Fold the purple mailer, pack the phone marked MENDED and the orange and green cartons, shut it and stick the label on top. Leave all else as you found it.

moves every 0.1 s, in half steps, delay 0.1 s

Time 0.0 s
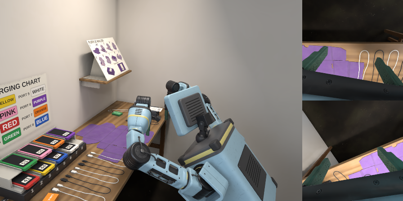C520 R540657603500600501449500414110e600638635 L495659522500600500449500414110e490639454

hold
R500498500 L500498500
R500492500e501494498 L500492500e500496500
R501484498e502486496 L503484499e502488501
R503478499e504478497 L503478499e504480500
R503472499e504472496 L500472500e505472498
R501466498e505464494 L500466500e507466499
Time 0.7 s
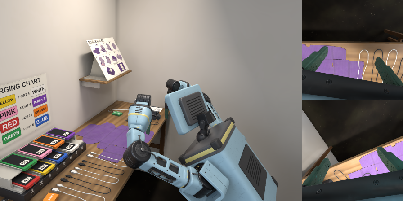C520 R541654603500600501449500414110e601635634 L495656522500600500449500414110e491637454

R500462500e504462493 L503462499e507462499
R500456500e504458493 L503456499e510456498
R500450500e504454491 L500450500e511454501
R500448500502500501500e503454490 L498448499e512452499
R500452500e504454491 L500452500501500503500e512452499
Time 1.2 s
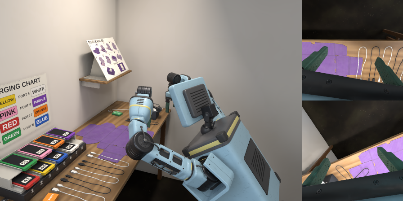C520 R541642603500600500449500414110e602624632 L495644522500600500449501414110e494625454

R500458500e505458494 L500458500e510458498
R500462500e505460494 L500460500500500500500e507460499
R500458500e504458493 L500458500e509458500
R500460500e505460494 L500460500e509460500
R500464500e504462496 L500464500e507462499
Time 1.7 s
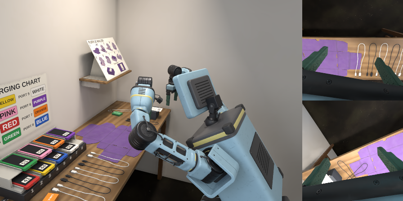C520 R541630603499600501449501414110e603612630 L495632522500600501449500414110e496613454

R498462499e503460495 L499462502e506462501
R498454499e504456493 L499454502e509454500
R500452500e504454493 L500452500e509452500
R500456500e505456494 L501458498e507458499
R500458500e504458493 L500458500e507458499
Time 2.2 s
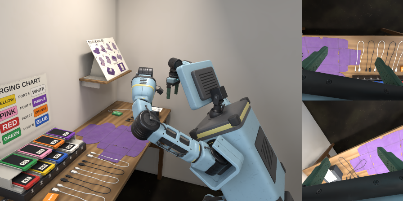C520 R541618603499600501449501414110e604600628 L495620522500600501449500414110e499601454

R499460502e503460495 L497460501e507458499
R499456502e504456493 L500456500e507456499
R500454500e504456493 L500454500e509456500
R501456498e504458493 L500456500e508456502
R500460500e503460495 L500460500e506460501
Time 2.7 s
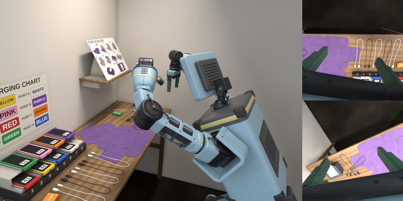C520 R541606603499600501449501414110e604588626 L495608522500600501449500414110e501589454

R500462500e503460495 L500460500e504460500
R500458500e503458495 L500456500e507458499
R500456500499500502500e503458495 L500458500e506458501
R500454500e504456493 L500456500e507456499
R500454500e502456492 L500454500e509454500
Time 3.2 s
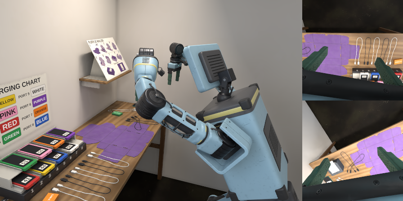C520 R541595603499600501449500414110e605577624 L495597522500600501449500414110e502578454

R500458500e502458492 L500456500e507458499
R500462500e503460495 L500462500e505464498
R500456500e502458492 L500458500e507458499
R501454498e502456492 L503454499e510454498
R501456498e504456493 L503456499502500501500e510458498
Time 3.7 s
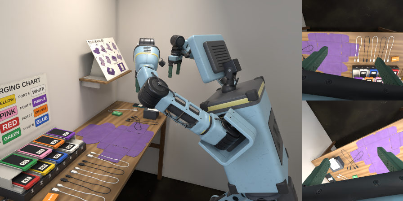C520 R541584603499600501449500414110e606565622 L495586522500600501449500414110e505566454

R501456498502500501500e504456491 L503454499e510456498
R500456500e504456491 L500456500e511456501
R500456500e505454489 L500456500e513454502
R500454500e505454485 L500454500e515454501
R503456499e505456485 L501456498e517456502
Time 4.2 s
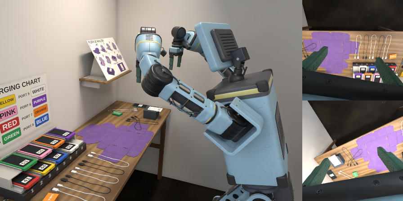C520 R541571603498600502449501414110e607553619 L495572522499600501449501414110e508554454

R503466499e506464487 L501466498e514464503
R500468500e504466484 L500468500e518466504
R497468501e506462479 L499468502e522464505
R497476501498500499500e508464475 L497476501e527466505
R497486501e505474478 L497484501498500499500e522474505
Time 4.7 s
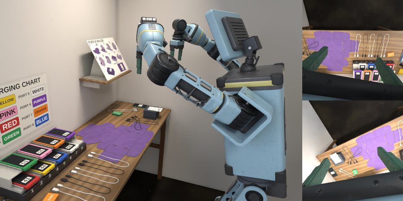C520 R541560603498600502449501414110e608542615 L495562521499600501449501414110e513543455

R496492503e501486485 L496492503e514484507
R496504504499500497500e495500493 L496504503e504500506
R495498502 L496498503500500500500
hold
hold
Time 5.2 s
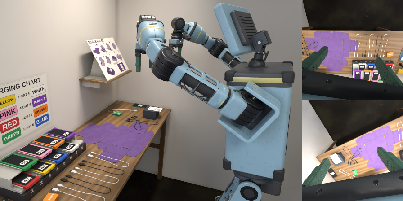C520 R540559603500600500449500414110e608539611 L494561522500600500449500414110e516540456

hold
hold
B502499501
B508497503
B518494506
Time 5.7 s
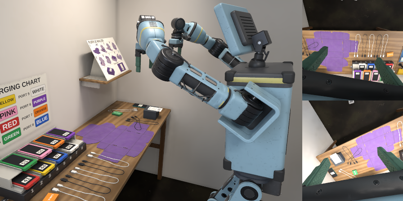C520 R540559603500600501449500414110e608539611 L494561522500600500449500414110e516540457

B529490511
B540486515
R495502506 B548483517
B554482519
B559480521
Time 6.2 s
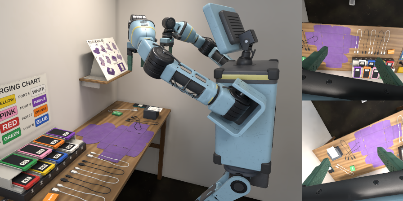C520 R524559613500600501453500412110e591539624 L481561530500600500452500412110e506540466

B562480523
B562480523
B561480522
B557480521
B551482519
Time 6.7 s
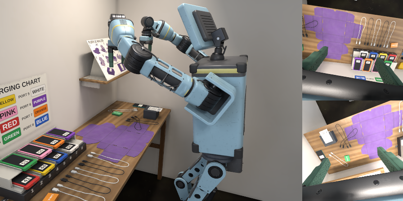C520 R490559630500600500460500408110e557539647 L455561544500600500460500408110e485540482

B545485516
B536488513
B526491510
B515494506
hold
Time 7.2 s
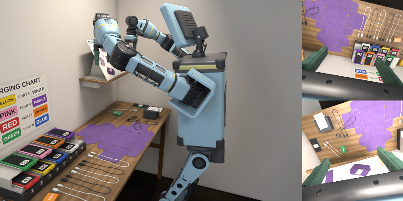C520 R468559640500600500465500406110e533539660 L437561552500600500465500406110e471540492

hold
hold
hold
hold
hold
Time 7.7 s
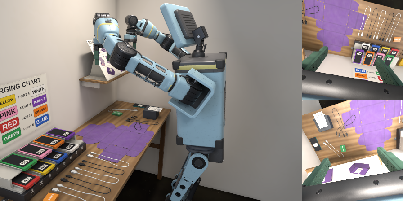C520 R467559640499600501466500406110e532539661 L437561552500600500466500406110e470540492

hold
hold
hold
hold
R504524497500496500500e509504513 L498522499e498504486
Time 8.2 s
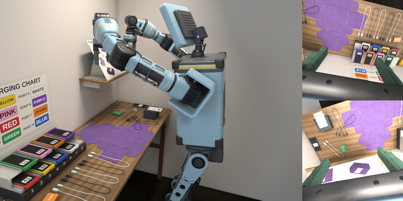C520 R466559641500600501466500406110e532539661 L437561552500600500466500406110e470540492

R509548491500490500500e519506525 L502548496503500499500e498508468
R515576488500488500500e526510533 L504576493e496514453
R519594485500486500460e526522538 L504592488503500499460e493526452
R521608484498488499460e516540539 L504608488503500499460e487544455
R520608483498490499460e512546535 L502606492503500499460e487550460
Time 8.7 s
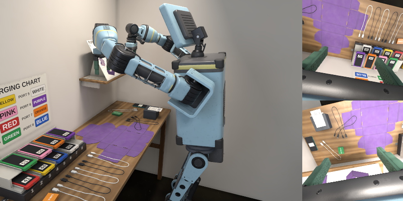C520 R469575638500600501474501403100e536542668 L437576551501600502466502406109e469543484

R519608485500490500460e510546530 L502606492503500499460e490550466
R520606483500490500460e508546524 L503606490503500499464e491550469
R520604483500492500469e505546521 L504604488503500499500e494548472
R520610483500492500500e503548517 L504608488e494550477
R520608483500492500500e502546514 L503606490503500499500e495548479
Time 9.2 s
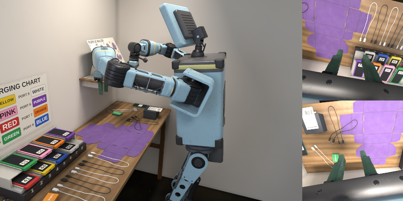C520 R475605634500600501483501401028e538554676 L438606548502600504466504406044e466557475

R520608483498492499500e499546511 L503606490e496548482
R520610483498490499500e496550507 L504608491503500499500e496550487
R520606483499490502500e496548504 L503604490e499548488
R520608483499492502500e495548502 L503606490e499548493
R520608483500492500500 L504606491503500499500e500550496
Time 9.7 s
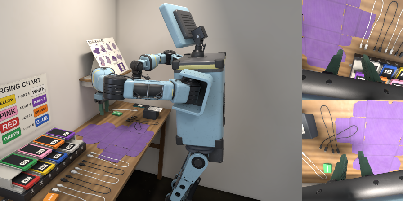C520 R480634629500600500492500400026e538567678 L439635546502600506466506406044e465570471

R519608485500490500500 L504606491e502550496
R518606482500490500500 L503606490e503548499
R518608482500488500500 L503608490503500499500e502550501
R516604486500486500500 L502602492504500500500e504550502
R514586489499488502500 L502584492e504542504
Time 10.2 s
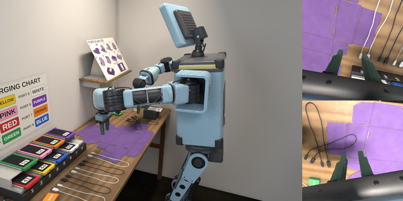C520 R485664624500600500502500400026e535582676 L441664543504600508466509406044e465584471

R508560493499492502500 L502558496502500501500
R504532496 L501530498502500501500
R503512499500498500500
R500500500
hold
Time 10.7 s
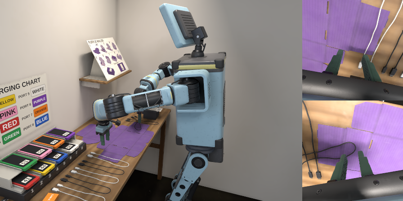C520 R488678623500600500509500400026e533589674 L441678542503599510466510407044e466591472

R499504497 L500504500
R497522496500498500500 L500524500
R496544494500494500500 L502548501
R497556492500492500500 L504558502
R497554492500492500500 L501554503500498500500
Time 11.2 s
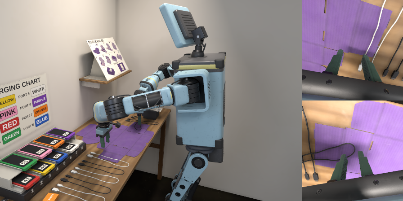C520 R487683622500600500511500401026e532592672 L441683542504599509466510407044e466594473

R497540496 L500542500
R500530500 L500532500
R500524500 L500524500
R500524500 L500522500e500506509
R500516500 L500514500
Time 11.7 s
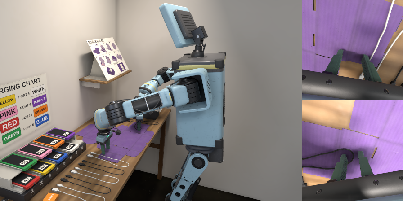C520 R487693621500600500514500401026e531599669 L442693542504599509467510406044e467601476

hold
hold
L500506500
L499504497
L494504481
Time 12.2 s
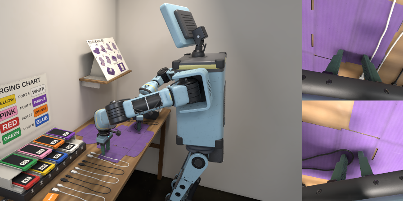C520 R487695621500600500514500401026e531599668 L442695542503600509467509406044e467600477

L488504465
L482506451
L480506450
L482508451
L488512453
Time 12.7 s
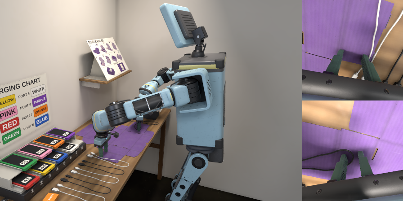C520 R487695621500600500515500401026e531600668 L440694537503599510466511406043e468600472

R502508501 L505512458
R502506501500500500474 L526510462
L541508467e511490465
L544508471e510490467
L545506478
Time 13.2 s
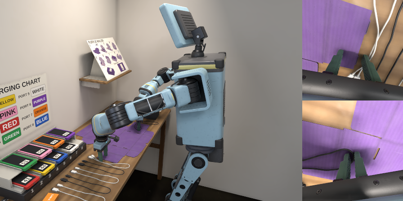C520 R487695621500600501515501401004e531599669 L442695526502599510466510406044e470598463

L547506483
L547506486
L547506488
L547506488
R501504498 L548502488
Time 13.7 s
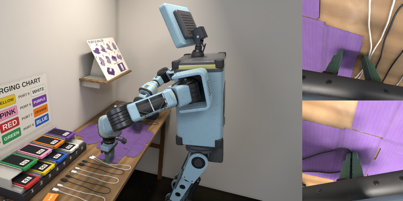C520 R487695621500600501515501401002e531599669 L452695522502600510466510406044e473597457

R503494499 L545476496
R503482499e500484504 L539450506
R508466502500496500500e504472511 L541446530
R521460506500490500500 L556464548
R540464513501480498500 L564480559e482504536
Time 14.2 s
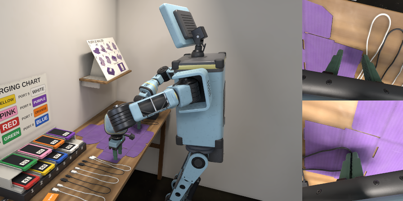C520 R487691621500600500516500401002e531596670 L464687524503599510467510406044e475594452

R554468522500472500500 L560486559500500500500e480506544
R567476531500464500500 L550492547
R572486539500458500500 L537496534
R574494548501456498500 L520498519
R571500556501456498500
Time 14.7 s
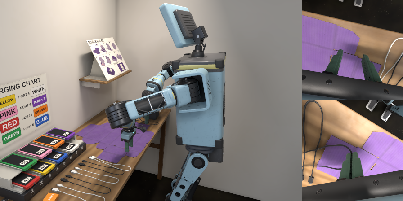C520 R501683627499600500539501408002e543589681 L478683536503599510467510406044e470596462

R569504559501456498500
R565506562500456500500e583494535
R559510565500456500500e588498531
R553514569501458498500e587506523
R543518566501462498500 L500502500
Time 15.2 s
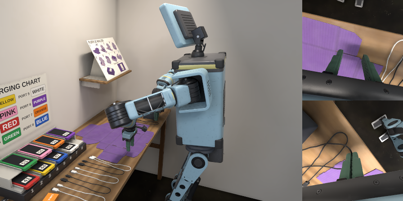C520 R521684644499600500576500435002e564586691 L479683538503599510467510406044e470597462

R533522559500468500500
R521520547500474500500e539504506
R514518534500482500500e530512502
R507514517500490500500
hold
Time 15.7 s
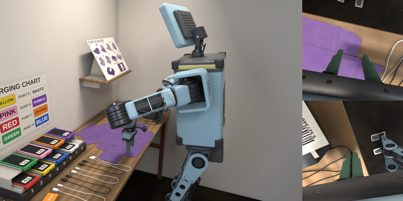C520 R529689658500600500591500458002e579588694 L479683538504599510467510406044e470597462

hold
hold
R500514500
R500526500
R500528500
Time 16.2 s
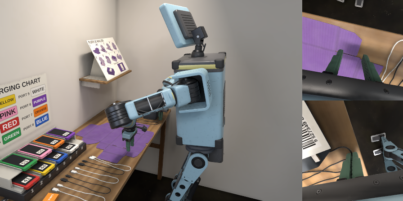C520 R529690659500600500592500460002e579588694 L479683538503599510467510406044e470597462

R500522500500500500516
R500512500
hold
hold
hold
hold
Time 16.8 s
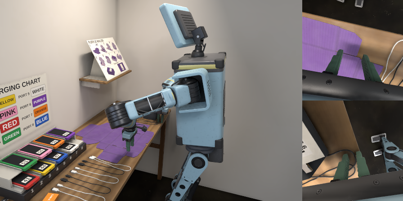C520 R529695659500600500592500460018e577590693 L479683538504599510467510406044e470597462

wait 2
R500498500
R500484500
R498470499500504500500
R494466490498526499500
R489470481496548498526
R484474474496560498500
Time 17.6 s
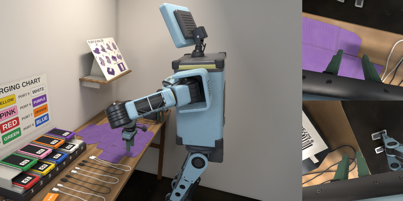C520 R528690658500600500588500453018e579589694 L479683538503599510467510406044e470597462

R480478468495562497500
R476480459495560497500e473502495
R475484452495560497500e465504494
R471486445496562498500e462510492
R468490439496562498500e456516489
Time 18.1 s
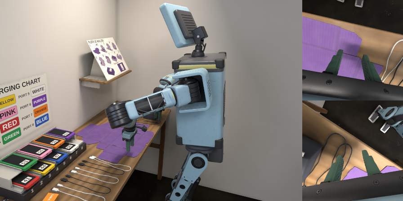C520 R522683647500600495543495410044e574589693 L479683538504599510467510406044e470597462

R465492431495560497500e447520485
R462496425495560497500
R460498419495562497500
R459500417496560500500
R465502427496548498500
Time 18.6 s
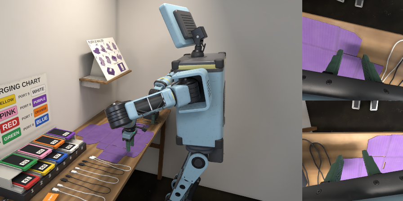C520 R512682627498600491487491401044e559596688 L479683538503599510467510406044e470597462

R475504447496534498500
R487502473498518499500
R496500491
hold
R500500500
R501506498 L500506500
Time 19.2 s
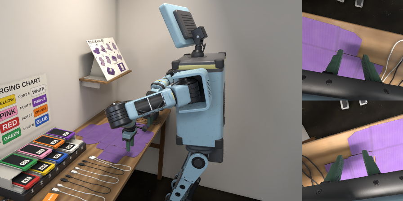C520 R507682617497599490466490406044e550601682 L479683538503599510467510406044e470597462

R500538491e492514489 L501538498
R498566486500502500500e486530479 L500566496500502500500
R499556488 L500556496
R499530493 L500530500
R499516497 L501516503
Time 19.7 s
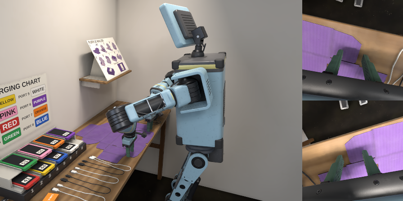C520 R507692615497600490466490407044e548606678 L479693537504599509466510407044e471602464

R499516497 L503514504
R497510492 L504510509
R495506484 L507510517
R492504476 L510510525
R491504473 L512506530
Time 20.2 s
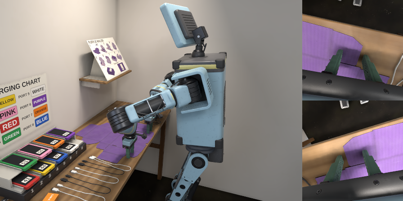C520 R507695615497600492465491407045e546608677 L479695538503600508466508406046e471603467

R494496481 L510500525
R496488487 L507492517
R495476484 L506480519
R492466480 L506468519e494482499
R492462476 L510462525
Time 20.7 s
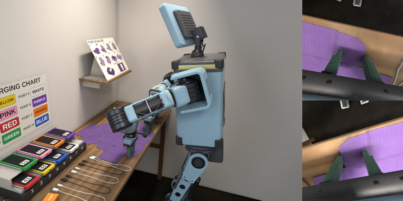C520 R506693612498600493465493407047e545608676 L480694540503600506466507406047e470604468

R492464476 L512464526
R498478495e504484509 L504478506508500497507
R507502517 L495500484
R510532525 L492532476503500499510
R506552514 L495554484
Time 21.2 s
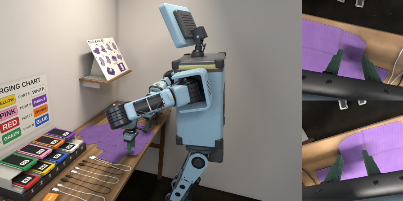C520 R506687612497600491465491407044e545605678 L480687540504599510466511407044e470600466

R498540499 L500540500500500500489
R493510487 L503510513
R495488484 L507488521
R496476485 L507478517
R493468479 L508468520
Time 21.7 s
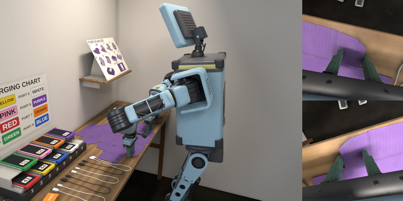C520 R506694613497600491466490407045e546608677 L480694540504599509466510407044e471603467

R491466473 L511464528e489484517
R488466462 L515466537
R487472455e471492483 L518470545
R486476457494500504500 L515474546508500497500
R483478458489500504500 L517478547511500496500
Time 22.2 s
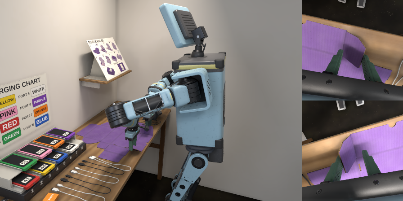C520 R503685606497600491466490407044e541606674 L483685546504600509466510406044e468600472

R483486453487500504500 L520488546513500496500
R483494453486500506500 L519496547514500494500
R483506453484500505500 L517506547514500494500
R483516458484500505500 L514516543516500495500
R487524464486500506500 L513526536515500496500e505522512
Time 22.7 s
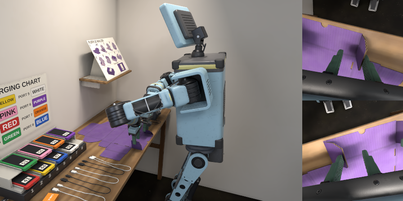C520 R499682595493598481466479408044e538608670 L487682558507598519467521408044e468603477

R490530470488500505500 L510530530513500496500
R492532480489500504500 L508532520512500495500
R495532488491500504500e505516494 L504532513508500497500
R496524494 L503526508505500498500
R499516497497500501500 L501516503
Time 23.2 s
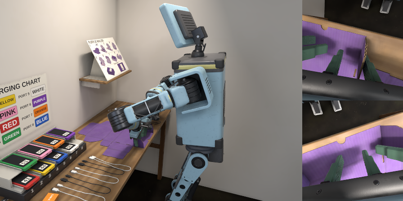C520 R496689587489595469468467411044e538614667 L490690566511594531468533411044e470609479

L500508500
R501498503501500498500 L499498497499500502500
R504470513508500497500 L496470487492500503500
R510446525516500495500 L491446473486500506500
R517446542521500493500 L485446459480500508500
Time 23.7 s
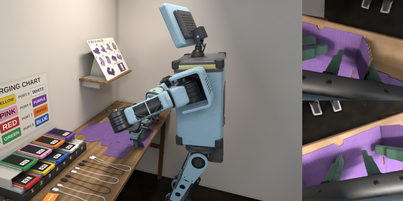C520 R496689587489595470468468411044e538614667 L489690565511595530468532411044e470609479

R516462557522500491500 L475460447476500508500e484454492
R483470565518500491500 L445466463479500505500
R448470568512500495500e487456512 L415468482487500503500
R444468581509500496500 L406466473490500502500
R463468587509500496500 L417468456492500503500
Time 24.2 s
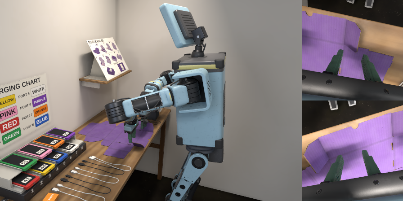C520 R494678602495599486466485407044e536603672 L478679556505599514466515407043e466598476

R484480555 L451480469495500502500
R497492519
hold
L500500500
R496502503 L497500501
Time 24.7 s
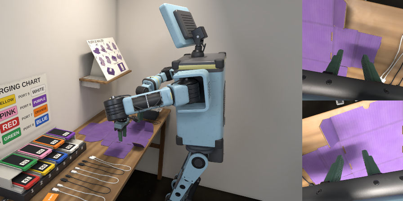C520 R489673614497599490466489407044e538598676 L466674550504599510466511407043e466593472

R487504516 L482504509
R475506532500498500500 L463510520500498500500
R458512553 L440518530500496500500e494504539
R444516568500498500500 L425526538500494500500
R436520573500496500500 L419534542500494500500
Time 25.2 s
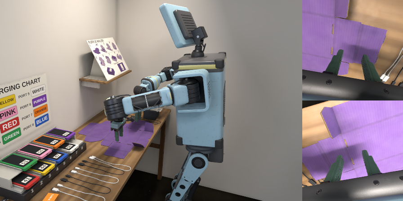C520 R483675621497599490467490406044e539598676 L458677554504599510467510406043e465594477

R438526570500496500500 L427546539500494500500
R439532568501496503500e480510481 L437560536501494503500
R440540562501494503500e473514473 L452570529501494503500
R444556550500494500500 L473554518
R454566533500494500500 L492530507500498500500
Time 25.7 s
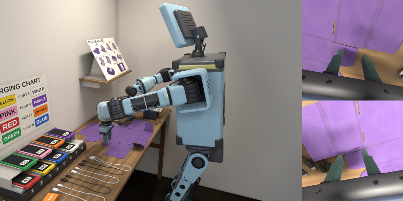C520 R466683640497599490471489405044e534600671 L440690564503599510473510404043e466603494

R472550515 L498518504
R490530502 L503516504
R499518497 L504510509
R500516496 L507506517
R496510489 L508506524
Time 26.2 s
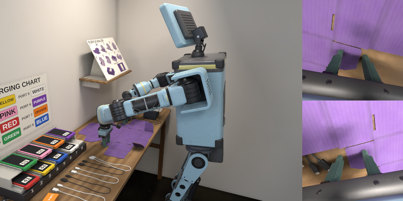C520 R460694644498599490473489404044e530607663 L439695565503600509474510404044e468606498

R494508481 L509504527
R493506474 L507498521
R491504469 L504490511
R491498469 L502478510504500500500e492482494
R492490471 L503466513
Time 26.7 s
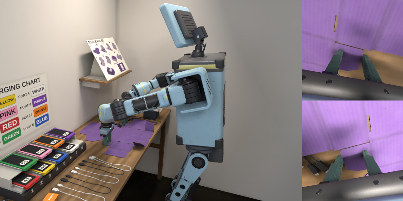C520 R460695644498600493472493404047e529607662 L440695568503600508473508404045e468606501

R495478475 L506460523
R495466475 L510462525
R494464472 L506478505
R492466471e495480506 L498502481
R500480496 L496536476
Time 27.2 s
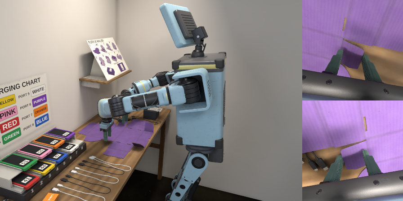C520 R459689641498600492473492404045e528605663 L440686569502600508473508404044e466601499

R506498523 L496556487
R509532531 L501540503
R504554518 L505510516
R500540496 L504490518
R496510485 L503478513
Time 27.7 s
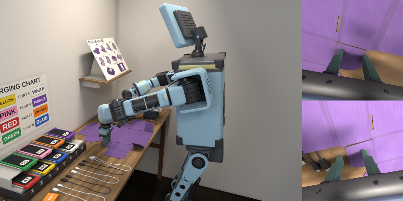C520 R460693644498599490473490404044e529606664 L439694567503599510474510404044e467606499

R496488482 L504468515
R496478485 L508468520e495478511
R496470485 L510468530
R495466479 L510470534
R494468472 L512476539505500498500
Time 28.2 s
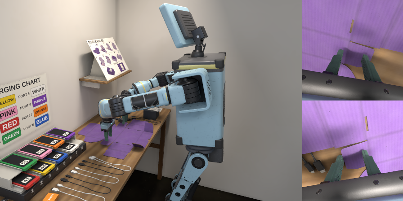C520 R459690639497599490473490404044e528605663 L441687572502599510474510404043e466601501

R491470464 L512480544511500496500
R489474459496498500500 L513488545512500495500
R486480457490498502500e488492492 L514498547513500496500
R487488455487500504500e491498491 L514508547515500496500
R488496452487500504500e495506488 L513516545515500496500
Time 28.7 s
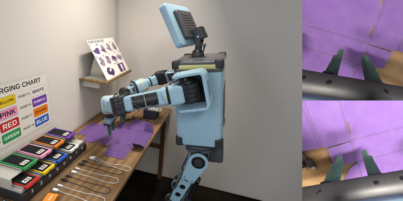C520 R456682630497599487474486404044e526602662 L444682584505598519474519405043e467602506

R488506452485500504500 L509522536515500496500
R488518456485500504500 L509532527513500496500
R489524463485502504500 L505534521511500496500
R490528470487502504500 L504530515510500498500
R494534481489500504500 L503524508
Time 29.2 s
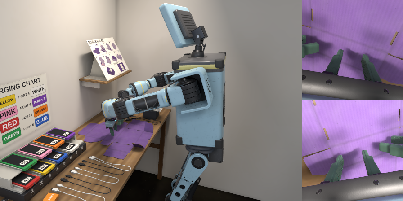C520 R453685617493596473474472407044e525607657 L447689593509595531475532409043e471609511

R496532487492500503500 L501516503
R499524493495500502500
R499516497 L499498497499500502500
L496472487492500503500
R502496501502500501500 L491446473485500504500e475452483
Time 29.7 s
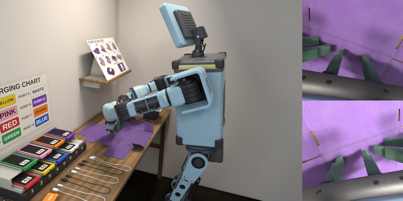C520 R452692614491594467475466409044e525612653 L447692594509594533475534409043e472611511

R504470513508500497500 L487446455479500505500
R508448529515500496500 L493464443477500506500
R511446546521500495500e498450530 L525482441482500504500
R523464552524500492500 L562496444490500502500
R552482535517500493500 L567506433493500501500
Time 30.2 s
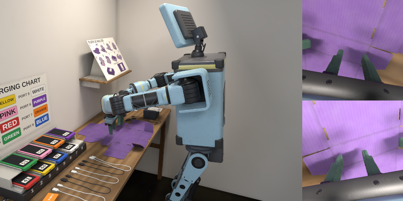C520 R453683620493597477474476407044e525605659 L447681582504598517474518405043e466600504

R581496516508500497500 L553506421495500502500e492488427
R591502523505500498500 L533506412496500500500e497486420
R587504541505500498500 L514506404496500500500e503488419
R574506562505500498500 L499508399496500500500e508490417
R563510574 L490510403e510492422
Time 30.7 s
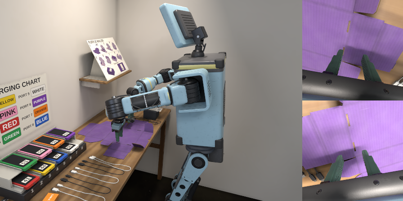C520 R473681629496599487473486405044e537600673 L459683560503599512474513404043e465597483

R550508583503498499500 L487508424498500499500
R541510588 L488504445497500501500
R528506574503500499500e538486523 L494502472
R518504554 L497502492498500499500
R508502529501500498500
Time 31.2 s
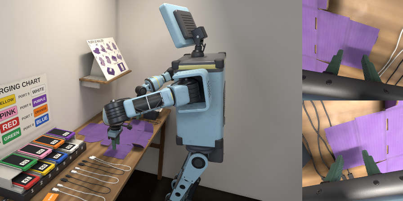C520 R486683650497599489474489404044e552597684 L457684542502599510474511404043e468596468

hold
R500500500
hold
R496500500 L497500501
R481500497 L485498508
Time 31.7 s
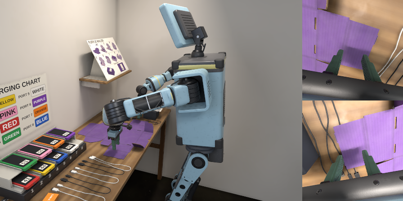C520 R487684654498599490474489404044e553597685 L457684542503599510474510404043e468596469

R462498495 L469498518
R440500490 L449500530
R423506484 L439506541
R420514476 L440512548
R423522470 L446520554e495516573
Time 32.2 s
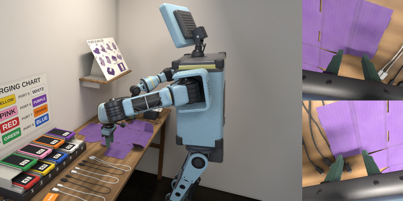C520 R473684651498599490474489404044e543599679 L445685550503599510474510404043e466597476

R432534461 L461534559e500522580
R446540457 L475540559
R471536470 L490534538
R490520488 L496520516
R500514496 L500514504
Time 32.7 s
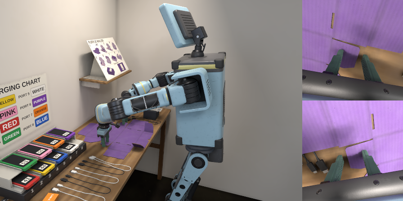C520 R459693643498599490474490404044e529606663 L437694562503599510474510404043e466603495

R501514494 L503512504
R497508492 L503508508
R495502488 L504502513
R496500487 L504500515
R496496487 L504494511
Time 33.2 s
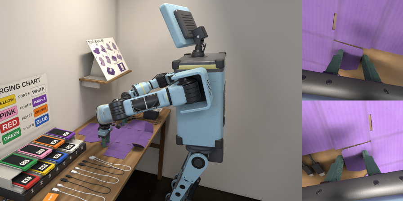C520 R459694641498600491474490404044e528607661 L438695565503600510474510404043e467605498

R496486487 L504484511
R494474481e495482506 L505474516
R493466474497500501500e493478505 L506468523
R492464467 L509466531
R489468459 L512466542
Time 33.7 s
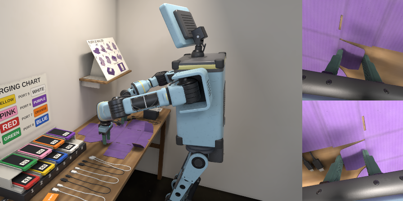C520 R458689639498600492473492404046e527604662 L438690566502600508474508404046e466603498

R488474452 L515470550505502498500
R488476453493500501500 L512476547508500497500
R488478453489500504500 L512478547513500497500e501492516
R488486453487500504500 L515488546513500496500e503498517
R486494453485500504500 L514494547515500496500e504506518
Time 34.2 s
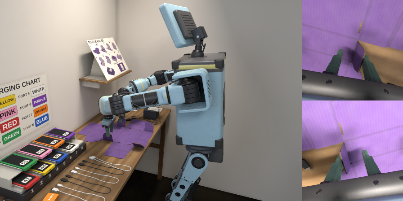C520 R454682626496599486474485405044e524602660 L442683579504599514473515405044e466600503

R488508453485500504500 L514508547515500496500
R487514455484500505500 L512516544515500496500
R490524462485500504500 L511526537515500496500
R493530470487500504500 L508530529513500496500
R495532479489500504500 L505532521511500496500
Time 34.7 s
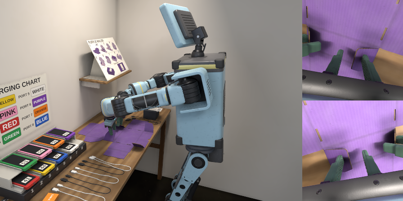C520 R451686615493596472474471408044e523607655 L445686590508596528474529408043e468605508

R496532487490500502500 L504532515510500498500
R497524492495500502500 L503526508
R499516497 L501516503
hold
R500506500 L500506500
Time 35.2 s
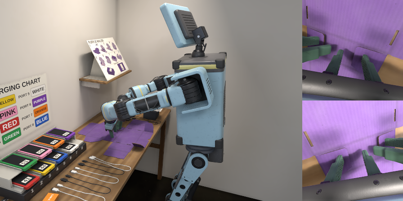C520 R451691612491594468475466409044e524611652 L446691593508594533475534409043e471610510

R504480511506500496500e497478519 L497480487493500501500
R509454527515500496500e495456531 L493452474485500504500
R510444547521500495500 L484444456479500505500
R522458554523500494500 L490458444477500506500
R552486535516500495500 L527484442482500504500e484468461
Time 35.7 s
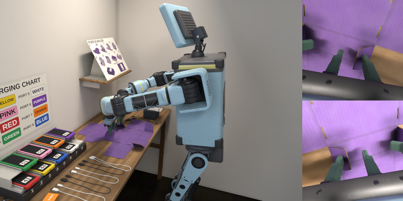C520 R452683618493597477474476407044e523604657 L444684587506597523474524407043e468603507

R577494516508500497500 L559494445492500503500e484476443
R587500519505500498500 L569500438495500502500e489486432
R584500533505500498500 L561502428e494490428
R578502550 L547502416496500500500e499488421
R567504563503500499500 L532502409e505488420
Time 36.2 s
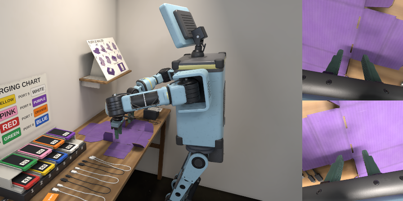C520 R473681627496599487473486405044e534600672 L459682568503599514474514405043e464597492

R560506573504500497500 L523502406496500500500e508488417
R554506576 L516502405e513488417
R546504581501498498500 L508502403e517486417
R538502580503498499500 L502502407497500501500
R531504567 L499502421496500500500
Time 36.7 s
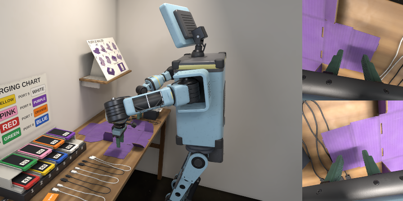C520 R487682646497599489474488404044e551596684 L463682545503599512474512404043e467594469

R522504549 L499502444
R509502527 L499502470
hold
hold
hold
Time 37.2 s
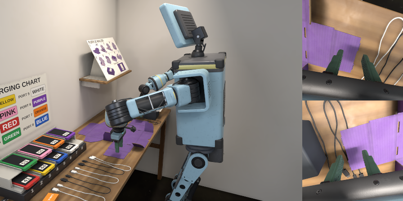C520 R492682657497599490474489404044e558595687 L463682532503599510473510404043e471592458

R510490489 L516494508
R520478474 L536486518
R528468454 L555480532
R531464437 L569480546
R532468427501500498500e495488502 L572488556e481510551
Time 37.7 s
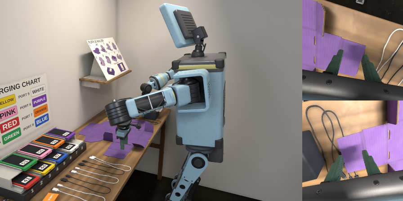C520 R496677649497599490474489404044e560594688 L472679537503599510474510404043e470593460

R530478423e484492496 L567498563e481516564
R527490420 L554518565e486528573
R523498418 L540534563
R520522425 L522528540
R514540437 L506512514
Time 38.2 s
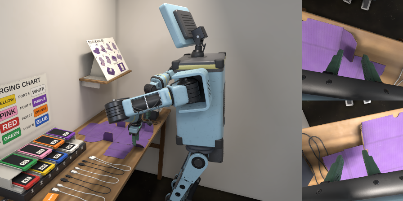C520 R503673630498599490474490404044e556593687 L486681552503599510474510404043e466599477

R508544462 L499520502
R501540485 L501532503
R498528495 L504524513
R498516495 L506508523
R497506492 L507490530
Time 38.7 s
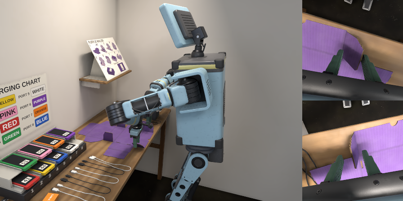C520 R505683621498599490474490404044e550601682 L488687556503599510474510404043e467603481

R496500485 L509480531
R494492472495500502500 L511478537504500500500
R488486461489500504500 L512480544510500498500e497496523
R488488453487500503500 L514488547513500496500e499500520
R487494451487500504500 L512494547513500496500
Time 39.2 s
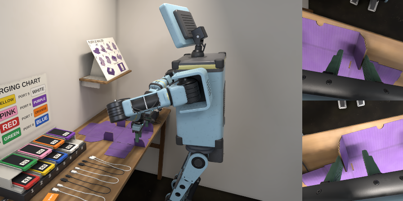C520 R503682614496599485474485405044e548602680 L490683566504599514474515405044e466603488

R488506453485500504500e487512487 L509500527508500497500
R488516456485500504500e488516487
R489524463487500504500e495522488
R490530470487502504500e503526490 L500500500
R493530479487500504500e504522491
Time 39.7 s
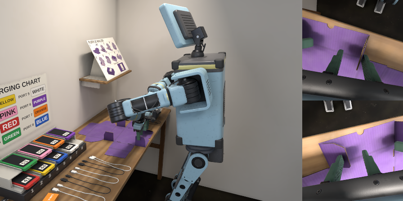C520 R500686602493596473475472408044e545606677 L492682571505598519474520406044e467604491

R496530487491500504500 L500500504503500499500
R499528493495500502500 L504508518508500497500
R499520497 L510516534513500497500
R501514498 L511526537513500496500
R501514498 L507532530513500496500
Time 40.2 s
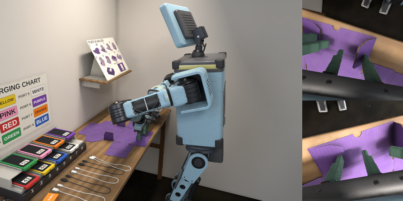C520 R499691600491594467475466409044e546610675 L493684576507596525474526407044e468606492

L505534521513500497500
L502530514510500498500
L500524509
L498514504
L498514504
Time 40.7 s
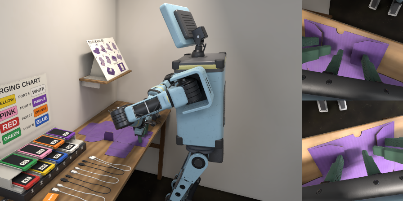C520 R499691600491594468475467409044e545610675 L495691580509594532475534409044e470613492

R502508501498500499500 L497508501500500500500
R505482512505500498500 L494482490495500502500e489480499
R509454527513500496500 L490454475487500504500e481458497
R512446544521500495500 L486446457481500506500e481450493
R510460556523500494500 L480460445477500506500
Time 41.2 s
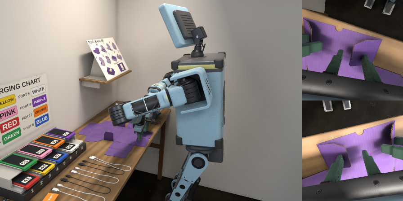C520 R500685604493596475474474407044e545607677 L493685577507596526475526407043e468609493

R477480560516500495500 L449480459482500504500
R436490564509500496500 L415490478490500502500
R437496576506500496500 L408496465493500501500
R461498592505500498500e514476516 L418498441e496474449
R489500602504500500500e535476529 L438500419496500500500e501476431
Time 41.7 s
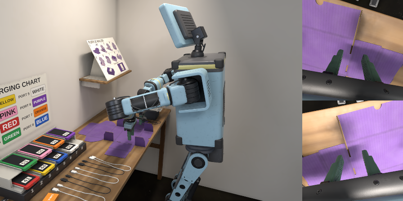C520 R491680620497599486474486405044e544600679 L478681567504599514474515405043e465600487

R509502603e546482532 L455502408496500500500e507480423
R522506603503500499500e555486532 L467504401496500500500e514484418
R527504598504500500500e555484528 L473504402496500503500e519484418
R529504577 L483504418e520486434
R524504555 L491504442
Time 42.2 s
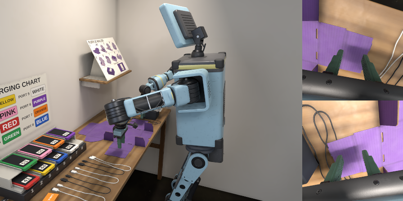C520 R493681647497599489474489404044e557595687 L465681542503599511474511404043e468595466

R512502529501500498500 L495502470498500499500
L498502490
hold
R500500500
R498504504 L499502502
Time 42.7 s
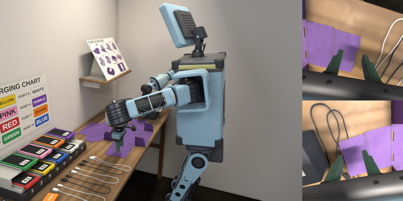C520 R496681654498599490474489404044e561594689 L464682534503599510474510404043e470593460

R484522514 L487520504
R469542527500498500500 L472540506500498500500
R461550532 L465550507
R462546530500498500500 L467548508500498500500
R476536517 L482536504
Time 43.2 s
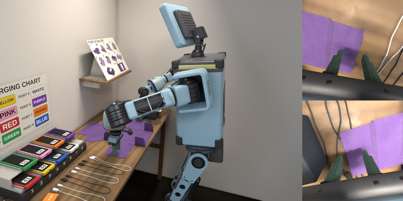C520 R491688659498599490475490404044e557598686 L459689535503599510474510404043e470597464

R491524504 L494522504
R499516497 L501516503
R500516496 L503516504
R498510490 L504510511
R496508482 L504510518
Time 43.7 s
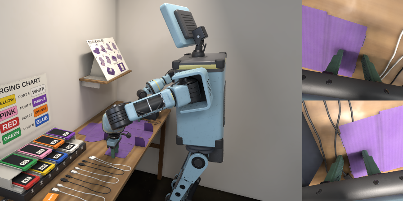C520 R488695661498600490475490404044e553601683 L457695536502600509475509404044e470600467

R494508472 L507508526e493504519
R493506470 L508506533
R496498478 L508500529507500499500
R496488485 L506490519
R496472487e502482505 L507474521
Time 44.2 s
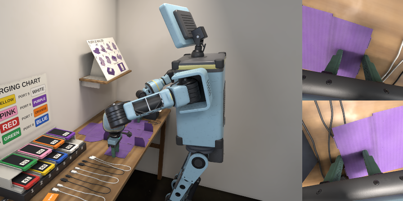C520 R487695658499600492475492404046e551602682 L457695539502600507475507403046e468601470

R494458481e501476507 L504458522
R494454472e500478504 L508452529
R493458465 L511454532
R490458457 L512454542
R493466461 L513462540
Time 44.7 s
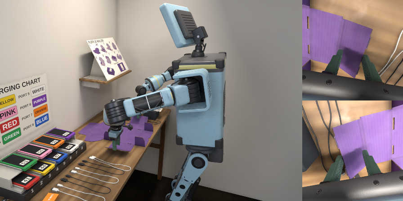C520 R486684655498600492475491404045e552596684 L458685542502600508475508403045e467596470

R499474493 L504474509
R507486530 L490488470
R513524549 L487524451
R512560547 L488560452e513518475
R509576531 L494574468e507528495
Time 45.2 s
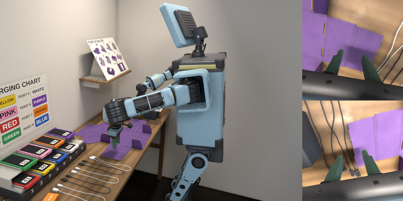C520 R487683658498599490475490404044e554595685 L457684540503599510475510404043e468594467

R502566510 L496566491e504530511
R499540493 L501540507
R495508484 L504508515
R496486482 L506490519
R496472485 L505474516
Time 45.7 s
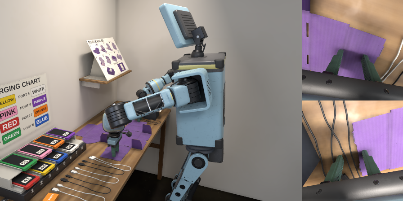C520 R487694659498599490475490404044e553601683 L457694539502599510475510404044e469600468

R495462484e497478505 L504462518
R496460478e494476504 L506460523
R493460470 L509460531
R492464462 L510462538
R489470454497500501500 L512468544503500499500
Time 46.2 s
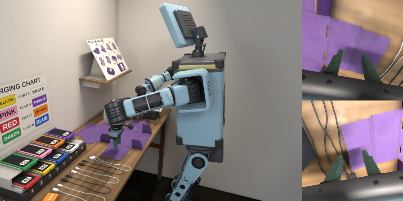C520 R485683652498599490475490404044e551596684 L459684546502599510475510404043e467596471

R485474450495500502500 L515474550505500498500
R485482445492500503500 L515484555508500497500
R486492444490500502500 L514492556510500498500e494502535
R488506445490500502500 L515504555510500498500
R488514449490500502500 L512514551508500497500
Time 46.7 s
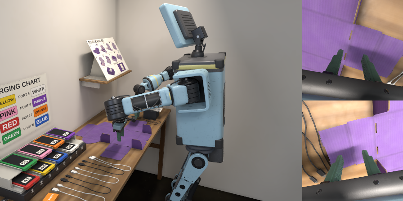C520 R482678638496599484475483405044e547596682 L463679560504599516475517405043e465596479

R488522456490500502500 L511524546508500497500
R489528463492500503500 L509530536510500498500
R493532470492500503500e488516485 L506532528510500498500
R495530479495500502500 L506528519507500499500
R498516490 L504516511
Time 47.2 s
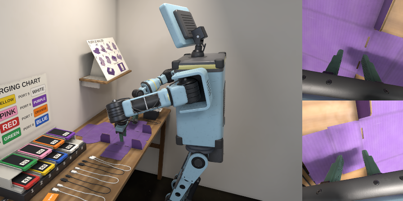C520 R479685628494597476476476406044e543602677 L465686570506597524476525406043e466602486

R502502501 L500504500
R507476521504500500500 L493476479495500502500
R512458544510500498500 L488456456487500503500
R516464566513500496500 L484462434485500504500e493460461
R520490577516500495500 L481490421485500504500e497472456
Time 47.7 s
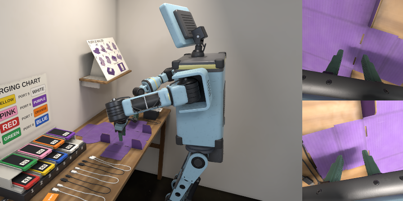C520 R481681633494598481475480405044e545599679 L464681565504598519476520405043e466600484

R517534564513500496500 L483534436487500503500e504502475
R511568541511500496500 L489568459488500501500e507526499
R504564518 L496566482e505530512
R499540502 L498540499
R498528495 L502526505
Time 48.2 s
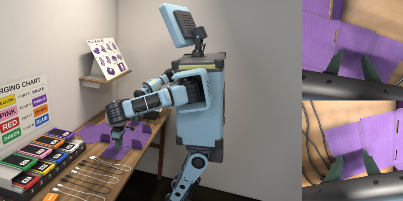C520 R484691645498599489475489404044e547601680 L461692553503599510475511404043e467601479

R499526493 L502524505
R500516496 L501516503
L501514503
R500512496
hold
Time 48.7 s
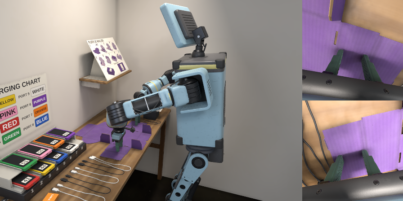C520 R484694645497600491475490404044e546603678 L461695553502600509475510404044e467603481

hold
R498508499497502501500
R498504504497504501500
R502504519
R506504532
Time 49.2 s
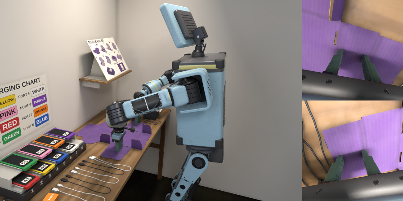C520 R483694645497600491474490404043e545603679 L461695553502600509475509403044e467603481

R510508543500502500500
R510510538 L497510496
R512510539 L488492467
R510510534 L475474434503502499500
R504510513e500496500 L464468415
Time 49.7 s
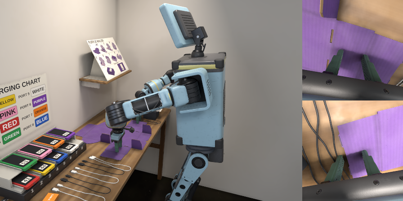C520 R485694654497599490473490404043e550603681 L459693548503600509475510404043e467602479

R499510493 L465478413500502500500
R498510490 L468504421500504500500e514482445
L472524439
L481526466
L494522490
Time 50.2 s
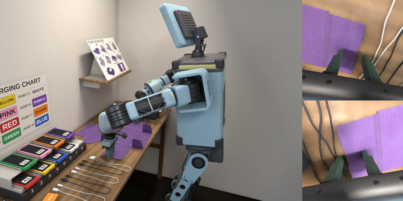C520 R485695654497600492472491404045e549602681 L451692530503599510473511404043e471597462

L501518503
L502516505
R498508486 L504510515
R496508480 L506510523
R495508475 L510508534
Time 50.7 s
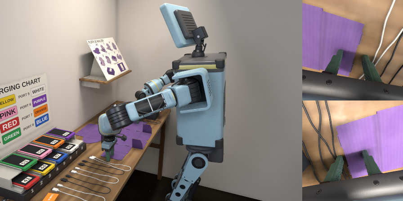C520 R485695653497600492473492404045e549602681 L451695529502600508473509404045e471599463

R495508475 L512506539
R496508478 L510500530
L505490516
R496508485 L504476513
L504462515
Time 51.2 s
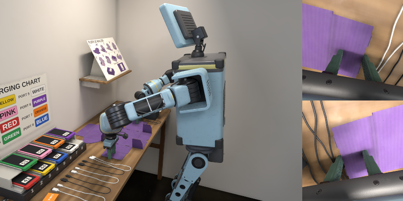C520 R485695652498600493472493404046e548602680 L452694533502600508473509404045e470599466

L505456521e494476499
L507454526
L510456534
L508462533
L501472507
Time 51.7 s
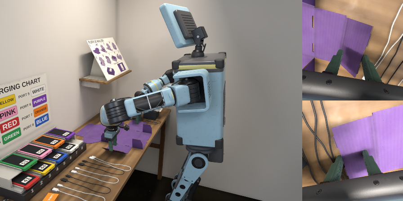C520 R485695652498600493472493404046e548602680 L453683537502600509473509404045e468594466

L491488473
L486524453
L485560450
L490574466e508528497
L494566486e503526513
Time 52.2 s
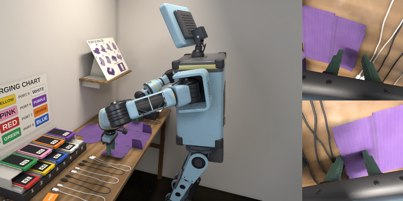C520 R485695652498600493472493404045e548602680 L451688530503599510473510404043e470595461

L499542502
L503518508
L503502513
L504496515
L504484515
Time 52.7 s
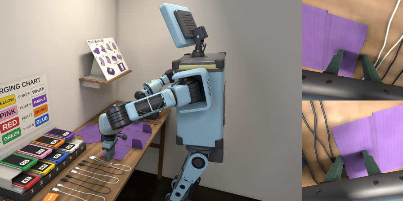C520 R485695652498600493472492404045e548602680 L451695531503599510473510404043e470599463

L503472513
L504464515
L504460522
L507460530
L510464538
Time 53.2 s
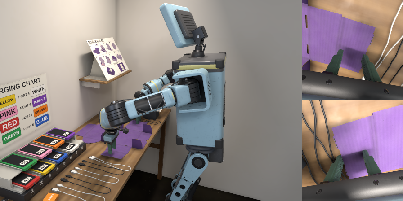C520 R485695652498600493472492404045e548602680 L453686536502599510473510404043e469596464

L512468547503500499500e487486527
L515474550505500498500
L515484555508500497500
L515494555509500496500
L513506554509500496500
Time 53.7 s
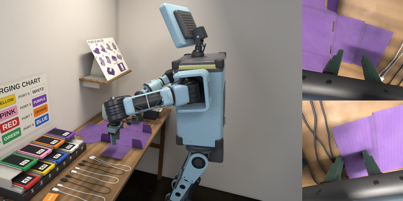C520 R485695652498600493472492404045e548602680 L457679549504599515473515405043e466594471

L512516551510500498500
L512524544510500498500
L511530537508500497500
L506530528508500497500e504518520
L504530518507500499500e503514513
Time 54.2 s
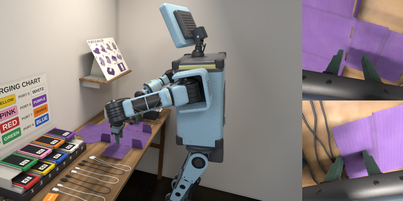C520 R485695652498600493472492404045e548602680 L460683561506597522474522406043e466599479

L500518509
L501504498
L493476479495500502500
L487458455489500504500
L479464436485500504500
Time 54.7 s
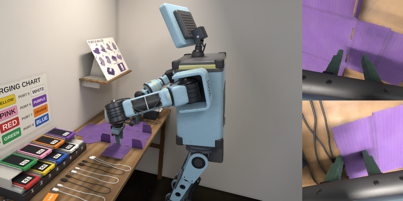C520 R485695652498600493472492404045e548602680 L460684560506597522473523406043e466600479

L476488423485500504500
L481534435487500503500
L486570457488500501500e505522503
L494566481493500501500e503524517
L497538501
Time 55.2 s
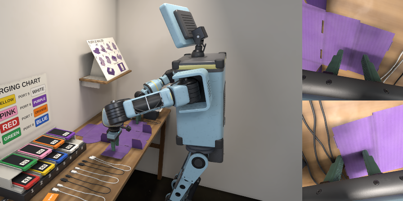C520 R485695651498600493472492404045e548602680 L456688545503599511473511404043e467598472

L502530505
L502526505
L500516504
L501514503
hold
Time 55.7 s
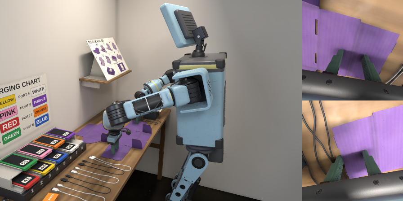C520 R485695651497600493472492404045e548602680 L456695545502600509473510404044e468601475

hold
R496506485
R496504485
R496496485
R496488485
R493472483495498502500
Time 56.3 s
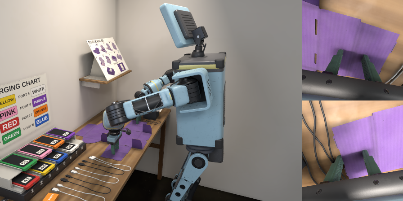C520 R485695651498600492473492404045e548602680 L456695545502600508473509404044e467601475

R492460480
R490456475
R490458470
R492474476
hold
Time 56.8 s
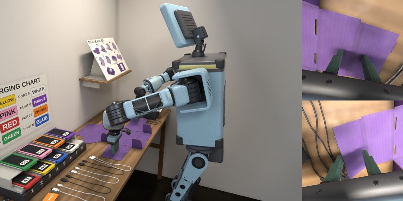C520 R484684648497600491473491404045e548598682 L456695545502600508473509404044e468601475

hold
R496500494
R496498491
R495488479
R493478465
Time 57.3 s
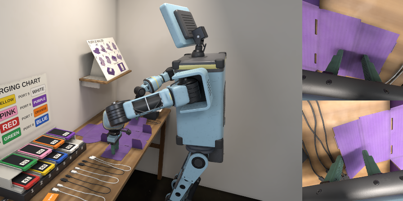C520 R484684647497600491473491404045e548598682 L456695545502600508473509404044e467601475

R490476457496500500500
R488478456e481490493
R486484457493500501500e482492491
R485492454492500503500
R484498456492500503500
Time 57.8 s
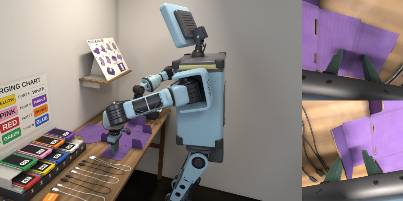C520 R482678637497599488473488404044e544596680 L456695545502600508473509404044e467601475

R487504455493500501500
R488512458491500500500
R488518458490500502500
R488524461492500503500
R489528468492500503500
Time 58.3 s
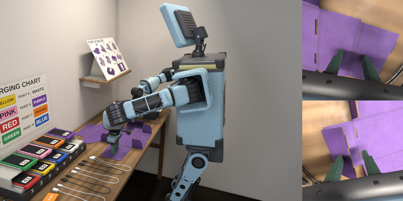C520 R478681625495598480473480406044e540599676 L456695545502600508473509404044e468601475

R490530475492500503500
R494528481493500501500
R496518489
R499504502
R504478522504500500500
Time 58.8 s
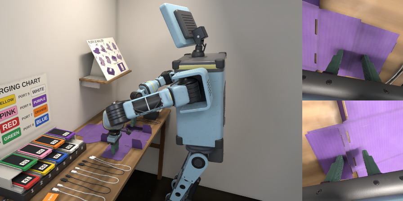C520 R476686620494597475474475407044e539605673 L456695545502600508473509404044e468601475

R511458546513500497500e512462526 L500510500
R518466567515500496500e519460530 L495492479
R522488576516500495500 L488472456
R517512560519500494500 L482462437
R511536537524500492500 L484474434
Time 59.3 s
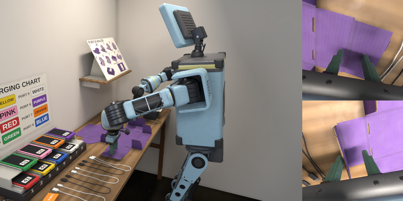C520 R480680633496599485473485405044e543598679 L454692541502600509473510404043e468599470

R508550524524500492500 L488508445
R506548523523500494500 L489532463
R505540516515500496500 L496532485e501508503
R502536505505500498500 L499522497
R500532500 L501516503
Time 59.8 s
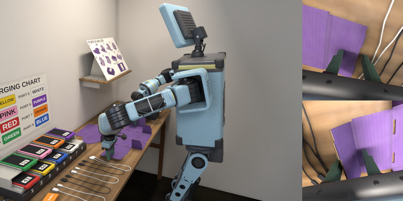C520 R482691640501600505473505404044e539601675 L451694529503599510473511404043e471598461

R501530498 L503518504
R501518498 L504512513
R502514501 L507510521
L511508532
L512506538
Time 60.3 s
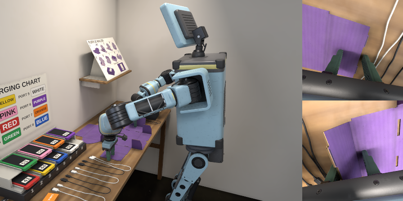C520 R482694640501600505473505404043e538603673 L451695530502600509473509404045e470599464

L510500530
L508490524
R502514496 L508474524
L506460528
L508454533
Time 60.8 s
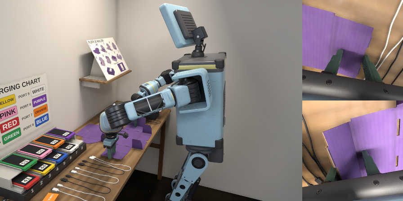C520 R482694641501600505473505404042e539603674 L452693532502600508473508404046e470598465

L508456538
L509474531
L506492523
hold
hold
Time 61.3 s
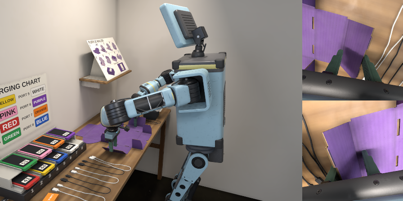C520 R482695641501600505473505404043e539603674 L454685537502600509473509404044e469595466

hold
L505490516e496490509
L508478529
L512474539503500499500
L512480542505500498500
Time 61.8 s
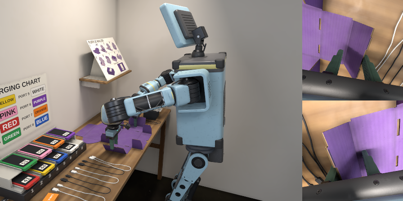C520 R482694641501600505473505404043e539603674 L455681541502599510473510404044e468593467

L512486544506500496500
L512492544506500496500
L512498544508500497500
L512504544508500497500
L512512544508500497500
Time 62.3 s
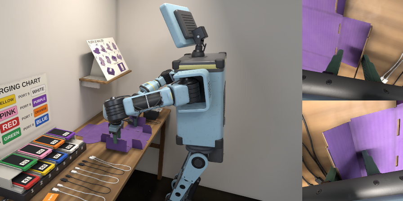C520 R482694641501600505473505404043e539603674 L458679552505599515473516405044e466594473

L511518541508500497500
L508524538510500498500e499516524
L508528533510500498500
L505530525507500499500
L504528518505500498500
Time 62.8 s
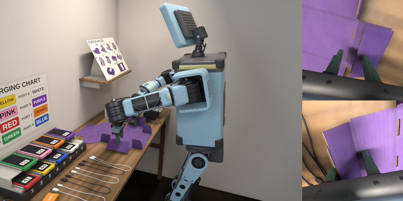C520 R482695641501600505473505404043e539603674 L461684561506597522473523406044e466599479

L502516510
L497502501
L492478480495498502500
L486460457489498504500
L480466432487500504500
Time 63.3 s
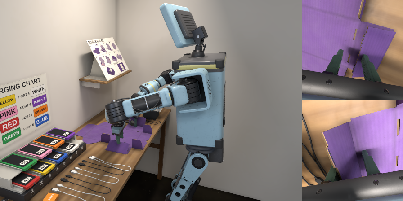C520 R482695641501600505473505404043e539603674 L461684561506597522474522406043e466600480

R501512494 L477490421485500504500
R502504492 L480534436486500502500e504498479
R502496492 L487568460488500501500e504520504
R501496494493500501500 L496564482e504526513
R497496492484500505500 L499540497
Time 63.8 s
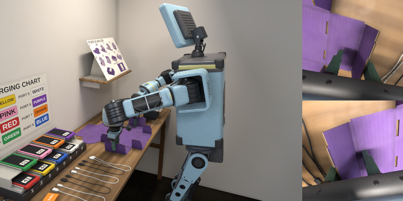C520 R482694640501600504473504404044e538603674 L456690546504599510474511404043e467598473

R498498490479500505500 L503530504499500502500
R498500490482500504500e514500512 L504528506
R497508492489500504500e505502503 L502518505
R497516492
R498512495
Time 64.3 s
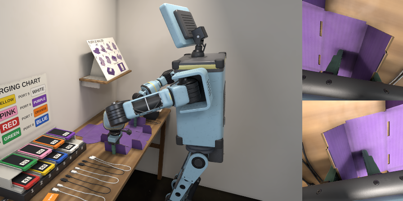C520 R482694637497599490473490404044e542603676 L456695546502600509473509404044e467601476

hold
hold
R497506487 L503508508
R495506479 L504508513
R492506471 L505508521
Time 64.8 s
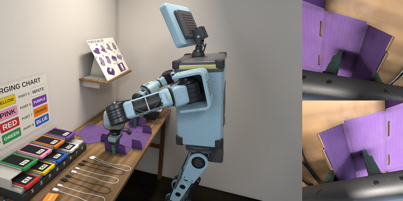C520 R481695636497600492473491404045e541604675 L456695547502600508473508404045e467601477

R492504471 L507504526
R495498479 L506498523
R496488489 L504490511
R496476489493500501500 L502478510510500498500
R497468487487500503505 L503468513513500497505
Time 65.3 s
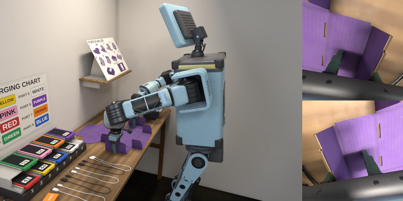C520 R480693633498600491473491404045e539604674 L457694549502600508473509404045e467602478

R496462480484498505500 L506462519516500495500
R496458478482498504514 L509458522519500494514
R490454466479500505500 L510454534521500495500
R488454461479500505512e503486508 L512454542521500495513e497486492
R488456453479500505500 L514456547521500495500
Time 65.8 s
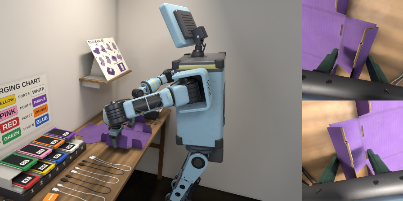C520 R478682627494597477473476407073e543601677 L459683555506597523474523406072e467599473

R489464459482500504500 L512464539519500494500
R493480474 L509478527
R498494495 L504492506
R511500532508500497500 L491498469492500503500
R519492561519500494500 L484492438481500506500
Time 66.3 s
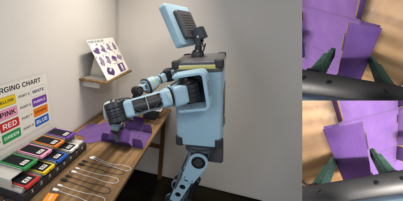C520 R477676622491595468474467409078e543600678 L460677560509595531475533409078e467597472

R513460540515498496500 L496458451485504504500
R504432500507494499500 L513430478493510501500e496454480
R499440479504476504500 L521436495496528504500
R496464473504458509500e483480494 L525462499495548506500
R495480470504450511500e479486489 L527478505494558508500
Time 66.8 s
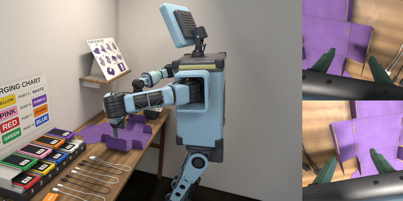C520 R479664626494597477486477404077e544593681 L462664552507598521459522411078e467588467

R493484465504448511500 L528482507494558508512
R495490462504446511500 L533488505494558508500
R494494459504446511500 L535492506494558508500
R492500453504448511500 L534500508494558508500
R490506453504448511508 L535506506494558508500e492492530
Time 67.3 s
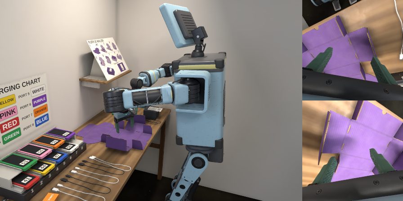C520 R477661616495597478537481409077e538591677 L470660554508599511417513446090e465585473

R490512453505448512500 L535510506496558509500e493492532
R490516453504450513500 L534514508496556509500e495498533
R490522453503450513500 L535522506494556508500e495504536
R488528452504448511500 L535528506494558508500e496508538
R489536450504448511500 L532536507495558506500e496512538
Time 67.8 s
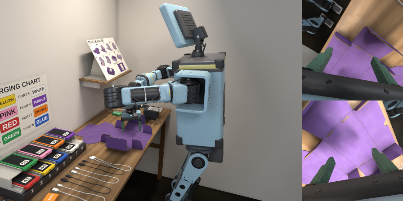C520 R474665603495598479577491437085e529593669 L480665555504600503400504497090e463584481

R488542452503450513500 L530540506495550506500e499514538
R488552453504456511500 L527544505497530505500e501522530
R486556453503466508500 L521544502
R488556462502482505500 L512530499
R491542473501494503500 L503508499
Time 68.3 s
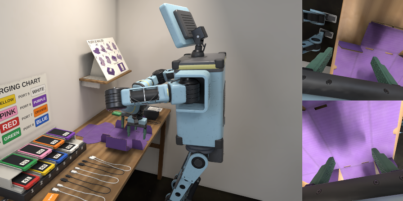C520 R471679590495598480596499472085e522600657 L487676556500600500404500527090e463589490

R497524487 L502500501500500500500
R499508497
hold
hold
R504540497e500514491 L504542496
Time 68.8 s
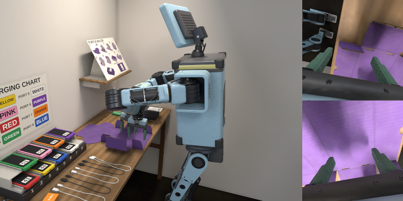C520 R470683587494598480596500473085e520603653 L487676556500600500404500527090e463590490

R508572497500502500500 L510578494500502500500
R508564497 L509570496
R500530500 L497538501
R500520500 L487518503
R503520499 L482506504
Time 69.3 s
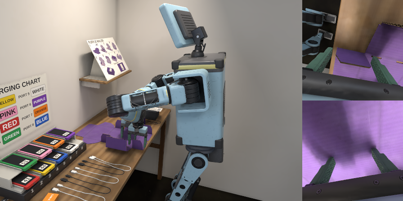C520 R471694587494598480596500472085e521609650 L488689556500600500404500528090e464598492

R503522499 L479492507
L477484506
L474478507
L470474507
L467472508
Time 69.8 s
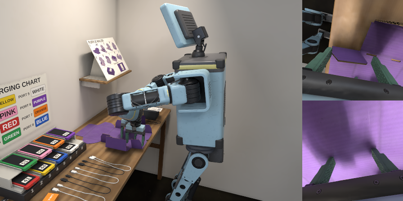C520 R470694587494598481596501472085e521609649 L485686557501600500404501528091e464596492

L462470510e494472499
L456472512
L451474513
L451482513
L449488512
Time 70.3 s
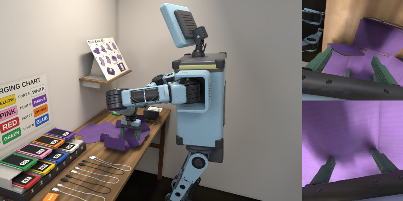C520 R470694587494598481596501471085e521609649 L477679559502600499404502528091e463591491

L446494513
L446502513
L449510512
L454516511502500505493
L466518505
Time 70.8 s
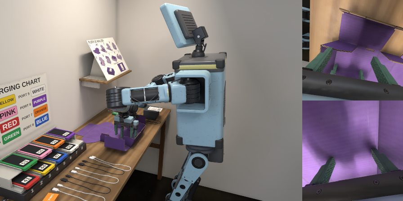C520 R470694587494598480596501471085e521609649 L465677563502600499404502528090e463589493

L479518501502500505489
L496520498
R504516500 L507522495
R504490500 L510522494e500504500
R507456499
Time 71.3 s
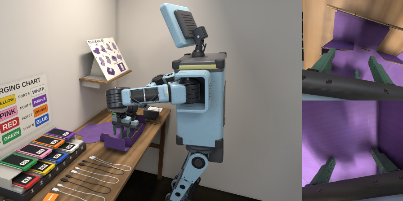C520 R470694587494598481596501471085e521609649 L462678564501600500404501528077e463590494

R506414496
R513396491497500501460e499442533
R536412478495500502460e503450530
R555440467495498502460
R556500465496498500473
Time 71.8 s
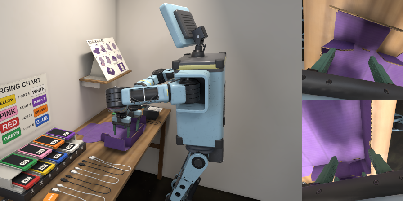C520 R475675584493597479596501472071e521599656 L463677563502600500404502528078e463589494

R543554472496500500473
R526566484
R507544495498500499500
R498520499
hold
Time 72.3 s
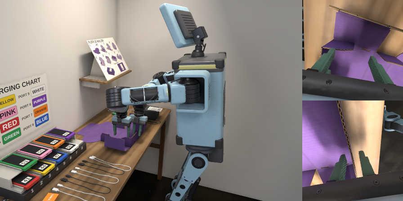C520 R485683578493597475596500472030e523605656 L463677564502600500404502528078e463589494

hold
R500502500500500500470
hold
hold
hold
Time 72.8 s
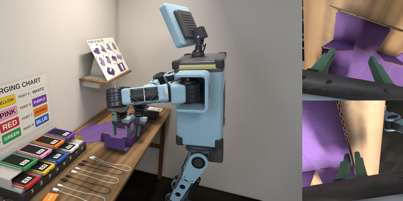C520 R485684578493597475596500472006e523606656 L463677564502600500404502528078e463589494

hold
hold
L500518496
R501504498 L497502496
R501508498 L489484499500500504512
R501514498 L470462507
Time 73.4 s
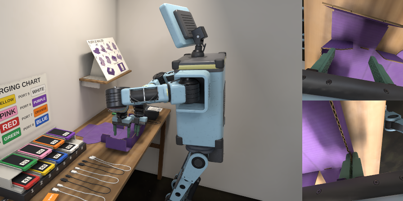C520 R484684578492597476596500472002e523606656 L463678563502600500404502528078e463589494

R500518500 L450450515
L433464518
L424484522
L424508522e503508535
L428526522e506518541
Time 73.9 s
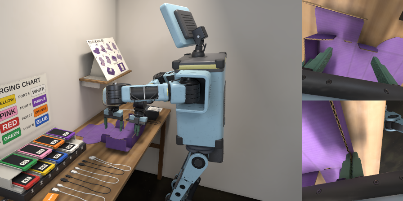C520 R484684578492597476596501472002e523606656 L447669568500600500404500528090e462586497

L448536514e507526535
L469534509e506522523
L485522504
hold
hold
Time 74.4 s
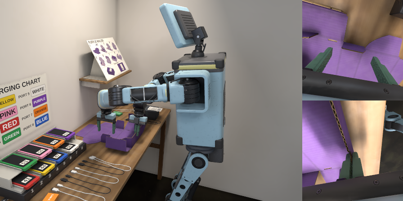C520 R484684578492597476596501472002e523606656 L437676570500600499404500528090e464591505

hold
hold
hold
L497504501501500498500
hold
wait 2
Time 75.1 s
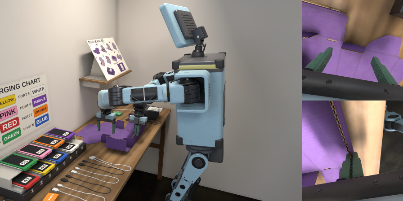C520 R484684578492597476596501472002e523606656 L437676571500600500404500528090e464591505

L498542499
L498580499
L501576498
L500542500
L509518496
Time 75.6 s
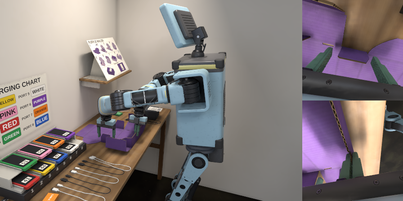C520 R484684578492597476596501472002e523606656 L437688570500600500404500528090e466599508

L521506493
L521496493
L521488493e494482486
L526484493
R500518500 L528480494499500497500
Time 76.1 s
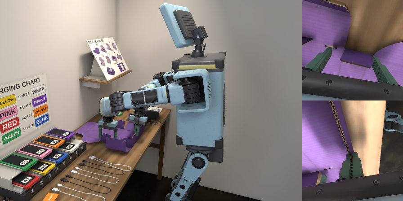C520 R484684578493597475596500472002e523606656 L440688569499600501404499528092e465597505

L530478493
L535476493
L538478490
L541482489
L542488488
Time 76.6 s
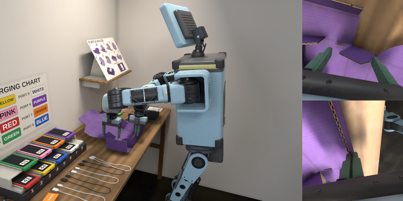C520 R485684578493597475596500473002e523606656 L446681568498600501404498528092e464592500

L545492487
L547500486e497490487
L547506486
L546512485
L540516487498500495493
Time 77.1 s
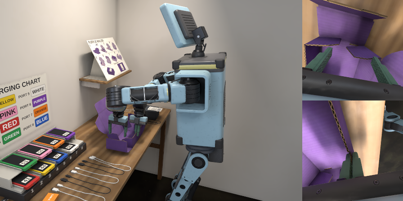C520 R485684578493597475596500473002e523606656 L457677565497600501404497528091e463588495

L530516488
L521516493498500495495
L519520494
L513524497
hold
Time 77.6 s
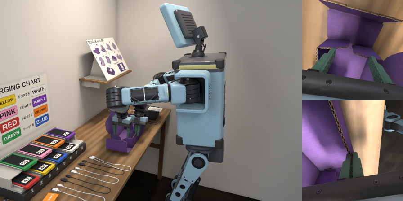C520 R485684578493597475596500473002e523606656 L462678563498600501404498528076e463589493

hold
R496516498500502500527 L511524496
R497512496500500500500
R499504493500498500500
R500486496500498500500
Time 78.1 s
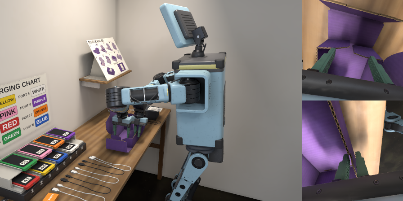C520 R485686578493597475596500473022e523607655 L463678563499600500404499528077e463589494

R501458498
R499430506500500500540e494456517
R498422535500504500540
R501432565498510495540
R501444579495528488540
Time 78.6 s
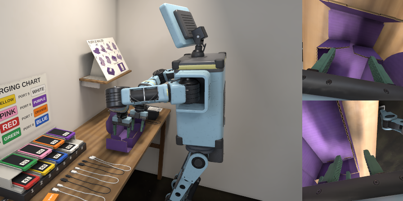C520 R485674578493597475596501474051e523599659 L463678563499600500404499528077e463589494

R498452580494544486536
R497460577493552483500
R496464579491554482500
R496468579491554482500e549478545
R495474578491554482500e546480539
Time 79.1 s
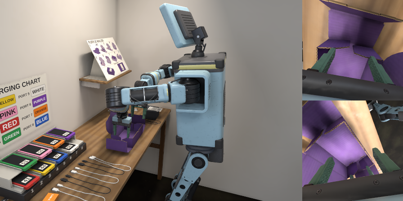C520 R485659601494596472578486438096e536592675 L463678563499600500404499528077e463589494

R494482575493554483500e544486533
R495492572493554483500e542494528
R494498566491556482500e540496522
R494506562491554482500
R495516555493554483500
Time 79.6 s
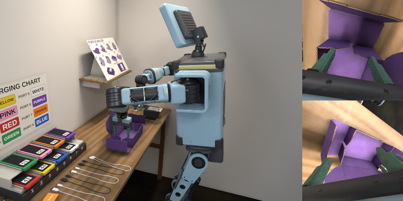C520 R484655621494594467533471410106e548589684 L463678563499600500404499528077e463589494

R495526549493554483500
R495534542493554483500
R494546535492550485500
R494572521494532490500
R495590511e492536489
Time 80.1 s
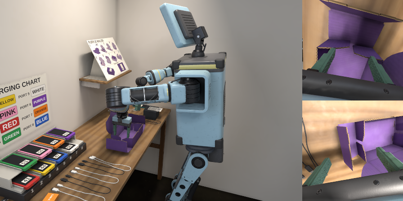C520 R483662634491593464481463409106e554592686 L463678563499600500404499528077e463589494

R493584492487500504500e496542487
R489568477473500509500e504550487
R487554460470500510500e500552482
R486544448477500506500e491546478
R486520453487500504500
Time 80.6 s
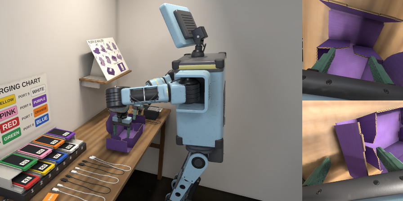C520 R481681632487587452478450416106e553604682 L463678563499600500404499528077e463589494

R491500469
R495488479
R496482485
R495474484
R494468481
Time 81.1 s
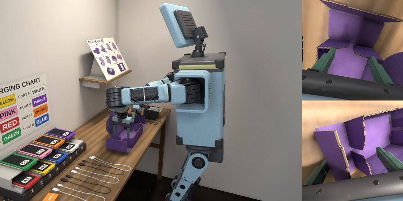C520 R478683622485582445479443421106e551607680 L463678563499600500404499528077e463589494

R494468477
R491470473
R492476471
R492480471
R492484471
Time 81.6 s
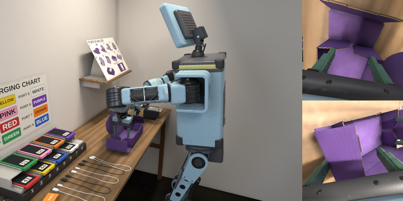C520 R477675615485582445479443420106e548604680 L463678563499600500404499528077e463589494

R491488469e479492492
R491492469
R492496471
R494498481
hold
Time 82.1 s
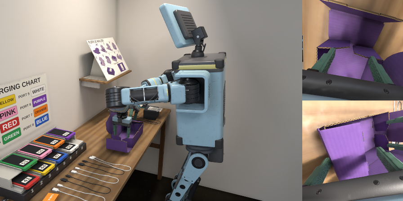C520 R475672608485582445479443420106e544603678 L463678563499600500404499528077e463589494

hold
hold
R500508509498500499460
R503512517498500499460
R503514521500500500460
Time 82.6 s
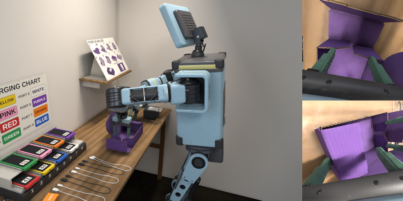C520 R474672607485582445479443421106e543603677 L463678563499600500404499528077e463589494

R500516518503500499469
R499524511515500496500
R499530502528500494491
R498534499534500490500
R499538497535500488490
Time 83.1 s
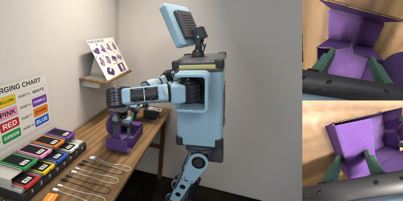C520 R475677612487586451478450417053e542603676 L463678563499600500404499528077e463589494

R501536503537500489500e451486464
R501534498533498492490e454488463
R500530504532500498490
R498524504530502504492
R494518508528502507500
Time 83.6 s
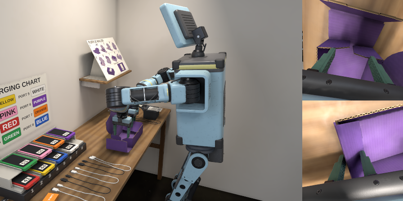C520 R475685613494599486475484404033e530599668 L463678563499600500404499528077e463589494

R492516507526500511492
R490516511521500520500
R486518511515500528500
R484520514514500530500
R483520516516500530500
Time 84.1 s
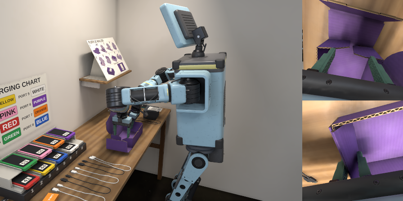C520 R474687615480598507475502403021e527599665 L463678563499600500404499528077e463589494

R485516517519500530500
R487514516515500523500e501514494
R494508513510500512500
hold
R497506510
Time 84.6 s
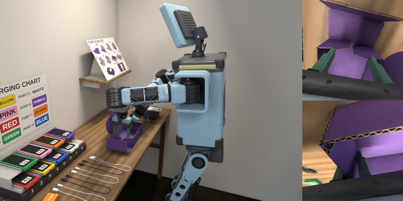C520 R471690617459590517475507403020e528602664 L463678563500600500404499528077e463589494

hold
R499500502500500500500 L499500502
hold
R499500502
hold
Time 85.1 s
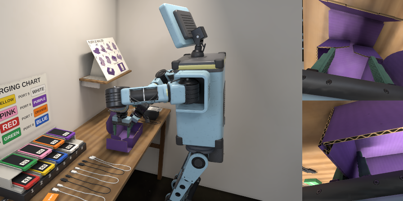C520 R471690617459589517475507403020e528602664 L463677563500600500404500528078e463589494

L501502498
hold
R503506499501500498490
R501506503502500501500 L505512498
R503506508505502503500 L511522496
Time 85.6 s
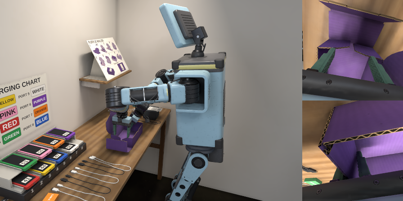C520 R471689617459589517475507403018e528602664 L463677563500600500404499528078e463589494

R503506513507502504500 L512522495
hold
hold
R500502509505502498496 L510520494
R500502509505502498508
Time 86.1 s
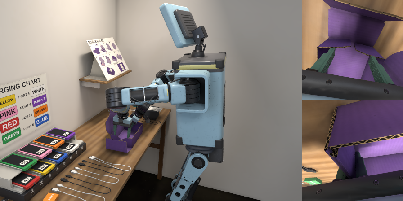C520 R471690617456588517475507403012e529603665 L463678563496600501404496528079e463589493

hold
hold
hold
hold
hold
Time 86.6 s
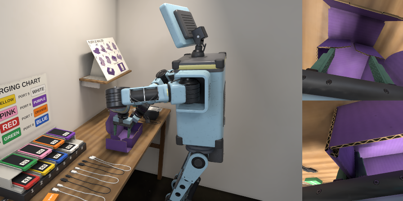C520 R471690617457588517475507403011e529603665 L463678563496600501404496528079e463589493

R500500500498500499500 L500500500500500500500
hold
hold
L500502500
R500502500
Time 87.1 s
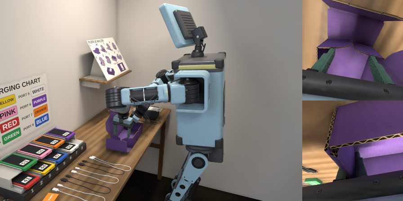C520 R471690618457589517475506403011e529603665 L463678564495600502404495528078e463589493

R500502500502500501490 L503504499499500497500
R500502504504500500500 L506512496497500492500
R500502509509502500500 L512518495496500489500
R500500500500500500500 L500500500499500502500
L498500499501500503500
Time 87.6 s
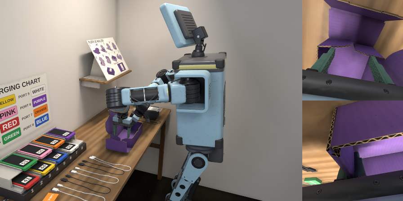C520 R471689617456588516475506403009e529602665 L463678563498600501404498527079e463589494

L497500501
hold
hold
R500506504505502498500 L507512499498500495500
R500508509510502498500 L513518497497500492500
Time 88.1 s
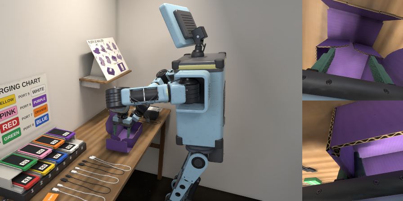C520 R470689617456589515476505403008e530602666 L463678563496600501404496527078e463589493

L512520495
R502508510
hold
hold
hold
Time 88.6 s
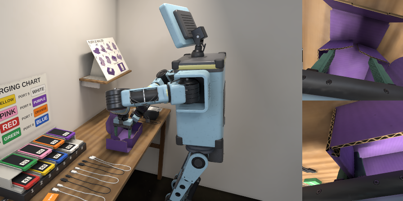C520 R471689617456589515476504403008e530603666 L465681563500600500404499528078e463591494

hold
R501506507510504498510 L502480501
R501508507510504498503 L502462501
R499516502 L500470500
R502524501504500500500 L502492496498502499500
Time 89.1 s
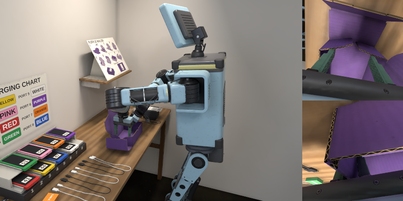C520 R471689618457588518475507404017e529603665 L464676563500600501404499527078e463589493

R502530501
R504532502
R504536502
R504540502
R501538503
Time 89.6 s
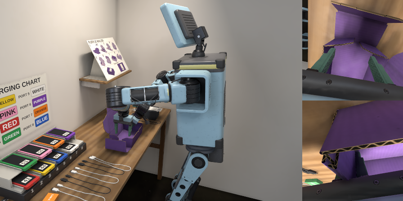C520 R470692618457588519475508404014e529605664 L465675563500600500404500528078e463588493

R501536503
hold
R498534504504500504509 L495498502
R499534502e496518487
hold
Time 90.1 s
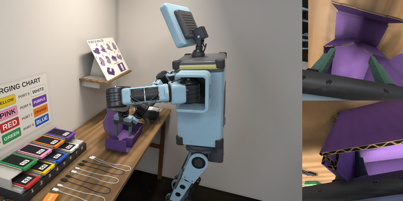C520 R471693618459590518475508404014e529605664 L465675563500600500404500528078e463588493

hold
hold
R496532503
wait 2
R497534501
hold
L492498503
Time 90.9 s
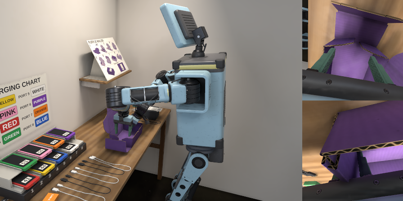C520 R471693618460590517475508403022e528604663 L465675563500600500404500528078e463588493

hold
hold
hold
R492520507505502507488 L483502471500496500500
R487508509 L471506447e500490451
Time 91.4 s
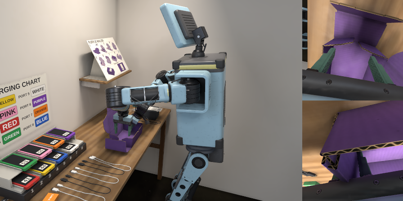C520 R471693618460590517476507403022e528604663 L464674563500600500404500528078e463588493

R486506511 L475524456501496498500
L489540486
L502536510
R498510508506502505497 L506518528
R498510508506502505500 L511508537
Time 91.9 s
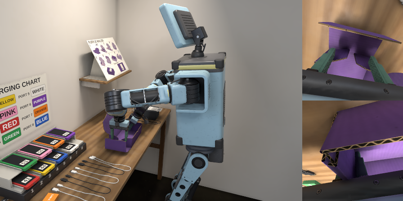C520 R469692618459589517475507403013e528604664 L460681556501600500403501526078e463590487

L512504539
L509502527
L503502508
L496494485
L495478470500500500500
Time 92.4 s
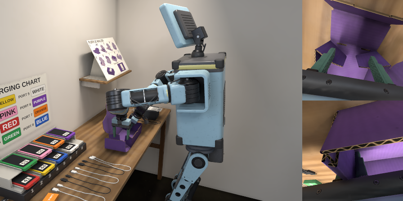C520 R469692618458589518475507404012e528604664 L462681563500600500403500526078e463592494

L505450473500498500500e495462466
L518428482501494498500e496452469
L518434487504476493500
L512452486505456489528
L508464484507448486500
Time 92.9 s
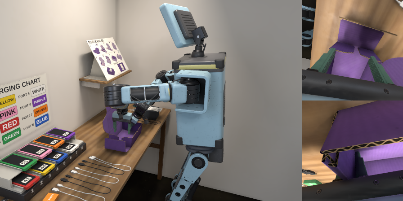C520 R469692618458589518475507404012e528604663 L464667557502600502402501518078e462583485

L504468482507448486500
L504472479507446486500
L501474480507446486500e510490454
L499480479507448486500
L497484479508448488500
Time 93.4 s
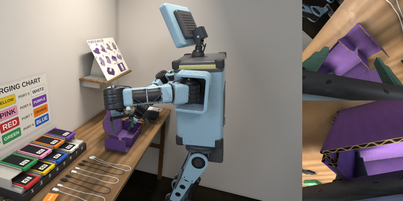C520 R469692618458589518475507404012e528604664 L466659552510599511405513473106e465581472

L496492478508448488500
L493496479506448487500
L492502480507448486500
L491506482509448487500e518504460
L488514483508448488500
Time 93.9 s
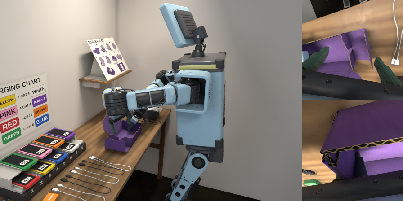C520 R469692618458589518475507404012e529604664 L465655546514596525435527429106e469582459

L487520487508448488500
L483536489505456489500
L479554492504466491500
L474574498503482495500
L474588507503494499500
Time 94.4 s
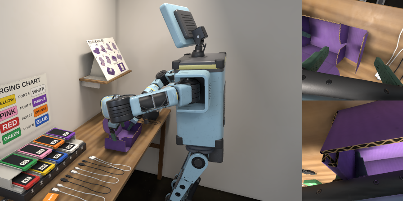C520 R469692618458589518475507404012e529604664 L461663543510593536474537411106e473587453

L487582521515500496500e500544518
L501568530528502494500e508546506
L509556540530500493500e510550512
L514548547525500495500
L510528543514500498500
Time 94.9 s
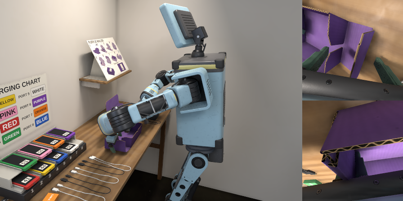C520 R469692618458589518475507404012e529604664 L459683548514585551478552418106e474600457

L507510530
L504496524
L504492515
L504476515
L505464521
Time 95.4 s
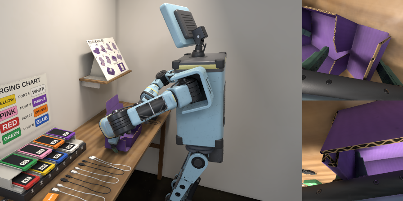C520 R469692618458589518475507404012e529604663 L460686556514582555479557421106e473603461

L507460526
L507462530
L507468530
L508472533e487486521
L508480533e486488524
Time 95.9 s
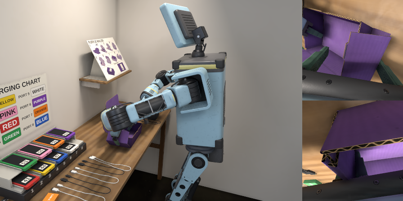C520 R469692618458589518475507404012e529604663 L462677562515582556479557421106e471600464

L507484535
L508490533
L508492533
L505496521
hold
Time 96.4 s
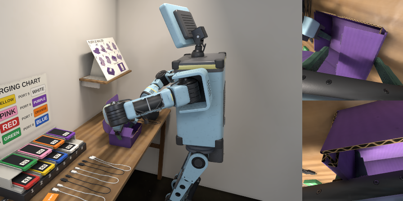C520 R469692618458589518475507404012e528604664 L465672571515582556479557421106e468598470

hold
L496506496500500500460
L490512488500500500460
L486516484501500498460
L487514487500500500468
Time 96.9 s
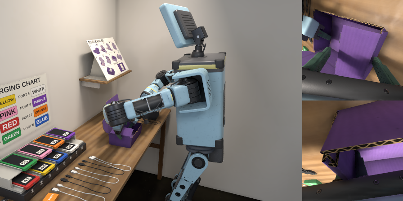C520 R469692619458589518474507404012e528604664 L464673571514582555478557421097e468598470

L492522494487500504500
L497530501472500506491
L498534504464500509500
L499538502464500509489e485488566
L499536497466498510500
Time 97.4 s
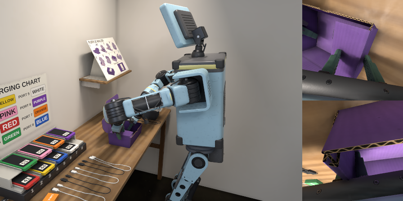C520 R469692619458589519474508404012e529604664 L462679568511591540476541412053e466597477

L499536497465498512490
L495542493468498515490
L492548489470498519490
L487556487471496521484
L484562483471494526479
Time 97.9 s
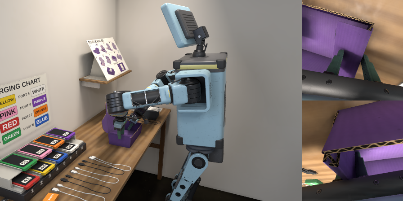C520 R469692619458589519474508404013e529604663 L462680568499599517473516405041e464593489

R495504502500500500500 L494504504500500500500
hold
L495506506498500499500
L498508504493500505504
hold
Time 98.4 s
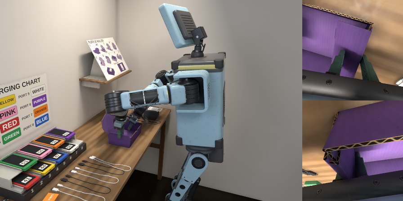C520 R469692619460590518473507404012e529604664 L461680567498599515473514405037e463593489

hold
hold
L500504500
R500504500
hold
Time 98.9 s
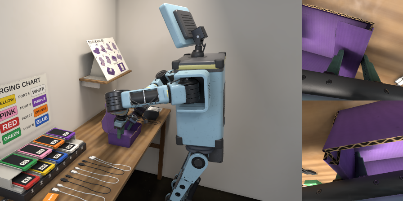C520 R469692619459589518474507404012e529604664 L461680568496599513473512405041e463592491

hold
hold
hold
hold
L489494499505502489514
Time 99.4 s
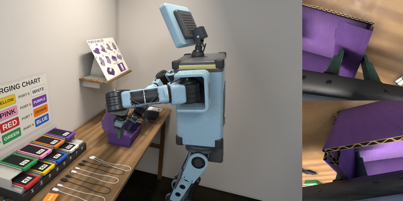C520 R469692619459589518474507404012e529604664 L461680568496599513473511405041e463592491

L482480496512504481537
L486470488513502487500
L496464482510500494500e501480462
L500458473501500498500e501468467
L502456465495504502500
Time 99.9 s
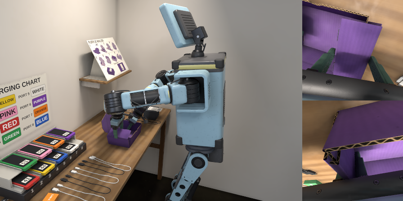C520 R468692619459589517474507404012e529604664 L458674566505598521472522406078e463590484

L502466474494520504500
L502474487494538504500
L502480496495550506500
L502486501495554506500
L502490501495556506500e496484518
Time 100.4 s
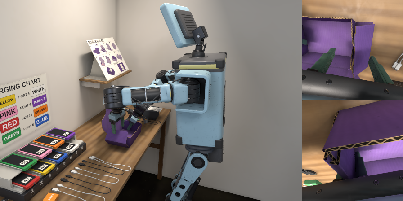C520 R468692619459589517474507404012e529604664 L458664560505599516449516415078e463583480

L501490503495556506500
L501492503495556506500
L501492503496556507500
L501494503496556507500
L500496504496556507500
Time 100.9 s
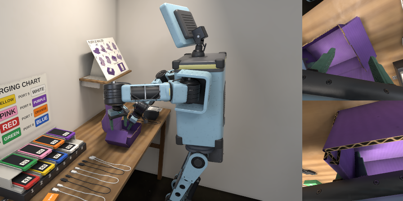C520 R468692619459589517474507404012e529604664 L459662561505599509412509453078e463580484

L499496506495556506500e498488521
L501498507495556506500
L501498507496556507500
L500502504496554507500
L499502506496544507500
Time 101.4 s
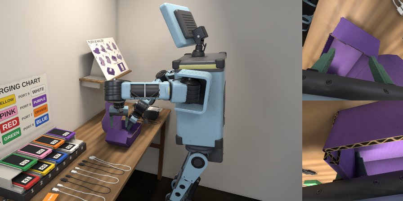C520 R468692619459589517474507404012e529604664 L459661562502600504400502499078e462578489

L499502506496530504500
L501502503497516501500
hold
hold
hold
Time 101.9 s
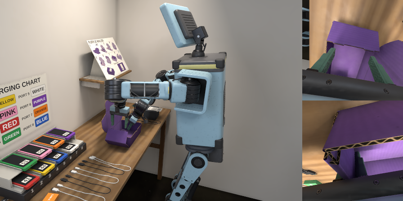C520 R468692619459589517474507404012e529604664 L459661564499600501404498529078e462578491

hold
L500500500
L503500499
hold
L503500499
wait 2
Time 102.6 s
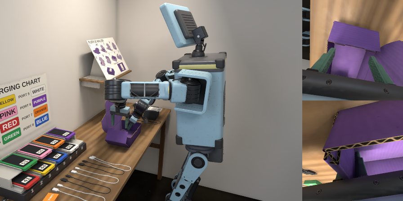C520 R468692619459589517474507404012e529604664 L460661563499600501404498528078e462578491

L502520510500498500514e499504515
L504540520500496500500
L505554516
L502558505
L498552495
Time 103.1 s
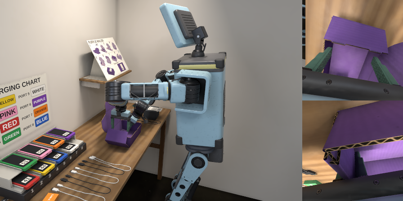C520 R468692619459590517474507404012e529604664 L460670566499600501404499527092e462582495

L497542492
L496532494
L499524497
L500520500
L501520498501500503491
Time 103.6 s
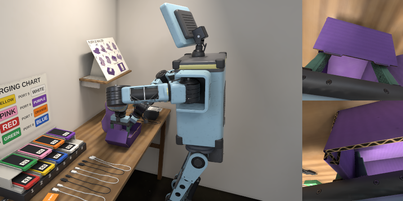C520 R469692619459589517474507404012e529604664 L460677565500600501404499527092e463588496

L501520498
L501522498501498503483
hold
L499520497
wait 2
R499510502
R499516502
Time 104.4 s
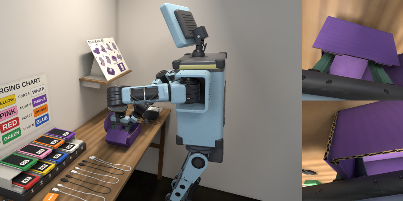C520 R469692619459590518474507404012e529604664 L460678565500600501404500526075e463588496

R499522502
R500528500
R500532500
R499532502
hold
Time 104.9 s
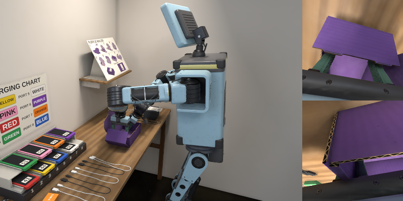C520 R469693619459590517473506404012e529604663 L460678565500600501404500526075e463588496

R499530502
hold
hold
R497530501504500504510
hold
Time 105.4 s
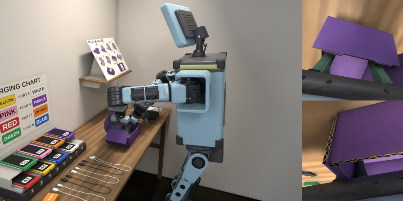C520 R469693619460590517474506404012e529604663 L460678565500600501404500526075e463588496

R496530498
hold
hold
hold
hold
R496516500506500505504
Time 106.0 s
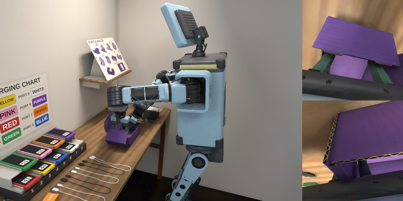C520 R469693619461591516474506404022e529604663 L460678565500600500404500526075e463588496

R497504501
R496496500505502507500
R496490500 L499520497
R496492500
R497496501
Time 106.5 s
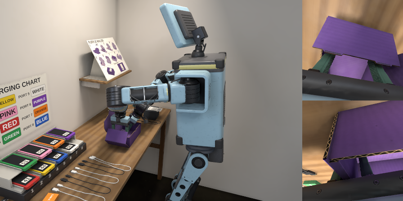C520 R469692619460590518474508404026e529604664 L460678565500600500404500526074e463588496

hold
hold
hold
hold
R498506499
R498508499e496498496
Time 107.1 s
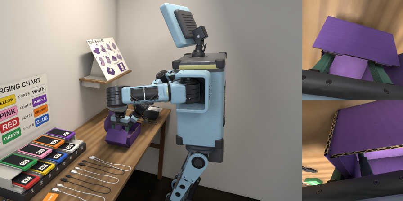C520 R469691619458589519474508404026e529604664 L460678565500600501404500526074e463588496

hold
hold
hold
R501510503500500500484 L496508503503502504500
R501514503 L495498506503504504500
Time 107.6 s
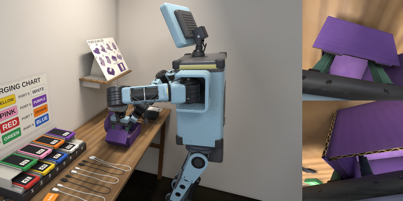C520 R468692619458589519474508404026e528603663 L460678565500600501404500526074e463588496

R501516503 L498494521e502492519
R500520500 L505500534
L505518525
L503536508
L496528491
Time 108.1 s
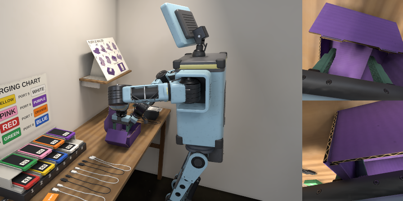C520 R468692619458589518474507404012e529604663 L461678570498600502404498528074e464588501

L493512483500500500500
L494504481
L495502484
L496498491
L496488498
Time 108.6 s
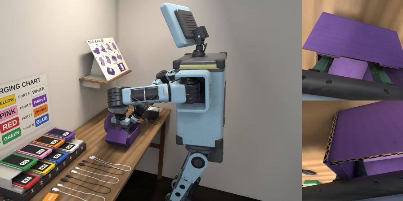C520 R468693619458589518474507404012e529604663 L460682566498600502404498528074e464590498

L499458502
L501428503e492454489
L502418496502492496500e492448480
L503424490504480491500
L499440484507464486500
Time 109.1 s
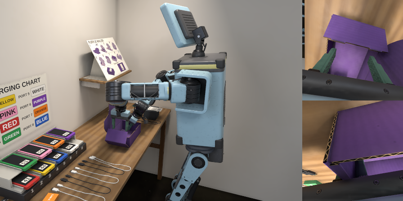C520 R468693619459589518474507404012e529604663 L460666566500600503403499524074e462582494

L496462480510450480532
L495476479512444477500
L493480479513444475500e505502445
L489484477512444477500
L488488474513444478500
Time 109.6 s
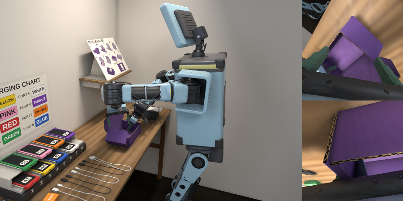C520 R468693619459589518474507404012e529604663 L459657561513598514403516482106e463579481

L490494475513444478500
L488500474512444477500
L488506474512444477500
L489508477513444478500e521510445
L491514478513444478500
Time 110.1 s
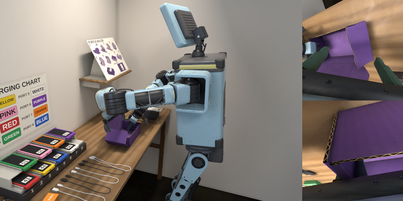C520 R468693619459589518474507404012e529604664 L456655553520591537435540436106e467583464

L488520479513446479500
L490532479510452480500
L491544487508460484500
L501560512504478491500
L509572540e487532540
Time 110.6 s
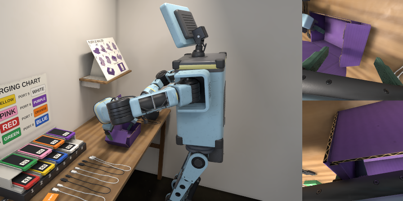C520 R468693619459589518474507404012e529604663 L454663549515583553476555420106e473588453

L513578554e482536558
L513570554e487536556
L512540542e490524542
L508508533502498501500e492504525
L505490525e492494516
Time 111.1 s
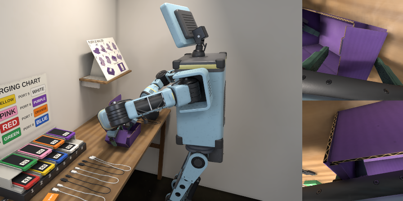C520 R468693619459589518474507404012e529604663 L458678561515583554477556420106e469597466

L504482524e493490514
L505484525e494492517
L505486525e494494517
L505490525e494496517
L507492526e495498520
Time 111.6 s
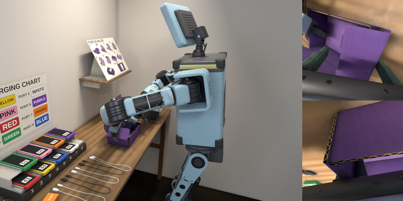C520 R468693619459589517474507404012e529604663 L460674568515583554477556420106e467595470

L507494526e495500520
L505496525500500500500
L501500516
hold
hold
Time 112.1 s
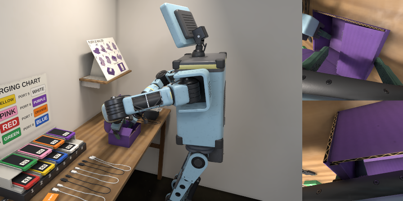C520 R468693619459589517474507404012e529604663 L462673573515583554477556420107e466595475

hold
L495504493501500498460
L491508487503502499460
L491510482503502499463
L491510487500502500471
L494518495487502503500
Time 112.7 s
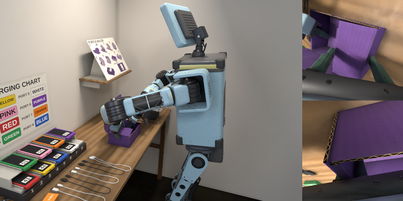C520 R469693619459589517474507404012e529604663 L460674570516583554477556421073e467596473

L498528504474500507492
L498534504466500510500
L500538504465500512490
L500538500465500512500e490488569
L499536502468500511490e494490571
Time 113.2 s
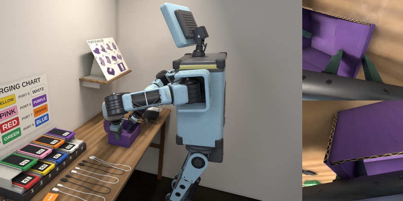C520 R468693619459589518474507404012e529604663 L459680568511593536473538411046e464592483

L496532498472498515490
L495524502479498521490
L492520498482498522492
L490518502486498524492
L485518499493498528500
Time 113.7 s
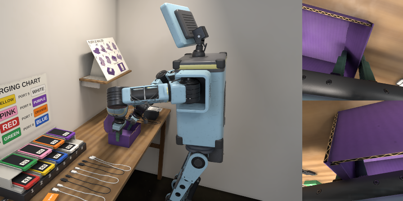C520 R468693619459589518474507404012e529604663 L458686566494600508471506404027e463589498

L481516497502500532500
L479518501504500533500
L478520500501500534500
L479518498500502536500
L479516498499502533491e508536506
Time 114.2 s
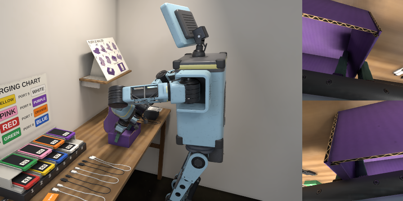C520 R468693619459589518473507404012e529604663 L455688566470595506471497404021e464590502

L484510496498500521500e505530498
L490506497
L491506496
hold
L493506496496498504497
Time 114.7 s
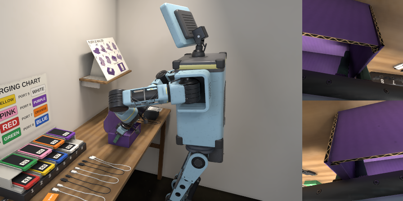C520 R468693619459589518473507404012e529604663 L453690566454589508470493405015e464595501

hold
hold
hold
hold
hold
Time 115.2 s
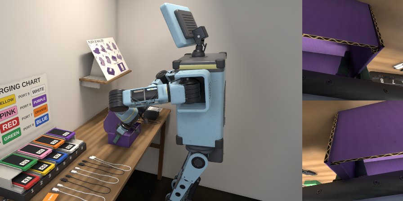C520 R468693619459589518473507404012e529604663 L453690565454588507471492405014e465595501

hold
hold
hold
hold
L494516499499498502497
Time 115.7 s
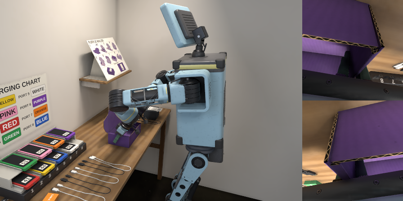C520 R468693619459589518473507404012e529604663 L453690565454588507471492405014e465595501

L494526499499498502497
L496532498497498501506
L496536498
L496536498
L496538498
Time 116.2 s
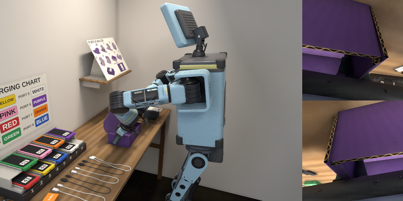C520 R468693619459589518473507404012e529604663 L452692565454588508471493405014e465597501

L496538498
hold
hold
L496532500496500507510
L496532500496500507508
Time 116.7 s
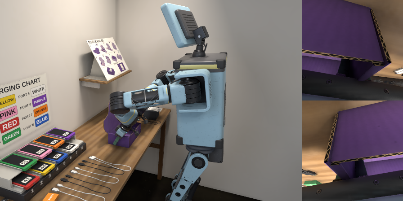C520 R468693619459590518473507404012e529604663 L453693565456589507471493404014e465597501

L495530502498500508500
hold
hold
hold
R497514501504500502516 L495528502497498510506
R490504502504502504500 L495508502500498509500e504504511
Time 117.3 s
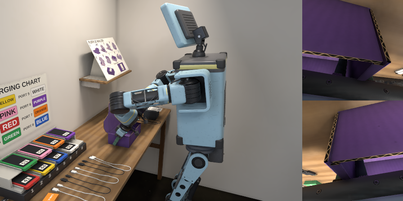C520 R469693619459590518474507404012e529604663 L453694565456590507470493405022e465597501

R483494503504502509500 L495488502503498508500e498492504
R483492503504502509500 L495486502
hold
R498500499
hold
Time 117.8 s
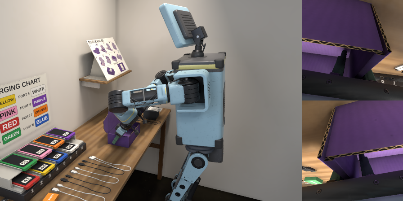C520 R466691620456588520472508404028e528604663 L452691566453588508471493404028e464596501

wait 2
L503504499
hold
R505506498 L503506499
L503508499
hold
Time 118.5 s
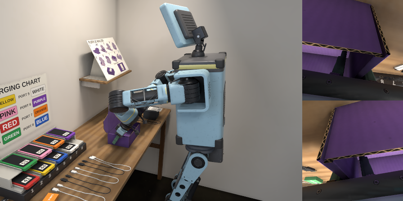C520 R466691620456587520472508404028e528604663 L452691566453588508471493404028e465596501

hold
hold
R516466495493502492500 L517470497501500489500
R530428488486502484500e509450531 L532434494503500481500
R530412488484502483500e512438535 L533416492504498479500
R531422491486498484500e513446531 L530424486502500479500
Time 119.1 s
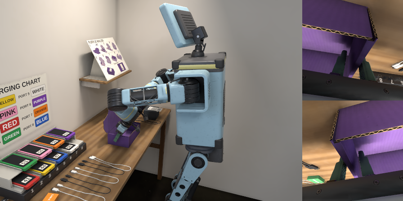C520 R469683619461590516471505404028e529599666 L455684565459591509471496404028e464591498

R533442505494482486500 L505442458498504477500
R537462521502462487500 L482462428494508477506e498450423
R547480535504452487500 L470486409491508478500e505464418
R560492546506450487500 L466506402492508480500e512482419
R571500556506450487500 L467518401493506483500e514494422
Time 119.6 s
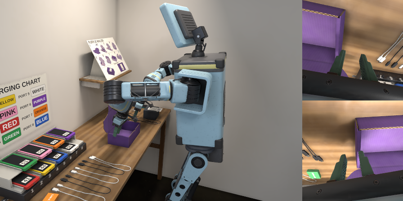C520 R478670620470595506490503401028e536586676 L456670554475597508467500405034e463578481

R581506561507448486500 L467526401493506483500e518500428
R588510566507448486500 L466532402494506481500e521516432
R590514570504448487500 L468534408493506483500e522528442
R592520571504448487500e596496537 L479538427493506483500e515528465
R588518569506448487500e596504528 L485530454496506487500e505516489
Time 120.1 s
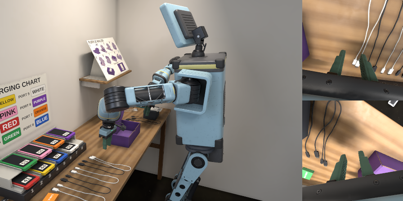C520 R502671639482598499543507410028e557580689 L446678525494600502461500408034e468580462

R587524564507448486500e589512520 L492520476497504492500
R578524559506448487500e579512513
R564522550506448487500e559508507
R554524540506450487500e541512503
R533520528505460489500e521508502
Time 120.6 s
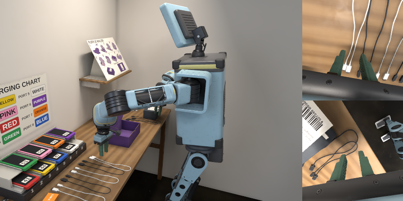C520 R523676655494600498580504441028e580582694 L443682518500600501458501409034e469582460

R521516517504474493500
R510510507502486496500
R504504502
hold
hold
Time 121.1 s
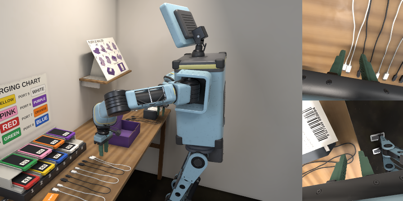C520 R529680659500600500592500460028e583583694 L443682518500600500459500409034e469582460

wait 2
R498498499 L499498502
R497496501
hold
R500500500
hold
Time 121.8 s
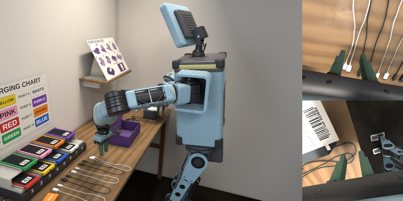C520 R528679659500600500592500460028e583583694 L443681518500600500459500409034e469582460

R500502500500500500497 L500502500500500500492
R503524495500496500497 L498522499
R507554490500490500500 L499548497
R507566490 L499560497
R503558495500496500500 L498554499
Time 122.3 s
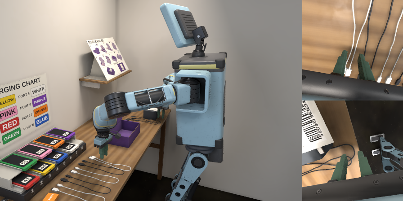C520 R529687658500600500593500464025e580585694 L443688518500600500459500409026e469585462

R500542500 L500540500
R500530500500500500475 L501528498500500500474
R500516500 L500516500
hold
hold
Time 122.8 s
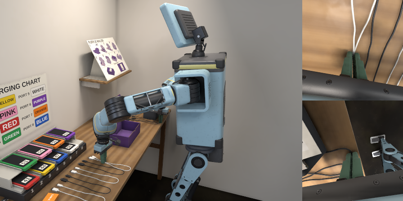C520 R529695658500600500594500465002e576590693 L443696518500600500459500409003e468591465

hold
R500492500 L500500500
R500480500 L499496502
R496468496499502502500 L497494505
R490462488500508500500 L496492512500498500500
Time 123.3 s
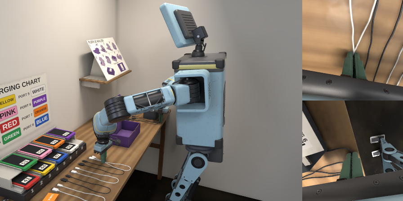C520 R529692658500600500593500464002e577589693 L443695518500600500459500409003e468591465

R482464473498518499500 L495494515
R471470459497526501500e469494495 L493498519500496500500e492496521
R463478448497534501500 L492500521
R459486444496538500500 L490500520500496500500
R453492443494540499500 L492502516
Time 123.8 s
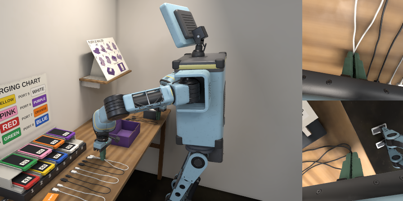C520 R522684648499600498583500444002e572587693 L441694523500600500461500408003e467590469

R451498446494540499500 L494504517500498500500
R445500450496540500500 L495504515
R443500453496542500500 L497506510500498500521
R440502459496542500500e444514474 L497506505
R440504463495540497500
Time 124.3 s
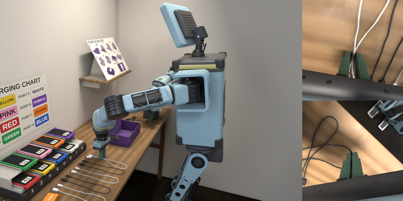C520 R508684634498600494555496417002e557593687 L440696526500600500463500407020e466592473

R440508468495538497500
R442514473494536499500
R448522478496532500500
R458528486498526499500
R471530490498518499500 L501490498
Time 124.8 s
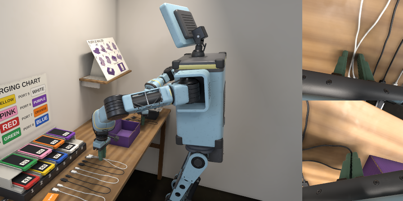C520 R492688627497600491525492403002e544598679 L439696527500600500463500407024e466592473

R479528492498512499500 L501476498
R488522496 L500458500
R496516498500502500514 L500444500
R502510501 L500434500
R502504501 L502432501e500458482
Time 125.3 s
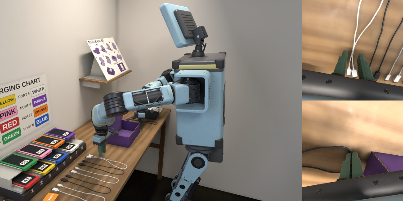C520 R489694625497599490517491402009e541602675 L439686526500600500463500407024e466588469

L500452500e501468489
L500482500500500500500
R500490500
R500478500
R499456502
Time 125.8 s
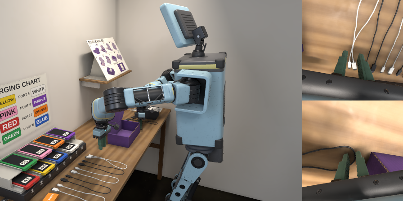C520 R489693625497599490517491402016e541602675 L440678526500600500463500407024e466582467

R502440501e504464515
R500428500e503456517
R500422500500500500500 L500500500
R500444500
R500476500
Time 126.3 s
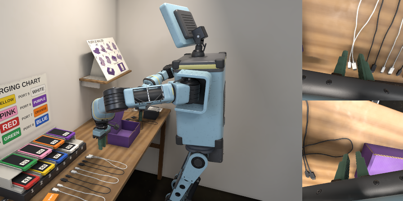C520 R489677625497599490517491402016e542593679 L440678526500600500463500407024e466582467

hold
hold
R510488543500504500500 L493486474500520500500
R520478589503510499500 L488474445500538500500
R527476607503514499500 L484474420500546500500
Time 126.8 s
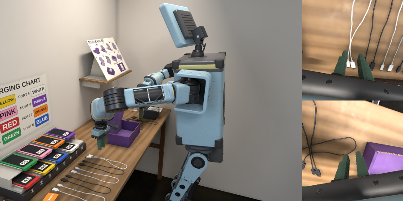C520 R490672632497600491515491401016e545591682 L438676522500600500454500411024e467581465

R527484607503514499500e566476533 L480484405498546499540e530484437
R523488610504514497500e562476529 L475488394499544497540e532486436
R521490609504514497500e558482522 L473488393501542498540e536492437
R524496608502514496500e554490518 L476494392500538500537e538498443
R521494609503512499500e549490513 L475492394499536502500
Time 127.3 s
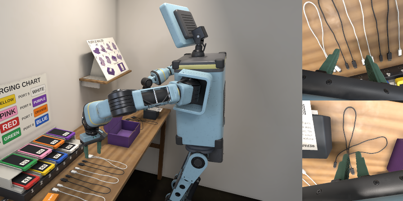C520 R496669658498600493503493400016e563585691 L433672499501600500425501434059e475577447

R521498609503512499500e542492510 L476496392498536499500
R519500610503514499500 L476498392498536499500
R519500610503514499500 L476500392500536500500
R520504608504514497500 L475500394500536500500
R520506608504514497500 L473500393500540500500
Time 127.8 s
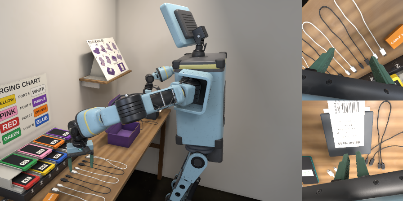C520 R502668691498600496489495401016e574584693 L426671466500600500406500466082e485578436

R520508608503516499500 L474504395500542500500
R519510610503518499500e494502499 L476506401500546500500
R518514603505520498500 L480508414500548500500
R512516582505518498500 L486512439499540502500e493506505
R508518555504516497500 L490512466497528501500
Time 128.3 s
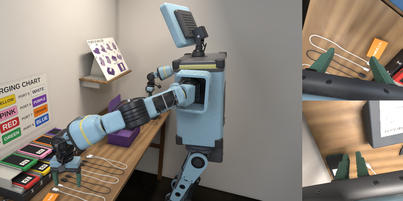C520 R508671720499600499473499404016e574585693 L420672440500600501400500506082e488581433

R504514529 L494506486
L500502496500504500500
R501500498502500501500
L500500500
R500500500
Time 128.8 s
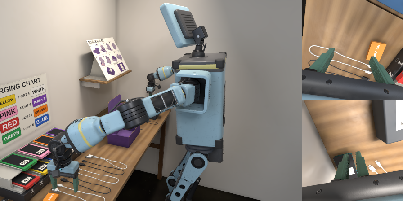C520 R508673725500600500468500405016e571587692 L419673437500600500401500515082e487582434

B501500500
B510499501
B525498503
B539497505
B547497506
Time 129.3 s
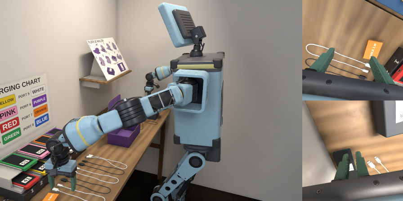C520 R502672727499600501468500405016e566587694 L414673439499600500401499515082e483582435

B546497505
B536497504
B519498502
hold
hold
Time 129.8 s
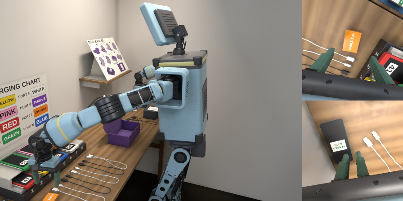C520 R481673734501600500470500405016e545587703 L397674445501600500401501513082e466582442

hold
hold
L496502503
hold
hold
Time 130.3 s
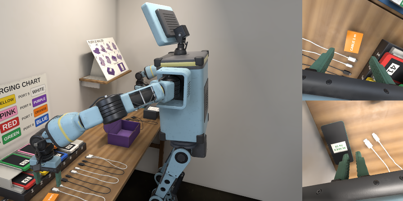C520 R482673734500600500469500405016e546587702 L398673444500600500401500513082e466582442

hold
hold
R501506503500500500484
R513530513
R527558522
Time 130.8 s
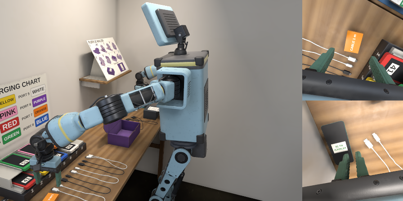C520 R482673734500600500469500405015e545587702 L399673444500600500401500513082e466582442

R532570525
R529568522500498500500
R517556511
R505542503500500500500
R497526501
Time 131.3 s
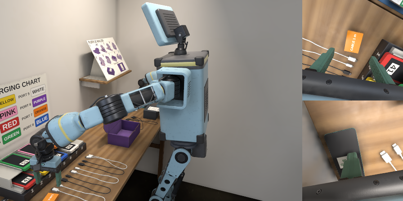C520 R489691739500600500470500405000e543596700 L399673444500600500401500513082e466582442

R500518500
R500514500
R501514498
R502514496
R504514493
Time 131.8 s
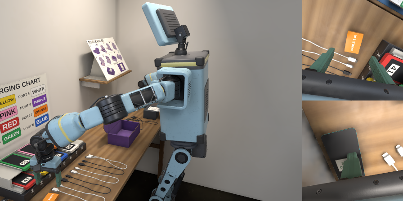C520 R489693739500600500470500405000e541599698 L399674444500600500401500513082e466582442

R508514484
R513514473
R515514470
R516514468
R516514468e519488507
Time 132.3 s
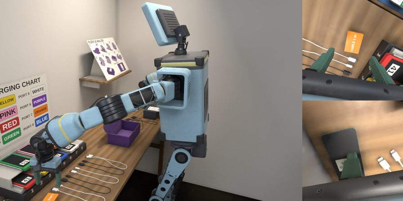C520 R491693735500600501470501405000e545597700 L399674444500600500401500513082e466582442

R516514468
R515514474
R512512481
R508504488
R504492496498500499540
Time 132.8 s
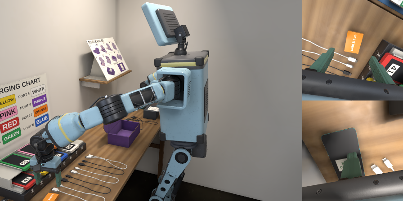C520 R493693730500600501470501405000e550594702 L399674444500600500401500513082e466582442

R496472507498500499540
R488452519500500500540
R486450524500500500540
R487456527500500500540
R487468521500500500540
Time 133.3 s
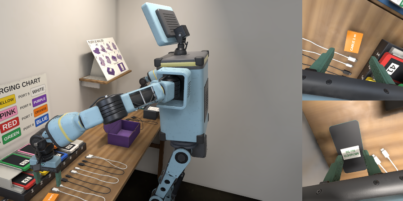C520 R491684733500600500470500405053e551591703 L399673444500600500401500513082e466582442

R488478514500500500533
R495490506
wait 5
R502502501
hold
hold
hold
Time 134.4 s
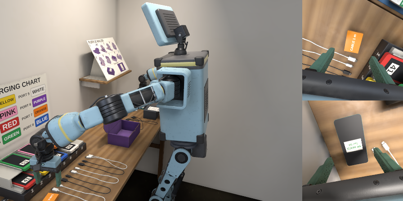C520 R490680736500600500470500405094e549590703 L399673444500600500401500513082e466582442

R507520495 L499534497500498500500
R513540491 L496568494
R513550493 L496582494500498500500
R505546498 L496574498
R503540499 L500556500500498500500
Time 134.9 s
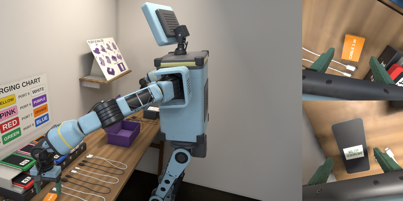C520 R492688735500600500470500405094e549593702 L398687443500600500401500512082e463588447

R501530498500502500500 L500534500
R501522498e485508495 L498522499
R500520500500500500460 L501522498499500502460
R499512502500500500460 L500514500499500502460
R501508498500500500460 L500506500500500500460
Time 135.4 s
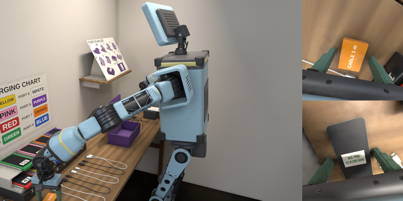C520 R492695735500600500470500405087e546597700 L398696443500600500401500511071e461596452

R501502498500500500460 L500500500500500500460
R501502498500500500490 L502500501500500500460
R500502500500500500490 L500500500500500500490
R500498500500500500490 L500496500500500500490
R500476500 L500474500500500500490
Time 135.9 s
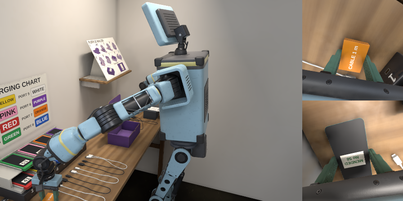C520 R492695735500600500470500405071e545597700 L398696443500600500401500511049e461596452

R500450500500496500500 L502452505e506458474
R500438496500478500500 L514446534e512444468
R500440487500460500500 L530456569499502497500
R497440474500450500500 L540460590499504497500
R497444461500448500500 L546464595500504500500
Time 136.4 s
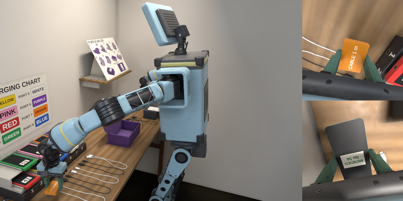C520 R492683733500600500485500401071e551590703 L401685451500600500401500512049e464585445

R495448444500446500500 L551470595500504500500
R493452429500446500500 L553472596501506498500
R493458416500446500500 L555476595
R491462406498446499500e513482502 L557478596500504500500
R489468396498446499500e502484501 L559480597500504500500
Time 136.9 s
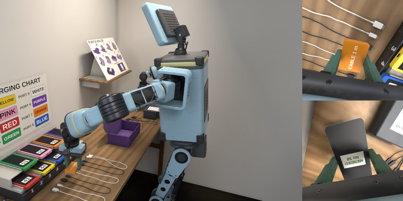C520 R490670717500600501535501406071e560584705 L415677477500600500401500516049e468580440

R488474391500448500500 L559482597500504500500
R488480386501450498500 L560486595501504498500
R486482385498452499500 L562486594501504498500
R486486385498454499500 L562486594500506500500
R487490384500454500500e449502495 L562488594
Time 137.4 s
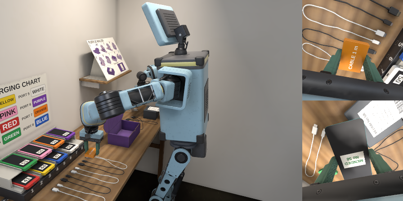C520 R487663684500600500578500437071e557582705 L433671506500600500402500520049e464579445

R483494382500456500500e437502491 L564488595500504500500
R484496385498458499500e429506485 L565490593501506498500
R482498384498468499500e423510479 L564490595501506498500
R482504384500480500500e415514473 L565492593500506500500
R482504384500490500500e412518465 L555494577502506501500
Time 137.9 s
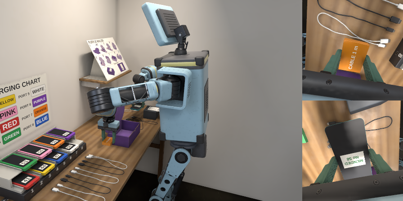C520 R482662652500600500595500469071e540584701 L451668531500600499403500525049e452580460

R481504385e412520456 L539496556502506501500
R480508385e410522448 L523498530501504498500
R480512385e410524439
R477514385e414526430 L500500500
R474512386e421526422
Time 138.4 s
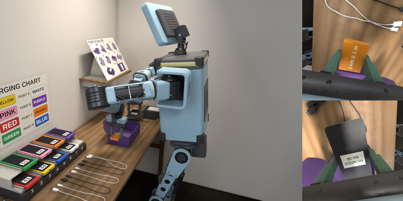C520 R478664624501600501596500471071e514590688 L458668542501600500404501528049e446582472

R476518387e426528416 L500500500
R475522389e435530411
R477518408e451524424
R482514433e468516444
R489508463
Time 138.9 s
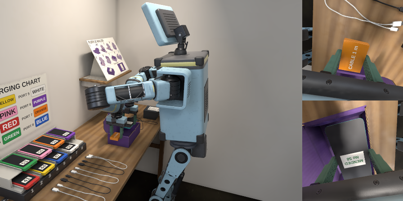C520 R470670593500600501596500471071e496597665 L458668542500600500404500528049e447582472

R497502487
hold
hold
L500500500
hold
hold
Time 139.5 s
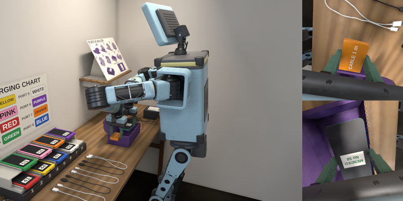C520 R469671590500600501596500471071e494599660 L458667542500600500404500528049e447582472

R497498501
hold
R500498500
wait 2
R481538506498498499500
R465576512
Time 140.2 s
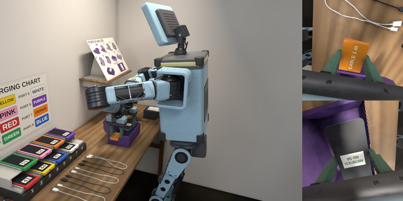C520 R469670590500600501596500471071e494598661 L458667542500600500404500528049e447582472

R475592510500498500500
R492584503
R500558500
R500532500
R500518500e498504495
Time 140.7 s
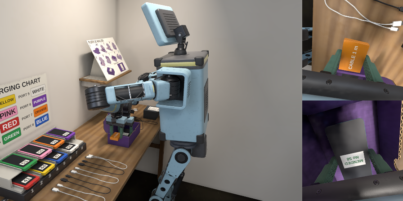C520 R465691592501600500596500473071e496609656 L458668542500600500404500528049e447582472

R501518498500500500513
R500510500
R500502500
hold
hold
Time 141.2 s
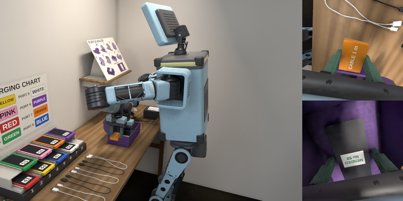C520 R464694592500600500596500473084e496610655 L458667542500600500404500528049e446582472

hold
R500496500
R500470500
R500442500
R505418498
R513410500499504502500
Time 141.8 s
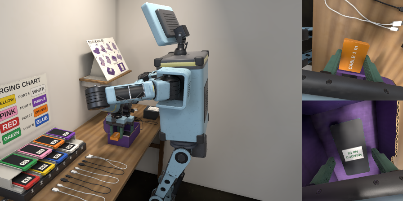C520 R465686592500600500596500473084e495607657 L458667542500600500404500528049e446582472

R521432520496520507500e512464544
R528464539494538513500
R528482552492548516500
R520486557491550518500
R513486563493548519500
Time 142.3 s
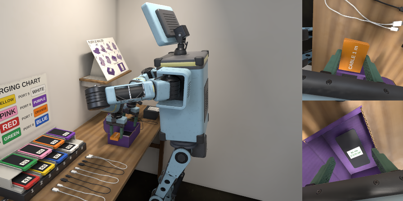C520 R471672600489599497584508446084e501600670 L458668542501600500404501528049e447582472

R508488564494548517500 L501500507
R505492570492548516500 L509502540
R502496572491548518503 L517502578
R495498576493548519500 L522502598
R492498579493548519500e563496539 L524504599e483512606
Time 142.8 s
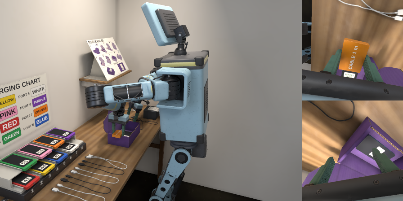C520 R472669618471596498549514414087e518602687 L460668553501600500404501528049e444584481

R487498579493548519500 L523504597502498501500
R486500578491548518500 L520502593
R483506579491548518500 L518504576
R479506581493548519500 L512502555
R478506580493548519500 L506500528
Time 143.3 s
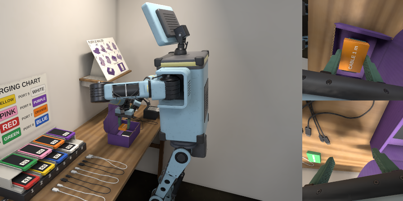C520 R468670640456589508504511401087e535602695 L466669577500600500404500528049e442588506

R476506575491548518500
R475508572492548516500e520502505 L500500500500500500500
R471510575494546517500e512502504
R462514584496532513500
R457518590497514505500
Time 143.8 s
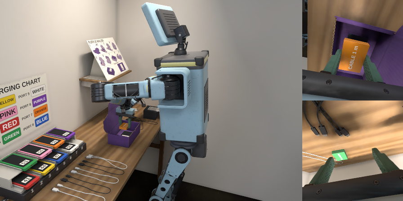C520 R461672661449583523460501408087e543603698 L466669579500600500404500528049e442589510

R447520592499504502500
R444524586
R448524563
R458522539
R477512515
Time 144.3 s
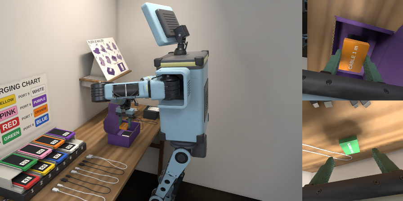C520 R447678683448582524457500410087e541603697 L466669579500600500404500528049e442589510

hold
R500500500
hold
R499504502 L498506499
R491520509e489502495 L485538504
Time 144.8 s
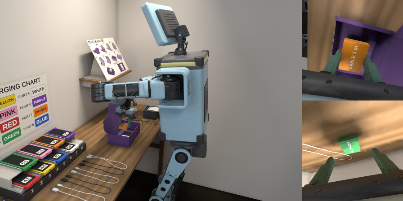C520 R445679684448582524457500410087e539604696 L466669579500600500404500528049e442589510

R482538518500498500500e481510488 L474574507
R474546521e477518484 L481590506
R475546519500498500500e475520483 L492584503
R480534512 L500558500
R487522509 L501532498
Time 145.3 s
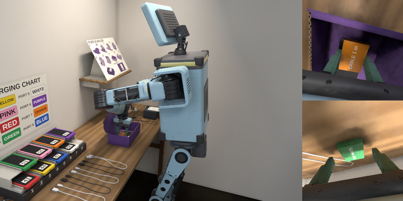C520 R440690688448582524458500409087e534607693 L463688580501600500404501528049e444599513

R488518505 L500520500
R489518504 L500516500
R492510503 L500510500
hold
hold
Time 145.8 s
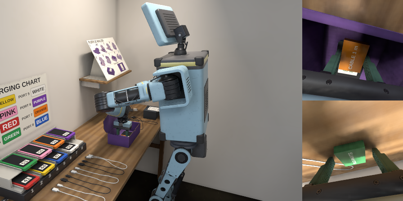C520 R437693690448582524458500409087e531610690 L463692580501600500404500528049e445602513

R502500501500500500460 L500502500499500502513
R502500501500500500460
R500500500500500500460
R500500500500500500460
R500500500500500500460
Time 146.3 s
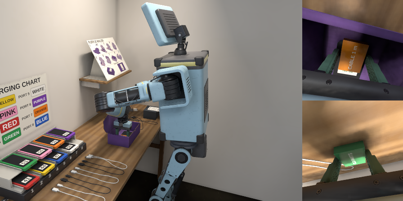C520 R437694690448582524458500409054e531610690 L463693580500600500404500528062e445602513

R500500500500500500490
R500496500500500500490 L500496500
R509478496500500500490 L500472500e494478499
R522458487 L503442499e489460495
R539444466500498500500 L507416499e486450488
R557446444500496500500 L511408492e485446481
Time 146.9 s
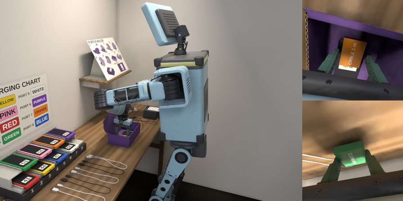C520 R439690689448582524458500409053e534607693 L463688580500600500404500528062e444598513

R566452430500496500500 L501412471504500497500e484448456
R568458422500496500500 L488422452506500496460e488450425
R567466420501496498500 L480440432509500496460e497460404
R565466416500496500500 L476452419508500497460
R565472412500496500500 L477464412508500497468
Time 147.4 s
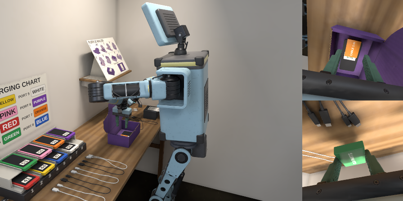C520 R457676670447582522462500408053e545603698 L461664570501600505404500528042e441584497

R559472409500496500500 L475468416509500496500
R553474403501496498500e480516490 L480476429508500497500
R543476401501496498500e462524481 L485486450506500496500
R530478396500494500500e448536470 L491494473504500497500
R516484392e435544456
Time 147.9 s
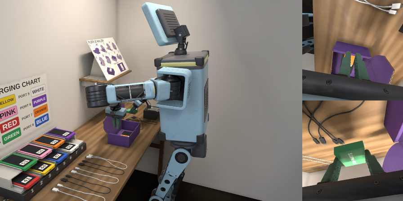C520 R472668645446582520465500406053e543607696 L456657550504599513404500528010e447579470

R502486389498496499500e420548442
R489488389500494500500e414546430
R479496391501494498500e414544421
R472498396500494500500e423534417
R474508418498494499500e446526433
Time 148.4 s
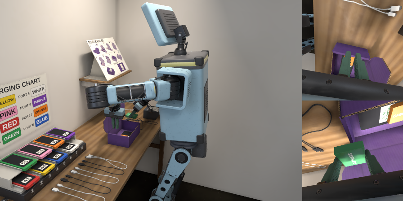C520 R472665615445582518470500405053e522619679 L456656549504599513404500527010e448579468

R480514445e468518453
R489510472500498500500
hold
hold
hold
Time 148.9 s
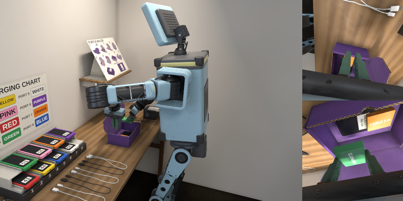C520 R467667602445582516473500404053e513623668 L456656549504599513404500527010e448579468

R487540504
R474578507
R481592506e517522493 L500500500
R493584501e515520492
R500560500
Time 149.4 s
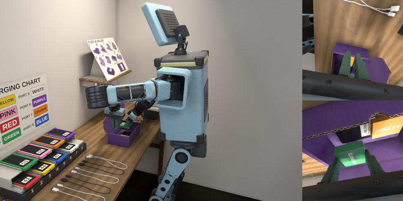C520 R464678603445582516473501404053e516627667 L456656549504599513404500527010e448579468

R502532501
R500520500
R499518502500500500514
R500510500
hold
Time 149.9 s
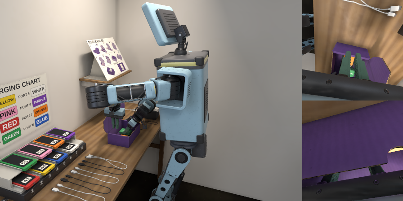C520 R464690603445582516473500404057e518630665 L456656549504599513404500527010e448579468

hold
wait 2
R500496500
R500472500
R500442500e487480512
R505418498e482472513
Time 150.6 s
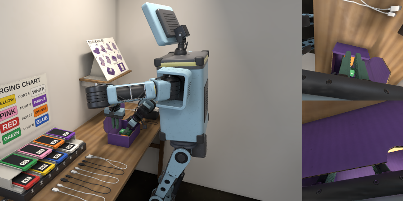C520 R464688603445582516473500404067e518630666 L456656549504599513404500527010e448579468

R513406497e480470512
R516406495e480474508
R516420495e482480504
R511456496e488488501
R503486499
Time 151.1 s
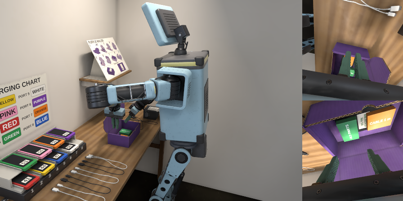C520 R467665602445582515473500404067e513623669 L456656549504599513404500527010e448579468

hold
R500500500
hold
R499500502 L499500502 B499500500
R496500503 L496500503 B498501500
R493500505 L493500505 B496501500
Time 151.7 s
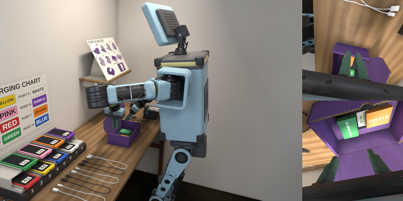C520 R467663602445582516473500404067e513622668 L456656549504599513404500527010e448579468

R490500506 L490500506 B494501500
R489500508 L489500508 B493502500
R487500509 L488498510 B492503500
R484500510 L484500510 B491503500
R481500511 L481500511 B490503500
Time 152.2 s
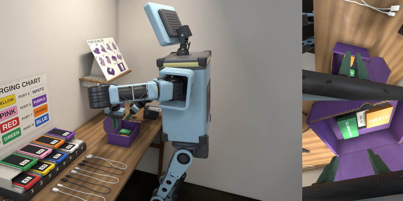C520 R467663602445582516473500404067e516621668 L456656549504599513404500528010e450579468

R479500514 L482500513 B488503500
R479500516 L479500516 B487503500
R479500516 L479500516 B486504500
R477498515 L477498515e494494517 B486504500
R476500517 L474500516e493492519 B485504500
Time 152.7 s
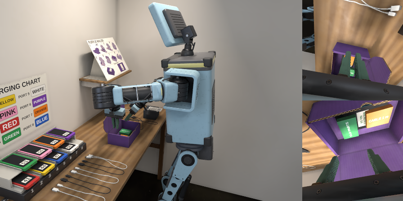C520 R467663602445582516473500404067e522619666 L456656549504599513404500528010e454579468

R475500519 L473500518 B485504500
R474500521e497486510 L475500519 B484504500
R473498518e497484510 L473498518 B484505500
R473500518 L473498518 B484505500
R471500517 L473500518 B484504500
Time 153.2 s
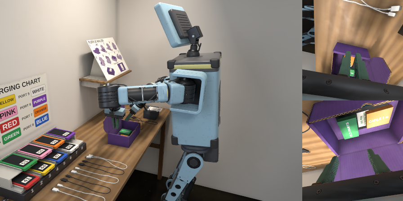C520 R468663602445582516473500404067e529616663 L456656549504599513404500527010e460579469

R473500518 L473502518 B485504500
R478500518 L477500520 B485504500
R476500517 L476498517 B486504500
R477500515 L477500515 B486504501
R477500515 L479500516 B487504500
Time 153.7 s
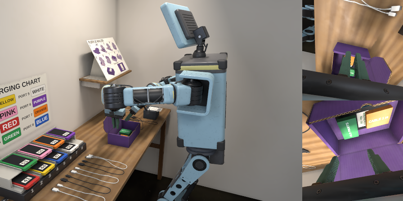C520 R468663602445582516473500404067e536614660 L456656549504599513404500528010e465579469

R480500512 L480500512 B488503500
R483500512 L483500512 B490503500
R485500512 L483500512 B491503500
R486500511e497490505 L487500509 B492502500
R487500507 L487500507 B493502500
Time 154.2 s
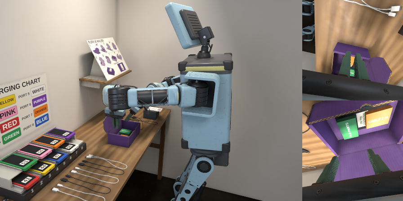C520 R468663602445582516473500404067e541613657 L456656549504599513404500527010e470580470

R492500507 L492500507 B494502500
R494500504 L493500505 B496501500
R496500503 B498500500
hold
hold
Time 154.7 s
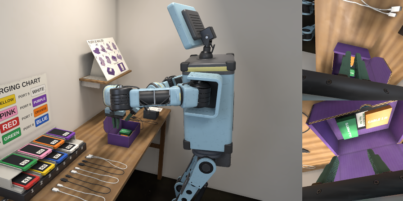C520 R468663602445582516473500404067e542612655 L456656549504599513404500527010e472580470

hold
L500500500
hold
R500500500
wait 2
R498480508501482498500 L498464530504500506500
R496462518502464496500 L496428561507498513490
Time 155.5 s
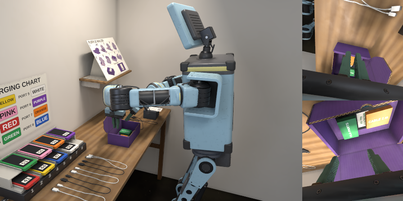C520 R468663602445582516473500404067e542612655 L456656549504599513404500527010e472581470

R494454530504454497500 L496418583508498515500
R494462535504450496478 L495434589507500513500
R491462540503450495500 L493438595508500511500e501468574
R488460546503450495500 L493440595506498510500e505468579
R488460550504450496500 L494442597506498510500e510472583
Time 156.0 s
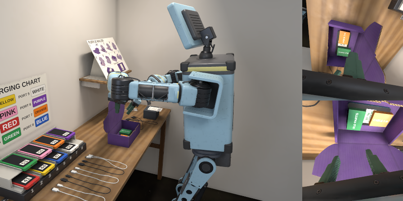C520 R466653610446584496514504401053e549600667 L455638570493598520404487526000e471572484

R488462555504450496500 L494446600507500513500
R487462556503450495500 L493446599509500513500
R487464556503450495500 L494448596509498513500
R488468555504448496500 L495458578507498513500
R488474550504448496500 L496470556507500513500
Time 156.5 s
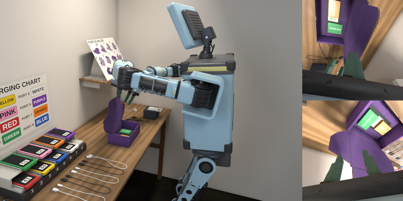C520 R463642625457587476557505418045e554590673 L453623597482595526406475524000e476566507

R488480546504450496500e481486493 L497484528
R491484540502450496500e473488487 L498494508e504490506
R493490537502448496500
R493496528504452497500
R496508518504462496500
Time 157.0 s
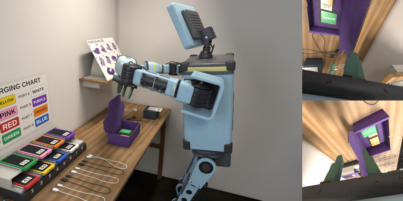C520 R460637636474589463586504449045e549587670 L452619605477593529408470523000e478564513

R496510512504474497500
R499506506503488499500
hold
hold
R500502500500500500500
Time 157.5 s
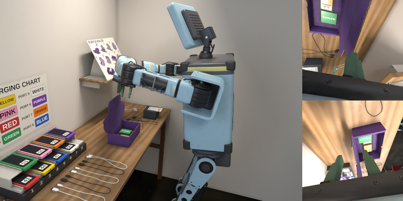C520 R459638640487591460596502473045e544587666 L452619605477593529408470523000e478564513

hold
hold
R494538486500502496500 L466506514500502500500
R487574473497504492500 L437518527500504500500
R487578473 L452550520
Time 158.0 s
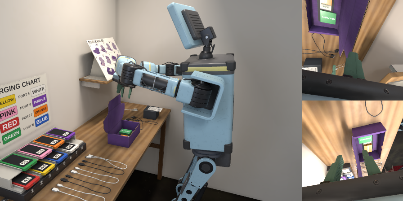C520 R459641639487591460596501472045e542589665 L449619606477593529408469523000e479565515

R489548481 L483570507
R497522487500500500500 L500550500
hold
hold
R499502502500500500460
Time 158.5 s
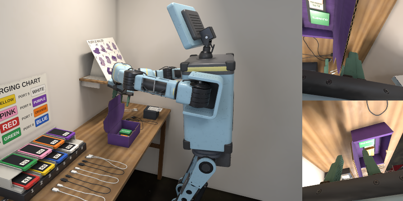C520 R457653634489591459596498471045e539595661 L443630608477593529408470524000e480573519

R499502502500500500460
R500500500500500500460
hold
L502500501
hold
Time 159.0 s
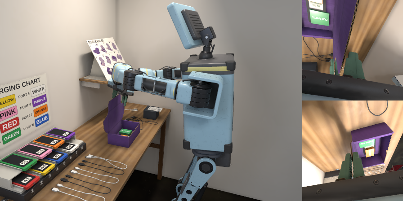C520 R457653634490591459596498471005e539595661 L443630608477593529408470524000e480573519

L504500500
L521502493
L538502486e487484473
Re499492502 L540506487
L535510488500500500500
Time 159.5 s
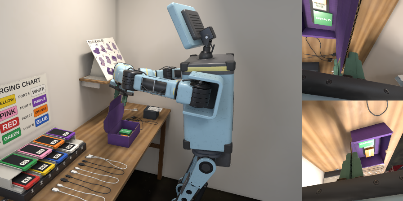C520 R457653634489591459596499472002e539595661 L448630607477593530408469524000e479572516

L531516491
L531524491
L530534490
L524542492
L520548492
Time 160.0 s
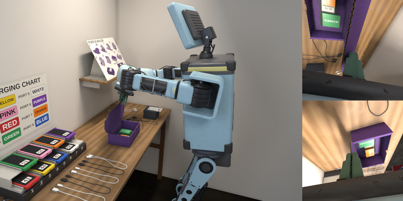C520 R457653634489591459596499472002e539594661 L456634605476592530408468524000e477571512

L520552492
L520550492
L517548493
L504544497
L490542502
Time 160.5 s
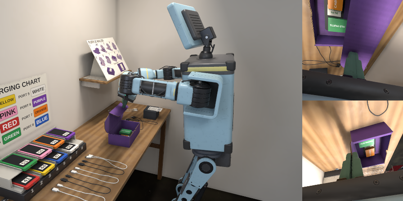C520 R457653634489591459596499472002e539594661 L461645603476592530408469524000e477577511

L481538506e506518514
L476530508
L476520508
L481514506
L487508503
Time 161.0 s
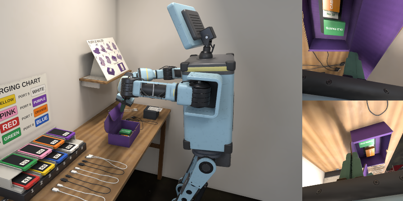C520 R457653634489591459596498471002e539594661 L457653604477593530408469524000e478581514

L497504501
L516492495
L531476491
L524458492
L506444492501500498540
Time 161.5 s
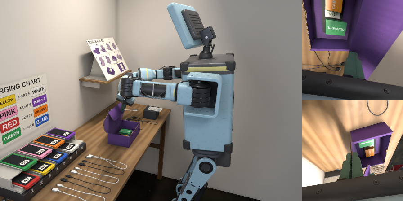C520 R457653634489591459596498471002e539594661 L459652604477593530408469525000e477580513

L485438472502500492540
L471442447504502484540e479472436
L459456426505504480530e477484417
L453472416505504480500e480498410
L450484412506504483500e488508413
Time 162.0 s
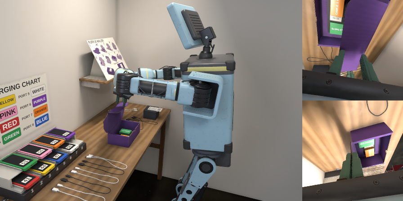C520 R457653634489591459596498471002e539594661 L457637595484594532406476525036e473573500

L451492410505504485500e492512418
L451498410504502484500e496514424
L451508410504502484500e499520435
L450510412504504482500e503522441
L454512419504504482500e504522453
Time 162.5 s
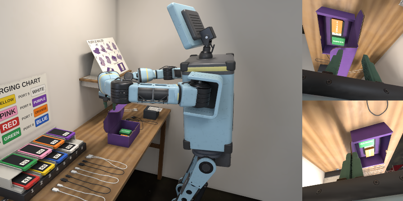C520 R457653634489591459596498471002e539594661 L443634571500593536404489527045e471577478

R500500500 L465526436504502484500e504526470
L478526460504502487500e503522486
L489514481
hold
L500500500
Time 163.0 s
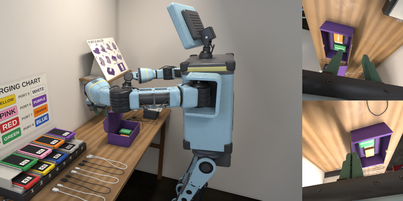C520 R457653634489591459596498471002e539594661 L434639554514590540404502529045e472582470

hold
L499508502
L504540513500498500500
L512572524500496500500
L513572527
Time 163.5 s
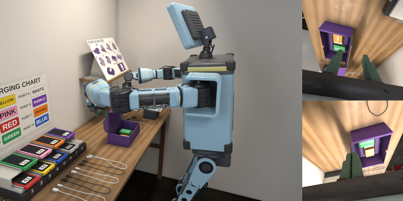C520 R457653634489591459596498471002e539594661 L434643555513591540404501528045e472584471

L507548521500498500460
L504524511500498500460
L502508501500500500460
L500500500500500500471
L500500500
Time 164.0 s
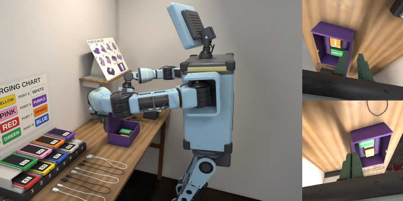C520 R457653634490591459596498471002e539594661 L436654559513591540404502527015e472590475

hold
R500500500500502500500 L501502498500498500500
R504500497501514503500 L508502497501484503500
R508500493501528503500 L515502496500468504500e502484465
R515500488501542503500 L521502497501454503500
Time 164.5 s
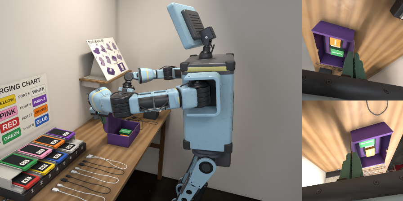C520 R457653634487591460594499467002e540594662 L437654559510591541402501522002e473589473

R519500485500554500500 L525502499500444500500
R521500481501560498500 L526502502500440500500
R519500480499560497500 L526502506500440500500e501500489
R517500479499562497500 L526502511500438500500e501510503
R516500477499564497500 L525502513500436500500
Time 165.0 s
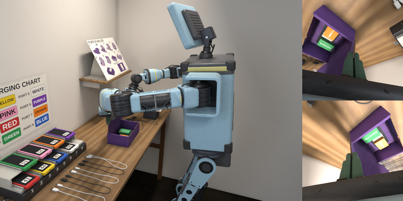C520 R462653630468590472568501426002e551593671 L443654559488590541404500472002e473586465

R513500475499564497500 L523502516500436500500
R511502474499564497500 L522502518500436500500
R507502472499566497500 L521502521500434500500
R505502473499564497500e466506478 L518502522500436500500
R502502474498562499500e465508476 L516504521503440504500
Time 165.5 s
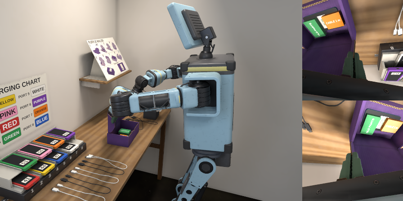C520 R465653623457590495514501401002e551593670 L450654563467591526438500422002e473588474

R504504475498558504500e469514473 L516506521504444506500
R506506479499548511500 L516508517505452512500
R509510482501536516500 L517512511507464517500
R518516487504522524500 L520518501509478527500
R525522490508508533500 L523524494510490534500e507524513
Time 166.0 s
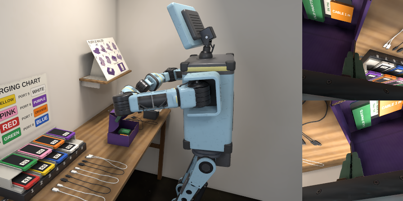C520 R466655617452586517466500406002e544598664 L454655569451586512479501402002e473593487

R528528494510502538500 L525530490511496541500e509530509
R528532494511500541500 L525534490512498544500
R524532496512500539500 L522536491510500543500
R521532497512498538500 L519534489509502540500
R516528499513496531500e523536494 L514532489507504535500
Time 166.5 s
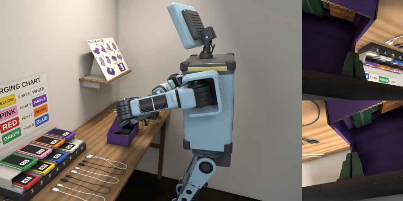C520 R473662615424561525465495406002e553610665 L461662567422561518481504402002e476603490

R513524502512496526500e516526495 L512528490504504529500
R505514503508496515500 L506518492501502516500
R503506504 L502508496500500504514
L499504497500500500500
L499502497
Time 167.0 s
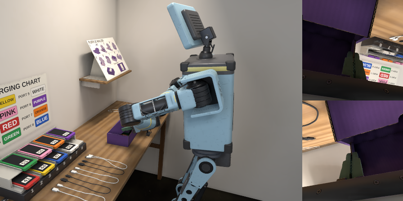C520 R476667614413542526470497405002e557616664 L464667566412542522477503403002e479609493

hold
hold
L510496498
L521490495e500496504
L541482489e499498506
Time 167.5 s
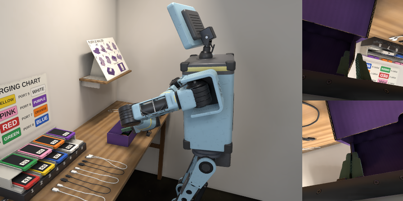C520 R476667615414543526470497405002e557616664 L464667565412542522477503403016e479610492

L555472485498502499500e498498504
L543468477484518492500e484468479
L519462471468538484500e466424447
L503460472462550478500e464398433
L500462478458552477500e471388432
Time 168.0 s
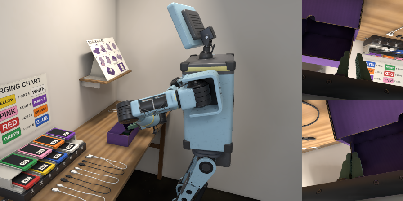C520 R476667615413543526470497405002e557616664 L474659560419550529463494407016e476602488

L500460487458552477500e483384445
L498458495458552477500e492382458
L496460503458552477500e500384473
L495460511459552475500e508386493
L494462517461550476500e513396513
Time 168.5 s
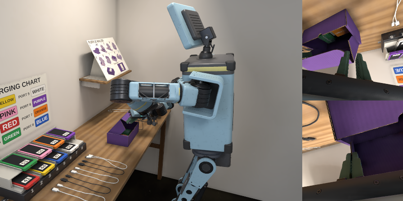C520 R476667615413543526470497405002e557616664 L475649557450578537421477443016e471571475

L495466522462548477540e515412532
L495472529463546479540
L495476533463546479540
L496482538462548478540
L498486544461550476540
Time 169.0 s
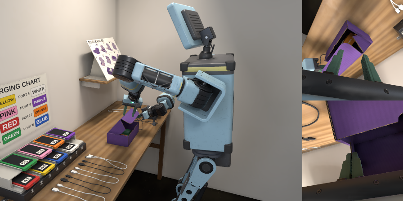C520 R476667615413543526470497405002e557616664 L473641564481596522402483491050e475551484

L504496558466544478540
L509510576478530487540
L511520577488518492540
L509522563496506498527e518528567
L505518538e514514543
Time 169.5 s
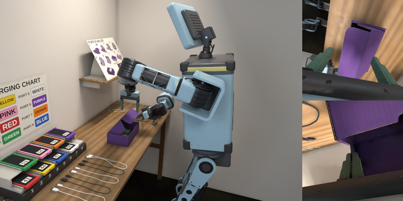C520 R476667615414543526470497405002e557616664 L473641581501600500404500526097e477559508

L503510517
hold
hold
hold
hold
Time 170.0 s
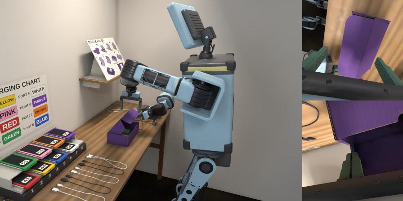C520 R476667615414543526470497405002e557616664 L474644586500600500404500526110e479561514

L495538502
L492572503
R498500499 L496564503
R498498499499502502514 L497532501
R496498500499500502500 L500520500e502506505
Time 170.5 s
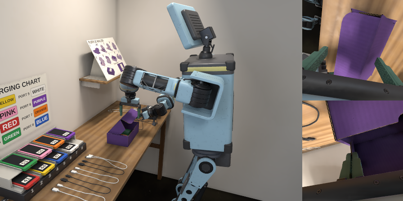C520 R476667615413543526470497405002e557616664 L473654586500600500404500526110e479568516

L501520498
R505496498 L502514501
R518490496
R534482490
R543480495 L504504497
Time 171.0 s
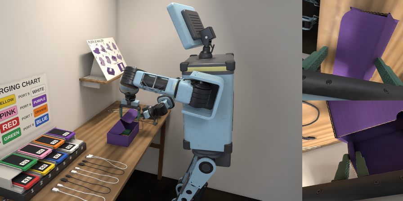C520 R478665614413542526470496405016e558616664 L473658586499600500404499526110e479570517

R542482528e534478530 L508512497500500504500
R537486561504498500500e551460546 L513522496502500510500
R531482563517490493500 L516528495504500513500
R531480545530480488500 L518530496504500511500
R539484542538476486500 L513524496503500508500
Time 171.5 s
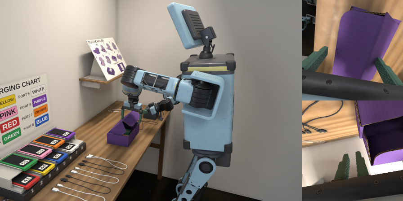C520 R489660624413543525475505403016e568610673 L476662586491600502404491526110e479569517

R548490551542474483509 L505518498502500505483
R559492565542474483500e576440536 L492512503500500504500
R566496573541474485500 L482510504502500505473
R571500578541474485500 L477510506504500513500
R576502581542474483500 L477510506506500523484
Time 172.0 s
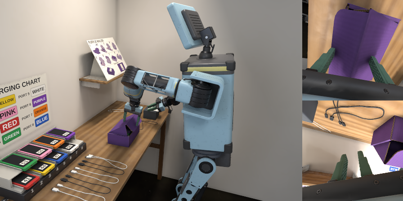C520 R504658640414547521502544410025e586595682 L474666586484599505405483526078e480570519

R578506582540474482500 L477508506507498530500e504504509
R577508583539474484500 L481510506508498529500e499518502
R575510582541476485500 L485510504504500513503e496518498
R574512580541476485500 L490510502500500500506
R568516574542474483500 L493518501498500495500
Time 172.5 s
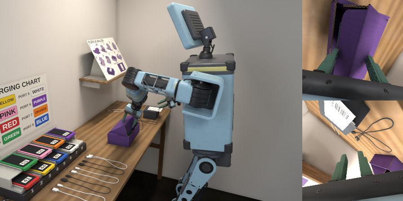C520 R525660662417552520530572437025e617581681 L470669587466594509410465525070e480572520

R562516569542474483500 L499524502497500492508
R552518557542474483500 L508524497496500485500
R542520546539476484500 L516514495496500480503
R527518531530482488500 L521514493494500477500
R515516519520488492500 L524514492491500473500
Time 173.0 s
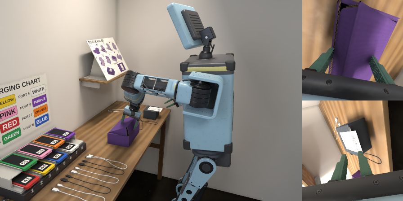C520 R540665678420557521552582477025e631574676 L471672587477597507406476525082e480576519

R507510508509494496500 L523516494491500473500
L518518496493500474500
R500502500500500500500 L513522497496500478500
L508524497496500482500
L505518498
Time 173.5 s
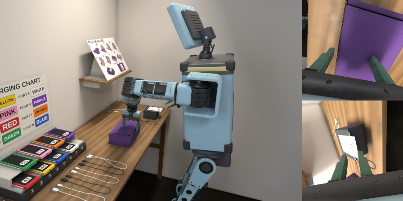C520 R541667679421558521556582485025e630574676 L475677586497600501403496526082e480583518

L505502498
L505472498e497476496
L503444499e495458493
L499452502
L503484499
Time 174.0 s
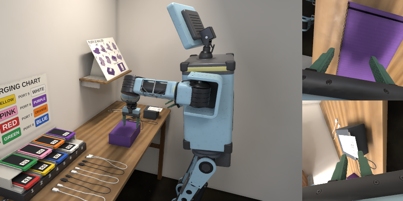C520 R541666679421557521555582485025e630574677 L475671586499600500403499526082e479580517

hold
hold
hold
hold
R479530498500502500500
R457556496
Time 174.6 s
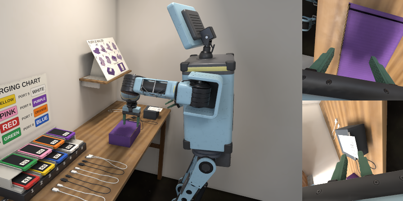C520 R541667679421557521555582485025e630574677 L476669586500600500403500526082e479579517

R450554502500502500500
R455534509
R463518511
R470510510
R482504504
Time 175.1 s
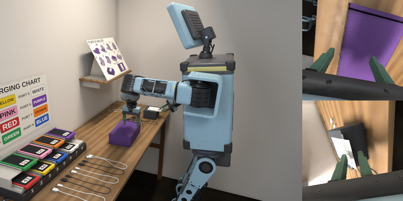C520 R530677680421557523555582484025e615583682 L476669586500600500403500526082e479579517

R493500501
hold
R502500501500500500475 L500500500
hold
hold
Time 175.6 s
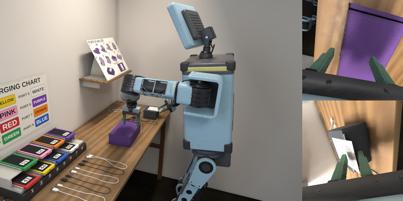C520 R527678681421557523555582484025e613584682 L476669586500600500403500526082e479579517

hold
R500516500
R503512499
R503504499
R505496498
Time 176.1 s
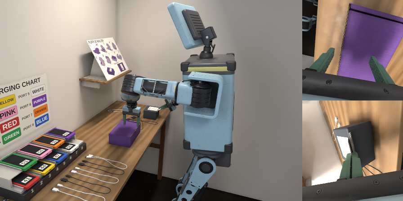C520 R527674681419554524552584486001e615583682 L476669585500600500403500526082e479579517

R505482498
R504466500
R504460500 L496496496501500498460
R501454498 L474490476505500498460
R501452498 L452484453510498498460
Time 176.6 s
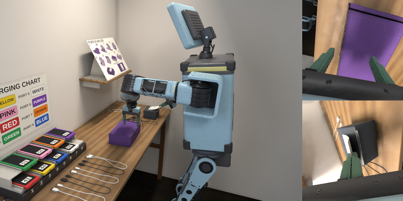C520 R527668681421557523555582484000e621579680 L475669585500600500403500526078e479579516

R508444497e547480481 L440482441510498498465
R510442489 L441486439508498497500
R484452465 L441488439508498497500e483492431
R451466437500498500500 L442490442508498497500e488494436
R431478423 L449494454508498497500e491500446
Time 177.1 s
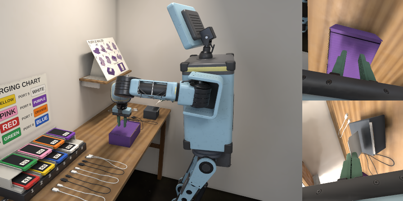C520 R528655679421557523555582484000e629575677 L462665572501600508403499524028e473576498

R429486419499498497500 L463498466506498496500e496504460
R431488419 L482498482
R433488419
R434492418500498500500 L502502501500500500500
R432492417
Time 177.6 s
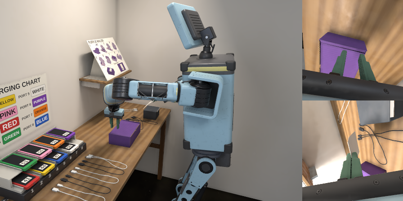C520 R509649656421558521556581485000e609583683 L453664563503599513403500523028e471576489

R431494414
R433496415e381536487
R435498416e379532477
R437498417500498500500e386530468
R438500413e391532459 L500502500
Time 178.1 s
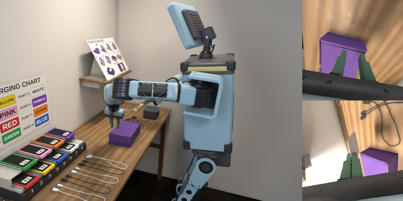C520 R490648633421558521556582485000e577594681 L452663563503599513403500523028e472576489

R439500411e395530450
R440502410e399528443
R443504409499498502500e407526435
R448508407e414526430
R453510411500498500500
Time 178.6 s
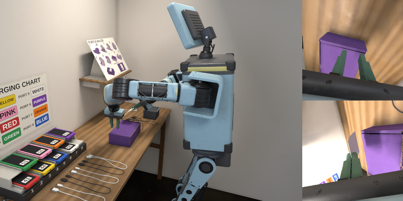C520 R474648609421557520556582486000e549602666 L452664563503599513403500523028e471576489

R464512424
R479512445
R492508471
hold
R500500500
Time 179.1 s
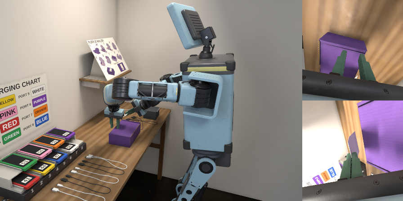C520 R465651591420557519556582487000e536607652 L452664563503599513403500523028e471576489

R500500500
R500504500
R496524504500502500500
R494546508500504500500
R505548503500504500500
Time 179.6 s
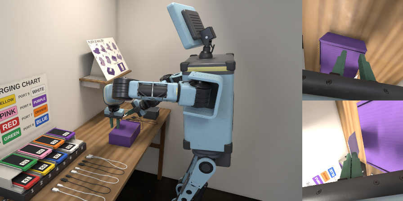C520 R465653592420557520556582487000e536608651 L452664563503599513403500523028e471576489

R521538495e505518494
R529536492
R530538490 L502500505
R528540494 L511502537497500501500
R522540496 L522504572495502502500
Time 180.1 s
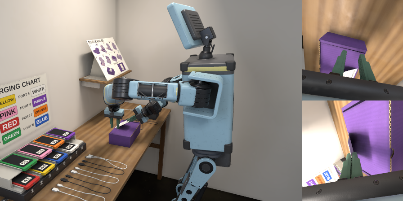C520 R470665591421557521555582486000e538615650 L453664563503599513403500523028e471576489

R517534497 L527506589492502503500e521512596
R513524497 L526510591492502503500e529514602
R505512498 L524520586490502502500e537526604
R503506499 L524530577489502504500e545538601
L518532558489500504500e545536581
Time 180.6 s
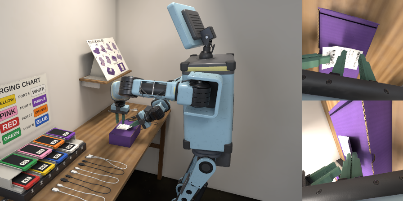C520 R474672590421557521555582486000e541619648 L459667585502600506403500525028e478581514

L510530538492500503500e539532560
L505532516e526530533
R500498500500500500513 L500526504e513520513
R500498500 L498526499
L503530499
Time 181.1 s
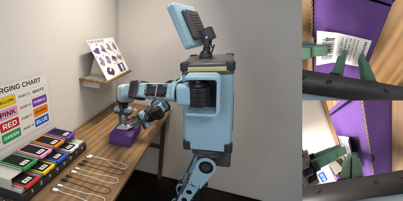C520 R474672590421557521555582486001e541619648 L461674594500600500403500525028e487589528

R503496499 L497516501
R511494496
R528492494
R542486496500500500537 L498510499
R547474522e520486532 L498494499
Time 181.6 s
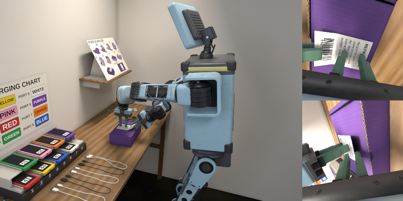C520 R477671589421557521555582486013e542619649 L462677594501600500403501525029e488591529

R544460556e533468559 L501476498
R531460581e548456573 L520472496
R519470592e559450574 L543484490
R507478598e563448570 L552494486
R500482598e567448563 L547498486
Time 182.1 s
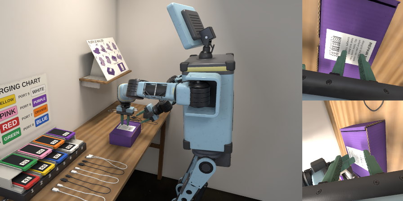C520 R487663602421557521556582485050e552611664 L465673594500600500403500525028e484586525

R497484599e569450555 L530512490500500500500
R494484596e567452545 L510520498
R495492580 L503530499
R495492558 L500528500
R497496528 L500518500
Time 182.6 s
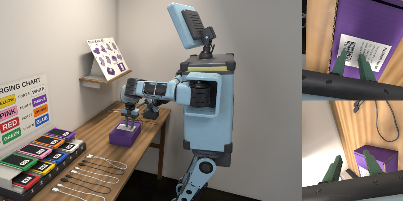C520 R487659628421557521556582485050e570598678 L473675591500600500403500525028e483586523

R498500508 L500506500
L500482500
L500454496498500499522
L499428479e480440472
L501422458
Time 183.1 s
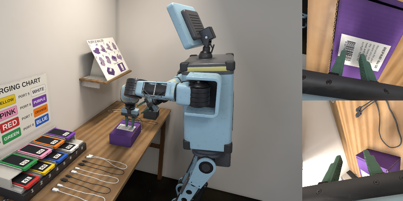C520 R486658633421558521556582485050e572597679 L473673591500600500403500525038e482584522

L498432436
L497448422
L495460412e475452416
L495468408e480456414
L494476405e487466411
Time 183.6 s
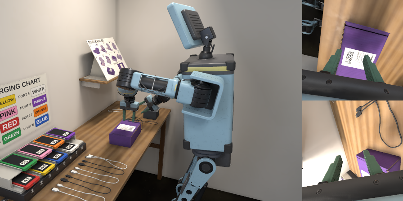C520 R486658633421557521556582485050e572597679 L472656574499600500403499525050e475568504

L495482408e490474412
L496488424e496480428
L498496445
L498494472
L498498490
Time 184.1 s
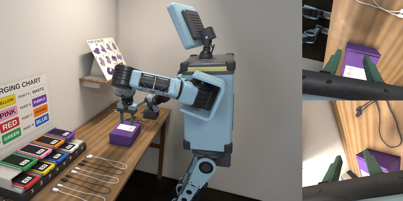C520 R486658633421557521556582485050e572597679 L471651552500600501403500525050e472561484

hold
hold
hold
hold
hold
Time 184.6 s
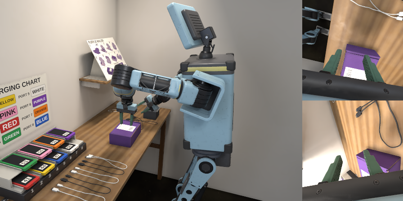C520 R486658633421557521556582485050e572597679 L471651551500600500403500525050e472561482

hold
hold
hold
hold
hold
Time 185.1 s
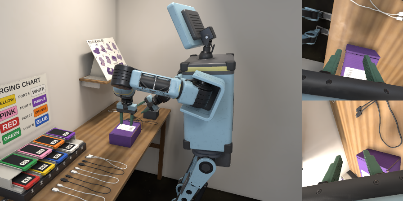C520 R486658633421557521556582485050e572597679 L471651551500600500403500525050e472561482

done
